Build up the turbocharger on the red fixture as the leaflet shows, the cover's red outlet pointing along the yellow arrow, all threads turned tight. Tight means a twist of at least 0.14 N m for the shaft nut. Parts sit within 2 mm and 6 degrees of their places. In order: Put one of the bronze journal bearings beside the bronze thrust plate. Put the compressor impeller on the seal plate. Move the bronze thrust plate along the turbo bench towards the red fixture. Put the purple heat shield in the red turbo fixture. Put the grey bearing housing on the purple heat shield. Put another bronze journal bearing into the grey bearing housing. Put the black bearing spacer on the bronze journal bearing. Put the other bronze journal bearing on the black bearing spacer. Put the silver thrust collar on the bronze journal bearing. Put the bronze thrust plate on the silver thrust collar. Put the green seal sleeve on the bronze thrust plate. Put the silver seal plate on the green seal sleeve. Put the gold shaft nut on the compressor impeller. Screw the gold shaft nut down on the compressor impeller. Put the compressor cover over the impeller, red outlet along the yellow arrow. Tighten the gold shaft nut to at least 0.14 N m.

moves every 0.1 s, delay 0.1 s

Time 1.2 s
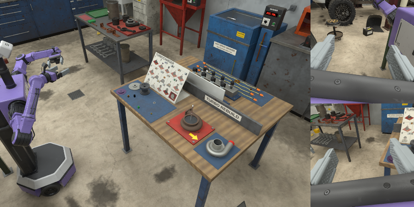C540 R337694574541511591591495459094e304737458 L288728647528507404405515473094e191743699

hold
R500498500 L500498500
R500495500e500495500 L500495500e500495500
R500489500e500489500 L500489500e500489500
R500482500e500482500 L500482500e500482500
R500476500e500477500 L500476500e500477500
R500470500e501472501 L500470500e501474500
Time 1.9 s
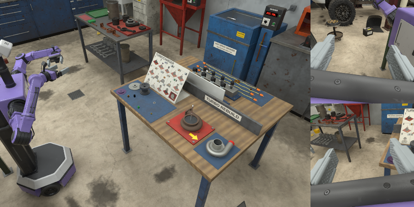C540 R337690574541511591591495459094e305733458 L288724647528507404405515473094e191739699

R500469500e501471501 L500469500e501473500
R500471500e501472501 L500471500e500473500
R499473500e500473500 L500473500e500473500
R500473500e500473500 L500473500e500473500
R500473500e500474500 L500474500e500473500
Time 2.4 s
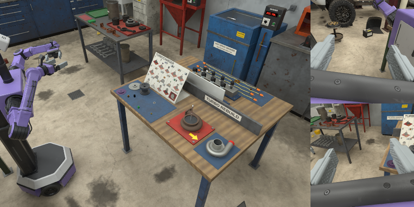C540 R337679574541511591591495459094e305724458 L288713647528507404405515473094e191730699

R500474500e500474500 L500474500e500474500
R500475500e500475500 L500475500e500475500
R500475500e500475500 L500475500e500476500
R500475500e500476500 L500475500e500476500
R500477500e500477500 L500476500e500477500
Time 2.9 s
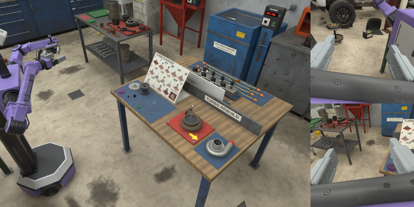C540 R337668574541511591591495459094e305711458 L288702647528507404405515473094e191718699

R500478500e500478499 L499478500e499477500
R500476500e500476499 L500476499e499476500
R500474500e500474500 L500474499e500474500
R499473500e500474500 L500473500e500473500
R499475500e500475500 L500475500e500474500
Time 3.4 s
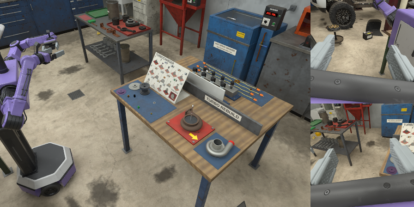C540 R337658574541511591591495459094e305701458 L288692647528507404405515473094e191708699

R500475500e500475500 L500475500e500475500
R500475500e500475500 L500475500e500476500
R500475499e500475500 L500475500e500476500
R500475499e500475499 L500475500e500475500
R500473500e500473499 L500473500e499472500
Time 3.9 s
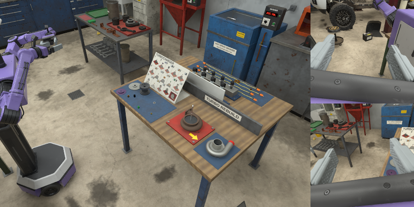C540 R337648574541511591591495459094e305692458 L288682647528507404405515473094e191698699

R500473500e499472499 L500473500e499471500
R500476500e498473499 L499476500e499471500
R500481500e498479498 L499481500e498477500
R500487500e499486499 L500487500e499484500
L500493500
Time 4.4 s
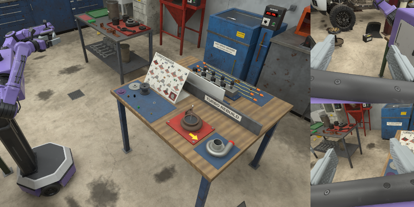C540 R337639574541511591591495459094e304682458 L288673647528507404405516473094e191688699

R500497500
hold
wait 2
L501499499
L503498499499499500500
L508495498497497500500
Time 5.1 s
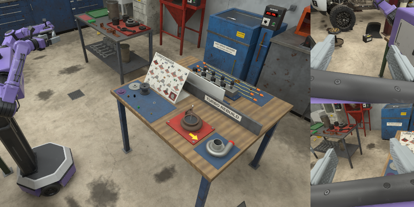C540 R337638574541511591591495459094e305681458 L288672647528507404405515473094e191687699

L513493497494494500500
L518490495492492500500
L523488495490489500500
L528487495489487501500
L534487497488484501500
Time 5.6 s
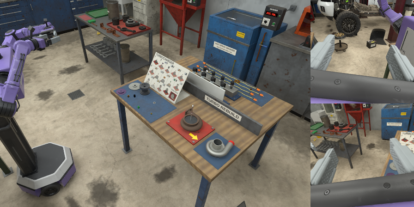C540 R337638574541511591591495459094e305681458 L293669646535500406407513465094e192687699

L539489499487481502500
L543492503487478503500
L545497506488475504500
L547502510489473506500
L547509514490471508500
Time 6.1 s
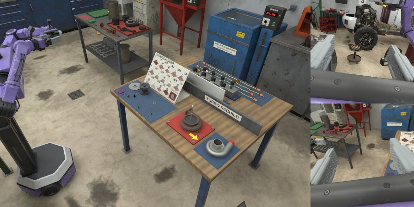C540 R337638574541511590591495459094e305681458 L310665646561485422421501439094e195685700

L546517518492469510500
L543526521494468513500
L539535524496468515500
L532542526498468518500
L525550526500469520500
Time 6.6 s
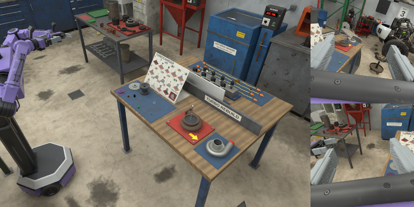C540 R337638574541511590591495459094e305681458 L328673653589491455454484413094e199685701

L516555527502470522500e509500502
L507558525503471524500
L498561523505473525500
L490561521506476526500
L484559519506479526500e509499501
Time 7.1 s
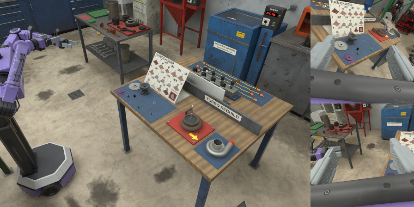C540 R337638574541511591591495459094e305681458 L332695663598520492497480402094e202684701

L479555516506481525500e509499501
L475550513505483524500e509502501
L473544510505486523500
L474538508504488521500
L475532506504490518500
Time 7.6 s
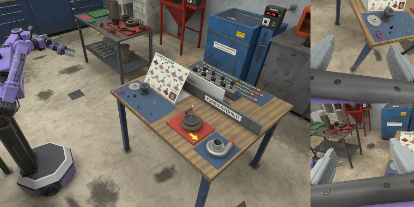C540 R337638574541511591591495459094e305681458 L324716669585550517525491404094e205684702

L479525504503492515500
L483518503502494511500
L488512501501497508500
hold
L497503500501499502500
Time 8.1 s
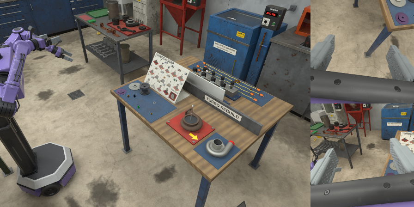C540 R337638574541511591591495459094e305681458 L316725670573564526535499406094e206683702

hold
hold
L500499500500500500500
hold
R501501500
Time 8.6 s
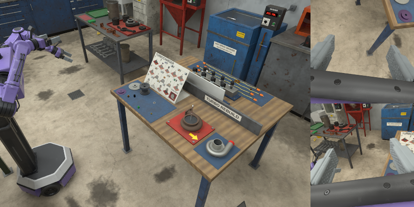C540 R337638574541511591591495459094e305681458 L316725670572564527535500406094e207683702

R506509503498502502500
R516526507495505506500
R529549512491509511500
R541575515487514516500
R548598515483519520500
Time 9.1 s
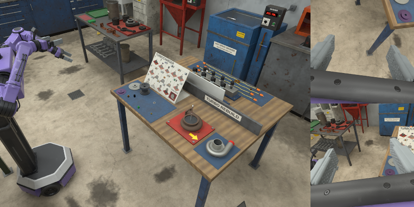C540 R342647577545519587589499454094e306680459 L316725670572564527535500406094e207683702

R549616510481523521500
R544626504480525520500
R536627496481526517500
R525621490483525514500 L500500500
R515608486486522510500
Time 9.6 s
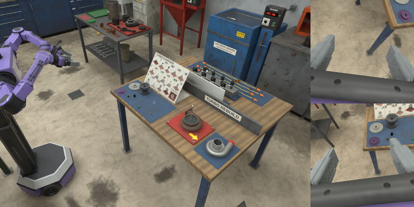C540 R360693580559552562570506428094e314679465 L316725670572564527535500406094e207683702

R507590486489518507500
R501568487492514504500
R499545491495510502500
R498525494
hold
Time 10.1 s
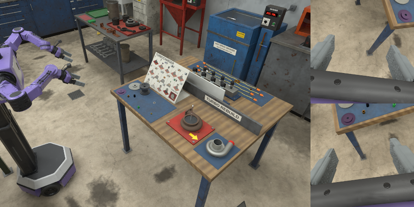C540 R363723575566564541552501415094e319680470 L316725670572564527535500406094e207683702

hold
hold
hold
B500500502
B500500510
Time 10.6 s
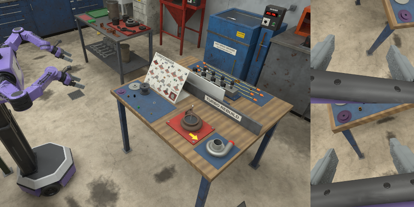C540 R363725575566564539551500414094e319680470 L316725671572564527535500406094e207683702

B500500524
R500500502 L499500501 B500500539
B500500551
R499500503499500500500 B500500561
L499500501 B500500569
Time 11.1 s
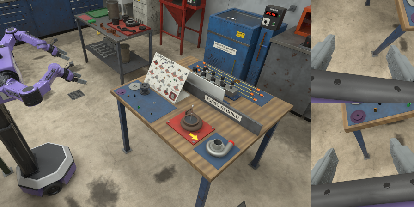C540 R360725595559564549563500422094e332680485 L300725683567564537549500413094e187683698

L499500501 B500500574
B500500577
L499500500 B500500578
B500500575
B500500569
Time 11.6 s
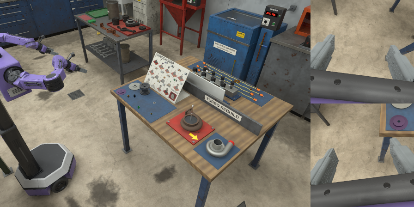C540 R347725631544564563582500443094e351680518 L265725699554564554571500429094e152683682

B500500561
B500500551
B500500539
B500500525
R501500499 L502500499 B501500512
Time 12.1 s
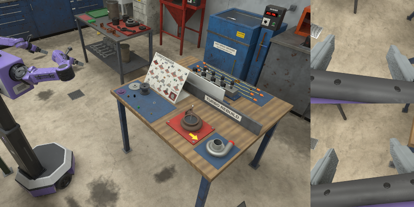C540 R334725651533564569590500457094e357679541 L242725704544564563582500442094e134683669

R502500498 B508500502
B523500499
L503501502 B539500499
L504503506 B548500500
B549500500
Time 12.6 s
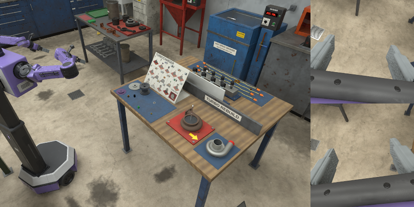C540 R341725662533564569591500458094e364680552 L248725716544564563582500443094e141683680

B541500500
B525500500
B509500499
B503500499
B506500498
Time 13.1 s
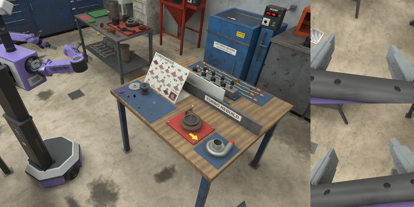C540 R347725674532565569591500458094e370680563 L255725727544565563582500442094e147683691

B512500498
R503503506 B518500497
B523500496
B528500494
B531500494
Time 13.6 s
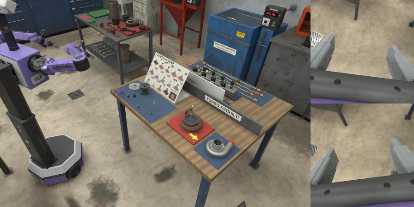C540 R353725681533564569590500456094e375680570 L261725735545564562581500442094e153683701

B535500493
B540500493
B544500491
B548499491
B551499490
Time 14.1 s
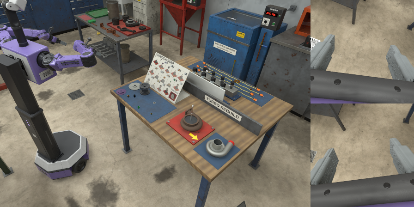C540 R366725696535564568589500454094e385680584 L276725753547564561579500439094e167683721

B555499491
B558499491
B561499490
B564499489
B567499489
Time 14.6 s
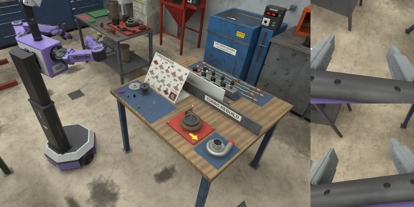C540 R386725717538564566587500450094e401680605 L299725777549564559577500436094e188683750

B569499488
B571499488
B573499487
B575499487
B576499487
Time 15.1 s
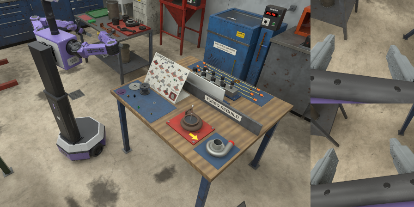C540 R412725741541564565584500446094e421680629 L327725806552564557574500433094e216683784

B577499487
B578499486
B579499486
B579499486
B578499486
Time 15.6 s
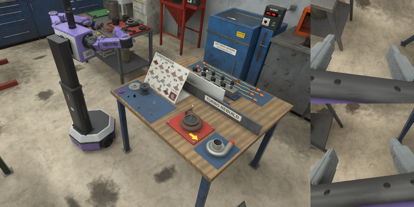C540 R441725767544564562582500442094e444680654 L360725836554564554570500429094e247683820

B578499486
B577499486
B577499486
B575499486
B574499487
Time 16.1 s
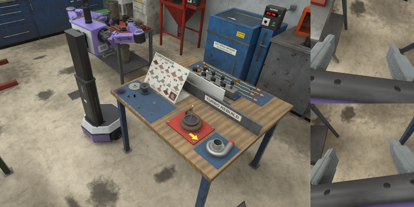C540 R471725791547564560578500438094e468680678 L393725864557564551567500425094e280683854

B572499488
B570499488
B567499488
B565499488
B563499489
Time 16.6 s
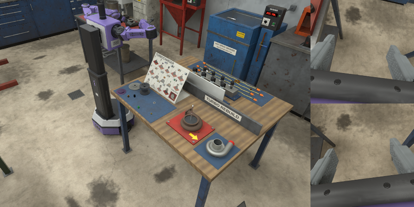C540 R499725811550564558576500434094e491680698 L425725887559564548563500422094e311683882

B560499490
B556500491
B552500492
B549500491
B545499490
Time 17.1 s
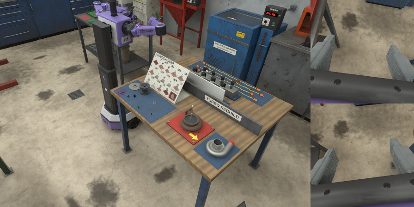C540 R522725827552564556573500432094e510680714 L450725905561564546560500420094e337683904

B541499492
B537500494
B533500496
B529500495
B524500494
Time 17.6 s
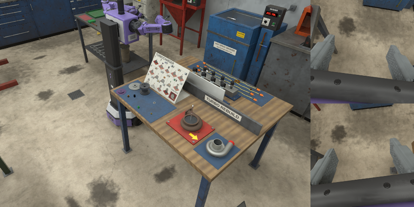C540 R537725836553565555572500430094e523680723 L468725916562564545558500419094e354683918

B519500496
B515500497
B510500498
B506500498
B503500499
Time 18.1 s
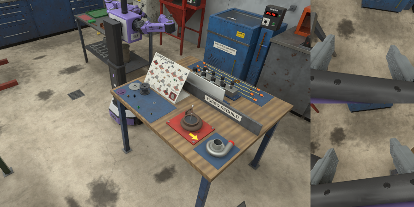C540 R543725839554565554571500430094e527680727 L474725920562564544558500418094e360683923

B506500499
B512500499
B520500499
B527500500
B534500501
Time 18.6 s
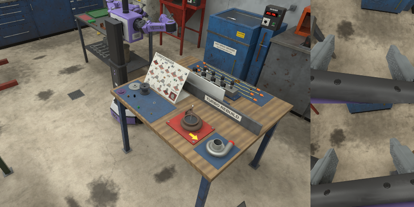C540 R549725843554564554571500429094e533680732 L480725925563564544557500418094e367683928

B540500501
B545500500
B551500500
B556500500
B561500500
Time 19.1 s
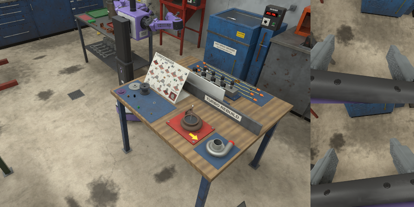C540 R567725859554564554571500429094e552680747 L499725940563564544557500418094e385683944

B564500499
B568500499
B571500499
B573500499
B574500499
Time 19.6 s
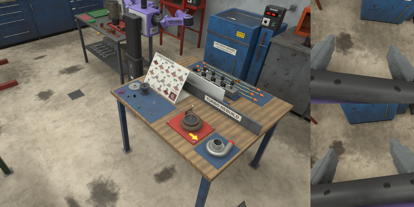C540 R592725879554564554571500429094e573680765 L524725961563564544557500418094e407683962

B575500499
B576500499
B576500499
B574500499
B572500500
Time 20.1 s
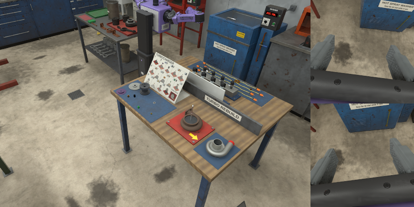C540 R626725907554564554570500429094e609680795 L558725989563564544557500418094e444683992

B570500500
B568500499
B564500499
B559500499
B555500500
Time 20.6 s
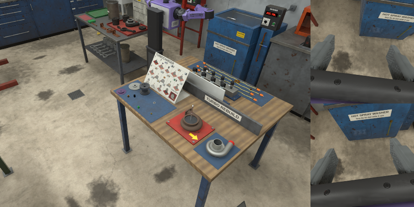C540 R653725929554565554570500429094e636680817 L585725999563564543557500418094e471683999

B550500499
B544500499
B538500499
B532500500
B525500500
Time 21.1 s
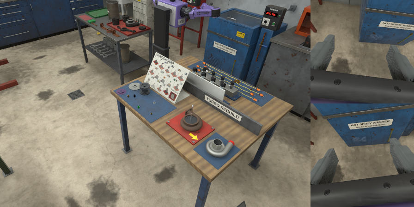C540 R669725942555565553570500429094e650680829 L601725999563564543557500418094e486683999

B518500500
B512500500
hold
B504500496
B507500490
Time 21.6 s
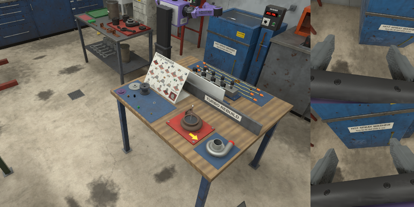C540 R674725946555564553570500429094e657680834 L606725999563564543557500417094e493683999

B513500481
B519499474
R504502501 L504502501e500504501 B525499467
B530499461
B535499455
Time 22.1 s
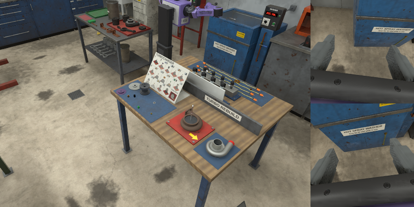C540 R686725939560564548562500422094e658680829 L627725999567564537548500412094e515684999

R500500499 B539498448
B544498441
L502500499 B548497436
R502501499 L503500499 B552497432
B555496427
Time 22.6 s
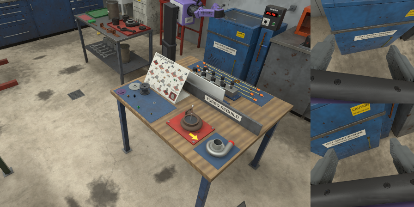C540 R707725922568564535546500411094e658680821 L666725999573564523530500405094e553684999

B558496424
B560495420
B562495418
B564495416
B565495416
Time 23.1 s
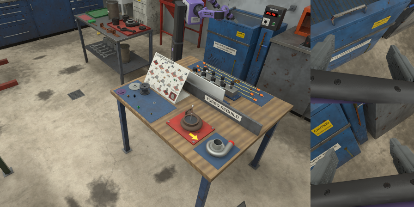C540 R734725886576564512516500401094e655680805 L726725992577564499498500400094e636684999

B566494414
B566494413
R499500498 B565494415
B564494417
B563495418
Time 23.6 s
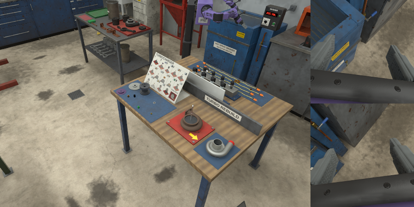C540 R748725844575564488484500401094e647680792 L774725947572564475467500406094e710684999

B561495421
B558495424
B556495427
B553496432
B549496437
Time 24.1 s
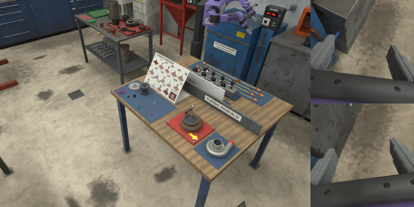C540 R748725804569564467457500410094e637680783 L802725896562564456442500418094e767684999

B544497442
R499499501 B540497449
B536497456
L499499502 B531498463
R500500501 B525498471
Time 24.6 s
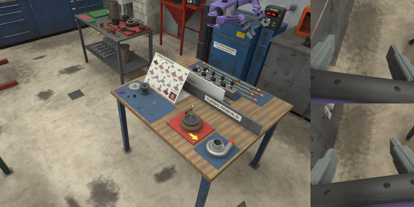C540 R742725780562564455441500419094e629680779 L812725860553564445428500431094e795684976

B520499479
B515499484
R500499502 L499499503 B509499491
hold
hold
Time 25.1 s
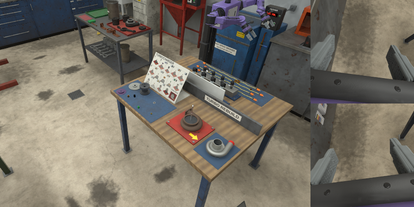C540 R741725770559565451436500423094e627680776 L815725846550564442424500435094e808684960

hold
hold
hold
hold
R500500500
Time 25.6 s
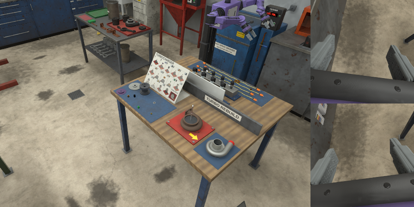C540 R740725770559564451436500423094e627680777 L815725846550564442424500435094e808684960

hold
hold
B500500495
B500500481
B500500464
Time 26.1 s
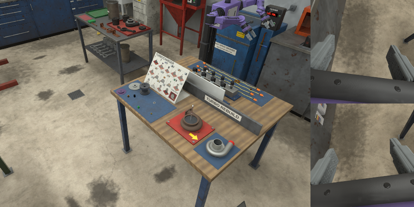C540 R738725770558564450434500424094e625680778 L814725844548564440422500437094e809684958

R498500498 L499500498 B500500455
B500500460
B500500477
R501500501 B505500493
L502500503 B517500502
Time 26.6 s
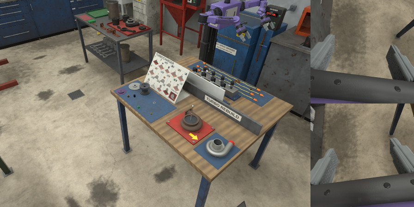C540 R722725764552564444427500432094e612680785 L806725829542564436416500446094e815684943

R504501501 B533500504
R504503496 B546501508
B555501509
B559501508
B558501506
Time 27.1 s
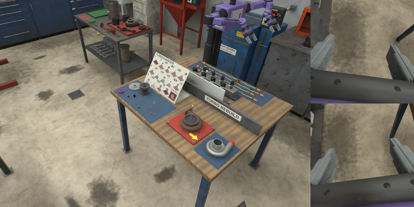C540 R737725744552565444426500433094e626680766 L822725810541564436416500446094e830684924

B551502506
B540502505
B525502503
B510502499
B501502494
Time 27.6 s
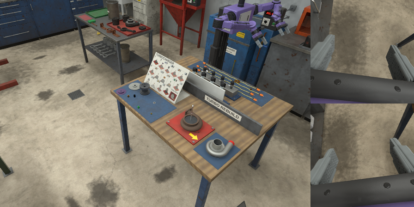C540 R751726730552565445427500431094e639680751 L834726797542565436416500445094e840684911

B498502486
B499502478
R500501498 B500502471
B500502464
R500501498 L500501498 B500502458
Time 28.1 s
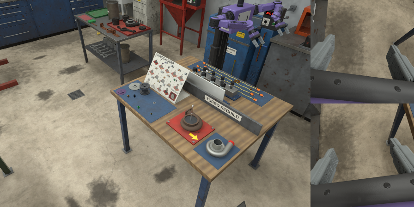C540 R741725730549564441423500436094e633680755 L829725790538564433413500451094e842684905

R498499501 L498499500 B500502452
B500502446
B500502440
B500502435
R499501499 B500502431
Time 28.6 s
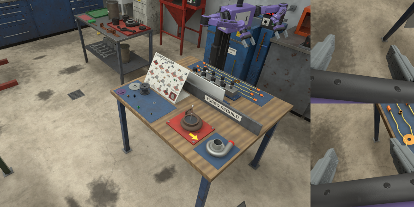C540 R711725727535564432411500454094e609680777 L809725767523564427404500471094e848684874

R499500500 B500502426
B501502423
B501502419
L499500499 B501502416
B501502414
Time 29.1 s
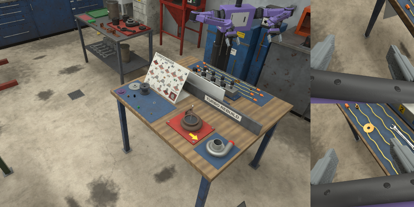C540 R676725732517564425402500478094e592680802 L781725746503564423400500496094e846684844

B501502413
R499500501 B501502412
B501502412
B501502414
B501502415
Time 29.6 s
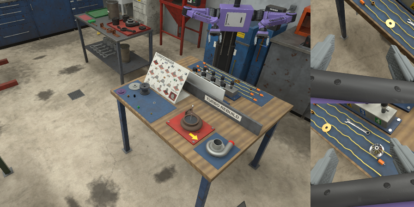C540 R631725752490564424401500513094e577680851 L735725729477564427405500530094e828684795

B501502417
B501502419
B501502423
L501500501 B502502427
R501499500 B502502432
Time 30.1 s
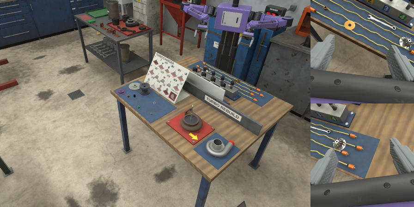C540 R602725781469564430409500541094e578680891 L695725728457564437417500556094e803684765

B502502436
B502503441
L501499500 B502503447
R500500499 B502503453
B502503459
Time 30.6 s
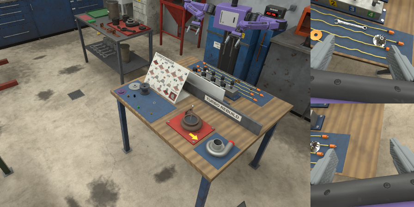C540 R587725805455564438419500559094e586680918 L668725735445564447431500572094e780684749

B502503466
R501500499 L501500499 B502503473
B501503482
B501503489
R501500499 L502500500
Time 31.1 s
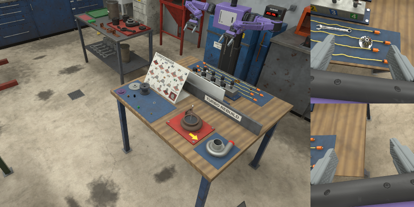C540 R582725816450564442425500566094e591680929 L656725739440564452437500578094e770684743

hold
hold
hold
hold
hold
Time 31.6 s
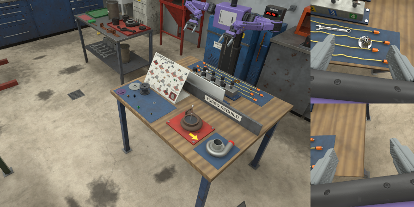C540 R582725815450564442425500566094e591680928 L656725739440564452437500578094e770684743

R504503493500499500500 L504503493500499500500 B500500500
R508507485499497500500 L509507484500497501500
R513512473499495501500 L515513470499494501500
R518516464499494501500 L520518460499492501495
R521520455498493502500 L525523451498490501500
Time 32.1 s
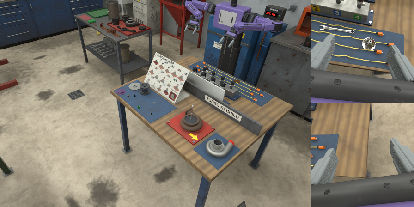C540 R585728809451564440422500563094e588678921 L660728732442563449434500575090e774686745

R525523450498492502493 L529526444498489502490
R527525446498491501500 L531527441498488502500
R529526445498490501496 L532528439498488502490
R529527444497490501500 L532528439498488502500
R529528444497489501495 L533529440498488502490
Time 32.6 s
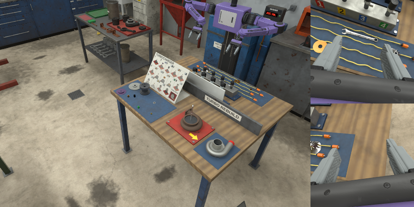C540 R596738788458561433415500553083e585677897 L672739709449561439423500563070e782691749

R529528444497489501500 L532529440497488502500
R528528444497490501496 L532530441497488501490
R529528444497490501500 L532530440497488501500
R528528444497490502496 L532530441498488501491
R528529445497490501500 L532531441498487501500
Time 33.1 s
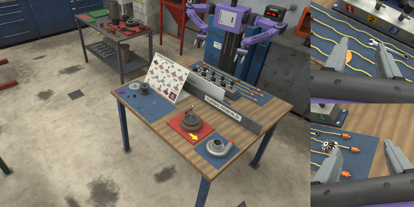C540 R606748768465558427410500543070e587683878 L683749687458558430414500551041e783693750

R528530446497490501500 L532531441497487501497
R528531446497490501500 L531532442497487501500
R527532447497490501500 L531533443497488501500
R527533448497490501500 L530534444497488501500
R525533450497490501497 L530535445497488501500
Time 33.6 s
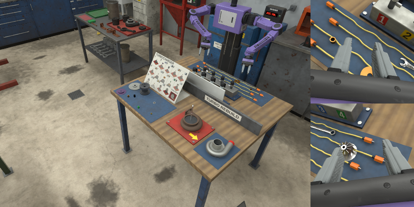C540 R618762744476555420404500529070e597697856 L697764661471554421406500534038e775693745

R523532456497491501497 L527535450497489501500e468515487
R519530462497492501500 L523534457498490501500
R515526471498494500500 L518529468498492501500
R511521478498495500500 L513522477499493501500
R506513487 L507514487499496500500
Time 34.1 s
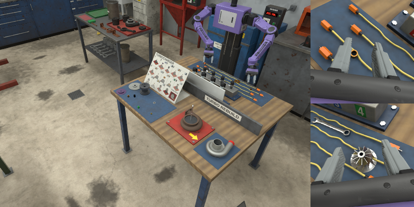C540 R626773729484552416402500519067e608708846 L707777645481552417402500522038e764699741

hold
hold
hold
hold
hold
R498507496 L500507498
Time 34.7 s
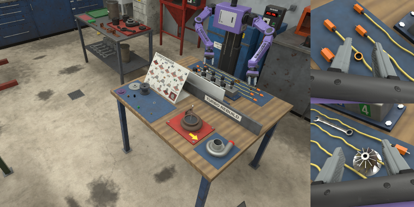C540 R627775727485552416401500517067e610710845 L707778643483552416402500520038e761700740

R497514492 L500514496
R497521492 L500520496
R498522494 L501522496
R499518497 L500517498
R500511499 L501510499
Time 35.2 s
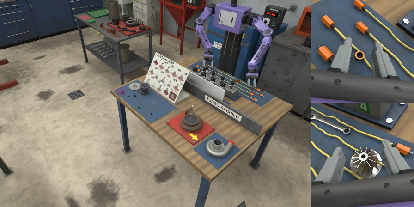C540 R626781725485552416401500517067e615715844 L707784642483552416402500520038e757704740

R500505500 L500504500
hold
L500501501
R500500501500500500460 L500501500500500500462
R500500501500500500460
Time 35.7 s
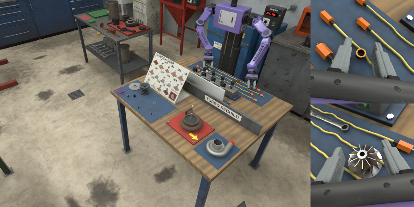C540 R626783725485552416402500517067e615717844 L707786642483551416402500520037e756705740

R500500501500500500460
R500500500500500500490
R500500500500500500490
R500500500500500500490
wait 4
R499491501 L498492504
R498481503500501501500 L494484508500501500500
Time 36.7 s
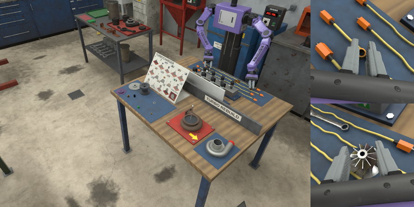C540 R626783725485552416402500517046e615717844 L707786642483551416402500520016e756705740

R495466509500503501500 L486477520500503500500
R492456517500505500500 L477476532500506500500
R486449528500507500500 L467481545500508500500
R481446537500509500500 L460488553500510500500
R477448545500510500500 L458496555500510500500
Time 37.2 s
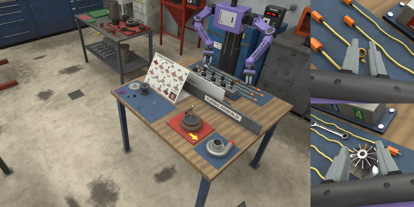C540 R622767732479552417403500524046e605704849 L698779654476552418404500528016e763699741

R475450550500510500500 L461502552500509500500
R474454553500510500500 L468505543500507501500
R473456555500510500500 L476507533500506501500
R473458557500510500500 L486505520
R472460558500510500500
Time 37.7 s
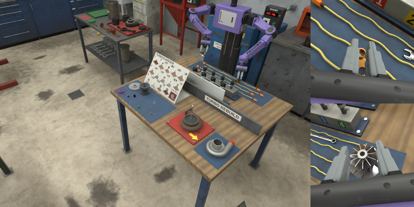C540 R612748753468552420407500537046e592689865 L686780670468551420407500537016e763699741

R472462559500510500500
R471464560500510500500
R470466561500510500500
R470467562500511500500
R470469563500511500500
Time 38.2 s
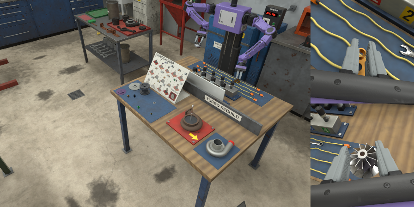C540 R602736774459552425412500548046e586681883 L685780671468551421407500538016e763699741

R470471564500511500500
R469475565500510500500
R469478565500510500500
R471484561500509500500
R473490556500509500500
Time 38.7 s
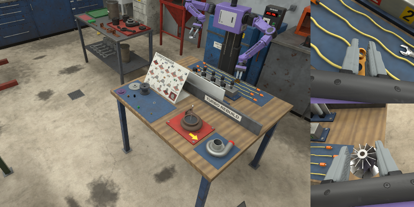C540 R588724802449552431420500560046e587678916 L685780671468551421407500538016e763699741

R478495545500507500500
R483499535500506500500
R490500521
R494501511
hold
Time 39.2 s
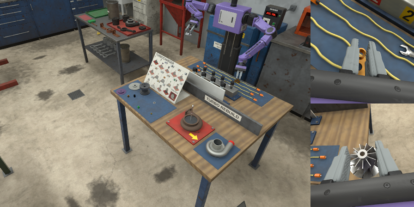C540 R582724815444552435425500566046e592683931 L685780671468551421407500538016e763699741

hold
hold
L500504500
L500509500
L500512500
L500512500
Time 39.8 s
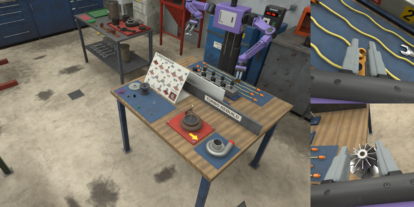C540 R582724815444552435425500566046e592683931 L685782671468551421407500538016e762700740

L500509500
L500506500500500500511
hold
hold
hold
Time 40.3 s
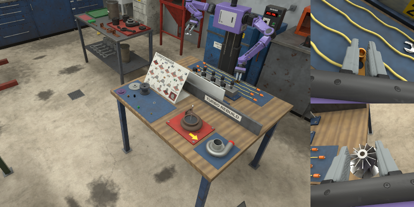C540 R582724815444552435425500566046e592683931 L685785671468551421407500538017e761701740

hold
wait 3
L500493502
L501487503500500500530
L503483508501500499500
L505483513503500499526
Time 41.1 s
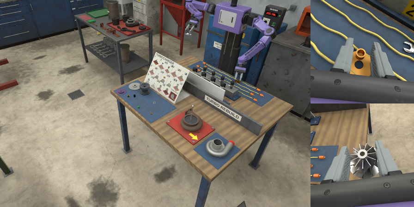C540 R582724815444552435425500566046e592683931 L685784671468551421407500538048e762700740

L506488516504500498500
L507493516504500498500
L505498512
hold
L501500503
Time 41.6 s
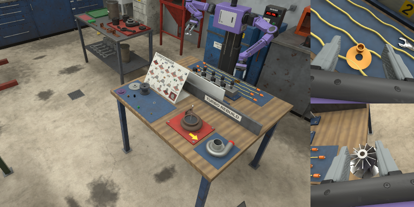C540 R582724815444552435425500566046e592683931 L687779677469555423407500538074e767697742

hold
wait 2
L499504497
L498509494
L497515492
L497519493
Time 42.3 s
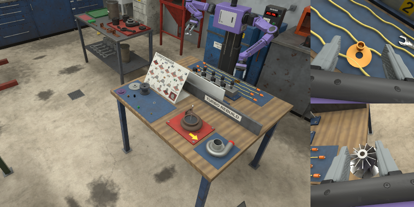C540 R582724815444552435425500566046e592683931 L687781676469556423407500538074e766698741

L498519496
L499517499
L500512500
L501508500
L500504500
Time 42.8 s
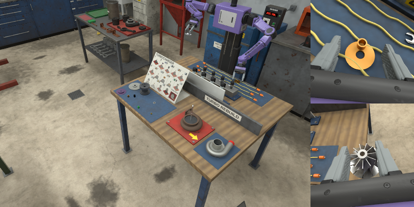C540 R582724815444552435425500566046e592683931 L687787675469556423407500538074e762700740

hold
hold
L500500500500500500460
L501500500500500500460
L501500500500500500460
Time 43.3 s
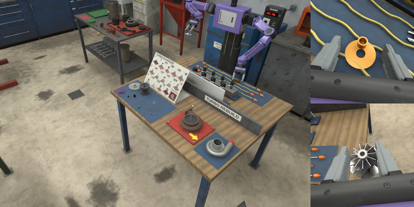C540 R582724815444552435425500566046e592683931 L687788675469556423407500538055e761701740

L500500500500500500490
L500500500500500500490
L500500500500500500490
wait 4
L500492501
L499483502501501500500
L497472505500503501500
L495466509500505500500
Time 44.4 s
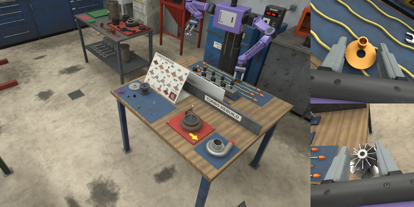C540 R582724815444552435425500566046e592683931 L686784675468556424408500539055e764699741

L494463513500506500500
L492463516500506500500
L491465518500506500500
L490466520500506501500
L489467521500506501500
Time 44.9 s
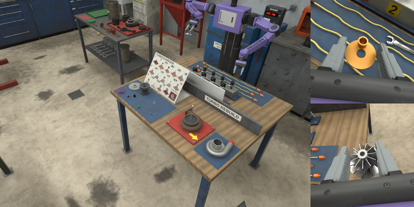C540 R582724815444552435425500566046e592683931 L683770682462556427411500546055e772695744

L489467523500506500500
L489468524499506500500
L488469525499506500500
L487470525500506500500
L487470525500506500500
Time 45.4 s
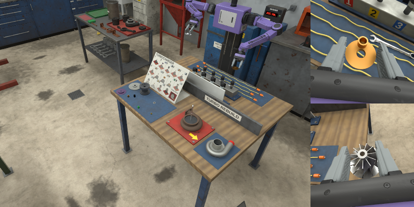C540 R582724815444552435425500566046e592683931 L679758691456556430415500553055e778693747

L487471526500506500500
L487471527500506500500
L487472528500506500500
L487473528500507500500
L486473528500507501500
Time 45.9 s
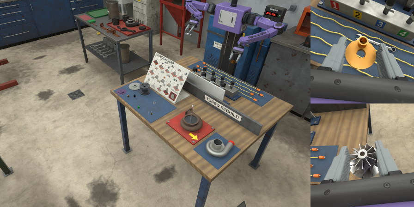C540 R582724815444552435425500566046e592683931 L673746702451556434420500560055e781692748

L486473528500506501500
L486474529500506500500
L486475530500506500500
L486475530500506500500
L486476531500506500500
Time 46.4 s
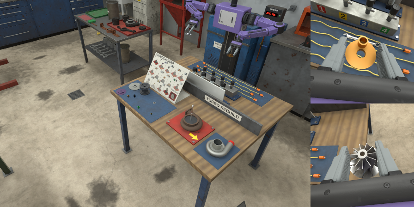C540 R582724815444552435425500566046e592683931 L668736713445556438425500566055e781691748

L486476531500506500500
L485478532500507500500
L484479532500507500500
L484481533500506500500e489495493
L484484534500506500500
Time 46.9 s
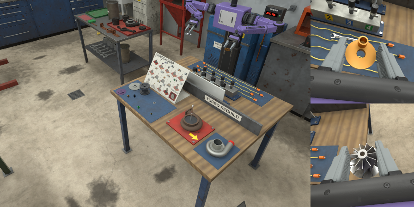C540 R582724815444552435425500566046e592683931 L662727725440556443431500573055e778688747

L484488535500506500500
L485492533500506500500
L487494529500505500500
L491497520
L495498511500502501500
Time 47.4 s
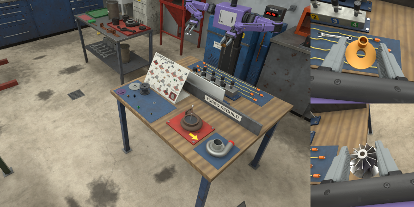C540 R582724815444552435425500566046e592683931 L656724737436556447436500577055e773686744

hold
hold
hold
hold
B500500497
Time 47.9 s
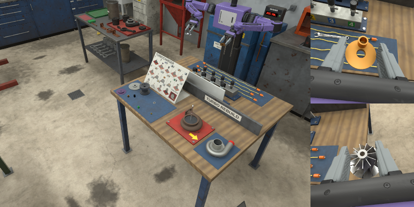C540 R582724815444552435425500566046e592683931 L655724739435556448437499578055e771685744

B500500490
B500500482
B500500475
B500500468
L499499501 B500500461
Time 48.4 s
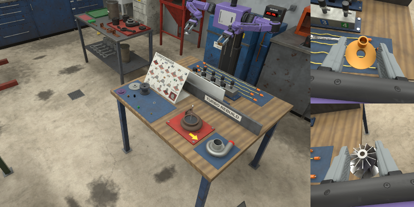C540 R578724824439552439429500571046e596683939 L647724743432556453443499582055e763685740

R500499502 B500500455
B500500450
B500500444
L500499501 B500500438
B500500432
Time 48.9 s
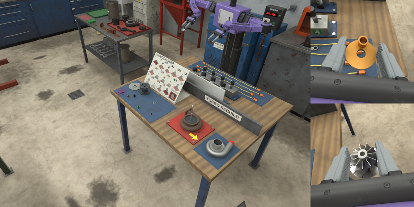C540 R573723850429552452444500583046e613683960 L624724757424556467459499591055e738685732

R500500501 B500500428
B500500424
L500500501 B500500421
B500500418
B500500416
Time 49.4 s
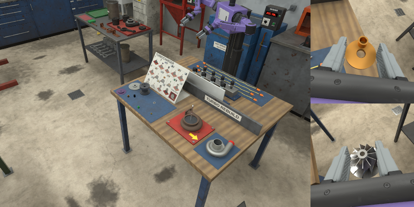C540 R573724885419552471466500594046e636684979 L600724782418556486483499599055e708685730

B500500414
B500500413
B500500412
B500500412
B500500412
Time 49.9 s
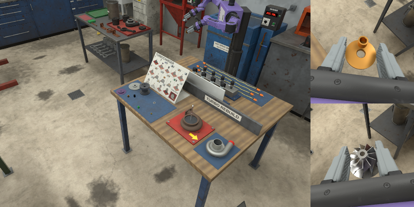C540 R588724931414552500500500600046e683684999 L578724825418556515518500598055e657685741

L501499500 B500500413
B500500415
B500500418
B500500422
B500500425
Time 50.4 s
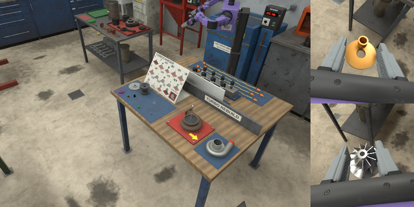C540 R613724965418552526530500595046e724684999 L572724867427556539546500589055e622685763

B500500429
B500500433
B500500439
L500499499 B500500444
B500500450
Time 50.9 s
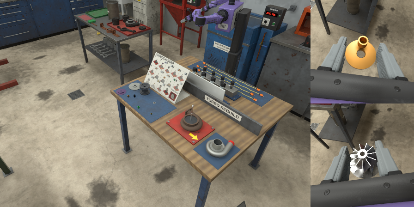C540 R637724984426552543550500586046e751684997 L576724898437556554565500576055e604685783

B500500456
B500500463
R499499499 L500500498 B500500470
B500500476
B500500483
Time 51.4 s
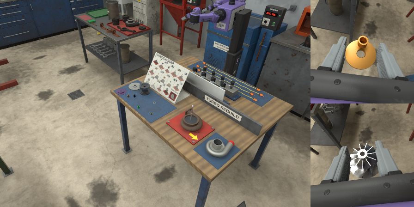C540 R655724994433552553563500578046e772683988 L582724917445556562575500566055e591685801

R499500499 B500500491
R499500499 L500499499 B503500498
B513500500
B528500500
R497502503500500499500 B543500500
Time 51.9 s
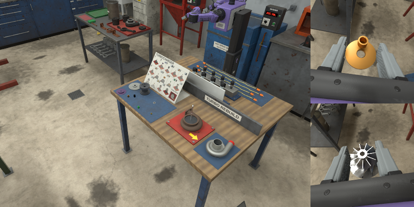C540 R655723997434551555564500577046e770683991 L580723921446555564576500565055e587685807

B554500500
B559500499
B559500499
R502498498 B553500499
B543500500
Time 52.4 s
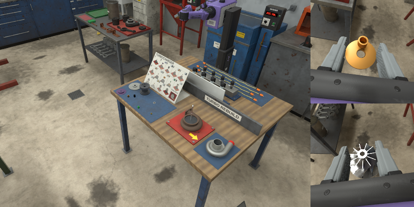C540 R632724999435552555564500577046e749683999 L558724944447556563576499565055e566685828

B529500500
B514500500
B505500503
B505500509
B511500517
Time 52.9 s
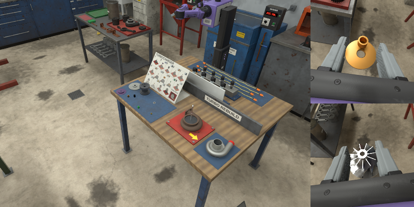C540 R626723999434552554563500577046e742683999 L552724948446556563576500565055e560685833

B517501525
R495503503 L495503502 B523501533
B528501539
R498500499 B532501544
B536502551
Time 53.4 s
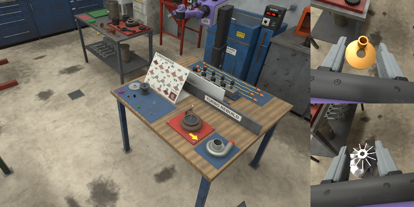C540 R601724999428552546553500585046e717683999 L537724940439556556567500574055e560686826

B540502557
B544503562
L497501500 B548503567
R498500499 B551504572
L499500498 B554504575
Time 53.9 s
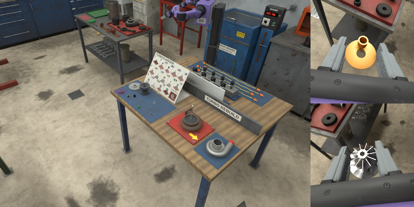C540 R560724999420552530535500594046e677683999 L515724922428556542550500586055e561686817

B556504579
B558504581
B560505584
B561505586
B561505586
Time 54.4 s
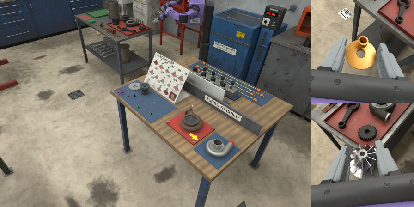C540 R499724991414552502502500600046e594683999 L488724886419556516520500598055e567686800

B561505586
B561505586
B561505585
B559505583
B558505581
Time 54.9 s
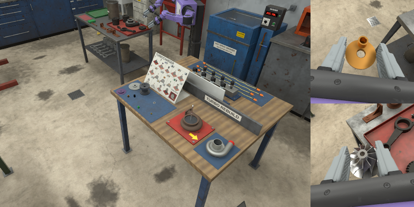C540 R453724948418552475471500596046e522683999 L475724844418556490488500599055e576686787

R501499499 B555505578
B553505573
B550504569
B547504563
R501499501 B543503559
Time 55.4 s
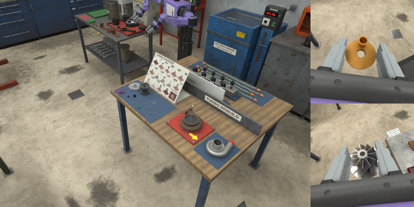C540 R425724901428552454446500584046e467683999 L474724807423556469462499592055e588686780

B539503553
B534503546
L501499501 B530502540
R502499502 B525502531
B520502524
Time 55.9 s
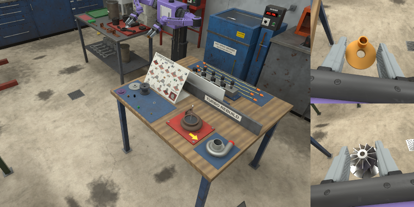C540 R415724869436552443433500574046e440683985 L479724785429556456447499585055e595686777

B515501518
R501499503 L500498503 B510501511
B505501505
B502501503
B504501502
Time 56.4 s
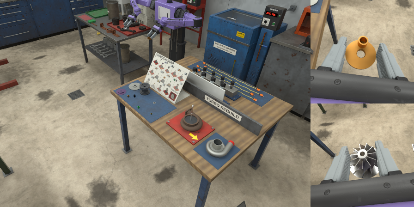C540 R412724860439552440430500571046e430683974 L480724778432556453443500582055e596685775

B509501502
B514501501
B519501497
B523501495
B527501493
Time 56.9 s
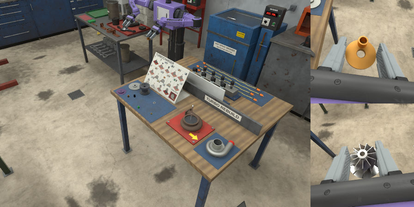C540 R407724852440552439428500570046e423683967 L477724772433556452441499581055e593685771

B531500491
B536500489
B540500489
B544499490
B547499490
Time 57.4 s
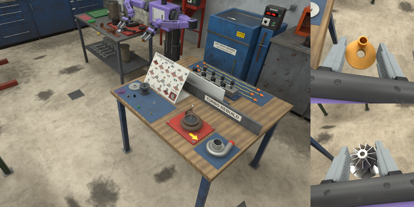C540 R393724840440552439428500570046e408683955 L462724759433556452441499581055e578685758

B551499491
B554499493
B558498493
B560498494
B563498497
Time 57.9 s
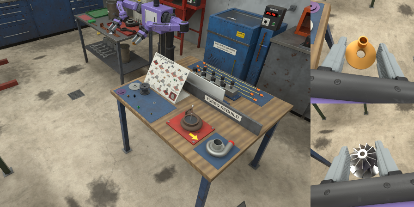C540 R373723825439552439429500571046e392683941 L442724744432556452442499582055e560685743

B566498499
B569498499
B571498500
B573499502
B574499503
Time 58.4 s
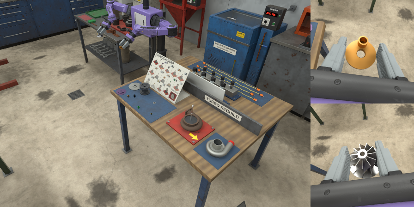C540 R342724800439552440430500571046e360683915 L410724719432556453443500582055e526685715

B575499503
B576499502
B578499503
B579499502
B579500502
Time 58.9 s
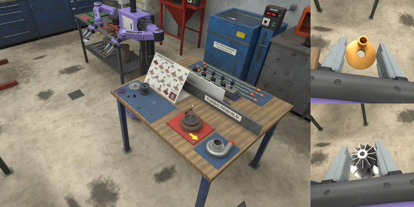C540 R311724774439552440430500571046e329683889 L379724693432556453443500582055e495685689

B579500503
B578500502
B578499500
B577500500
R500499501 B577500501
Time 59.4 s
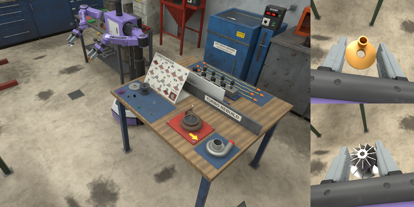C540 R280724748439552440429500571046e297683862 L348724666432556453443499582055e464685663

B575500501
B574500500
B572500501
B570500501
B568500500
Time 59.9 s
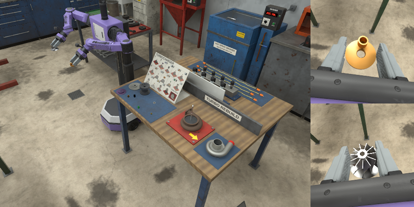C540 R250724722439552440429500571046e268683837 L319724641432556453443499582055e435685639

B566500500
B563500500
B560500500
B557500500
B553500500
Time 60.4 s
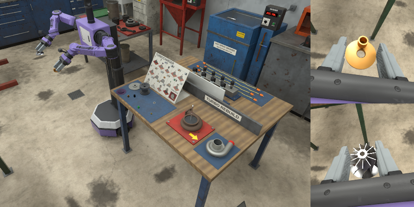C540 R225724701440552440429500571046e243683816 L294724620432556453443499582055e410685618

B550500500
B546500500
B543500500
B539500500
B535500500
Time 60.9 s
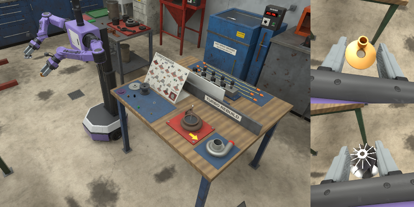C540 R207724686440552440429500571046e225683801 L276724605432556453443499582055e392685602

B530500500
B526500500
B522500500
B518500500
B513500500
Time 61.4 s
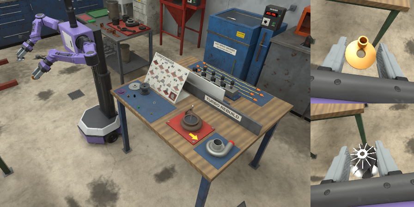C540 R197724677440552439429500571046e215683792 L266724596432556452442499582055e382685594

B508500500
B504500499
B503500501
B505500506
B510500514
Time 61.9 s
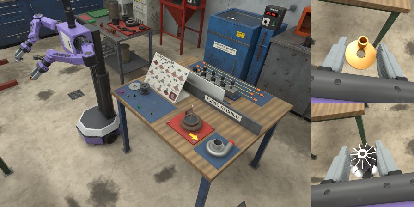C540 R196723675440552439429500570046e212683790 L265724594432556452442500581055e380685592

B515500522
R499501497 L499501497 B520500529
B525501535
L501500499 B530501542
B534501547
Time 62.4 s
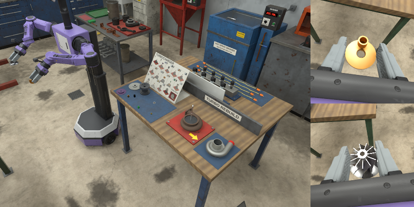C540 R193723653447552433421500562046e197683769 L270724580438556445433500575055e386685591

R500500498 B537502552
B541502559
L501500499 B545503563
B549503567
B551503572
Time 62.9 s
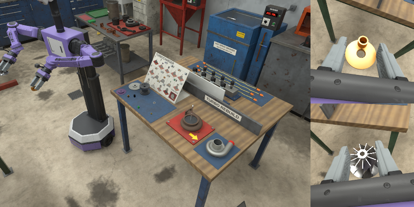C540 R194724610462552423410500544046e174683723 L286724555451556433419500559055e396686591

B554504575
B557504579
B559505581
B560505583
R502500499 L502500499 B562505585
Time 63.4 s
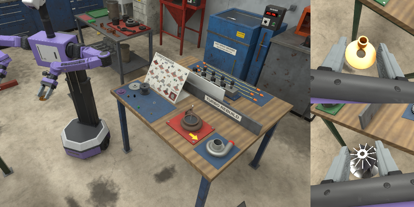C540 R209724559483552416402500519046e160683671 L311724530470556423407500536055e407686592

B563505585
B564506587
B564506588
B564506587
B563506585
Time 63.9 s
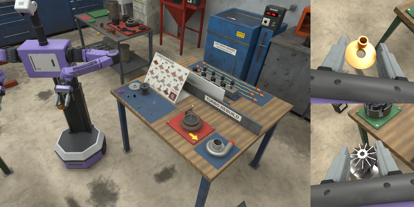C540 R248724499514552416401500484046e166683580 L354724508499556417400500501055e424686601

B562506584
B561505582
B559505580
B557505578
B555505576
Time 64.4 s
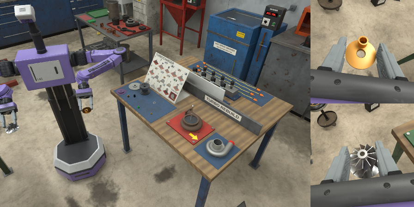C540 R298724461539552424411500455046e194683514 L396724502524556421404500471055e435686612

B553505571
B550504567
B547504561
L499499501 B543503556
R498498501 B539503551
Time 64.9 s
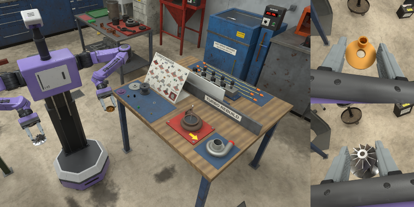C540 R345724443556552436425500434046e232683468 L431724506543556429415499448055e440686623

B535503545
B531502540
L498499501 B527502532
R498499501 B523501525
L498499500 B518501519
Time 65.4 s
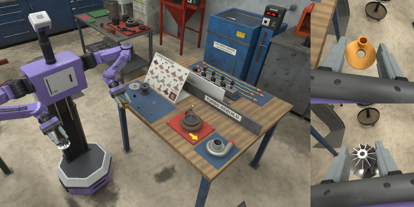C540 R376724438566552445436500423046e260683445 L451724514553556436424499435055e442686630

B513501513
R497499501 L498499500 B508501510
hold
hold
hold
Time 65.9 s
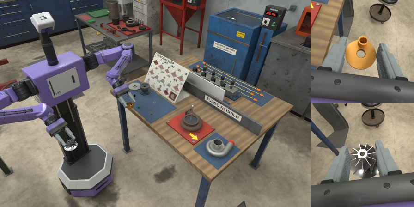C540 R382724437567552447438500422046e266683441 L455724514555556438425499434055e444685629

hold
hold
hold
hold
hold
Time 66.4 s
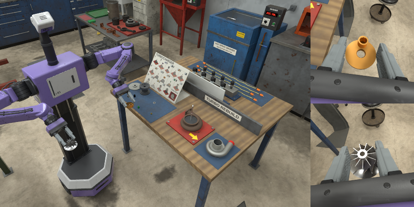C540 R382724437567552447438500421046e266683441 L455724515555556438426499433055e443685630

hold
B501500500
B505500499
B512500498
B519500496
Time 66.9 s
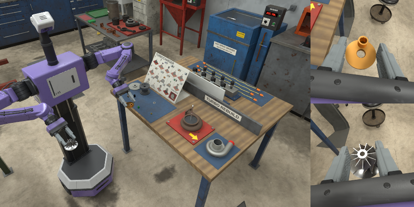C540 R384723436568551447439500421046e269683439 L456724515556556438426500433055e444685630

B526500492
B532499489
B538499487
B544499488
B549498489
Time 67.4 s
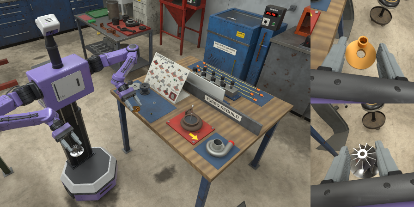C540 R396723424567552447438500421046e280683427 L469724501555556438425500433055e458685617

B554498488
B559498489
B564498491
B567498491
B570498492
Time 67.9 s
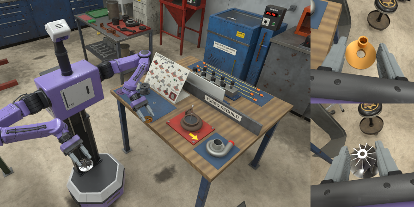C540 R415723400565552445436500424046e299683407 L490724475553556436423499436055e483685591

B572498493
B574498494
B575498495
B576498495
B576499495
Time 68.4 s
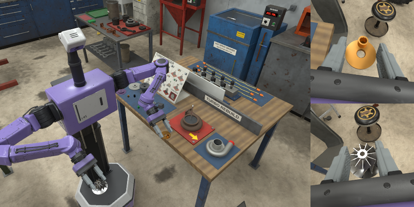C540 R437723370564552443433500426046e322683382 L515724443551556435421499438055e511685559

B576499496
B574499495
B572499494
B570499495
B567499495
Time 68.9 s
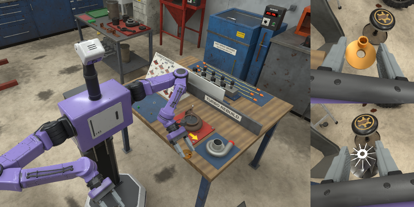C540 R459724344562552442432500427046e341683360 L538724415550556434420499440055e534685534

B563499495
B559499496
B555499496
B550499497
B544499498
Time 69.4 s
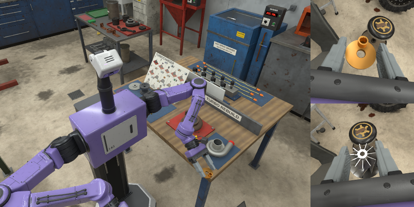C540 R478724317561552440430500429046e363683333 L559724386548556432419499442055e560685502

B539500498
B533500499
B526500499
B519500499
B512500499
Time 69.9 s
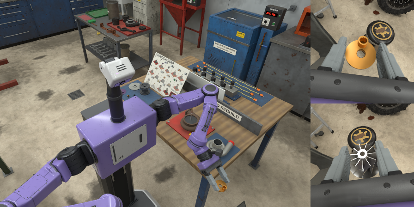C540 R488724304561552440430500429046e372683322 L569724373548556432418499442055e571685489

B506500499
B501500501
B500500506
B500500513
B500500521
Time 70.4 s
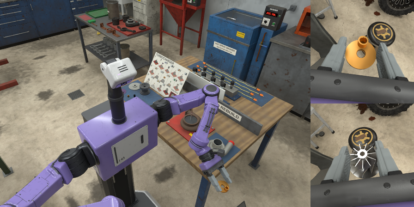C540 R491723304562552441431500428046e376683319 L570724375549556433420500441055e571685491

B500500529
R501500501 L501500501 B500500537
B500500543
L500499502 B500500549
R501499501 B500500554
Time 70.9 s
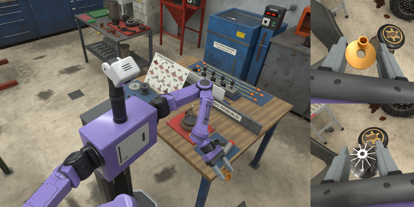C540 R509724312569552450442500419046e393683311 L578724393558556440428500430055e562685508

B500500560
L500500501 B500500565
B500500570
B500500574
B500500578
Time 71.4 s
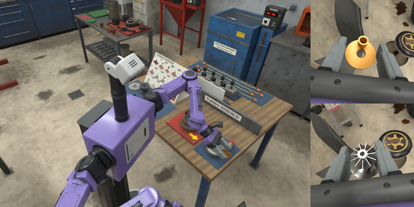C540 R537724331579552468463500407046e425683302 L584724426570556456447500415055e541686534

L499499501 B500500581
B501500584
B501500586
B500500587
R500499501 B500500588
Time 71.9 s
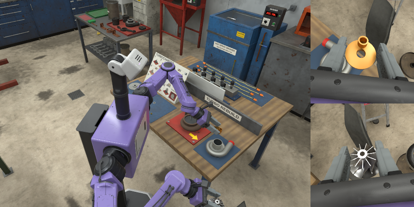C540 R562724360585552491489500401046e458683301 L582724464580556477472499404055e515686554

R499499501 B500500588
B500500588
B500500587
B500500585
B500499583
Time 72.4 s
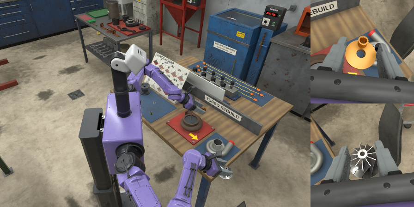C540 R581724404583552520524500403046e507683315 L564724509583556505507499400055e466686571

B500499580
B501499577
B501499573
B500499569
B500499565
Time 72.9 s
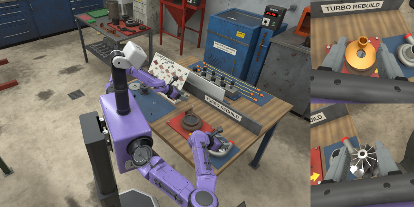C540 R585724443574552542550500413046e538683337 L540724539578556528534499406055e428686572

R499499499 B500499559
L500499499 B500499553
B500499547
R500500498 B501499541
B501499535
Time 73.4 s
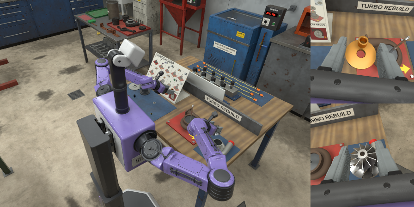C540 R581723469565552555565500424046e555683356 L518724555572556542551499414055e403686566

B500499529
B500499522
L500499499 B500499514
R500499498 L501499498
hold
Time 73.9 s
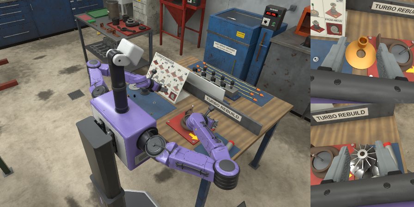C540 R578723478561552560570500429046e560683363 L510724559568556547557499418055e394686563

hold
hold
hold
hold
L501502503 B500500500
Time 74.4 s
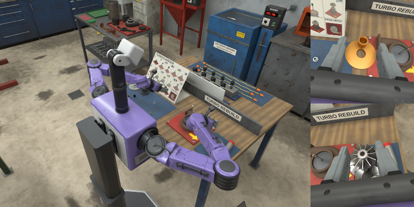C540 R578723477561552560570500429046e560683363 L510724559568556547557500418055e395685563

L504506507
L507515511500499500500
L508524514
L508531515
L508534514500499500500
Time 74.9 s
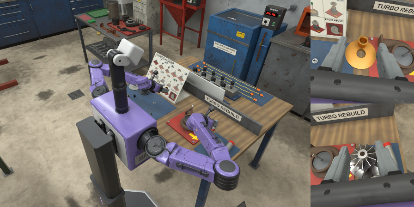C540 R578723477561552560570500429046e560683363 L513730563568556547557499418055e397686564

L507536513
L506537512500499500500
L506537511500499500500
L505537511
L506537511500499500500
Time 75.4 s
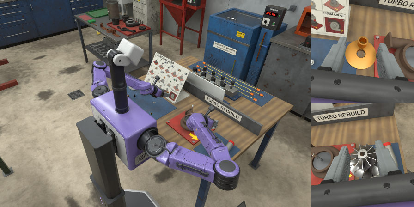C540 R578723477561552560570500429046e560683363 L516745568567556548559499419055e402689565

L505537511500499500500
L506538510500499500500
L506537510
L506537509500499500500
L505537510
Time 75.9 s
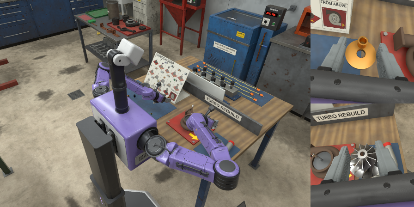C540 R578723477561552560570500429046e560683363 L518760573567556549560500420055e409694567

L505537510500499500500
L505537510500499500500
L505538509
L504537509500499500500
L504534508500499500500
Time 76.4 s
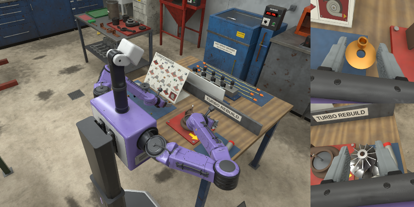C540 R578723477561552560570500429046e560683363 L521775577566556550561499421055e416699567

L503529507
L502519504
hold
hold
hold
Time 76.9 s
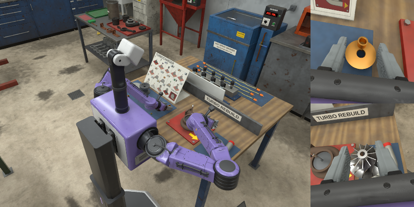C540 R578723477561552560570500429046e560683363 L522783579566556551561499421055e419703567

hold
L500504500
L500508501
L500511501
L500510501
L500508500
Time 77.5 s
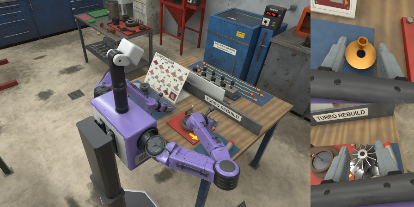C540 R578724477561552560570500429046e560683363 L522786579566556551561500421055e420704566

L500506500500500500513
hold
hold
hold
hold
hold
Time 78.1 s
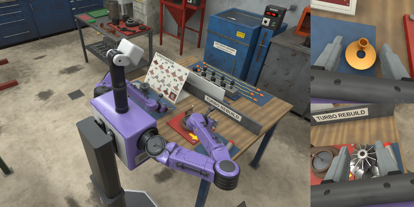C540 R578723477561552560570500429046e560683363 L522788579566556551561499421068e421705566

L498491498
L496482498500499500500
L490472501500497500500
L483466504500495500500e476487501
L471463512500492500500
L459464520500489500500
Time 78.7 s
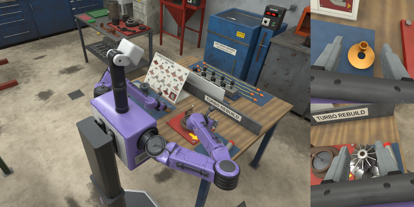C540 R578724477561552560570500429046e560683363 L518779579564556553564500423068e414701567

L449469528500487500500
L442477533500487500503
L439484536500486500500
L437489538500486500500
L437492539501486500500
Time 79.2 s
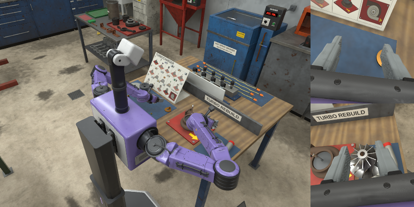C540 R578723477561552560570500429046e560683363 L497769591554556563576499435071e393696562

L437495539501486500500
L437497539500486500500
L437499539500486500500
L436501540500486500503
L436503539500486500500
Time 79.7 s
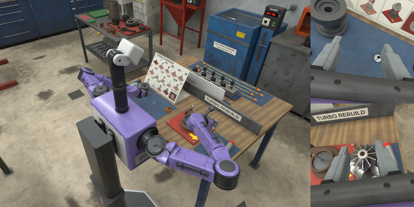C540 R578723477561552560570500429046e560683363 L472767606541556572587499451071e376696553

L436505539500486500500
L437506539501486500500
L437508539501486500500
L437510539500486500500
L437513539500486500500
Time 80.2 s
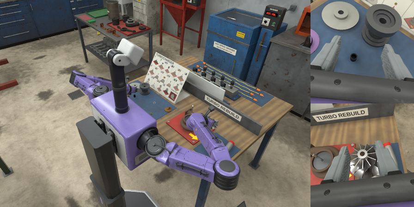C540 R578723477561552560570500429046e560683363 L447769622527556579595499468074e367696545

L439516537500487500500e497500497
L445519534500488500500e502499502
L452521529500489501500
L463519523500491500500
L472516516500492500500
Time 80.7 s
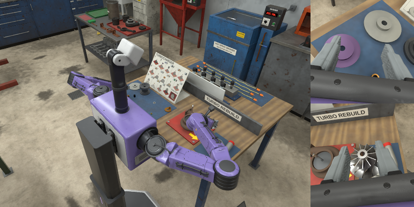C540 R578723477561552560570500429046e560683363 L425776636513556582599499485074e367696545

L483510510
hold
hold
hold
hold
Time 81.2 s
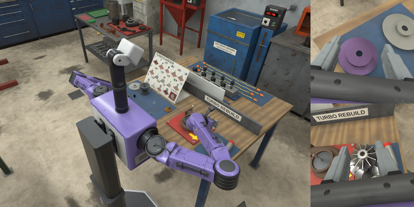C540 R578723477561552560570500429046e560683363 L419780639509556583599499490074e369696547

L500507503
L501515506500500501500
L501521508
L501521507
L500517504
L499510501
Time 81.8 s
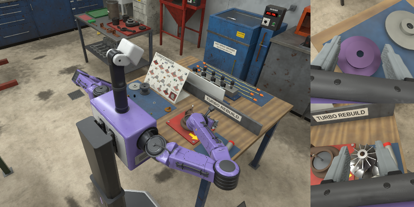C540 R578724478561552560570500429046e560683363 L419786641508556583600500490074e374697552

L499505500
hold
hold
L501500500500500500460
L500500500500500500460
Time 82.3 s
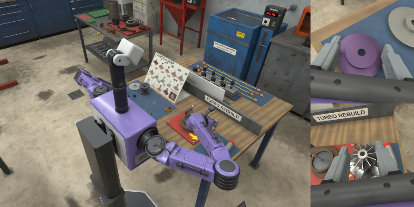C540 R578723477561552560570500429046e560683363 L419788642508556583600500490074e375697552

L500500500500500500460
L500500500500500500490
L500500500500500500490
L500500500500500500490
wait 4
L501490499500501500500
L504480497500502500500
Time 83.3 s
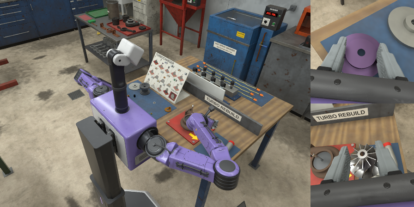C540 R578723477561552560570500429046e560683363 L419787642508556582599500490055e375697552

L510465493501505500500
L517455487501507499500
L527449479501510499500
L536447472500512500500
L544450467500513500500
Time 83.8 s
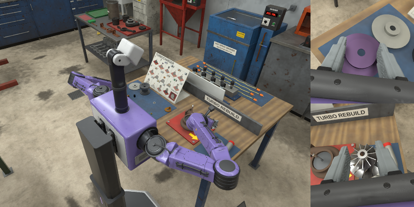C540 R578723477561552560570500429046e560683363 L425773637515556582598500482055e367696545

L549455463500514500500e488493487
L553460460500514500500e494493493
L555464457500514500500
L556467456500513500500
L557470454500513500500
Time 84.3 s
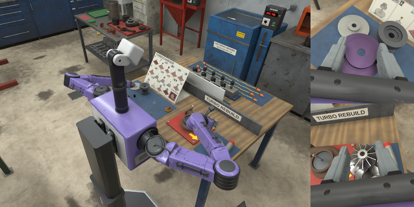C540 R578723477561552560570500429046e560683363 L447755620531556577593500463055e362694539

L557472454500513499500
L557474453500513499500
L557476453500513500500
L558477452500514500500
L558478452500514500500
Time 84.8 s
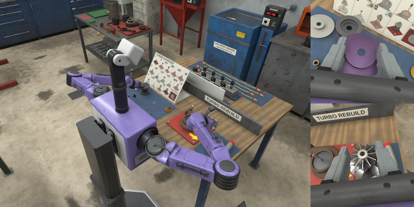C540 R578723477561552560570500429046e560683363 L470745602544556570585500447055e366694544

L557480451500514500500
L557481450500513500500
L557482449500513500500
L557483449500513499500
L557484448500514499500
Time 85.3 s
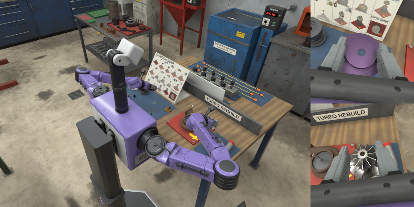C540 R578723477561552560570500429046e560683363 L493737583556556561574500432055e379693555

Re500501500 L557485448500514499500e551497526
L556486447500513500500e556498524
L556488447500513500500
L555489446500513500500
L555491444500514500500
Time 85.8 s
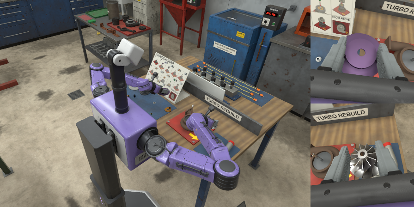C540 R578723477561552560570500429046e560683363 L516732562566556550560500420055e402692565

L554493443500514500500
L552495442500514499500
L550497442500513499500
L544501443500512499500
L538503447500511500500e551504494
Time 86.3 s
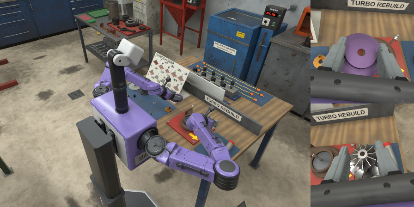C540 R578723477561552560570500429046e560683363 L535731542574556538546500411055e423690567

L529505456500509500500e540506493
L521504467500507500500e530505493
L512503480500505499500
hold
hold
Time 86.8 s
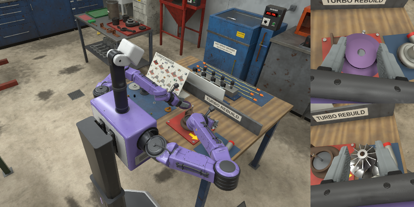C540 R578724477561552560570500429046e560683363 L545732527578555530536500407055e439691565

hold
hold
hold
L507497503
L515495506
L527494511
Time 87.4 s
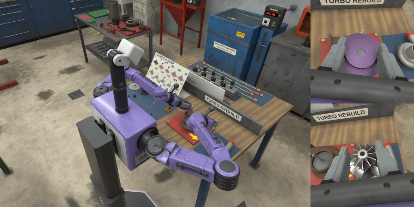C540 R578723477561552560570500429046e560683363 L546732527578555530536500407055e440691564

L535496513
L536501514
L531508512
L520515508
L510522504
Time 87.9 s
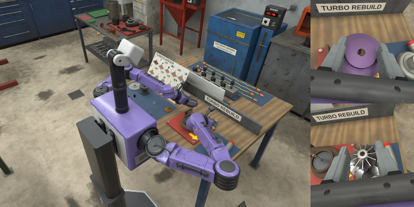C540 R579724477561552560570500429046e560683363 L558732532578556530536500407055e446692562

L503530501
L500535501
L499541500
L499543500
L499542499
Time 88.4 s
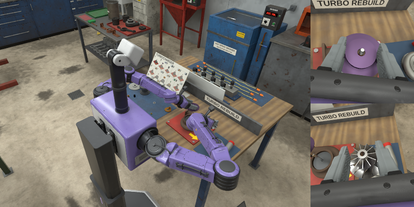C540 R578723477561552560570500429046e560683363 L560743533578555530536500407055e448698561

L499538499
L499534499
L499531500
L499533500
L500535500
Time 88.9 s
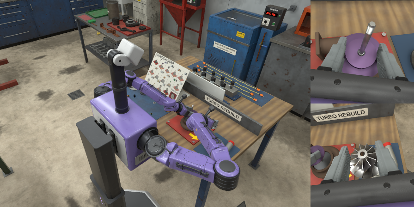C540 R578723477561552560570500429046e560683363 L560759533578555530536500407055e449705560

L499533499
L499527500
L499518500
L500511500500500500515
hold
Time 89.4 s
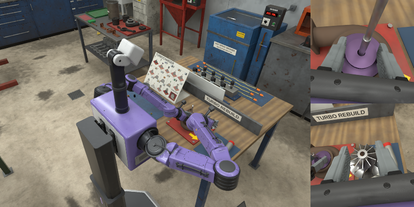C540 R578724477561552560570500429046e560683363 L560771533578555530536500407055e450712557

hold
hold
hold
hold
L495492498e496499502
L489484496
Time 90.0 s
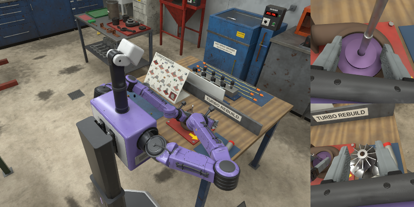C540 R578723477561552560570500429046e560683363 L560772533578555530536500407070e450712557

L476477495500499500500
L463474496500497500500
L450474505500493500500
L443475517500490500500
L441478532500487500500
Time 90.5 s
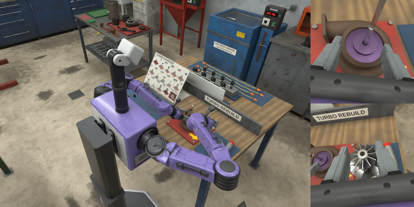C540 R578724477561552560570500429046e560683363 L546762533576555534541500409070e440707563

L443482544500486500505
L446486553500486500500
L449489558500486500505
L452491561501486500500e441491502
L454493562501486500504
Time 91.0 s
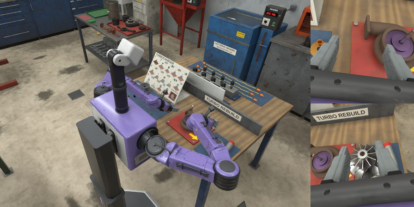C540 R578724477561552560570500429046e560683363 L525756552569555547557500418079e418701567

L455494563501486500500
L456496564500486500503
L457497565500486500500
L458498566500486500504
L458500566500486500500
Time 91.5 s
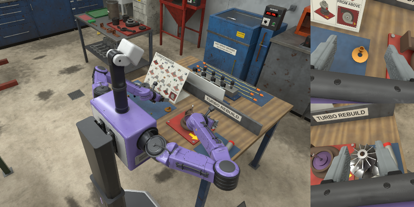C540 R578723477561552560570500429046e560683363 L507755578559555559571500430090e398698564

L459501566500487500503
L459502566501487500500
L460503566501487500500
L460505566501486500500
L461507566500486500500
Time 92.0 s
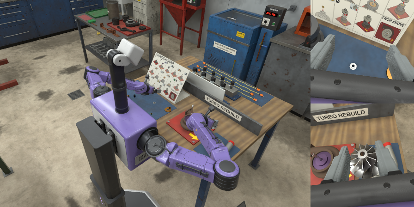C540 R578723477561552560570500429046e560683363 L493755601548555568582500442093e388696560

L461509566500486500500
L462512564500487500500
L465516558500487500500
L468519551501488500500
L475519540501491500500
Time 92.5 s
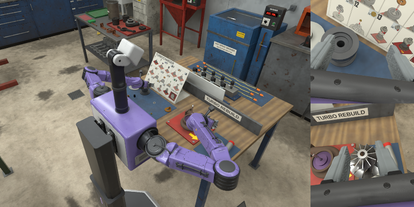C540 R578723477561552560570500429046e560683363 L476761629534555577592500460093e386696559

L482516529501493500500
L489511517
hold
hold
hold
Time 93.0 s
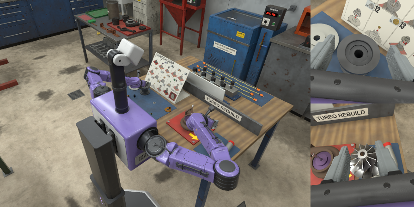C540 R578723477561552560570500429046e560683363 L472765636529554579594500465093e389697560

hold
L501505505
L502511509
L502517510e511507504
L502520506e510510503
L501522503
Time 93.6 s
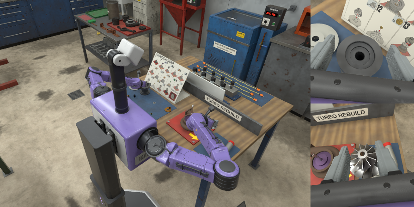C540 R578723477561552560570500429046e560683363 L472769639529554579594500465093e391698561

L500521500
L500515500
L499510499
hold
hold
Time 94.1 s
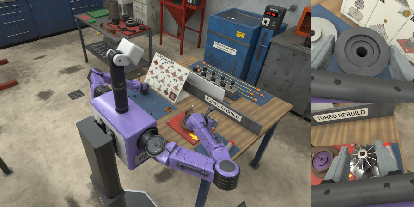C540 R578724477561552560570500429046e560683363 L472776639529554579594500465093e394701562

L500500500
L500500500499500500460
L500500500499500500460
L500500500500500500460
L500500500500500500490
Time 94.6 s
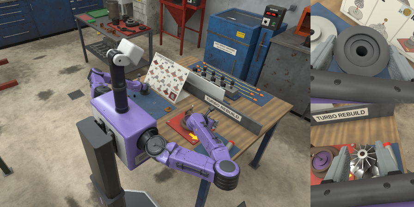C540 R578724477561552560570500429046e560683363 L472776639529554579594500465090e394701562

L500500500500500500490
L500500500500500500490
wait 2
L500491500
L501481499
L505466494500503500500
L512450487501506499500
L521439475502509498500
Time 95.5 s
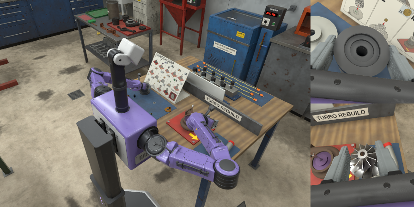C540 R579724479561552560570499429046e560683363 L472774639529556577594500465090e392700562

L528433464503511498500
L535436458503512499500
L539443455503512499500
L542450452502512499500
L543454449502512498500
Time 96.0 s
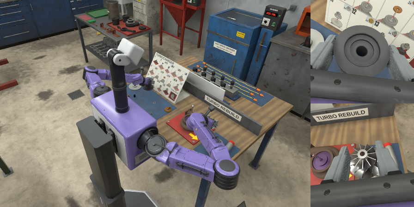C540 R578724478561552560570500429046e560683363 L484752625540556572587500451090e386694559

L545456446502513498500
L545458444502513498500
L546460444502513498500
L546462444502512498500
L546464443502512498500
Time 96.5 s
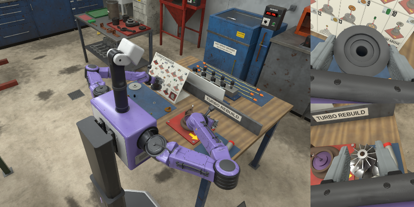C540 R578724478561552560570500429046e560683363 L501739605551556565578500438090e392692562

L546466442502513498500e530496511
L546469442502513498500e533497510
L545471441502513498500
L545473441501512498500
L544474441501512499500
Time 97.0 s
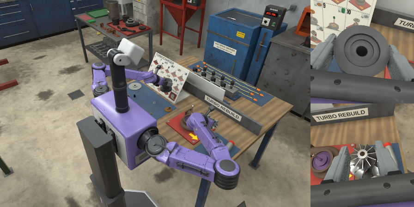C540 R579724478561552560570500429046e560683363 L520729583562555556567500426090e405691566

L544476441501512499500
L544478441501512499500
L544480440501512498500
L544481440501512498500
L544484440501512499500
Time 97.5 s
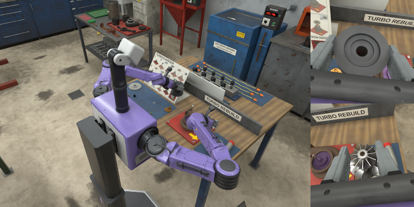C540 R579724478561552560570500429046e560683363 L539722561570555545554500416090e424687567

L543487440501512499500e552497491
L540491444501511499500e549501489
L536495450501510499500e542503489
L528497460500508499500e534502489
L520498470500506498500e526501490
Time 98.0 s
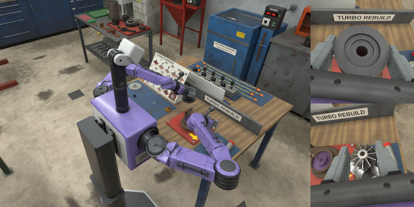C540 R579724478561552560570500429046e560683363 L555720541576555535541500409090e440686564

L510497481e515502494
Le507501497
L499495496501501499500
hold
hold
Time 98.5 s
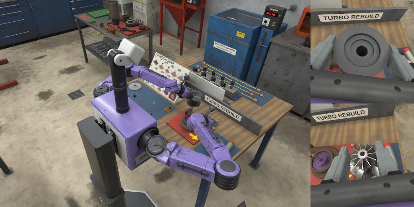C540 R579724478561552560570500429046e560683363 L561721533578555530537500407090e447687562

hold
L497502499500500500500
L496510498
L495520498
L496527498500500500500
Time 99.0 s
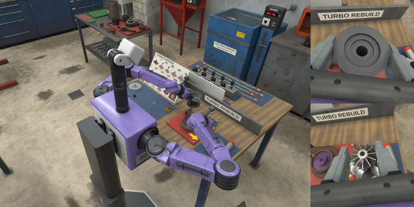C540 R579724478561552560570500429046e560683363 L561725533577556530536500407090e447688562

L497532498
L497534499
L497530498
L496523498
L496512498
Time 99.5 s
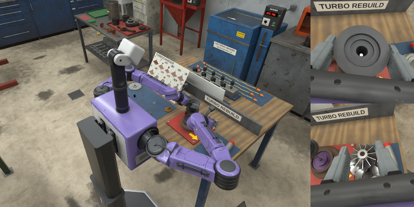C540 R579724478561552560570500429046e560683363 L561739533577557530536500407090e448695562

L497504498
hold
hold
L497495498
hold
L497497498
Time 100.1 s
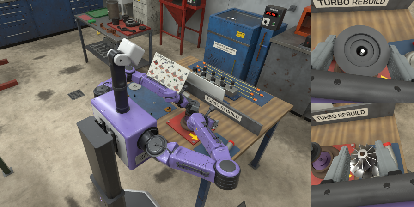C540 R579724478561552560570500429046e560683363 L560741533577557530536500407090e448696561

L497500498
L498505498
L498507498
L498511498
L497515498
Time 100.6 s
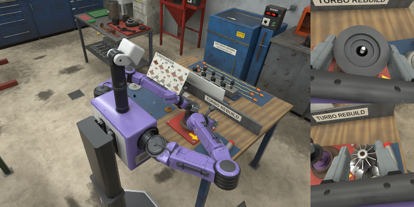C540 R579724478561552560570500429046e560683363 L560744533577557530536500407090e448697561

L497521498
L497527498500500500500
L498526498
L497523499
L497516498
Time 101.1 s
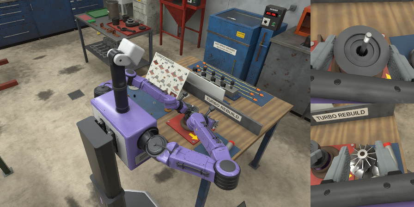C540 R579724478561552560570500429046e560683363 L561756533577557530536500407090e449703560

L497508498
L498505499501500499510
hold
hold
hold
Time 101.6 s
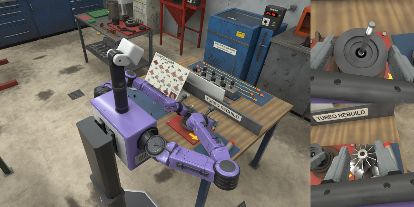C540 R578723477561552560570500429046e560683363 L560758533577556530536500407094e450705560

hold
L500503500
hold
hold
hold
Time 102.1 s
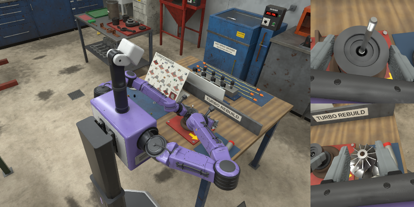C540 R578724477561552560570500429046e560683363 L560759533577556530536500407094e450705559

hold
L498491500
L494482499
L482475496500499500500
L469474495499498500500
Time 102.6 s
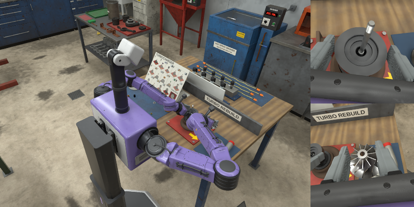C540 R578724477561552560570500429046e560683363 L558755532577556530536500407094e448703560

L455476504500494500500
L446478516500490500500
L439485530500487501500
L436491538500485501492
L435497544499484501500
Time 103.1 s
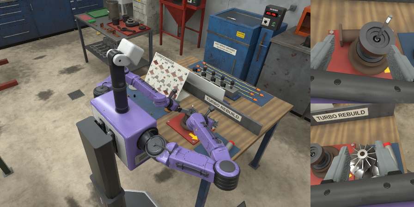C540 R578724477561552560570500429046e560683363 L538747538573557539547500412086e433697566

L436501547500484500491
L437505549500484500500e434500501
L437507550500484500492e435502495
L437509550500483501500e433502492
L437511551500483501492
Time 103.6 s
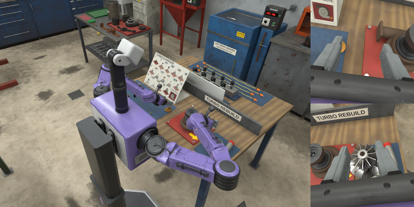C540 R578723477561552560570500429046e560683363 L513749557563557553565500424069e407696566

L438512551500483501500
L439513550500484501492
L439514550500484501500
L440515550500484500491
L440517550499484500500
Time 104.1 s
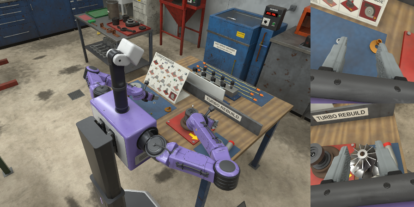C540 R578724477561552560570500429046e560683363 L489754577549558565580500440044e384695558

L440518550499484500495
L440519550500484501500
L441519550500484501500
L441521550500484501500
L442523549500484500500
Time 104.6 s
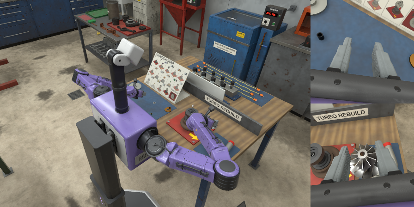C540 R578723477561552560570500429046e560683363 L465762597533558574591500459039e371694549

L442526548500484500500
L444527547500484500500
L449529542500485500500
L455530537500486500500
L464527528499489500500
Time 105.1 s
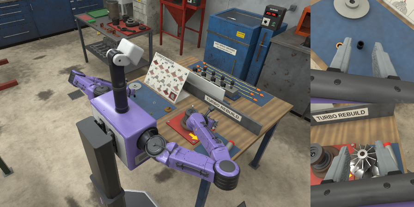C540 R578723477561552560570500429046e560683363 L444773615517558579598500479039e368695546

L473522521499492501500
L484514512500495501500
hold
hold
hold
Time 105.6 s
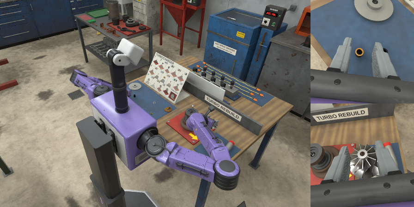C540 R578723477561552560570500429046e560683363 L437779620511559580599500486039e370695548

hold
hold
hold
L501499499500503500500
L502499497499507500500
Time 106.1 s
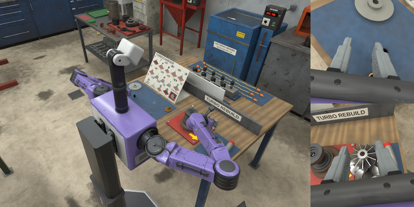C540 R578723477561552560570500429046e560683363 L437779620511559580599500486039e370695548

L503499494499512500500
L503499492499516500500e487494489
L504500490499519499500
L504500490499520500500
L504500491500517500500
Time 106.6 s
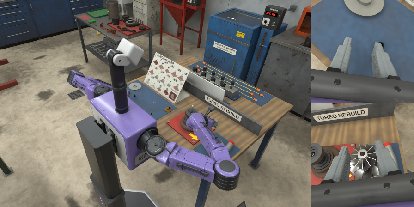C540 R578723477561552560570500429046e560683363 L438779618525560576595500468039e367694545

L503500493500513500500
L501501496500508500500
hold
hold
hold
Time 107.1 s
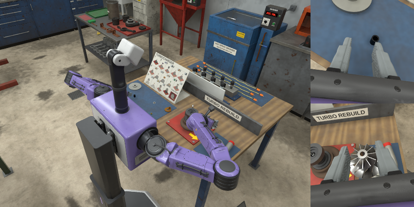C540 R578723477561552560570500429046e560683363 L439779616536560571589500455039e364693542

hold
L503499495500498500500
L505498490499495500500
L509497482499491500500
L511497477499488500500
L513498473499487500500
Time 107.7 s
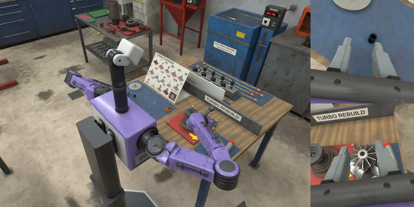C540 R578723477561552560570500429046e560683363 L440778613533560573591500459039e364693542

L513500473498487501500
L510502476498489501500
L508503481499491501500
L505502488499494500500
hold
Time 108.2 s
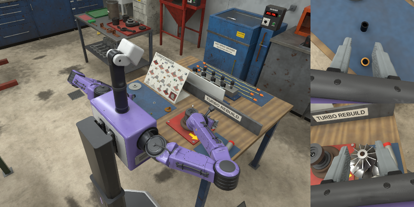C540 R578723477561552560570500429046e560683363 L445778603521562576597500474039e368694546

hold
hold
hold
L503508499
L505515499
L506521498
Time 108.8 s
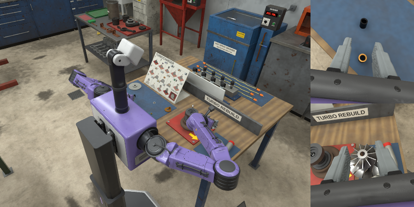C540 R578723477561552560570500429046e560683363 L446780602519562576597499477039e370695548

L505522499
L503517499
L501511499
hold
hold
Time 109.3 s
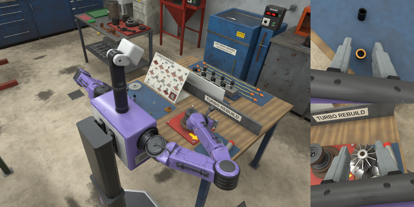C540 R578723477561552560570500429046e560683363 L447786602519562576597500477039e375696552

hold
L500500500500500500461
hold
hold
hold
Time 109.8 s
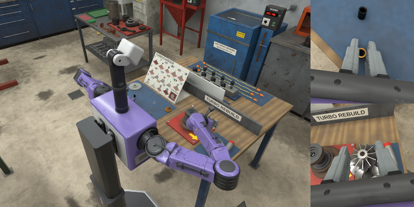C540 R578723477561552560570500429046e560683363 L447787601519562576597500477017e375697552

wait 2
L501491499
L503480498500502500500
L510466494500505500500
L518456490501508500500
L529451482501511500500
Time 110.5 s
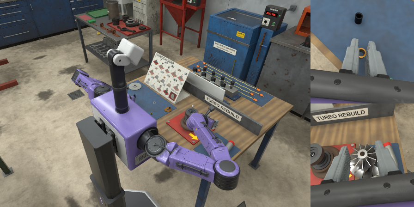C540 R578723478561552560570500429046e560683363 L450778600521562575596500473017e370695548

L540449477501513500500
L548452472500514500500
L553456469500515500500
L556460467500515500500
L558463465500515500500
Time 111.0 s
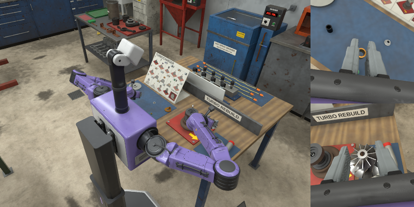C540 R578723477561552560570500429046e560683363 L468760589535562570589500455017e371695549

L559465464500514500500
L560468463500514500500
L561470462500515500500
L561472462500515500500e547497525
L562473462500515500500e550496524
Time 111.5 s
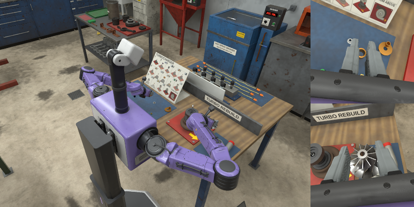C540 R578723477561552560570500429046e560683363 L492747575548562562579500438017e386694559

L562475461500515500500e556497521
L563476461500515499500
L563477461500514499500
L563478460500514499500
L563480460500514500500
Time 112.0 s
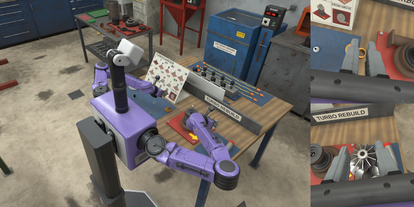C540 R578723477561552560570500429046e560683363 L517738560559562551565500424017e409691567

L563482459500515500500
L564483459500515500500
L564486459499515500500e560498493
L563489459500515499500
L559494462499514499500
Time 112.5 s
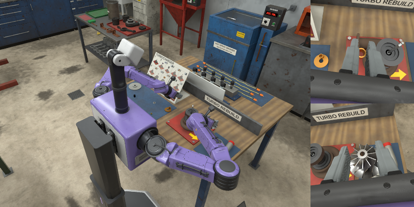C540 R578724477561552560570500429046e560683363 L543731544568562539549500413017e434689566

L553498465500513499500
L543502472500510499500
L532503479500508499500
L520503488
hold
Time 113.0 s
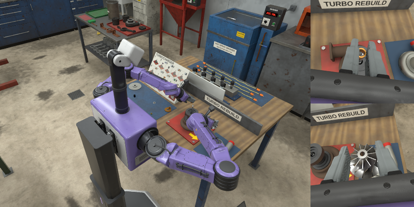C540 R578723477561552560570500429046e560684363 L559731534573562529537500407017e447690562

hold
L500500500
hold
hold
L499508500
L499517500
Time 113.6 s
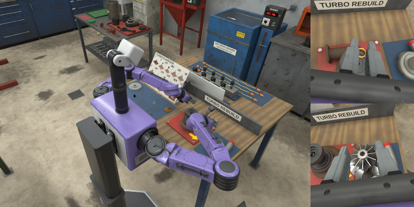C540 R578723477561552560570500429046e560684363 L561732533573562528536500407017e449691561

L499529500
L500535500
L500541500
L499542500
L499538500
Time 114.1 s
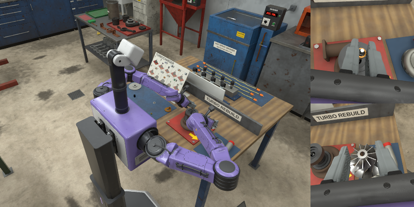C540 R578723477561552560570500429046e560684363 L561746533573562528536500407017e450697561

L499531500
L499521500
L500512500500500500510
L500505500
hold
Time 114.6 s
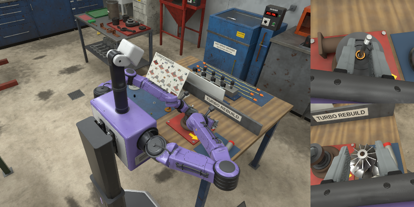C540 R578723477561552560570500429046e560684363 L561754533573562528536500407027e450701560

hold
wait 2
L495493498
L489486496
L476480494500499500500e484491508
L463478494500497500500
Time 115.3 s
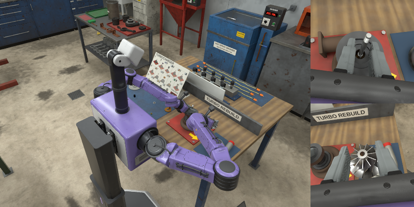C540 R578724477561552560570500429046e560684363 L559752532573562528536500407027e448700561

L449480501500493500500
L440483510500489500500
L436489522500487500500
L436495532501486500503
L439500540501486500500
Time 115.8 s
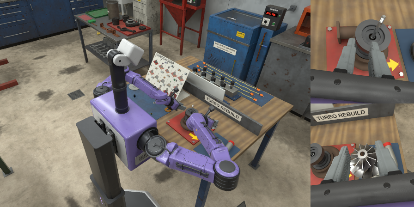C540 R578724477561552560570500429046e560683363 L538745535570561536546500411028e432695566

L440504544501485500500
L442507547500485500500
L444510549500485500503
L445511551500485500500
L446513552501485500500
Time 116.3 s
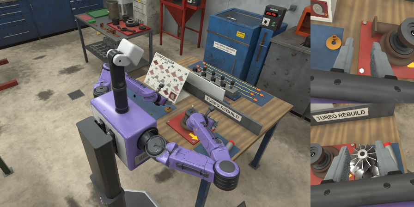C540 R578723477561552560570500429046e560683363 L515747552562561549562500422033e408695566

L447513552501486500500
L448515552501486500503
L449516552501486500500
L449517552500485499500
L450517553501485499500
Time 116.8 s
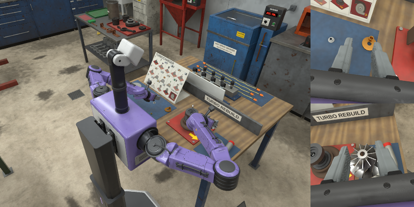C540 R578723477561552560570500429046e560683363 L496752571553560560575500434036e390695561

L450518553501486500500
L451519553501486500500
L451521553500486500503
L452522553501486500500
L452524552501486500500
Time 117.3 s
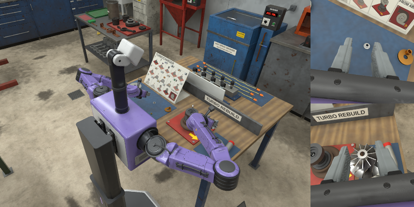C540 R578723477561552560570500429046e560683363 L475760594539559570587500452039e375695552

L453525551501486500500
L455527549501486500500
L459529544500486500500
L464529538500488500500
L472525529500490500500
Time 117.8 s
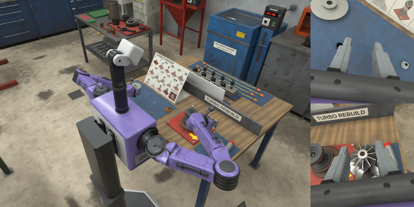C540 R578723477561552560570500429046e560683363 L457771614525559577595500469039e374696551

L479520521501493500500
L487512512
L493507506
L497502502500499500500
hold
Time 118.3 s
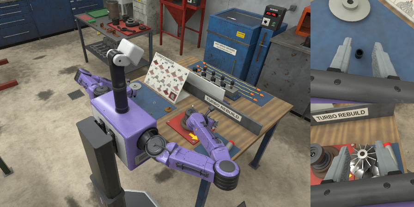C540 R578723477561552560570500429046e560683363 L450778621519558579597500476039e376696553

hold
hold
L502507504
L503514507
L503520508
L502522506
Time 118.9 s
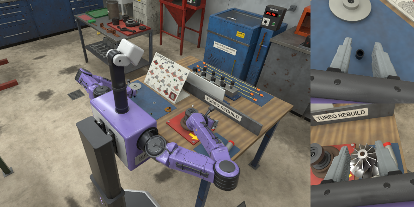C540 R578723477561552560570500429046e560683363 L450780622519558579597500477039e379697555

L501518503
L501511501
hold
hold
L499501500
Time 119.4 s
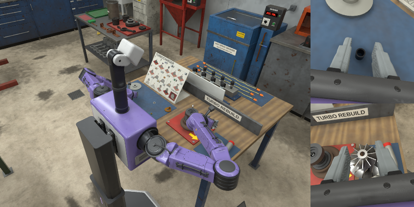C540 R578723477561552560570500429046e560683363 L451785623519558579597500477039e382697557

L499500500500500500461
hold
L500500500
L500500500
hold
hold
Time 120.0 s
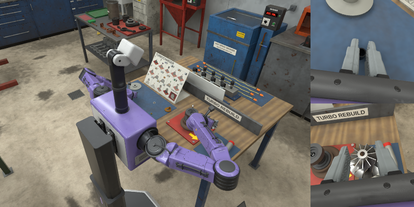C540 R578723477561552560570500429046e560683363 L451786623519558579597500477016e382697557

L501491499
L503481497500501500500
L509467493500504500500
L516457488500508500500
L526451480500511500500
L535449472500512500500
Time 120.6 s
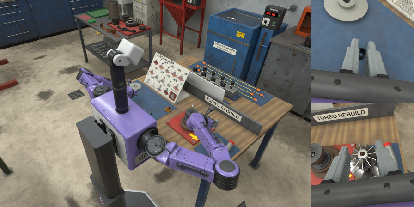C540 R578723478561552560570500429046e560683363 L453778621521559578596500473016e377696554

L543452466500513500500
L548456462500513500500
L550461460500514500500
L552463458500514499500
L553467457500514499500
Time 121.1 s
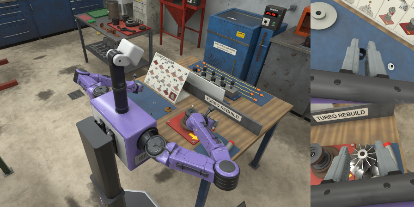C540 R578723477561552560570500429046e560683363 L469759609534559573590500457016e374695552

L554468456500514500500
L554471455500513500500
L555473455500513500500
L555474454500513500500
L555476454500514500500e541491520
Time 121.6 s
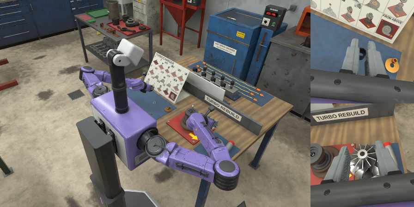C540 R578723477561552560570500429046e560683363 L493746590549558565580500440016e386693559

L555477453500514500500e545492518
L556478452500514500500
L556480452500514500500
L557481452500513499500
L557482452500513499500
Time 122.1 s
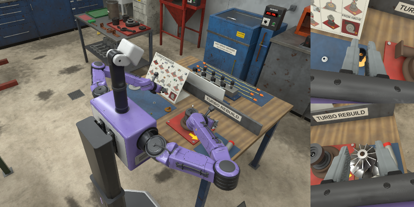C540 R578723477561552560570500429046e560683363 L515737571560559555567501426016e406688566

L557483452500513499500
L556485451500514500500
L557487451500514500500
L557489450500514500500e558497493
L556492451500513500500e556498490
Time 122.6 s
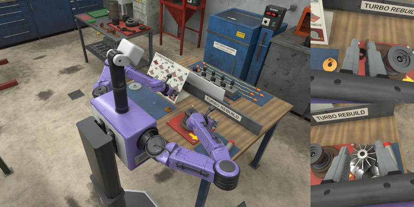C540 R578723477561552560570500429046e560683363 L536731554568558544554500416016e425685567

L553496454499513500500e551502488
L547500459499512499500
L538503467500509499500
L528503475500507499500
L517503485
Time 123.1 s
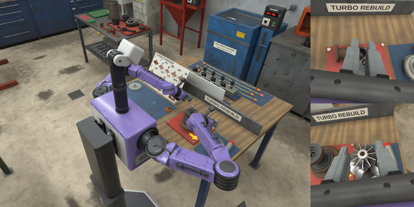C540 R578724477561552560570500429046e560683363 L556730537574559532540500408016e445685563

hold
L502501497500501500500
hold
hold
L499508501
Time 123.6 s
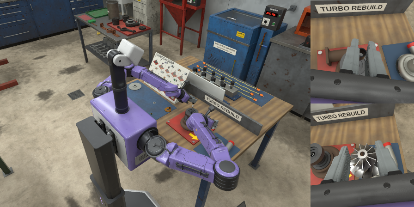C540 R578723477561552560570500429046e560683363 L561731533576558530536500407016e449685561

L499518501
L499530501
L499537500
L499543500
L499544500
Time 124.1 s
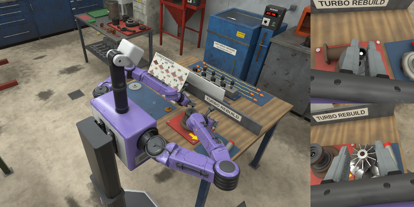C540 R578723477561552560570500429046e560683363 L561742533575559530537500407016e450691561

L499540500
L499533499
L499522499
L500512499500500500511
L500505500
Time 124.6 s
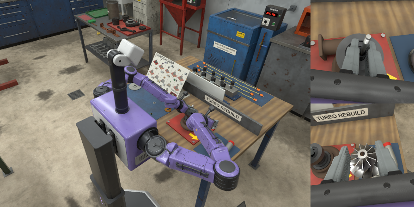C540 R578723477561552560570500429046e560683363 L560754533576558530536500407027e451697560

hold
hold
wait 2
L495494498
L489488497
L479483495
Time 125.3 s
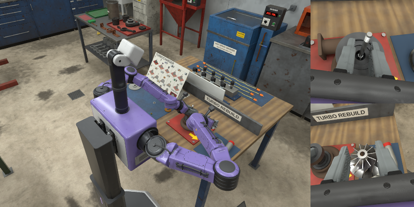C540 R578724477561552560570500429046e560683363 L560754533575558530537500407027e451696560

L470483497500499500500
L462490507500497500500
L458499520500494500503
L458510535500492500500
L461519545500491500504
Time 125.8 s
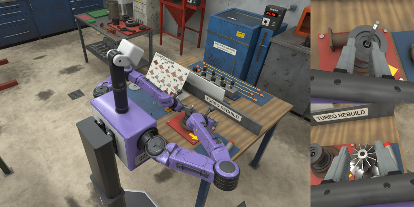C540 R578723477561552560570500429046e560683363 L547749535575558532540500408030e439693565

L466525552500491500500
L469529555500490500503
L472532556500490500500e466515503
L473533556500490500500e469517501
L475535555501491500500e474515500
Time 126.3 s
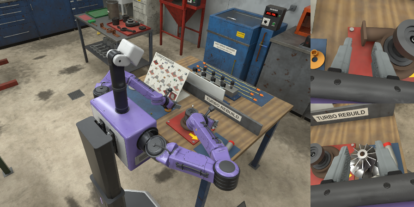C540 R578723477561552560570500429046e560683363 L534760556570558542551500414037e424698567

L476535554501491500500
L479534548501492500500
L481532542500493500500
L485526532500494499500
L489521524500495499500
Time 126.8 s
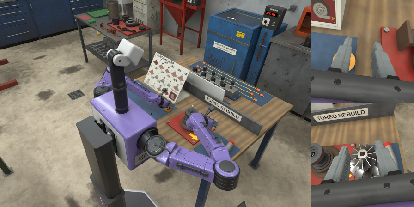C540 R578723477561552560570500429046e560683363 L526772574565558549560500420037e418702567

L493513514
hold
hold
hold
hold
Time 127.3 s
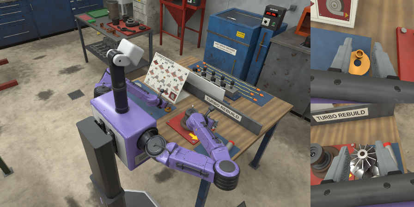C540 R578723477561552560570500429046e560683363 L523777580563557552563500423037e417704566

L503507502
L505514504
L506520505
L505521504500500501500
L503517502
L501511501
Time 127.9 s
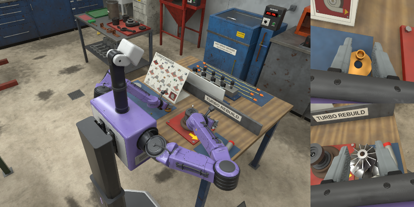C540 R578724477561552560570500429046e560683363 L525783582563558552564500423037e421707566

L500505500
hold
hold
L500500500500500500463
hold
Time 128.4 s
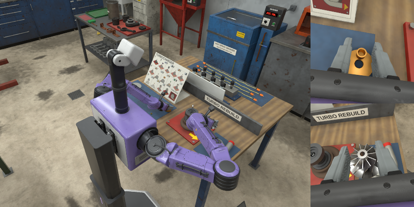C540 R578723477561552560570500429046e560683363 L525785582563558552564500423035e421708566

hold
hold
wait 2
L500491499
L502481497500501500500
L505467492500503500500
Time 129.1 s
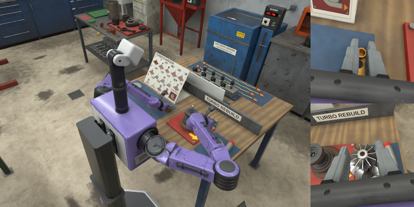C540 R578724477561552560570500429046e560683363 L525784581563558552563500423016e421707566

L510457487500504500500
L516450478500506500500
L521446471500507500500
L525445465500508500500
L528446461500508500500e514482501
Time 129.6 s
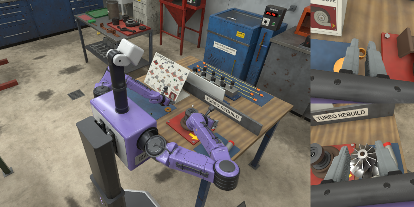C540 R578723477561552560570500429046e560683363 L531765573567558547557500418016e421698567

L530448458500508500500e520481500
L532450456500509500500e524482499
L533452454500509500500
L533455453500508500500
L534457451500508499500
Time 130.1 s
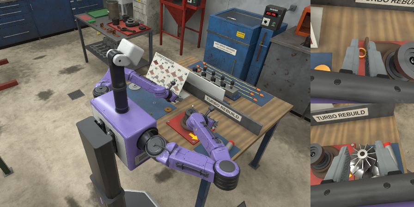C540 R578723477561552560570500429046e560683363 L544745556572558539547500412016e430691567

L535461450500508499500
L534468452500508500500
L532476455500507500500
L526485463500506500500
L520491471
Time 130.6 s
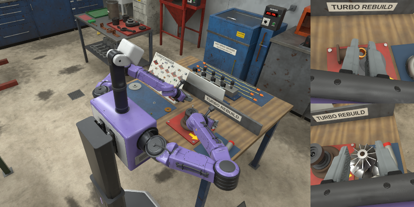C540 R578724477561552560570500429046e560683363 L557733537575558532539500408016e445684562

L512496482499503500500
hold
hold
hold
hold
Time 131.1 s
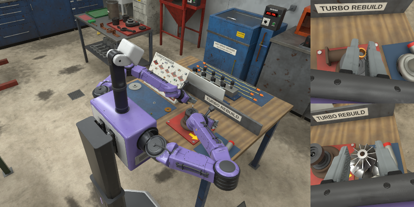C540 R578723477561552560570500429046e560683363 L561732533576558529536500407016e449684561

hold
L500508500
L500517500
L500529500
L499536500
L499541500
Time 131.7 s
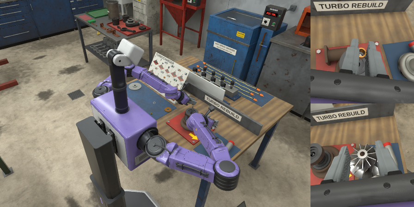C540 R578723477561552560570500429046e560683363 L561737533576558529536500407016e450688561

L499542500
L499537500
L500530499
L500520500
L499513500501500500511
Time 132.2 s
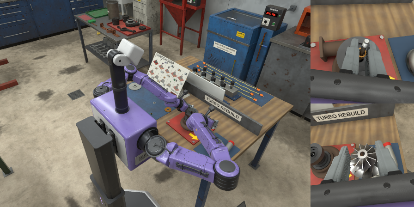C540 R578723477561552560570500429046e560683363 L561752533576558529536500407016e452695560

hold
hold
hold
hold
hold
L495493498
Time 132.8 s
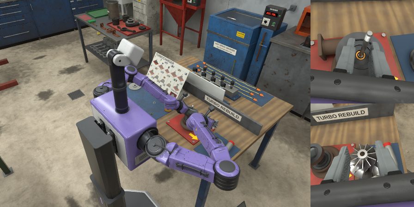C540 R578723477561552560570500429046e560683363 L560754533576558530536500407027e452696560

L489486496
L476480495500498500500
L463479496500497500500
L450485507499493500500
L443492520499491500500
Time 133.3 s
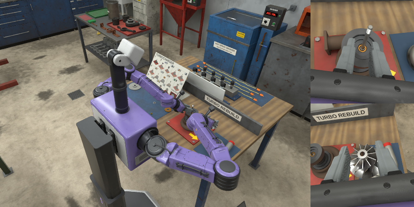C540 R578724477561552560570500429046e560683363 L551748532575558532539500408027e445691563

L441502535499488500500
L444509545500487500503
L448515552500487501500e445507509
L451519555500487501500e444511505
L453522557500487501500e446511502
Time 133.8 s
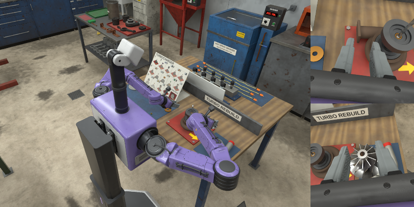C540 R578724477561552560570500429046e560683363 L529751549569558543553500415030e424692567

L455524557500487500500
L456525558500487500500
L457527558500487501504
L459527558500487501500
L460528558500487501500
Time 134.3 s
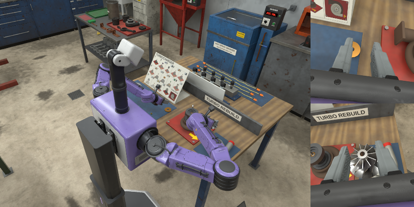C540 R578723477561552560570500429046e560683363 L512761571560558554567500426034e405695566

L461530557500487500500
L462532556500487500500
L465532551500488500500
L469532544500489500500
L475528534500492500500
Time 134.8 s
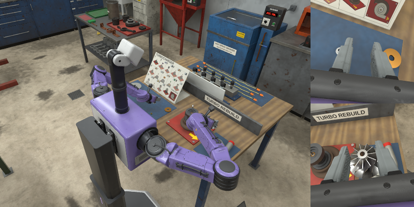C540 R578723477561552560570500429046e560683363 L497773593550559564579500438034e398698564

L482523524500494501500
L489513514500496500500
hold
L498502502500499500500
hold
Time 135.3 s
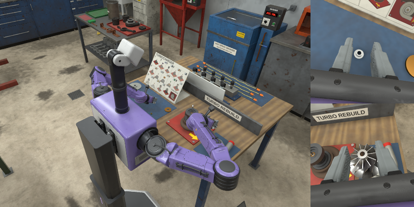C540 R578723477561552560570500429046e560683363 L492779599546559566582500443034e398699564

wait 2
L502507503
L504514506
L505520506
L504521506
L502517503
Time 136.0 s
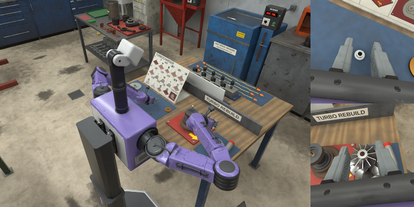C540 R578723477561552560570500429046e560683363 L493784601546559566582500443034e402700565

L501511501
L500505500
hold
hold
L500500500500500500466
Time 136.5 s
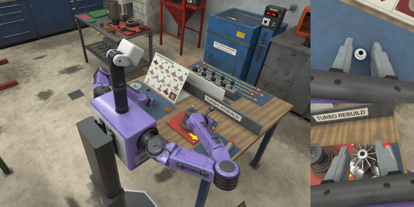C540 R578723477561552560570500429046e560683363 L494787601546559566582500443034e403702565

hold
hold
hold
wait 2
L501491499
L503480497500501500500
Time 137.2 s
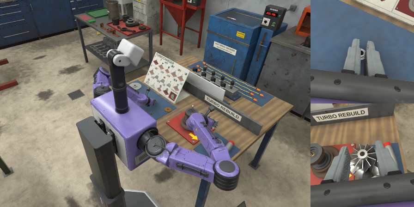C540 R578723477561552560570500429046e560683363 L494787601546559566582500443013e403702565

L508465491500504500500
L515455484500507500500
L524449475500509500500
L532447468500511500500e497488500
L538449461500511500500e505490502
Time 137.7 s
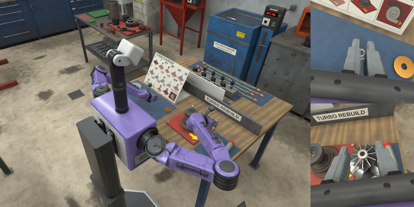C540 R578723477561552560570500429046e560683363 L500770595552559562577500436013e399696564

L542451457500512500500
L545455454500512500500
L546457453500512500500
L547460452500512500500
L547462451500512500500
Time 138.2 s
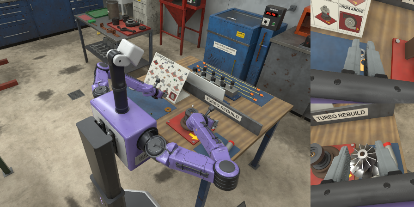C540 R578723477561552560570500429046e560683363 L518752577561559553566500425013e408691566

L548464449500512500500
L549466448500512500500
L549468448500512500500
L550470447500512499500
L551473447500512499500e551488492
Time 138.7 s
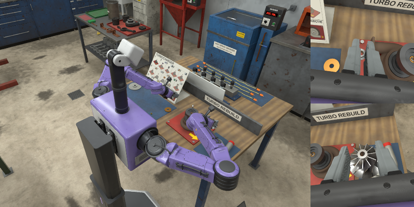C540 R578723477561552560570500429046e560683363 L538739557569559543553500415013e426685567

L550476446500512500500e552492489
L548482449500511500500e548494488
L544489453500510500500
L536495461499508499500
L527498470499507499500
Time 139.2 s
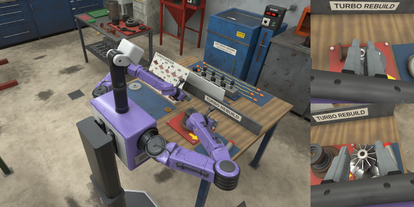C540 R578724477561552560570500429046e560683363 L557732537574559532540500408013e445682562

L516500482
hold
hold
hold
hold
L500505500
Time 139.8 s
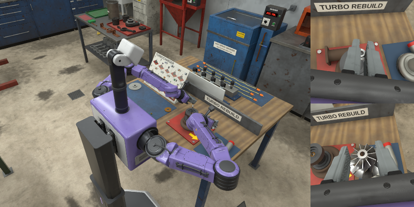C540 R578723477561552560570500429046e560683363 L561732533576559529536499407013e449682560

L499511500
L499515500
L499517500
L499522500
L500528500
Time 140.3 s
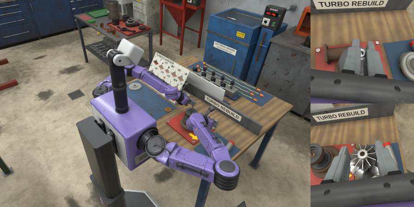C540 R578723477561552560570500429046e560683363 L561738533576559529536499407013e450685560

L500535500
L500538500
L499536500
L499530500
L500520500
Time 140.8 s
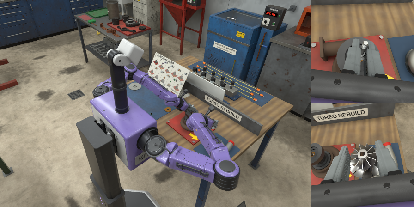C540 R578723477561552560570500429046e560683363 L561750533576559529536499407012e452691560

L500512500501500500514
hold
hold
hold
hold
hold
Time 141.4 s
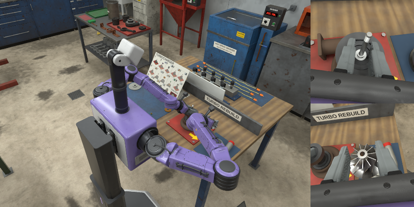C540 R578723477561552560570500429046e560683363 L561754533575559530536500407026e452694559

L495493498
L490487496
L479482495
L469483497500498500503
L460491506500496500500
L455501519500494500512
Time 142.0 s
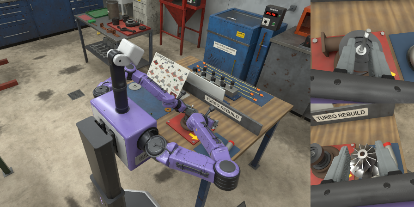C540 R578724477561552560570500429046e560683363 L554749532575559530537500407029e447690562

L455512533499492500500
L458522543500491500514
L462528549500490500500
L465533552500490500513
L468534553500491500500
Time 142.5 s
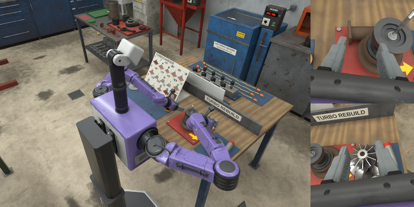C540 R578723477561552560570500429046e560683363 L537755546572558538547500412068e430693567

L470536553500491501505
L471537552500491500500
L473539551500491500500
L476537546500491500500
L479535540500492500500
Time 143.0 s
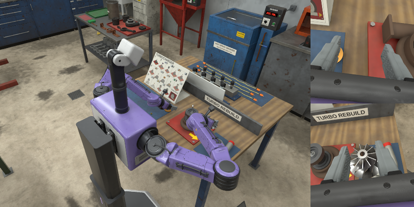C540 R578723477561552560570500429046e560683363 L527768564567559546557500418074e421697567

L483529531500494500500
L487523523500495500500
hold
L496507507
hold
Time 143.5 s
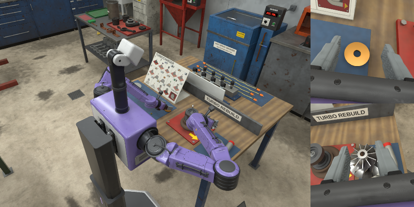C540 R578723477561552560570500429046e560683363 L520780577563559551564499423074e418702567

hold
hold
L502507502
L505514504501500500500
L506520504
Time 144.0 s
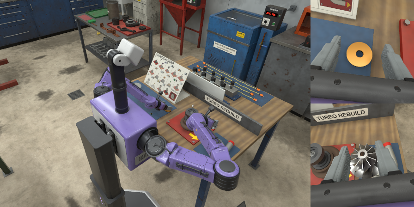C540 R578723477561552560570500429046e560683363 L520782578562558552564500423074e419702567

L506521503
L503516502
L501510501
hold
hold
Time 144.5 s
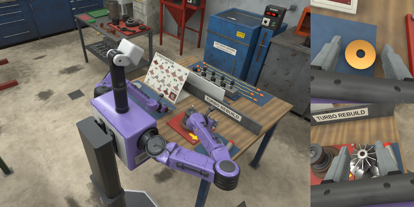C540 R578723477561552560570500429046e560683363 L522788579563558552564500423074e422706566

L500501500
L500501500500500500460
L500500500500500500460
L500500500500500500460
L500500500500500500490
L500500500500500500490
L500500500500500500490
hold
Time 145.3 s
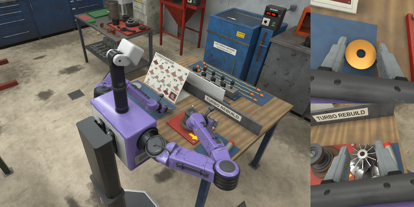C540 R578723477561552560570500429046e560683363 L522788579562558552564500423055e422706566

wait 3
L500490499
L501479497500501500500e491491502
L505463494500503500500e488484503
L509451489500505500500e488480503
L515442482500506500500
L520438476500507500500
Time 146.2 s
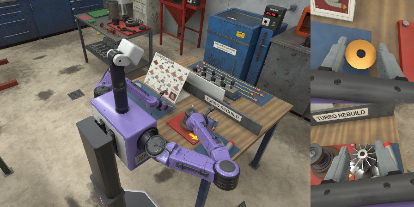C540 R578723478561552560570500429046e560683363 L523777577564558550561500421055e419700567

L525436470500508500500
L528437467500508500500
L531439463500508500500
L532442461500509500500
L534446458500509500500
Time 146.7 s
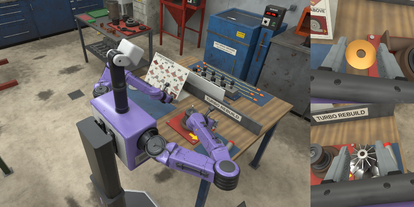C540 R578723477561552560570500429046e560683363 L534752565569559543553500415055e423689567

L537449455500508500500
L540456452500508500500
L542463449500508500500
L541475449500508499500
L539487452500507499500
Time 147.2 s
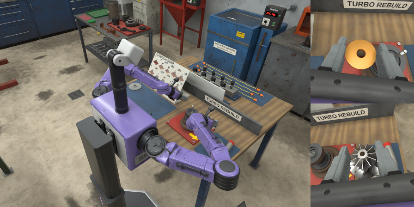C540 R578723477561552560570500429046e560683363 L549734547573559535543500410055e439680564

L532496460500506499500
L524502469500505500500
L514503481
hold
L502500497
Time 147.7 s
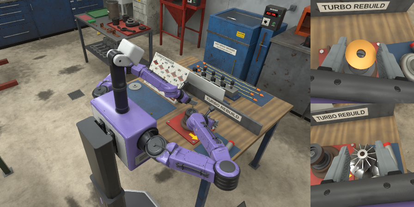C540 R579724477561552560570500429046e560683363 L560733533575559530536501407055e450680560

hold
hold
hold
L500507500
L499515500
L499525500
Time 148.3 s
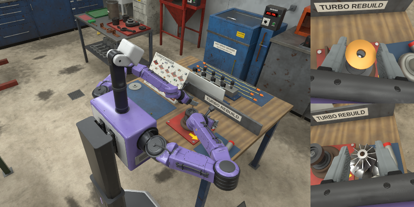C540 R578723477561552560570500429046e560683363 L561734533575559529536500407055e450680560

L499531500
L499536500
L499537500
L499534499
L499527499
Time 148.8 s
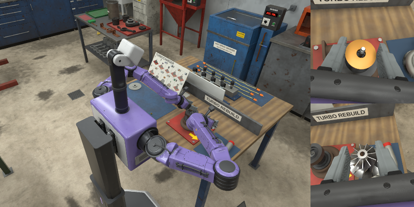C540 R578724477561552560570500429046e560683363 L561747533575559530536500407055e453688559

L499518500
L500511500500500500513
hold
hold
hold
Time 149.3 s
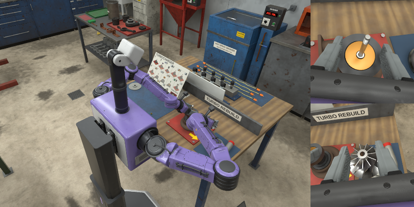C540 R578723477561552560570500429046e560683363 L561753533576559529536500407068e454690559

hold
hold
L493494498
L485488496
L473483496500498500500
L462482500500496500500e473489512
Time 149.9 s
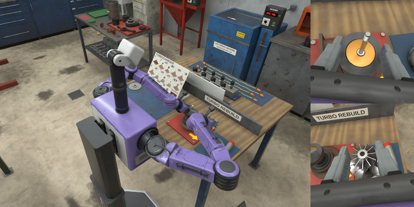C540 R579724477561552560570500429046e560683363 L557751532575559530536500407068e451688560

L450485511500492500500
L442491521499489501495
L437499530499487501500
L435507535499486501494
L435512537500485501500
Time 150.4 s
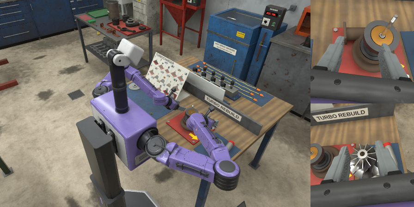C540 R578724477561552560570500429046e560683363 L535748540570559539549500413057e434686566

L435515538500485501494
L436517538499484501500
L436519538499484501494
L437521538499484501500
L437523538499485501494
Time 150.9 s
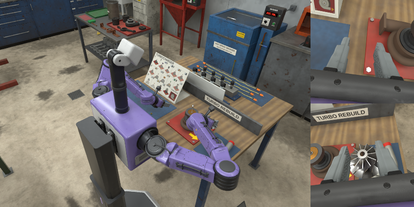C540 R578723477561552560570500429046e560683363 L510754554560560552565500424045e411689567

L438524538499485501500
L438525537499485501497
L439526536500485501500
L439527536500485501500
L440529536500485501500
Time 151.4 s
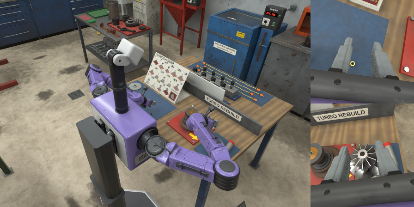C540 R578723477561552560570500429046e560683363 L486764569548561562579500439036e387694560

L441530535499486501500
L446531532499486501500
L453531527499488501500
L463527521499490501500
L473522516500493501500
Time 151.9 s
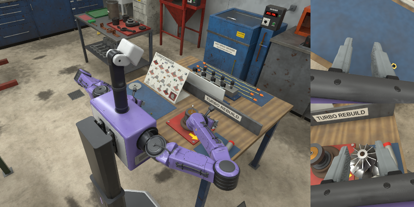C540 R578723477561552560570500429046e560683363 L465776581536563569589500454036e375697552

L484514509500495500500
hold
hold
hold
hold
L501507505
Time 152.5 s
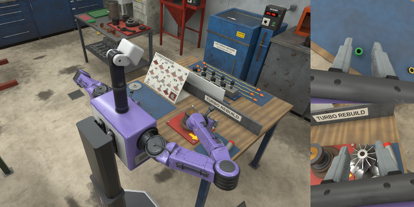C540 R578723477561552560570500429046e560683363 L461780583533563571591500458036e374697551

L502514509
L501520510
L501521507
L500517503
L500511500
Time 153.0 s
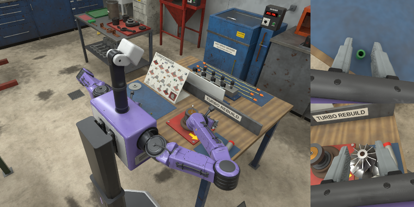C540 R578724478561552560570500429046e560683363 L461786586533563571591500458036e380697556

L500505500
hold
hold
L500500500500500501464
hold
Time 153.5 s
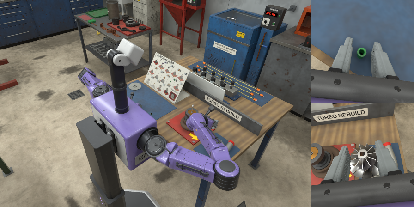C540 R578723477561552560570500429046e560683363 L461788586533563571591500458015e381697556

L500500500
hold
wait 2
L501491499
L503481498500502500500
L509468495500504499500
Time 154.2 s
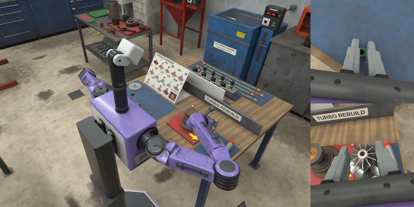C540 R578724477561552560570500429046e560683363 L462787586532563571591501458015e380697556

L516459491500507499500
L528453485500510499500
L537451480500511500500
L546452476500512500500
L551455473500513500500
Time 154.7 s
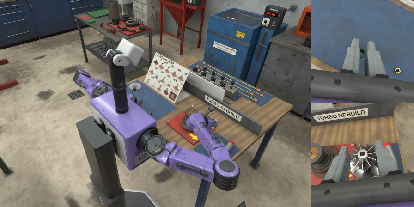C540 R578723477561552560570500429046e560683363 L471770582540563567586500448015e375697552

L554458471500513500500
L555461470500513500500
L556464469500513500500e546485526
L558466469500513500500e550483523
L559468468500513500500e555482520
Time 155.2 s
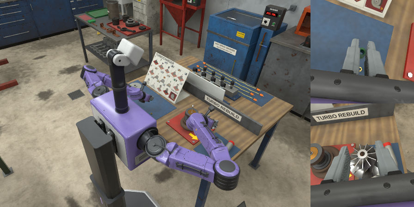C540 R578723477561552560570500429046e560683363 L492754570551563559575500434015e390691561

L560470467500512500500e557479518
L560471466500512500500
L560472466500513500500
L560474466500513499500
L561476466500513499500
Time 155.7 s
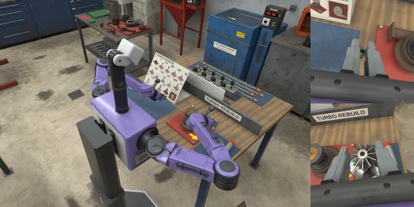C540 R578723477561552560570500429046e560683363 L514743559559563550565501424015e409684566

L561477465500513499500
L562479465500513500500
L562481464500513500500
L562485465499513500500
L558490467499512499500
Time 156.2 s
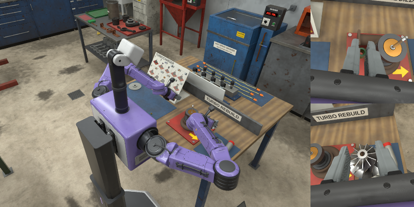C540 R578723477561552560570500429046e560683363 L541734544567563538549501413015e436677564

L552495471499511499500
L542499477500508499500
L531501483500506499500
L519502490500504500500
hold
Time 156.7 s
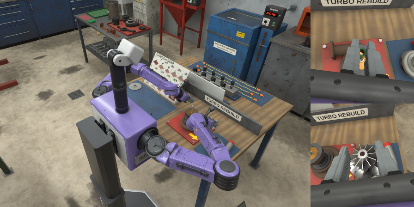C540 R578724477561552560570500429046e560683363 L559732534572563529538500407015e450678559

hold
L500500500
hold
hold
L499505500
L499510500
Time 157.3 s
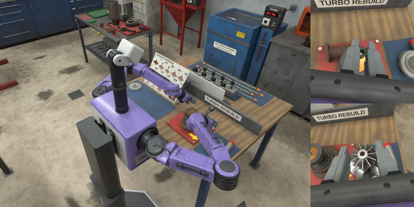C540 R578723477561552560570500429046e560683363 L561733533572563528536500407015e451678559

L499514500
L499516500
L500520500
L500524500
L500530500
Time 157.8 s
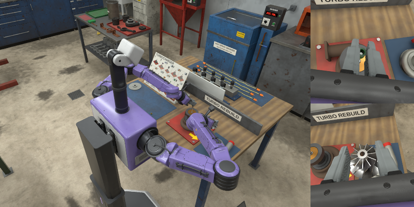C540 R578723477561552560570500429046e560683363 L561738533572563528536500407015e451681559

L499534500
L499531500
L499526500
L499518500
L500511500500500500513
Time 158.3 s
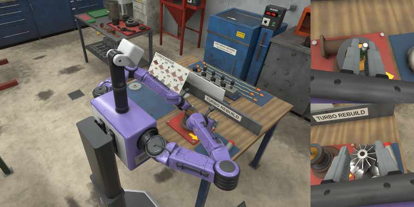C540 R578724477561552560570500429046e560683363 L561750533572563528536500407015e454688559

hold
hold
hold
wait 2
L493494497
L485488495
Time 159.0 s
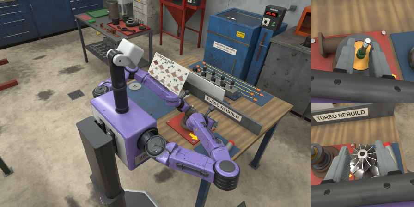C540 R578723477561552560570500429046e560683363 L561753533572563528536500407028e454688559

L471482494500498499500
L459479497501496499500
L447479506501493499500e461488515
L440482517501490499500e454489515
L438487530500488499500e445494515
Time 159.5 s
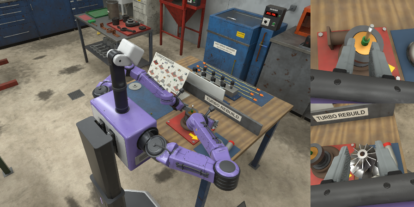C540 R578724477561552560570500429046e560683363 L547745532572562532540500408028e442684563

L439493540501487499505
L442498548501487499500
L445501553501487499504
L448504557501487499500
L450506559501486499505
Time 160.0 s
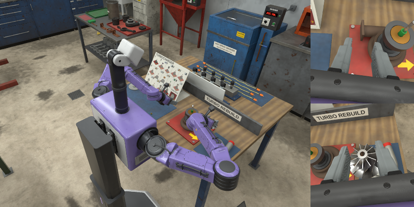C540 R578723477561552560570500429046e560683363 L524743549566561544555500416037e417684567

L451508560501486499500
L453509560501486499504
L454510560502487499500
L455511561502487499505
L456512562502487499500
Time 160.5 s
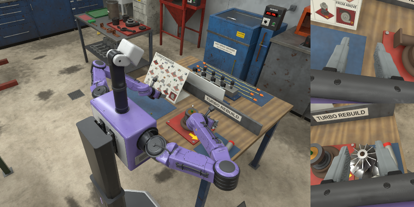C540 R578723477561552560570500429046e560683363 L505746573558559556569500428051e394689563

L456513562501487499504
L457514562501487499500
L458515562501487499504
L458515562502487499500
L458516562502487499504
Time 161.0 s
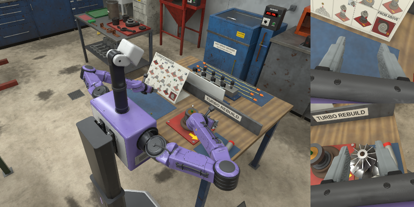C540 R578723477561552560570500429046e560683363 L488752597548557566581500441059e381694556

L459517562502487499500
L460518562502487499500
L460519562502487499500
L460520561502487499500
L461521561502487499500
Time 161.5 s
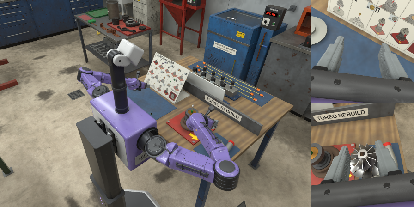C540 R578723477561552560570500429046e560683363 L473758620538555574589500455063e379695555

L461523560502487499500
L462526559502487500500
L463527557502487500500
L466529552501488500500
L470529545501489500500e530507513
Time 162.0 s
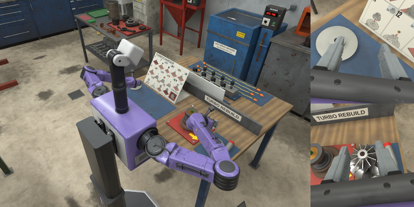C540 R578723477561552560570500429046e560683363 L458768643525553581596500471063e385694559

L477526535501491500500
L483521525501494500500
L491513514501496500500
hold
L499502502
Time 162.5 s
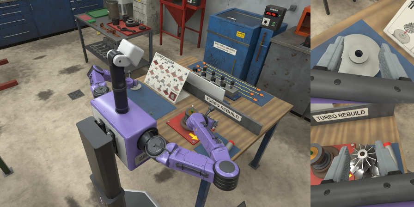C540 R578723478561552560570500429046e560684363 L448778658515552584598500482063e396697563

hold
hold
hold
L501507503
L502514506
L502520507
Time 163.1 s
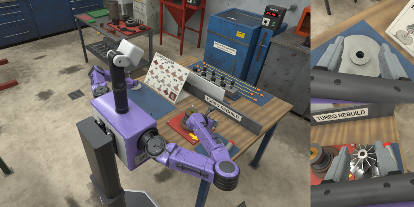C540 R578723477561552560570500429046e560684363 L448779659514551585599500483063e398698564

L502521506
L501517503
L500511501
hold
hold
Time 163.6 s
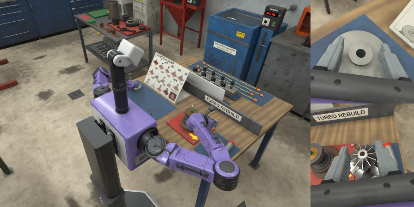C540 R578724478561552560570500429046e560684363 L449785660514551585599500483063e402701565

hold
L500500500500500500460
L500500500500500500460
L500500500500500500460
L500500500500500500490
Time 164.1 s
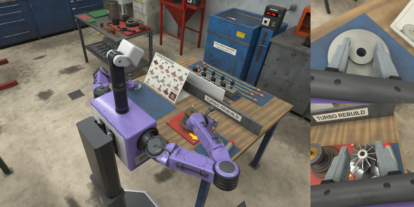C540 R578723477561552560570500429046e560684363 L449786660514551585599500483042e403701565

L500500500500500500490
L500500500500500500490
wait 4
L501491499500501500500
L503481497500502500500
L508465491500504499500
L514455484500507499500
L522448474500510499500
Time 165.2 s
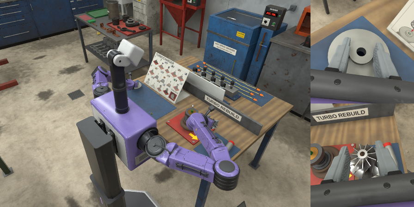C540 R578724478561552560570500429046e560684363 L450780659517552584598500481042e397697564

L530447466500511500500
L537450459501512500500
L542454454501513500500
L545459451501513500500
L546462448500513500500
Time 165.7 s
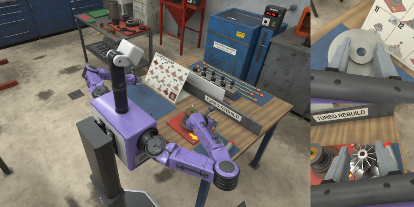C540 R578724478561552560570500429046e560684363 L463761645529552580594500466042e384694558

L547466447500513500500
L548468446500513499500
L549471445500513499500
L549473444500513499500
L549475443500512500500
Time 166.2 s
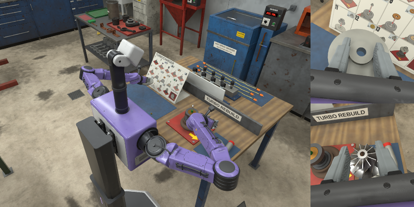C540 R578723478561552560570500429046e560684363 L481748624543552574587500450042e383693558

L549476443501512500500
L549477443501512500500
L549479443500513500500
L549480443500513500500e528489512
L549481442500513500500e531487512
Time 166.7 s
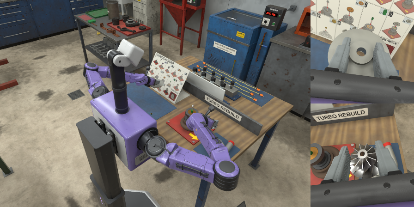C540 R578723477561552560570500429046e560684363 L499740604553551567578500438042e389689561

L548483442500512500500
L549484441500512499500
L549485441500513499500
L549486441500513500500
L549487441500513500500
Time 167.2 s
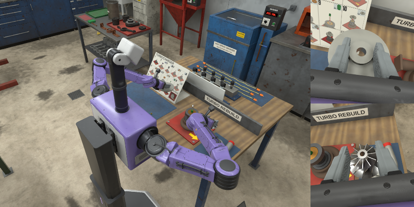C540 R578724478561552560570500429046e560683363 L521733579565551556565500424042e408682566

L549489441500512500500
L549490441500513499500
L549492441500512500500
L549494440500513500500
L548497441500512500500
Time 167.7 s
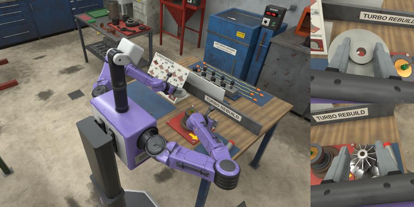C540 R578724477561552560570500429046e560683363 L541729556573552544552500414042e430677565

L545500444500512499500
L540503450500511499500
L532504460500509499500
L524505470500506500500
L514503482500504500500
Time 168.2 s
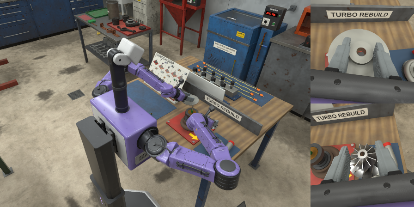C540 R579724477561552560570500429046e560683363 L558730536579552533538500408042e447677560

hold
hold
hold
hold
hold
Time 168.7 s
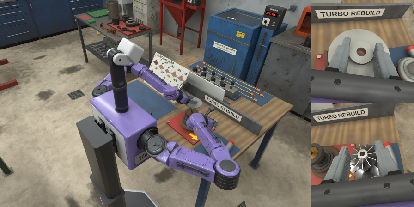C540 R578724477561552560570500429046e560683363 L560731533580552531536500407042e449677560

L499506500
L499515499
L499524499
L499530500
L499535500
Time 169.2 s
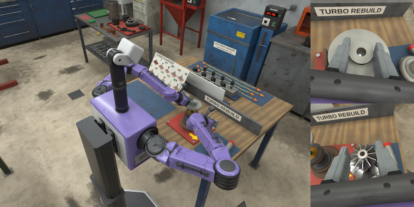C540 R578724477561552560570500429046e560683363 L560737533580552531536500407042e451680560

L499537500
L499533500
L499526499
L499517500
L500511500500500500516
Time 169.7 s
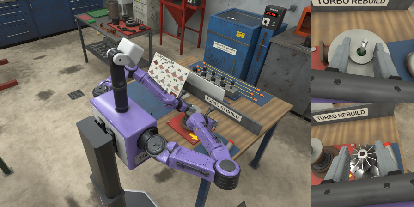C540 R578724477561552560570500429046e560683363 L560749533580552531536500407042e453686559

hold
hold
hold
hold
hold
R495500508500499500500 L493494497
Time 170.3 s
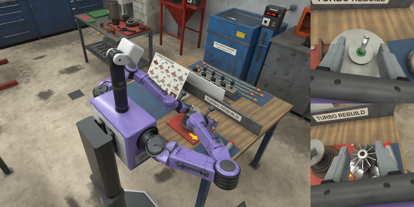C540 R578724477561552560570500429046e560683363 L560751533580552531536500407058e453688559

R489500517500497500500 L485489495
R481501530500495500500 L475485494499498501500
R474502541500493500500 L467487495498496503500
R468503551500491500500 L462491499497492507500
R463504557500490500500 L459497503495489511497
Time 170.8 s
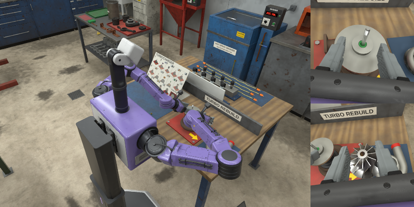C540 R571724489557552564575500434046e565677376 L551746531577554533539499408058e448684561

R461505561500490500500e513489568 L456504510494486514500
R460506561500490500500 L454510516492484515494
R462507558501490500500 L453515521491483516500
R466506552501491500500 L453518524490482516495
R473507542501492500500 L454521525489482515500
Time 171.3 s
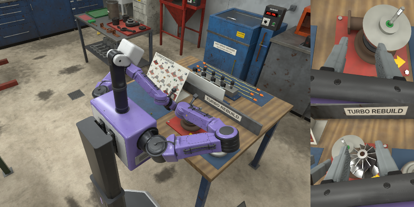C540 R558726510549552570582499443046e569674398 L535749536560569540555499417045e442680563

R480505531500494500500 L455523525488482515496
R488504518 L457524525488482514500
R494501509 L458524525487483514495
L459524526487483513500
L460525526486483512496
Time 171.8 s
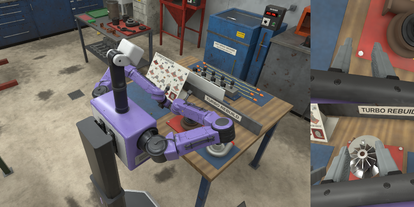C540 R551728520545552573586499448046e568675411 L518758546536585538574499432036e432681566

L461526526486482511500
L462526525485482510500
L462527524484482510500
L463527524484483509500
L464528523484483508500
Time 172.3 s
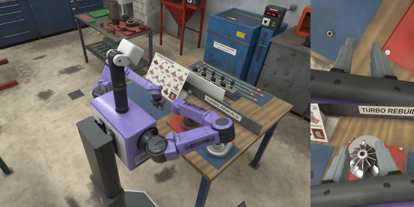C540 R551728520544552573586500448046e568675411 L501770557513596524589499454032e419687567

L466529522484483507497
L470528520485484506500
L474526517486486505500
L479522513488489504500
L485517510491491503500
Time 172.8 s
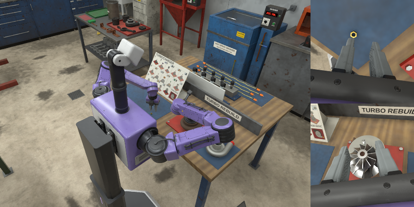C540 R551728520544552573586499448046e568675411 L489781564502600505597499474029e412692567

L491510506
hold
hold
hold
hold
R504496507 L499508499
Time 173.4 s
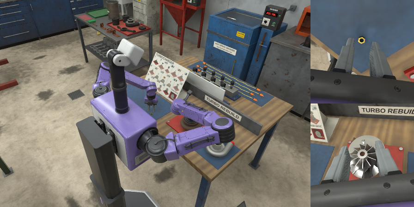C540 R551728520544552573586499448046e568675411 L487783566500600500598500479029e411693567

R509493515 L499515499
R515493526 L499521499
R520496532 L500521500
R519502532 L500517500
R516507526 L500511500500500500470
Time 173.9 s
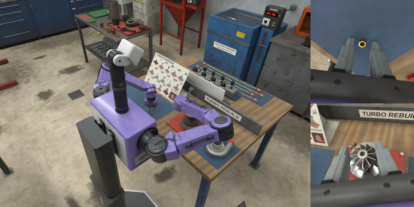C540 R555727527545552573585499448046e567675415 L487788566500600500598500479029e412694567

R510512516
R505515508
R502516502
R500518501
R500522500 L499500499
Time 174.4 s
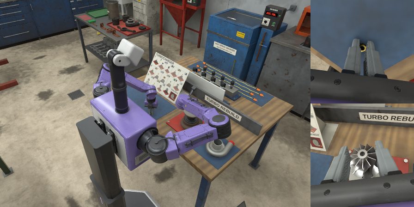C540 R559731534544552573586500448046e567678420 L487791566500600500598500479012e413695567

R500527500 L499498499
R500529499 L500492499499498500500
R499526500 L501485500500495500500
R499519499 L503479501500491500500
R499511500500500500516 L504476501500486500500
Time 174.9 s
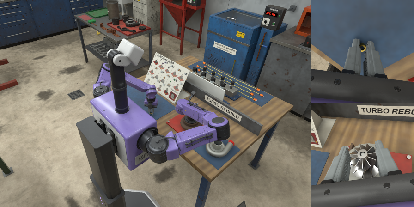C540 R560741534545552573586499448046e567684422 L487789566500600500598500480012e412695567

L505473501500482500500
R500502500 L506471501500478500500
L508469501500476500500
L510468501500476500500
L511468501500476500500
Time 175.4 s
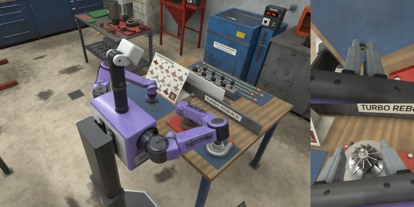C540 R559744534545552573586499448062e567685422 L489777566500600500600500508012e411691567

L511468501500476500500
L512468501500475500500
L512469501499475500500
L513469501499475500500
L514470502500475500500
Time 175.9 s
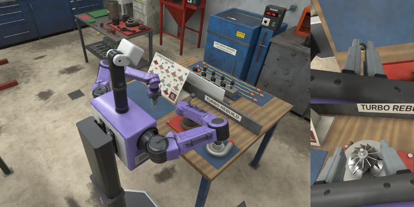C540 R559744534545552573586499448062e567685422 L493766567500600500592500538012e412688567

L514470502500475500500
L515470502500476500500
L515470502500476500500
L516470502500476500500
L516471502500475500500
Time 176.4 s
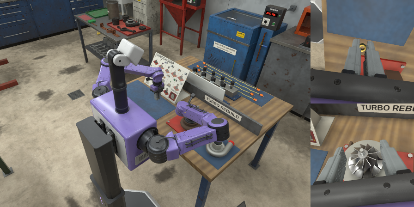C540 R559744534545552573586499448062e567685422 L499753568501600500572500569012e417683567

L517471502500475500500
L517472502500475500500
L518472502500476500500
L520475502500476500500
L521477502500476500500
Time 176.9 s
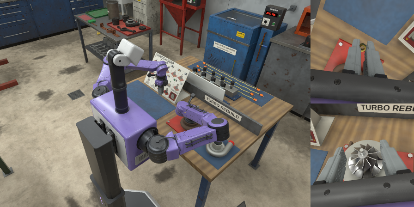C540 R559744534545552573586499448062e567685422 L506741568500600500544500590012e423679566

L522482502500477500500
L521486503500479500500
L517490502500483500500e517501498
L513492502500488500500
L508495501500493500500
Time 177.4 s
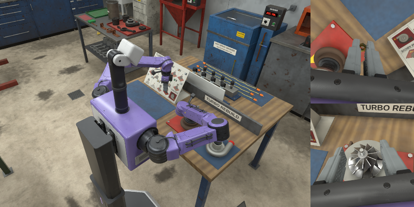C540 R560744534545552573586499448062e567685422 L514735569500600500517500599012e431678565

hold
hold
hold
R496495494 L506500494
R493489487 L513500488
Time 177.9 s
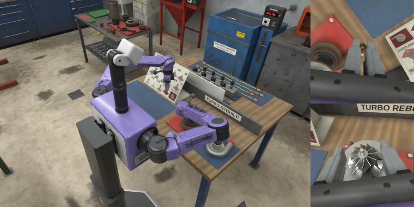C540 R559744534544552573586499448062e567685422 L516734570500600500512500599012e432678565

R491482475500501501500 L523500478
R493478464499502501500 L532500471
R503477453498504502500 L540500463
R515478446497506502500 L546500458
R529481443496508503500 L550501455
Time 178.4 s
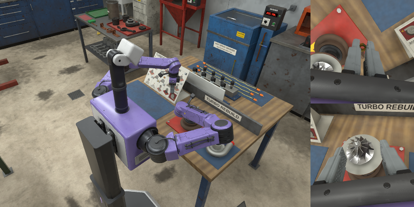C540 R558736520546554571584500445062e569679410 L528734559499600500513500599012e445678561

R538483443496508503500 L551502454
R544486444496509503500 L551503453
R547487446496508503500 L550504454
R549489447496509503500 L546504458
R550490449496508503500 L541505463
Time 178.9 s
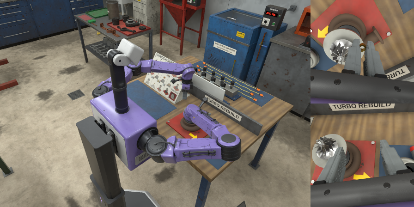C540 R575730498551559562577500436062e568677385 L549735541499600500513500599012e465679550

R546492452496508503500 L533505470
R541494458497507503500 L525505478
R532496466497506503500 L515503487
R524497475498505502500
R515498485
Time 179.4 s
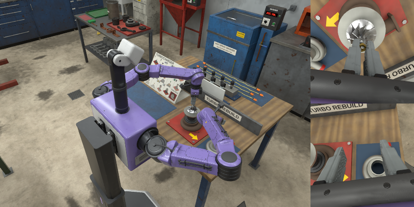C540 R591728482554564555571500430062e563680369 L558737532500600500513500599012e475681541

hold
hold
R500500499
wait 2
L500504500
L500508500
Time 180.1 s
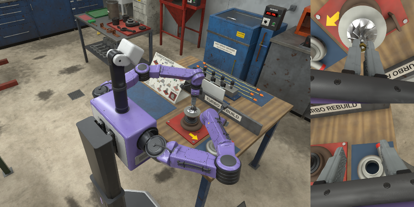C540 R593728480555564554570500429062e562681367 L558737532500600500513500599012e475681541

L500510500
L500510500
L500509500
L499509500
hold
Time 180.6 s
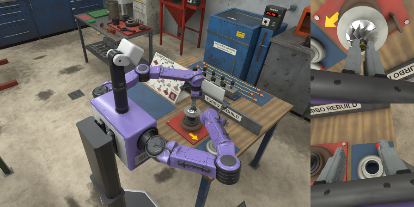C540 R593728480555564554570500429062e562681367 L559741532500600500513500599012e475683541

hold
hold
L500502500500511500500
L500502500500525500500
L500502500500545500500
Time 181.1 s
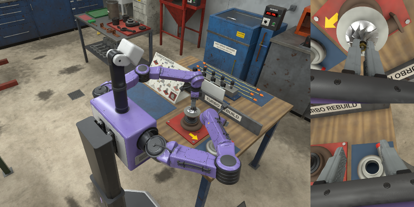C540 R593728480555564554570500429062e562680367 L558741532500600500522500598012e475683541

L500502500500560500500
L500502500500570500500
L500502500500574500500
L500502500500576500500
L500502500500576500500
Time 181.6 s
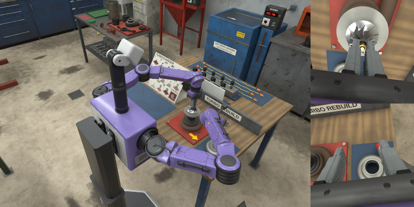C540 R593728480555564554570500429062e562681367 L558741532500600500590500544012e475681540

L500502500500576500500
L500502500500576500500
L500502500500577500500
L500502500500577500500
L500502500500577500500
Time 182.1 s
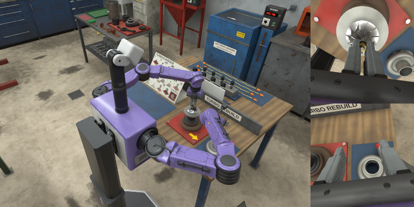C540 R593727480555564554570500429062e562681367 L558741532500600500584500445012e475680540

L500502500500577500500
L500502500500577500500
L500502500500576500500
L500502500500576500500
L500502500500576500500
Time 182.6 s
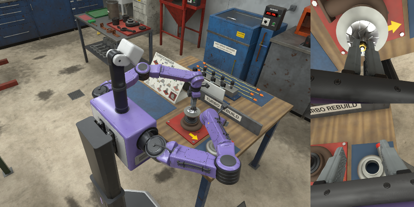C540 R593727480555564554570500429062e562681367 L558742532500600500505500400012e475679540

L500502500500577500500
L500502500500577500500
L500502500500577500500
L500502500500577500500
L500502500500577500500
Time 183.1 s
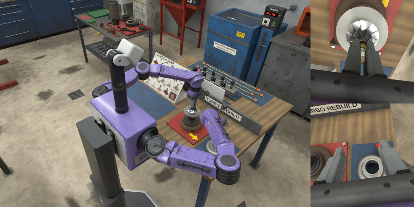C540 R593728480555564554570500429062e562681367 L558742532500600500411500454012e475677539

L500502499500576500500
L500502499500576500500
L500502499500575500500
L500502499500566500500
L500502499500553500500
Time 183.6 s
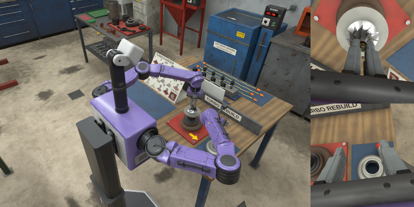C540 R593728480555564554570500429062e562681367 L558742532501600500414501551012e475677539

L500502500500534500500
hold
hold
hold
hold
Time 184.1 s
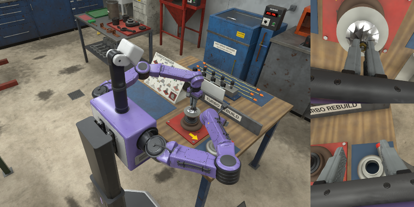C540 R593727480555564554570500429062e562681367 L558742532501600500433501574012e475677539

hold
L500502500500500501510
hold
hold
L500499500
hold
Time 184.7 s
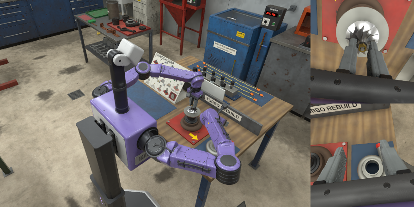C540 R593728480555564554570500429062e562681367 L559742532500600500433500574022e476677539

hold
L500499500500491499500
L500499500500473500500
L500499500500454500500
L499500500500439500500
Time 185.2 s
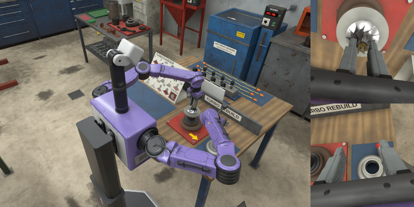C540 R593728480555564554570500429062e562680367 L559742532500600500426500568022e475677539

L499500499500430500500
L499500500500426500500
L500499500500425500500
L500499500500424500500
L500500500500424500500
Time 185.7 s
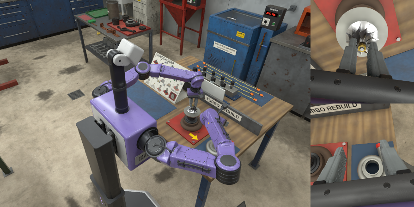C540 R593728480555564554570500429062e562681367 L558742532500600500404500473022e475677539

L500500500500424500500
L500500500500424500500
L500500500500424500500
L500500500500424500500
L499500500500424500500
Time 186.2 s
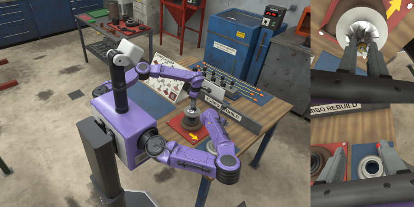C540 R593728480555564554570500429062e562681367 L558742532500600500465500406022e475678539

L499500500500424500500
L500500500500424500500
L500500500500425500500
L500500500500425500500
L500500500500424500500
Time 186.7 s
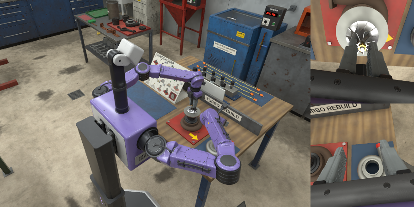C540 R593728480555564554570500429062e562681367 L558742532500600500571500429022e475680540

L500500500500424500500
L500500500500424500500
L499500500500424500500
L499500500500424500500
L500500500500424500500
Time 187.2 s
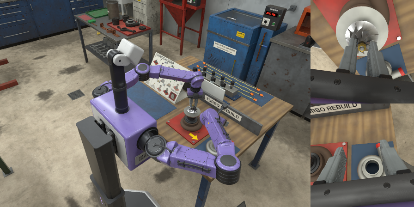C540 R593728480555564554570500429062e562681367 L558742532500600500597500526022e475681541

L500500500500427500500
L500500500500432500500
L500500500499446500500
L500499500500466500500
hold
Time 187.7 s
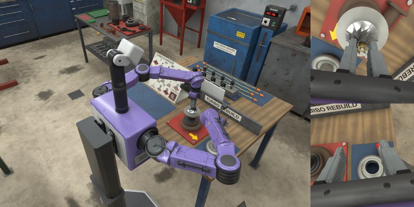C540 R593728480555564554570500429062e562681367 L558742532500600500539500592022e475682541

hold
L500500500500499500478
hold
hold
hold
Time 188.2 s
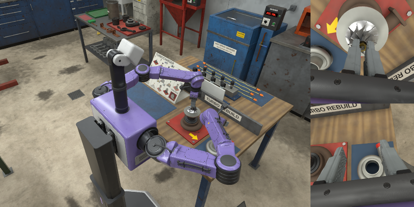C540 R593728480555564554570500429062e562681367 L558742532500600500531500595012e475682541

hold
hold
L500500500500510500500
L500500500500529500500
L500500500500548500500
L500500500500563500500
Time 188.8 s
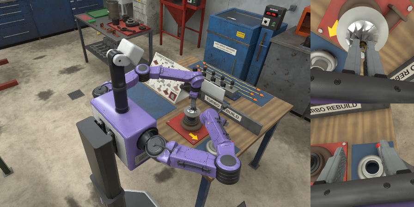C540 R593728480555564554570500429062e562681367 L558742532500600500552500585012e475682541

L500500500500570500500
L500500500500574500500
L500500500500575500500
L500500500500576500500
L500501500500576500500
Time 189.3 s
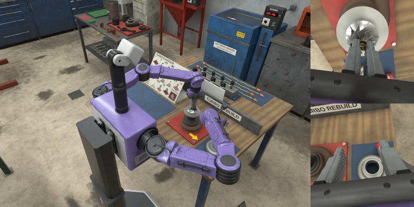C540 R593728480555564554570500429062e562681367 L558742532500600500600500503012e475680540

L500501500500576500500
L500500500500576500500
L500500500500576500500
L500500500500576500500
L500500500500576500500
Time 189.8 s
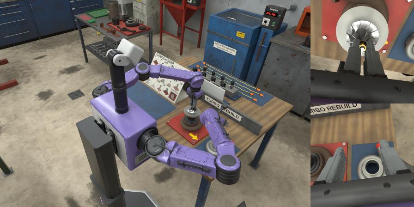C540 R593728480555564554570500429062e562681367 L558742532500600500561500421012e475679540

L500500500500576500500
L500500500500576500500
L500500500500576500500
L500500500500575500500
L500500500500575500500
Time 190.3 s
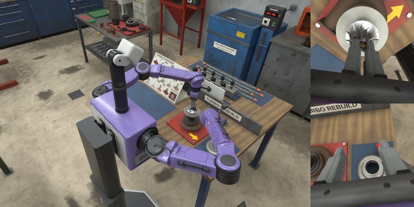C540 R593728480555564554570500429062e562681367 L558742532500600500453500412012e475678539

L500500500500576500500
L500501500500576500500
L500501499500576500500
L500500499500576500500
L500500499500576500500
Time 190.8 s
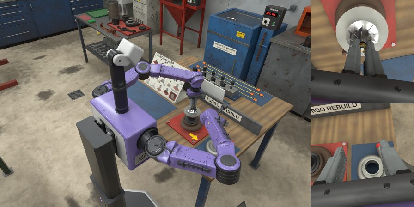C540 R593728480555564554570500429062e562680367 L558742532500600500400500495012e475677539

L500500499500574500500
L500500499500570500500
L500500499500556500500
L500500499500536500500
hold
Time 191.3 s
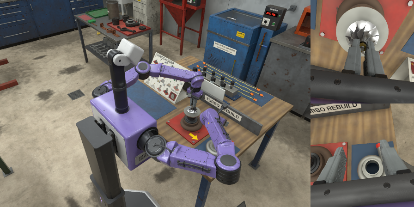C540 R593728480555564554570500429062e562681367 L558742532500600500429500570012e475677539

hold
hold
hold
R500503500500498500500 L500500500500500500510
R501506499500495500500
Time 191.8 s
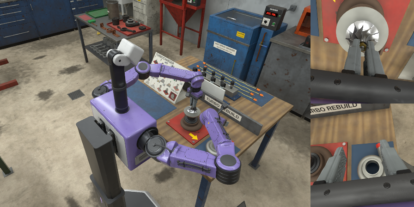C540 R593728480555564554570500429062e562681367 L558742532500600500436500577013e475676539

R501511499500492500500 L500500500
R501515499500490500503 L500500500500497500500
R501518499501489500500 L499500500500481500500
R501520499501487499505 L499500500500463500500
R501523498501485499500 L499500500500445500500
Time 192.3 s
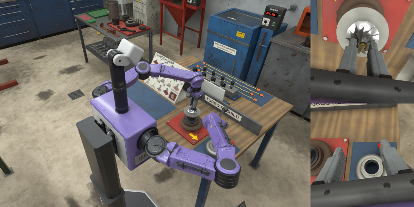C540 R593734480547564561579500439069e561684364 L558742532500600500425500566022e475677539

R501525498501484499504 L500500500500434500500
R501527498501483500500 L500500500500428500500
R501527498501482500504 L500500500500425500500
R501527498501482500500 L500500500500424500500
R501527498502482499503 L500500501500424499500
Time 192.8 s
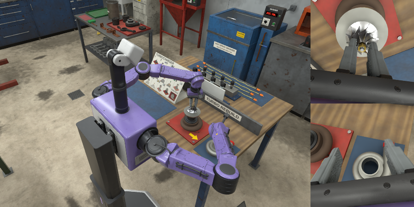C540 R594744479532563571591500459077e559687361 L558742532500600500403500477022e475677539

R500527498502483499500 L500500501500424499500
R500527497502483499500 L500500500500424500500
R501526497501483500500 L500500500500424500500
R501526497501483500500 L500500500500424500500
R501524498501484500500 L500500500500425500500
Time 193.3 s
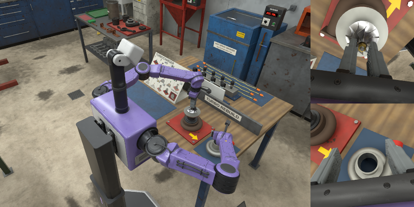C540 R594755478514562577598500482080e560688362 L558742532500600500471500404022e475678539

R500522498502485499503 L500500500500425500500
R500520498502486499500 L499500500500424500500
R500517498502488500500 L499499500500424500500
R500514499501490500500 L499499500500424500500
R499510499501492500500 L500500500500424500500
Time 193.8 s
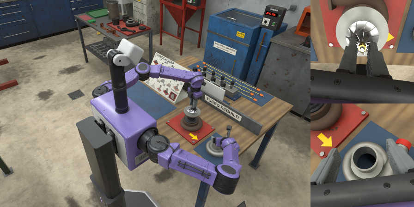C540 R594762477501560580600500499083e561693364 L558742532500600500560500420022e475679540

R499506500 L500500500500424500500
R499503500 L500500500500424500500
L500500500500424500500
L499500500500424500500
L500500500500424500500
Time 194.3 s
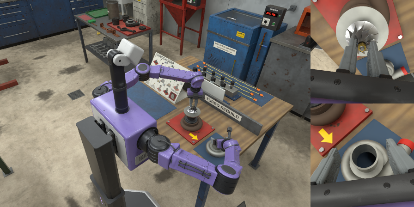C540 R594765477496560580600500504083e562695365 L558742532500600500598500522022e475681540

L500500500500425500500
R500500500 L500500500500429500500
L500500500500437500500
L499500500500456500500
hold
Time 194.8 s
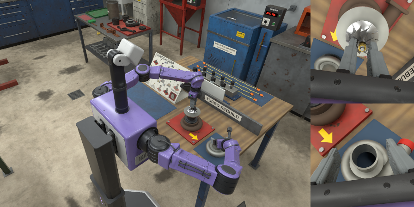C540 R594765477496560580600500504083e562695365 L558742532500600500542500591022e475682541

hold
L500500500500497500478
hold
hold
hold
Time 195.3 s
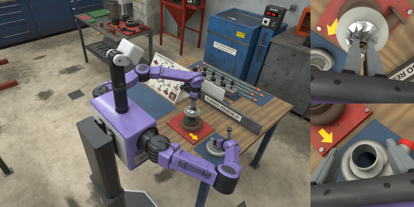C540 R594765477496560580600500504083e562695365 L558742532500600500534500594012e475682541

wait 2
L500500500500503500500
L500500500500518500500
L500500500500537500500
L500500500500555500500
L500500500500566500500
L500500500500572500500
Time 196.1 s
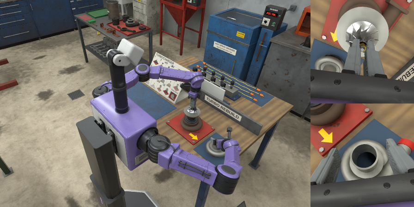C540 R594765477496560580600500504083e562695365 L558742532500600500568500573012e475681541

L500500500500575500500
L500500500500576500500
L500500500500576500500
L500500500500576500500
L500500500500575500500
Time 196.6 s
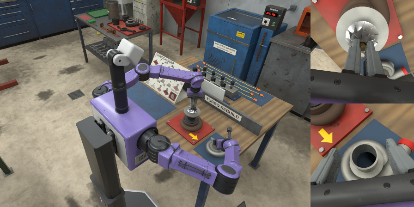C540 R594765477496560580600500504083e562695365 L558742532500600500598500480012e475680540

L500500500500576500500
L500500500500576500500
L500500500500576500500
L500500500500576500500
L500500500500576500500
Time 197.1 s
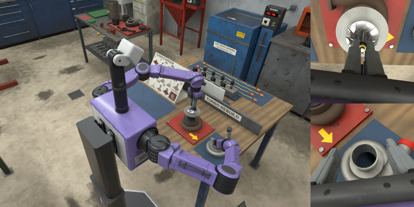C540 R594765477496560580600500504083e562695365 L558742532500600500532500405012e475679540

L500500500500576500500
L500500500500575500500
L500500500500575500500
L500500500500576500500
L500500500500576500500
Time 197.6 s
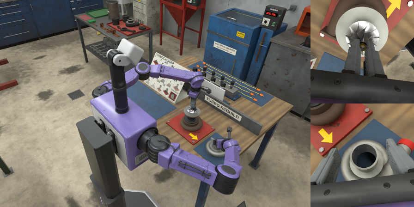C540 R594765477496560580600500504083e562695365 L558742532500600500435500424012e475678539

L500500500500576500500
L500500500500576500500
L500500500500576500500
L500500500500575500500
L500500500500571500500
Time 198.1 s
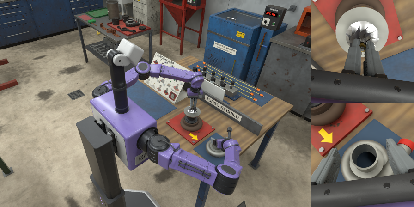C540 R594765477496560580600500504083e562695365 L558742532500600500402500518012e475677539

L500500500500563500500
L500500500500544500500
hold
L500500500500510500500
hold
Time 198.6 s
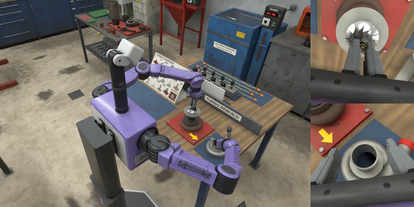C540 R594765477496560580600500504083e562695365 L558742532500600500435500576012e475677539

hold
hold
hold
R499506504 L500500500500500500510
R499512508
R499519509
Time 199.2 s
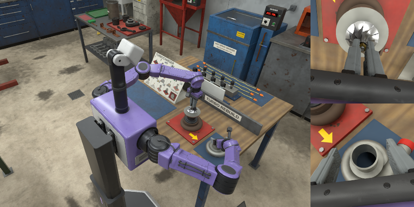C540 R594765477496560580600500504083e562695366 L558742532500600500436500577021e475677539

R500522508 L500500500500497500500
R500524504 L500500500500482500500
R499521502 L500499500500463500500
R500516500 L500499500500445500500
R500510500500500500460 L499500500500433500500
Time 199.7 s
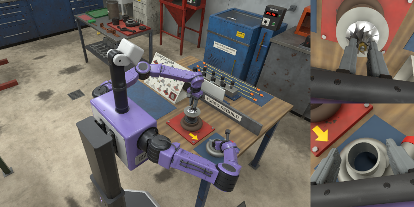C540 R594774480496560580600500505083e564700370 L558742532500600500420500560022e475677539

R500505500500500500460 L499500500500428500500
R499502500500500500460 L499500500500425500500
R500501500500500500490 L500500500500425499500
R500501500500500500490 L500500500500424499500
R500500500500500500490 L500500500500424500500
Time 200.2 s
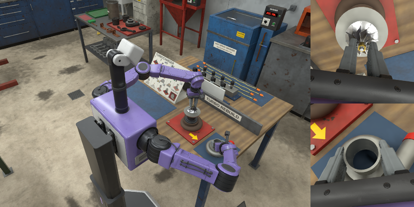C540 R594775480496560580600500505059e564701370 L558742532500600500406500467022e475677539

R500497500 L500500500500424500500
R500490500500502500500 L501500500500424500500
R501481500500505500500 L500500500500424500500
R502470499500510499500 L499499500500424500500
R503463499500514499500 L498499500500426500500
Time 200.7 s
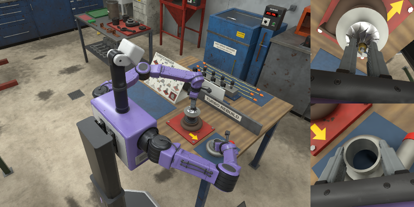C540 R594773480498560580600501501059e564698369 L559742532500600500481500402022e475678540

R503462498500516499500 L498499500500436499500
R502465499501515499500 L499500500500448499500
R500470502501513500500 L500500500500457500500
R499472502501512500500 L500500500500460500500
R502467498501515500500e493405555 L499500500500454500500
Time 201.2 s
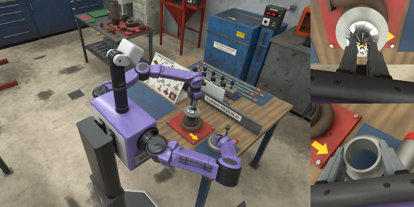C540 R595762479513560579599500483059e563685368 L559742532500600500553500415022e475679540

R507460492500519499500e479395563 L499500500500445500500
R512452488499524498500e466403561 L498499500500436500500
R513448487499526498500e455416557 L498499500500430500500
R512448488499527498500e447427557 L498499499500426500500
R510449489500527499500e439436558 L499499499500425500500
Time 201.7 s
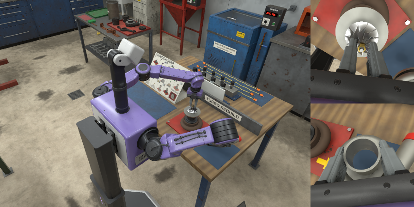C540 R596747478532560573591501459059e556649390 L559742532500600500597500475022e475680540

R508449491500527499500e431446561 L499499500500424500500
R507450491500526499500e421456566 L499500501500424500500
R506454490500525499500e419469566 L499500501500428500500
R506459489500523499500e424482559 L499500500500433500478
R505467489500520499500e439493545 L499499499500450500500
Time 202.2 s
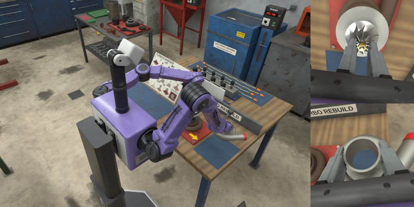C540 R600726473558560555568501427059e523626417 L559742532500600500565500576019e475682541

R505476490500516499500e455498532 L500500500500470500500
R503485493500510499500
R501491497
L500500500500512500500
L500500500500530500500
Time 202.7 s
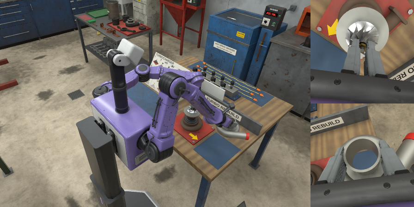C540 R602719470567560544554500416059e511625425 L558742532500600500535500594013e475682541

L500500500500550499500
L500500500500564499500
L500500500500571499500
L500500500501574500500
L500500500501575500500
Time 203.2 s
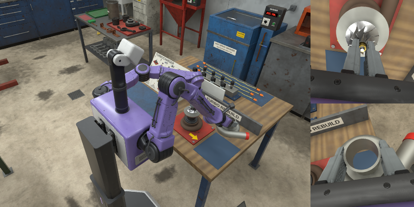C540 R602718470567560544554500416059e511625425 L558742532500600499588500547013e475681541

L500500500501576499500
L500500500500576500500
L500500500500576500500
L500500500500576500500
L500500500500576500500
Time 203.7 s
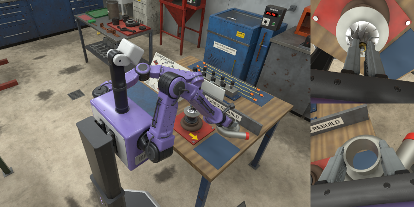C540 R602719470567560544554500416059e511625425 L558742532500600500590500457013e475680540

L500500500500576500500
L500500500500576500500
L500500500500576500500
L500500500500576499500
L500500500500575500500
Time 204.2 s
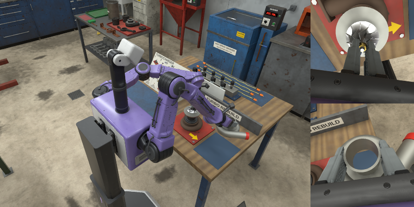C540 R602719470567560544554500416059e511625425 L558742532500600500497500400013e475678539

L500500500500575500500
L500500500500576500500
L500500500500576500500
L500500500500576500500
L500500500500576500500
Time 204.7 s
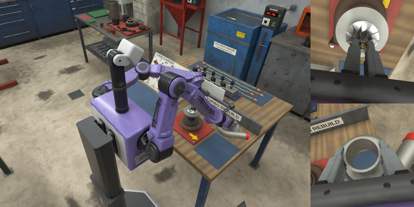C540 R602719470567560544554500416059e511625425 L558742532500600500413500451013e475677539

L500500500500576500500
L500500500500576500500
L500500500500572500500
L500500500500567500500
L500500500500550500500
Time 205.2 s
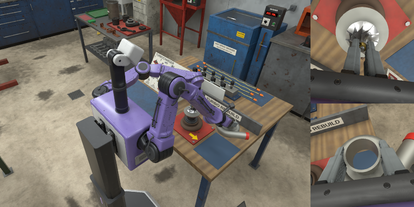C540 R602719470567560544554500416059e511625425 L558743532500600500413500549013e475677539

L500500500500530500500
hold
hold
hold
hold
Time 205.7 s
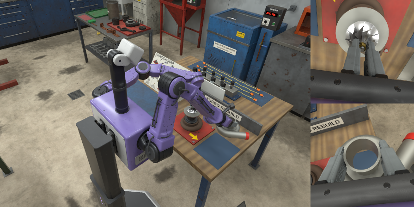C540 R602719470567560544554500416059e511625425 L558743532500600500435500576013e475677539

L500500500500500500513
hold
hold
hold
L499496500
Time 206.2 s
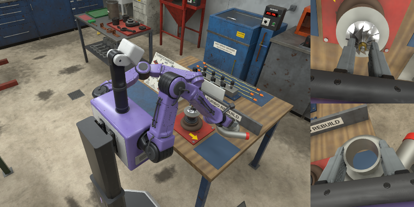C540 R602719470567560544554500416059e511625425 L559743532500600500435500576026e475677539

L499488500
L497479501500499500500
L491472506500496500500
L482470513500491500500
L470471524500485500500
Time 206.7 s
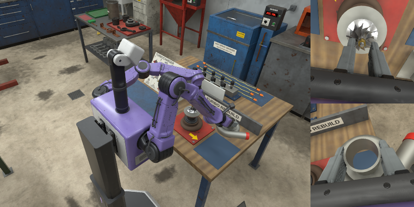C540 R602719470567560544554500416059e511625425 L558737533500600500434500575026e473673540

L458476533500480500500
R498497500499501499500 L449483541500477500500
L444490545500475500500
L442495547499475500500
L441499547499475500500
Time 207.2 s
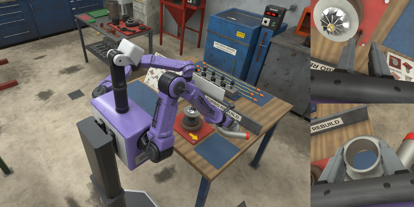C540 R602718470568560543554500416059e510625426 L540729547500600500416500554026e454667554

L441501546499475500500
L442503545500475501500
L445504543500477501500
L451504538500479501500
L461504531500484501500
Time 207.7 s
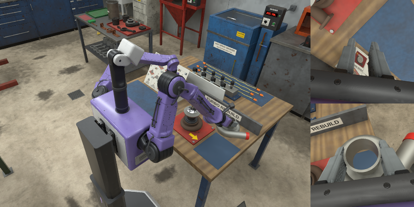C540 R602718470568560543554500416059e510625426 L518729565501600500403501523026e432667562

L472502522500488501500
L483501513
hold
hold
hold
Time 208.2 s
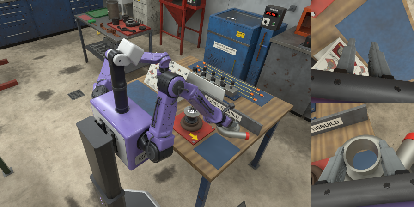C540 R602718470568560543554500416059e510625426 L509730572500600500400500510026e426668563

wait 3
L499499499
hold
hold
L498499500
hold
hold
L506500494500495500500
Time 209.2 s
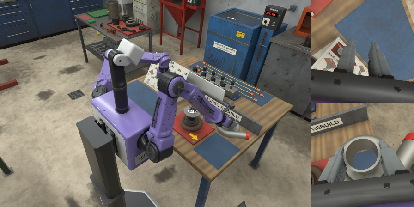C540 R602718470568560543554500416059e510625426 L509730572500600500400500510026e425668563

L514501487500489500500
L526502478500483500500
L534503471500478500500
L541503466500476499500
L544503463500474499500
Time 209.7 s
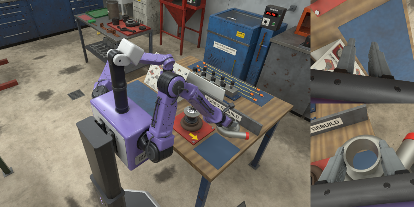C540 R602718470568560543554500416059e510625426 L519731564500600500401500488026e435668562

L545504462500474499500
L545504462500474500500
L545504461500474500500
L546503461500474499500
L546503461500474499500
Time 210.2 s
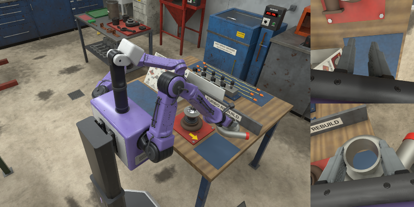C540 R602718470568560543554500416059e510625426 L537733549499600500411499453026e454669555

L546503462500474499500
L544503463500474499500
L541504466500474499500
L533506472500474499500
L524510479500474499500
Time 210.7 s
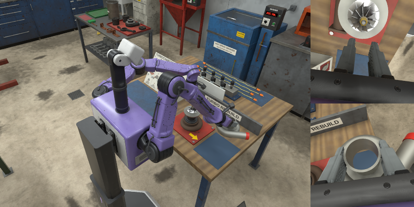C540 R602718470568560543554500416059e510625426 L554734535500600499434499425026e471673542

L514513488501474499500
L507517494501474499500
L502518498500474500500
L500518500500473500500
L499513500500469500500
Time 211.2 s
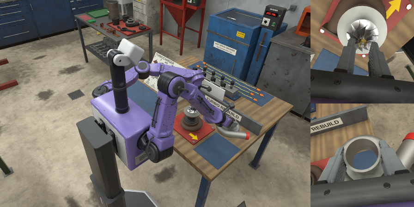C540 R602718470568560543554500416059e510625426 L558740532500600500461500408026e475676539

L499507500500463500500
L499502500500451499500
L499500500500439499500e500506503
L499499500500431500500
L499500500500426500500
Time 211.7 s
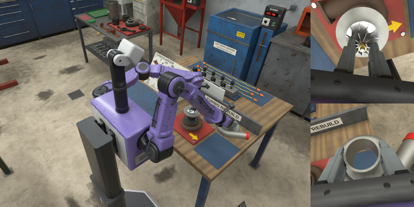C540 R602719470568560543554500416059e510625426 L558743532500600500532500405026e475679540

L499499500500425500500
L499500499500424500500
L499500499500424500500
L499500500500424500500
L499499500500424500500
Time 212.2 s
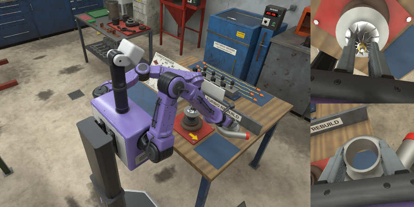C540 R602718470568560543554500416059e510625426 L558743532500600500598500479026e475681541

L499499500500425500500
L499499500500425500500
L499499500500424500500
L499500500500424500500
L499500500500426500500
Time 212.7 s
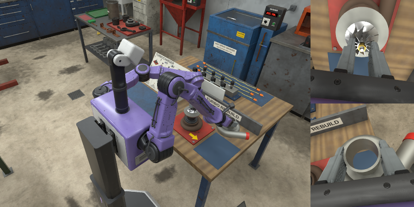C540 R602718470568560543554500416059e510625426 L558742532500600500575500566026e475682541

L499500500500435500500
L499499500500447500500
L499499500500466500500
L499499499500482500500
hold
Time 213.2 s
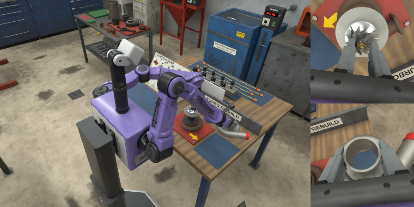C540 R602718470568560543554500416059e510625426 L558743532500600500509500600026e475684541

hold
hold
hold
L499500500500499500474
hold
hold
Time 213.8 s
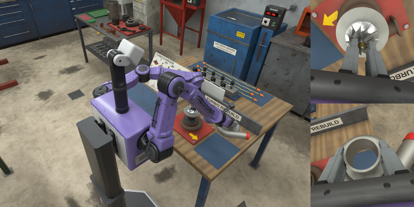C540 R602718470568560543554500416059e510625426 L558743532500600500505500600012e475684541

L499500500500499500500
hold
L499500500500502500500
L499500500500514500500
L499500500500529500500
L499500500500548500500
L499500500500562500500
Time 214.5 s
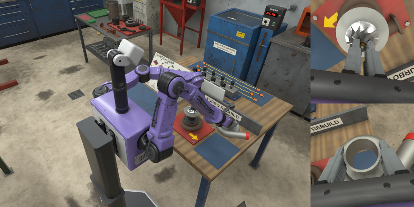C540 R602718470568560543554500416059e510625426 L558743532500600500522500598012e475683541

L499500500500570500500
L499500500500574500500
L499500500500575500500
L499500500500576499500
L499500500500576500500
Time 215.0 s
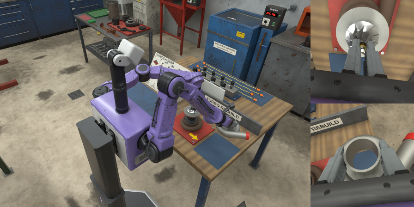C540 R602718470568560543554500416059e510625426 L558743532500600500592500538012e475681541

L499500500500576500500
L499500500500576500500
L499500500500575500500
L499500500500575500500
L499500500500576500500
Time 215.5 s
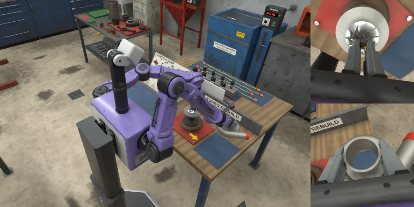C540 R602718470568560543554500416059e510625426 L558743532500600500580500440012e475680540

L499500500500576500500
L499500500500576500500
L499500500500576500500
L499500500500574500500
L499500500500567500500
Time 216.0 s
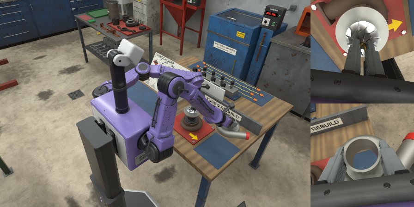C540 R602718470568560543554500416059e510625426 L558743532500600500488500401012e475679540

L499500500500556500500
L499499500500537500500
L499499500500520500500
hold
hold
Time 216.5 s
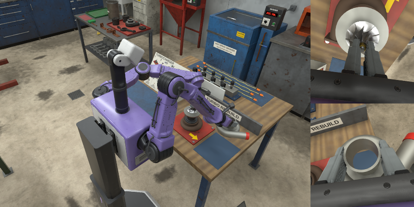C540 R602719470568560543554500416059e510625426 L558743532500600500434500425012e475678540

hold
hold
L499499500500522500500
L499499500500545500500
L499499500500564500500
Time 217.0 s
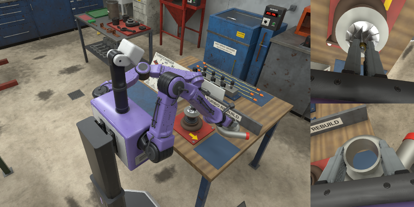C540 R602718470568560543554500416059e510625426 L558743532500600500421500439012e475678540

L499499500500572500500
L499499500500575500500
L499499500500576500500
L499499500500576500500
L499499500500572500500
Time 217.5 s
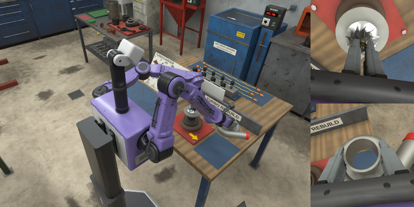C540 R602718470568560543554500416059e510625426 L558743532500600500406500533012e475677539

L499499500500553500500
L499499500500531500500
hold
hold
hold
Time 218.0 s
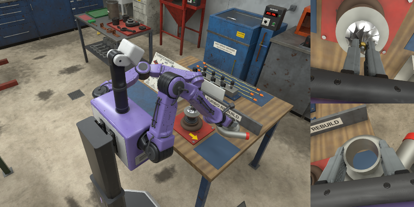C540 R602719470568560543554500416059e510625426 L558743532500600500430500572014e475677539

hold
L499499500500501500512
hold
hold
hold
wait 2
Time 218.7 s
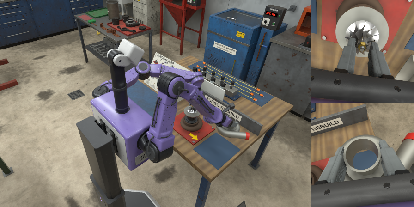C540 R602718470568560543554500416059e510625426 L558743532500600500431500572026e475677539

L499495499
L499487499
L497478501500499500500
L493470505500496500500
L485467514500493500500
L474466524500489500500
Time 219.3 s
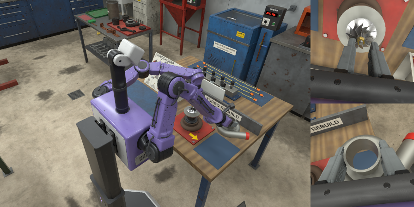C540 R602719470568560543554500416059e510625426 L558736533500600500430500571026e474674539

L464470534500486500500
L456476541500484500500
R498498500 L451483546500484500500
L448489548500483500500
L447494549500483500500
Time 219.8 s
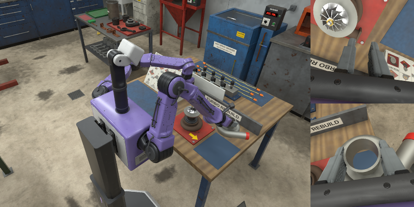C540 R602719470568560543554500416059e510625426 L541725549501600500416500554026e456666552

L447497549500483501500
L447498549499483501500
L447500549499483501500
L447501549500483500500
L447503549500484500500
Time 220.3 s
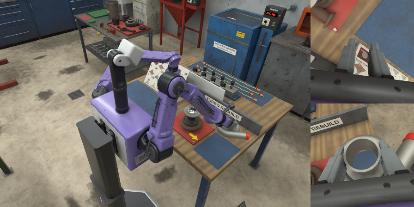C540 R602719470568560543554500416059e510625426 L520725569501600500406501533026e436666560

L448503549500484500500
L448503549500484501500
L450503547500484501500
L454503543500485501500
L461502536500487500500
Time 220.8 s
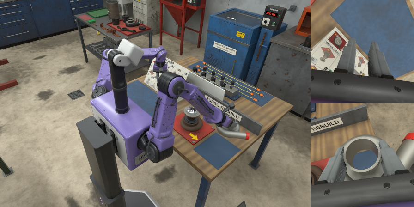C540 R602719470568560543554500416059e510625426 L500726588501600500401501512026e419668563

L469502528500490500500
L479501519500493500500
hold
L495500504
hold
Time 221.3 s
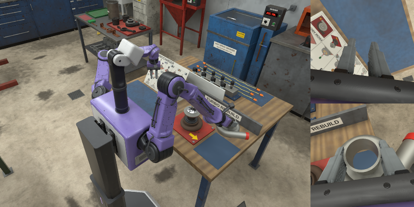C540 R602719470568560543554500416059e510625426 L492727595501600499400501502026e414670564

hold
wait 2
Re499501503
Re497502507
R499499499500500500500e495503510
R498501496499502502500e495503507
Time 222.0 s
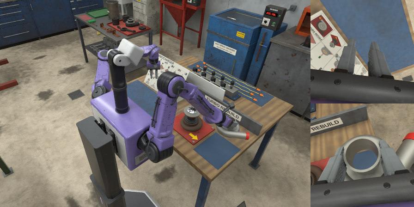C540 R602719470568560543554500416059e509625427 L492726595500600500400500502026e414669564

R497503492499505505500e496501503
R496505486498508508500e497500498
R496506482497511510500e499498495
R497507478496514510500e500498493
R497506475496516510500e500497491
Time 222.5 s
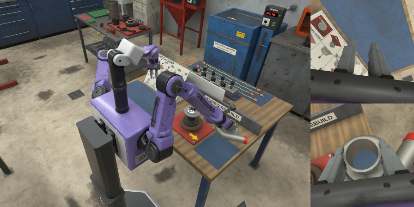C540 R601721465565568534544503410059e509625427 L492727595500600499400500502026e414669564

R497505473496517509500
R498503472496518508500
R499500470495519506500e500498494
R500497470495519505500e499498495
R501495472495519503500e498499497
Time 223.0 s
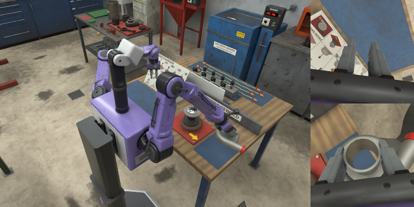C540 R601723454563577513520501402059e509624424 L492726595500600499400500502026e414669564

R500494477496517501500e496500501
R498493490497514499500e494502506
R495492506498510498500e491503510
R491491525499506496500e489505514
R488490540500503494500e488506516
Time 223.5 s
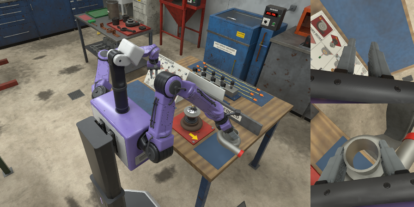C540 R600721451564577499502497400059e506625427 L492726595500600500400500502026e414669564

R486489550500501493500e489506515
R485488555500501492500e494506513
R484488557501501492500e500505510
R485487558501501492500e506505509
R485488558501501492500e511506509
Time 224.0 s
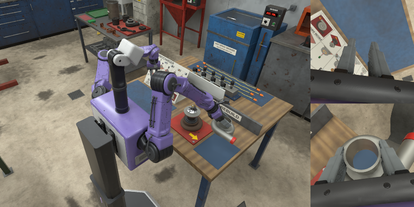C540 R595718470571570497499497400059e503627432 L492727595500600499400500502026e414669564

R485487557501501492500e515507510
R485488556501500492500e516509511
R485488552502500492500e516510513
R487490544502500494500e515509512
R490492533501500495500e513508509
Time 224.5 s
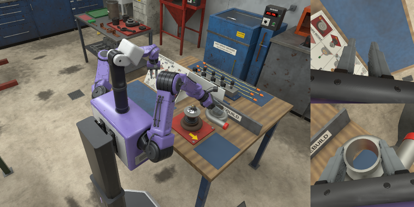C540 R589713494579561497497499400059e509631437 L492727595500600499400500502026e414669564

R494494519e509505506
Re505503503
hold
hold
hold
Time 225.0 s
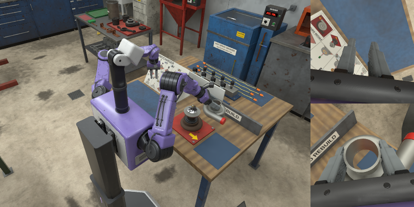C540 R588712499580559498497500400059e512632439 L492727595500600499400500502026e414669564

hold
hold
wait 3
Re520500490
Re539501481
Re555505475
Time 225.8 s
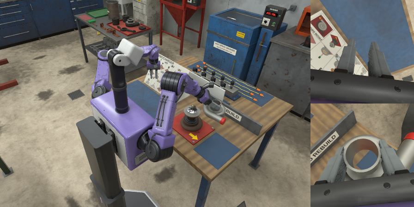C540 R588712499580559497497499400059e513632438 L492727595501600499400501502026e414669564

R500498499e559511473
Re559517474
Re557524476
Re555529478
Re551533480
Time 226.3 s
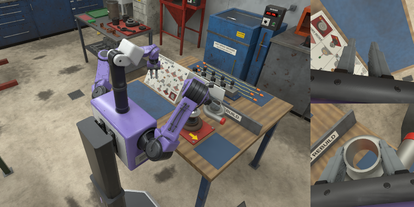C540 R588712499580560497498499400059e539638427 L492727595500600499400500502026e414670564

Re547537483
Re543540485
Re538542488
Re534543490
R498498501e527541494
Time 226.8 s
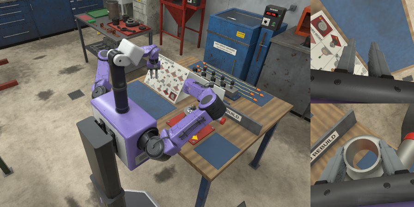C540 R588712499580560498498499400059e554651422 L492727595500600499400500502026e414670564

R494498507500501500500e515529504
R488499514500502500500
R479499525500503500500
R470501534500503499500
R463502543500503499500
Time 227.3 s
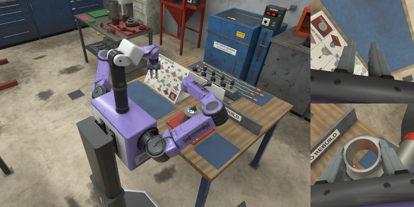C540 R583712505580560495494499400059e558662428 L492726595500600500400500502026e414669564

R459504548500503499500
R457506550500504500500
R458507550500504500500
R461509544500504500500
R467512537
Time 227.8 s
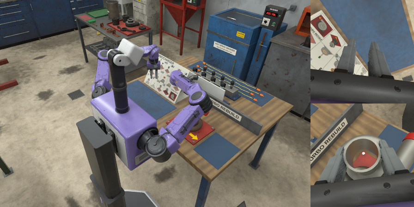C540 R569715522580560491489499401059e547664446 L492727595500600500400500502026e414669564

R476515526500502499500
R486518516
R494522507
R498525502
R499526499
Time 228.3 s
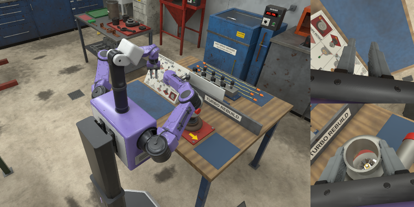C540 R561722532580559489487500401059e537671458 L492727595501600499400501502026e414669564

R499522499
R499515499
hold
hold
hold
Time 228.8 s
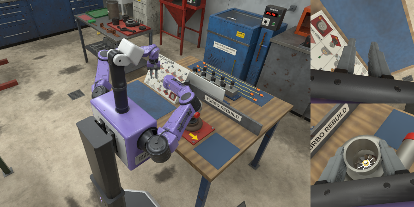C540 R561730531580559489487500401059e537676459 L492727595500600499400500502026e414669564

R499498499
hold
R499501499
R499507499
R499513499
R499518500
R499519500
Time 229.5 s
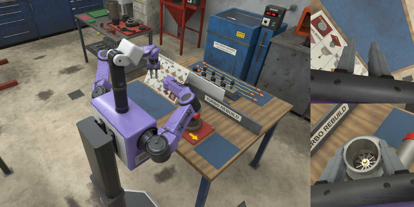C540 R561734531580559489487500401059e538678459 L492727595500600499400500502026e414669564

R499518499
R499513499
R499508499500499500517
R499504499
hold
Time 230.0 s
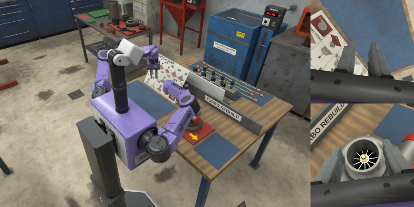C540 R561739532580559490487500401076e538681460 L492727595501600499400501502026e414669564

hold
hold
hold
hold
R500499499
R499491500
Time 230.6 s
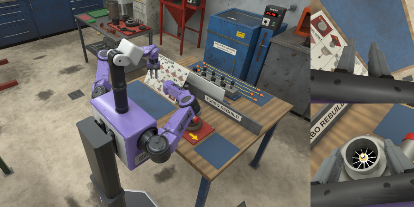C540 R561739531580559490487500401076e538681460 L492727595501600499400501502026e414669564

R498482500
R497472496500499501500
R497466489500498501500
R499464474500495501500
R502465459500493500500
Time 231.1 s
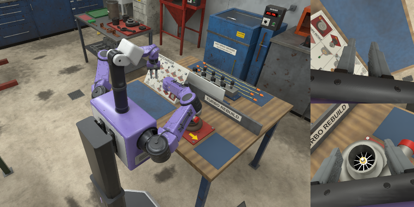C540 R560730529580560492490500401076e540674456 L492727596501600499400501502026e414669564

R505471445500490500500
R507477436500489501500
R508483431500489501500
R509487430500490501500
R508491433499491501500
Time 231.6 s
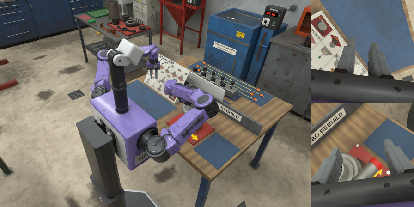C540 R563720505580560504504501400076e556662432 L492727595501600499400501502026e414669564

R507494439499492501500
R506496451499493501500
R504498463499495500500
R503499477499497500500
hold
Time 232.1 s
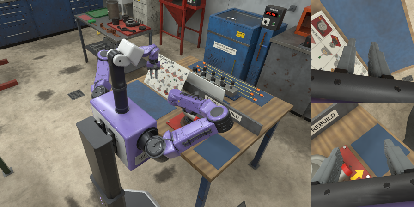C540 R565718487578561511514500401076e562660413 L492726595501600499400501502026e414669564

hold
hold
hold
hold
hold
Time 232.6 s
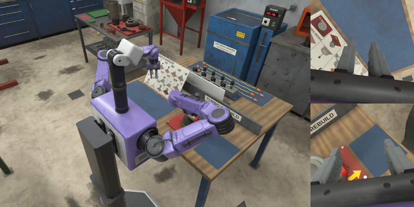C540 R565718485578561511514500401076e562660410 L492727595501600499400501502026e414669564

hold
hold
R501500500
hold
hold
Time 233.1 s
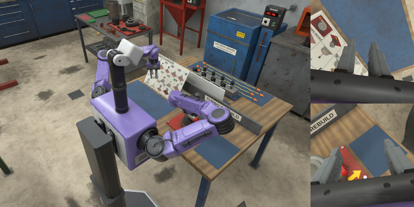C540 R565718485578561511514499401076e562660410 L492727595501600499400501502026e414669564

R500500500
done
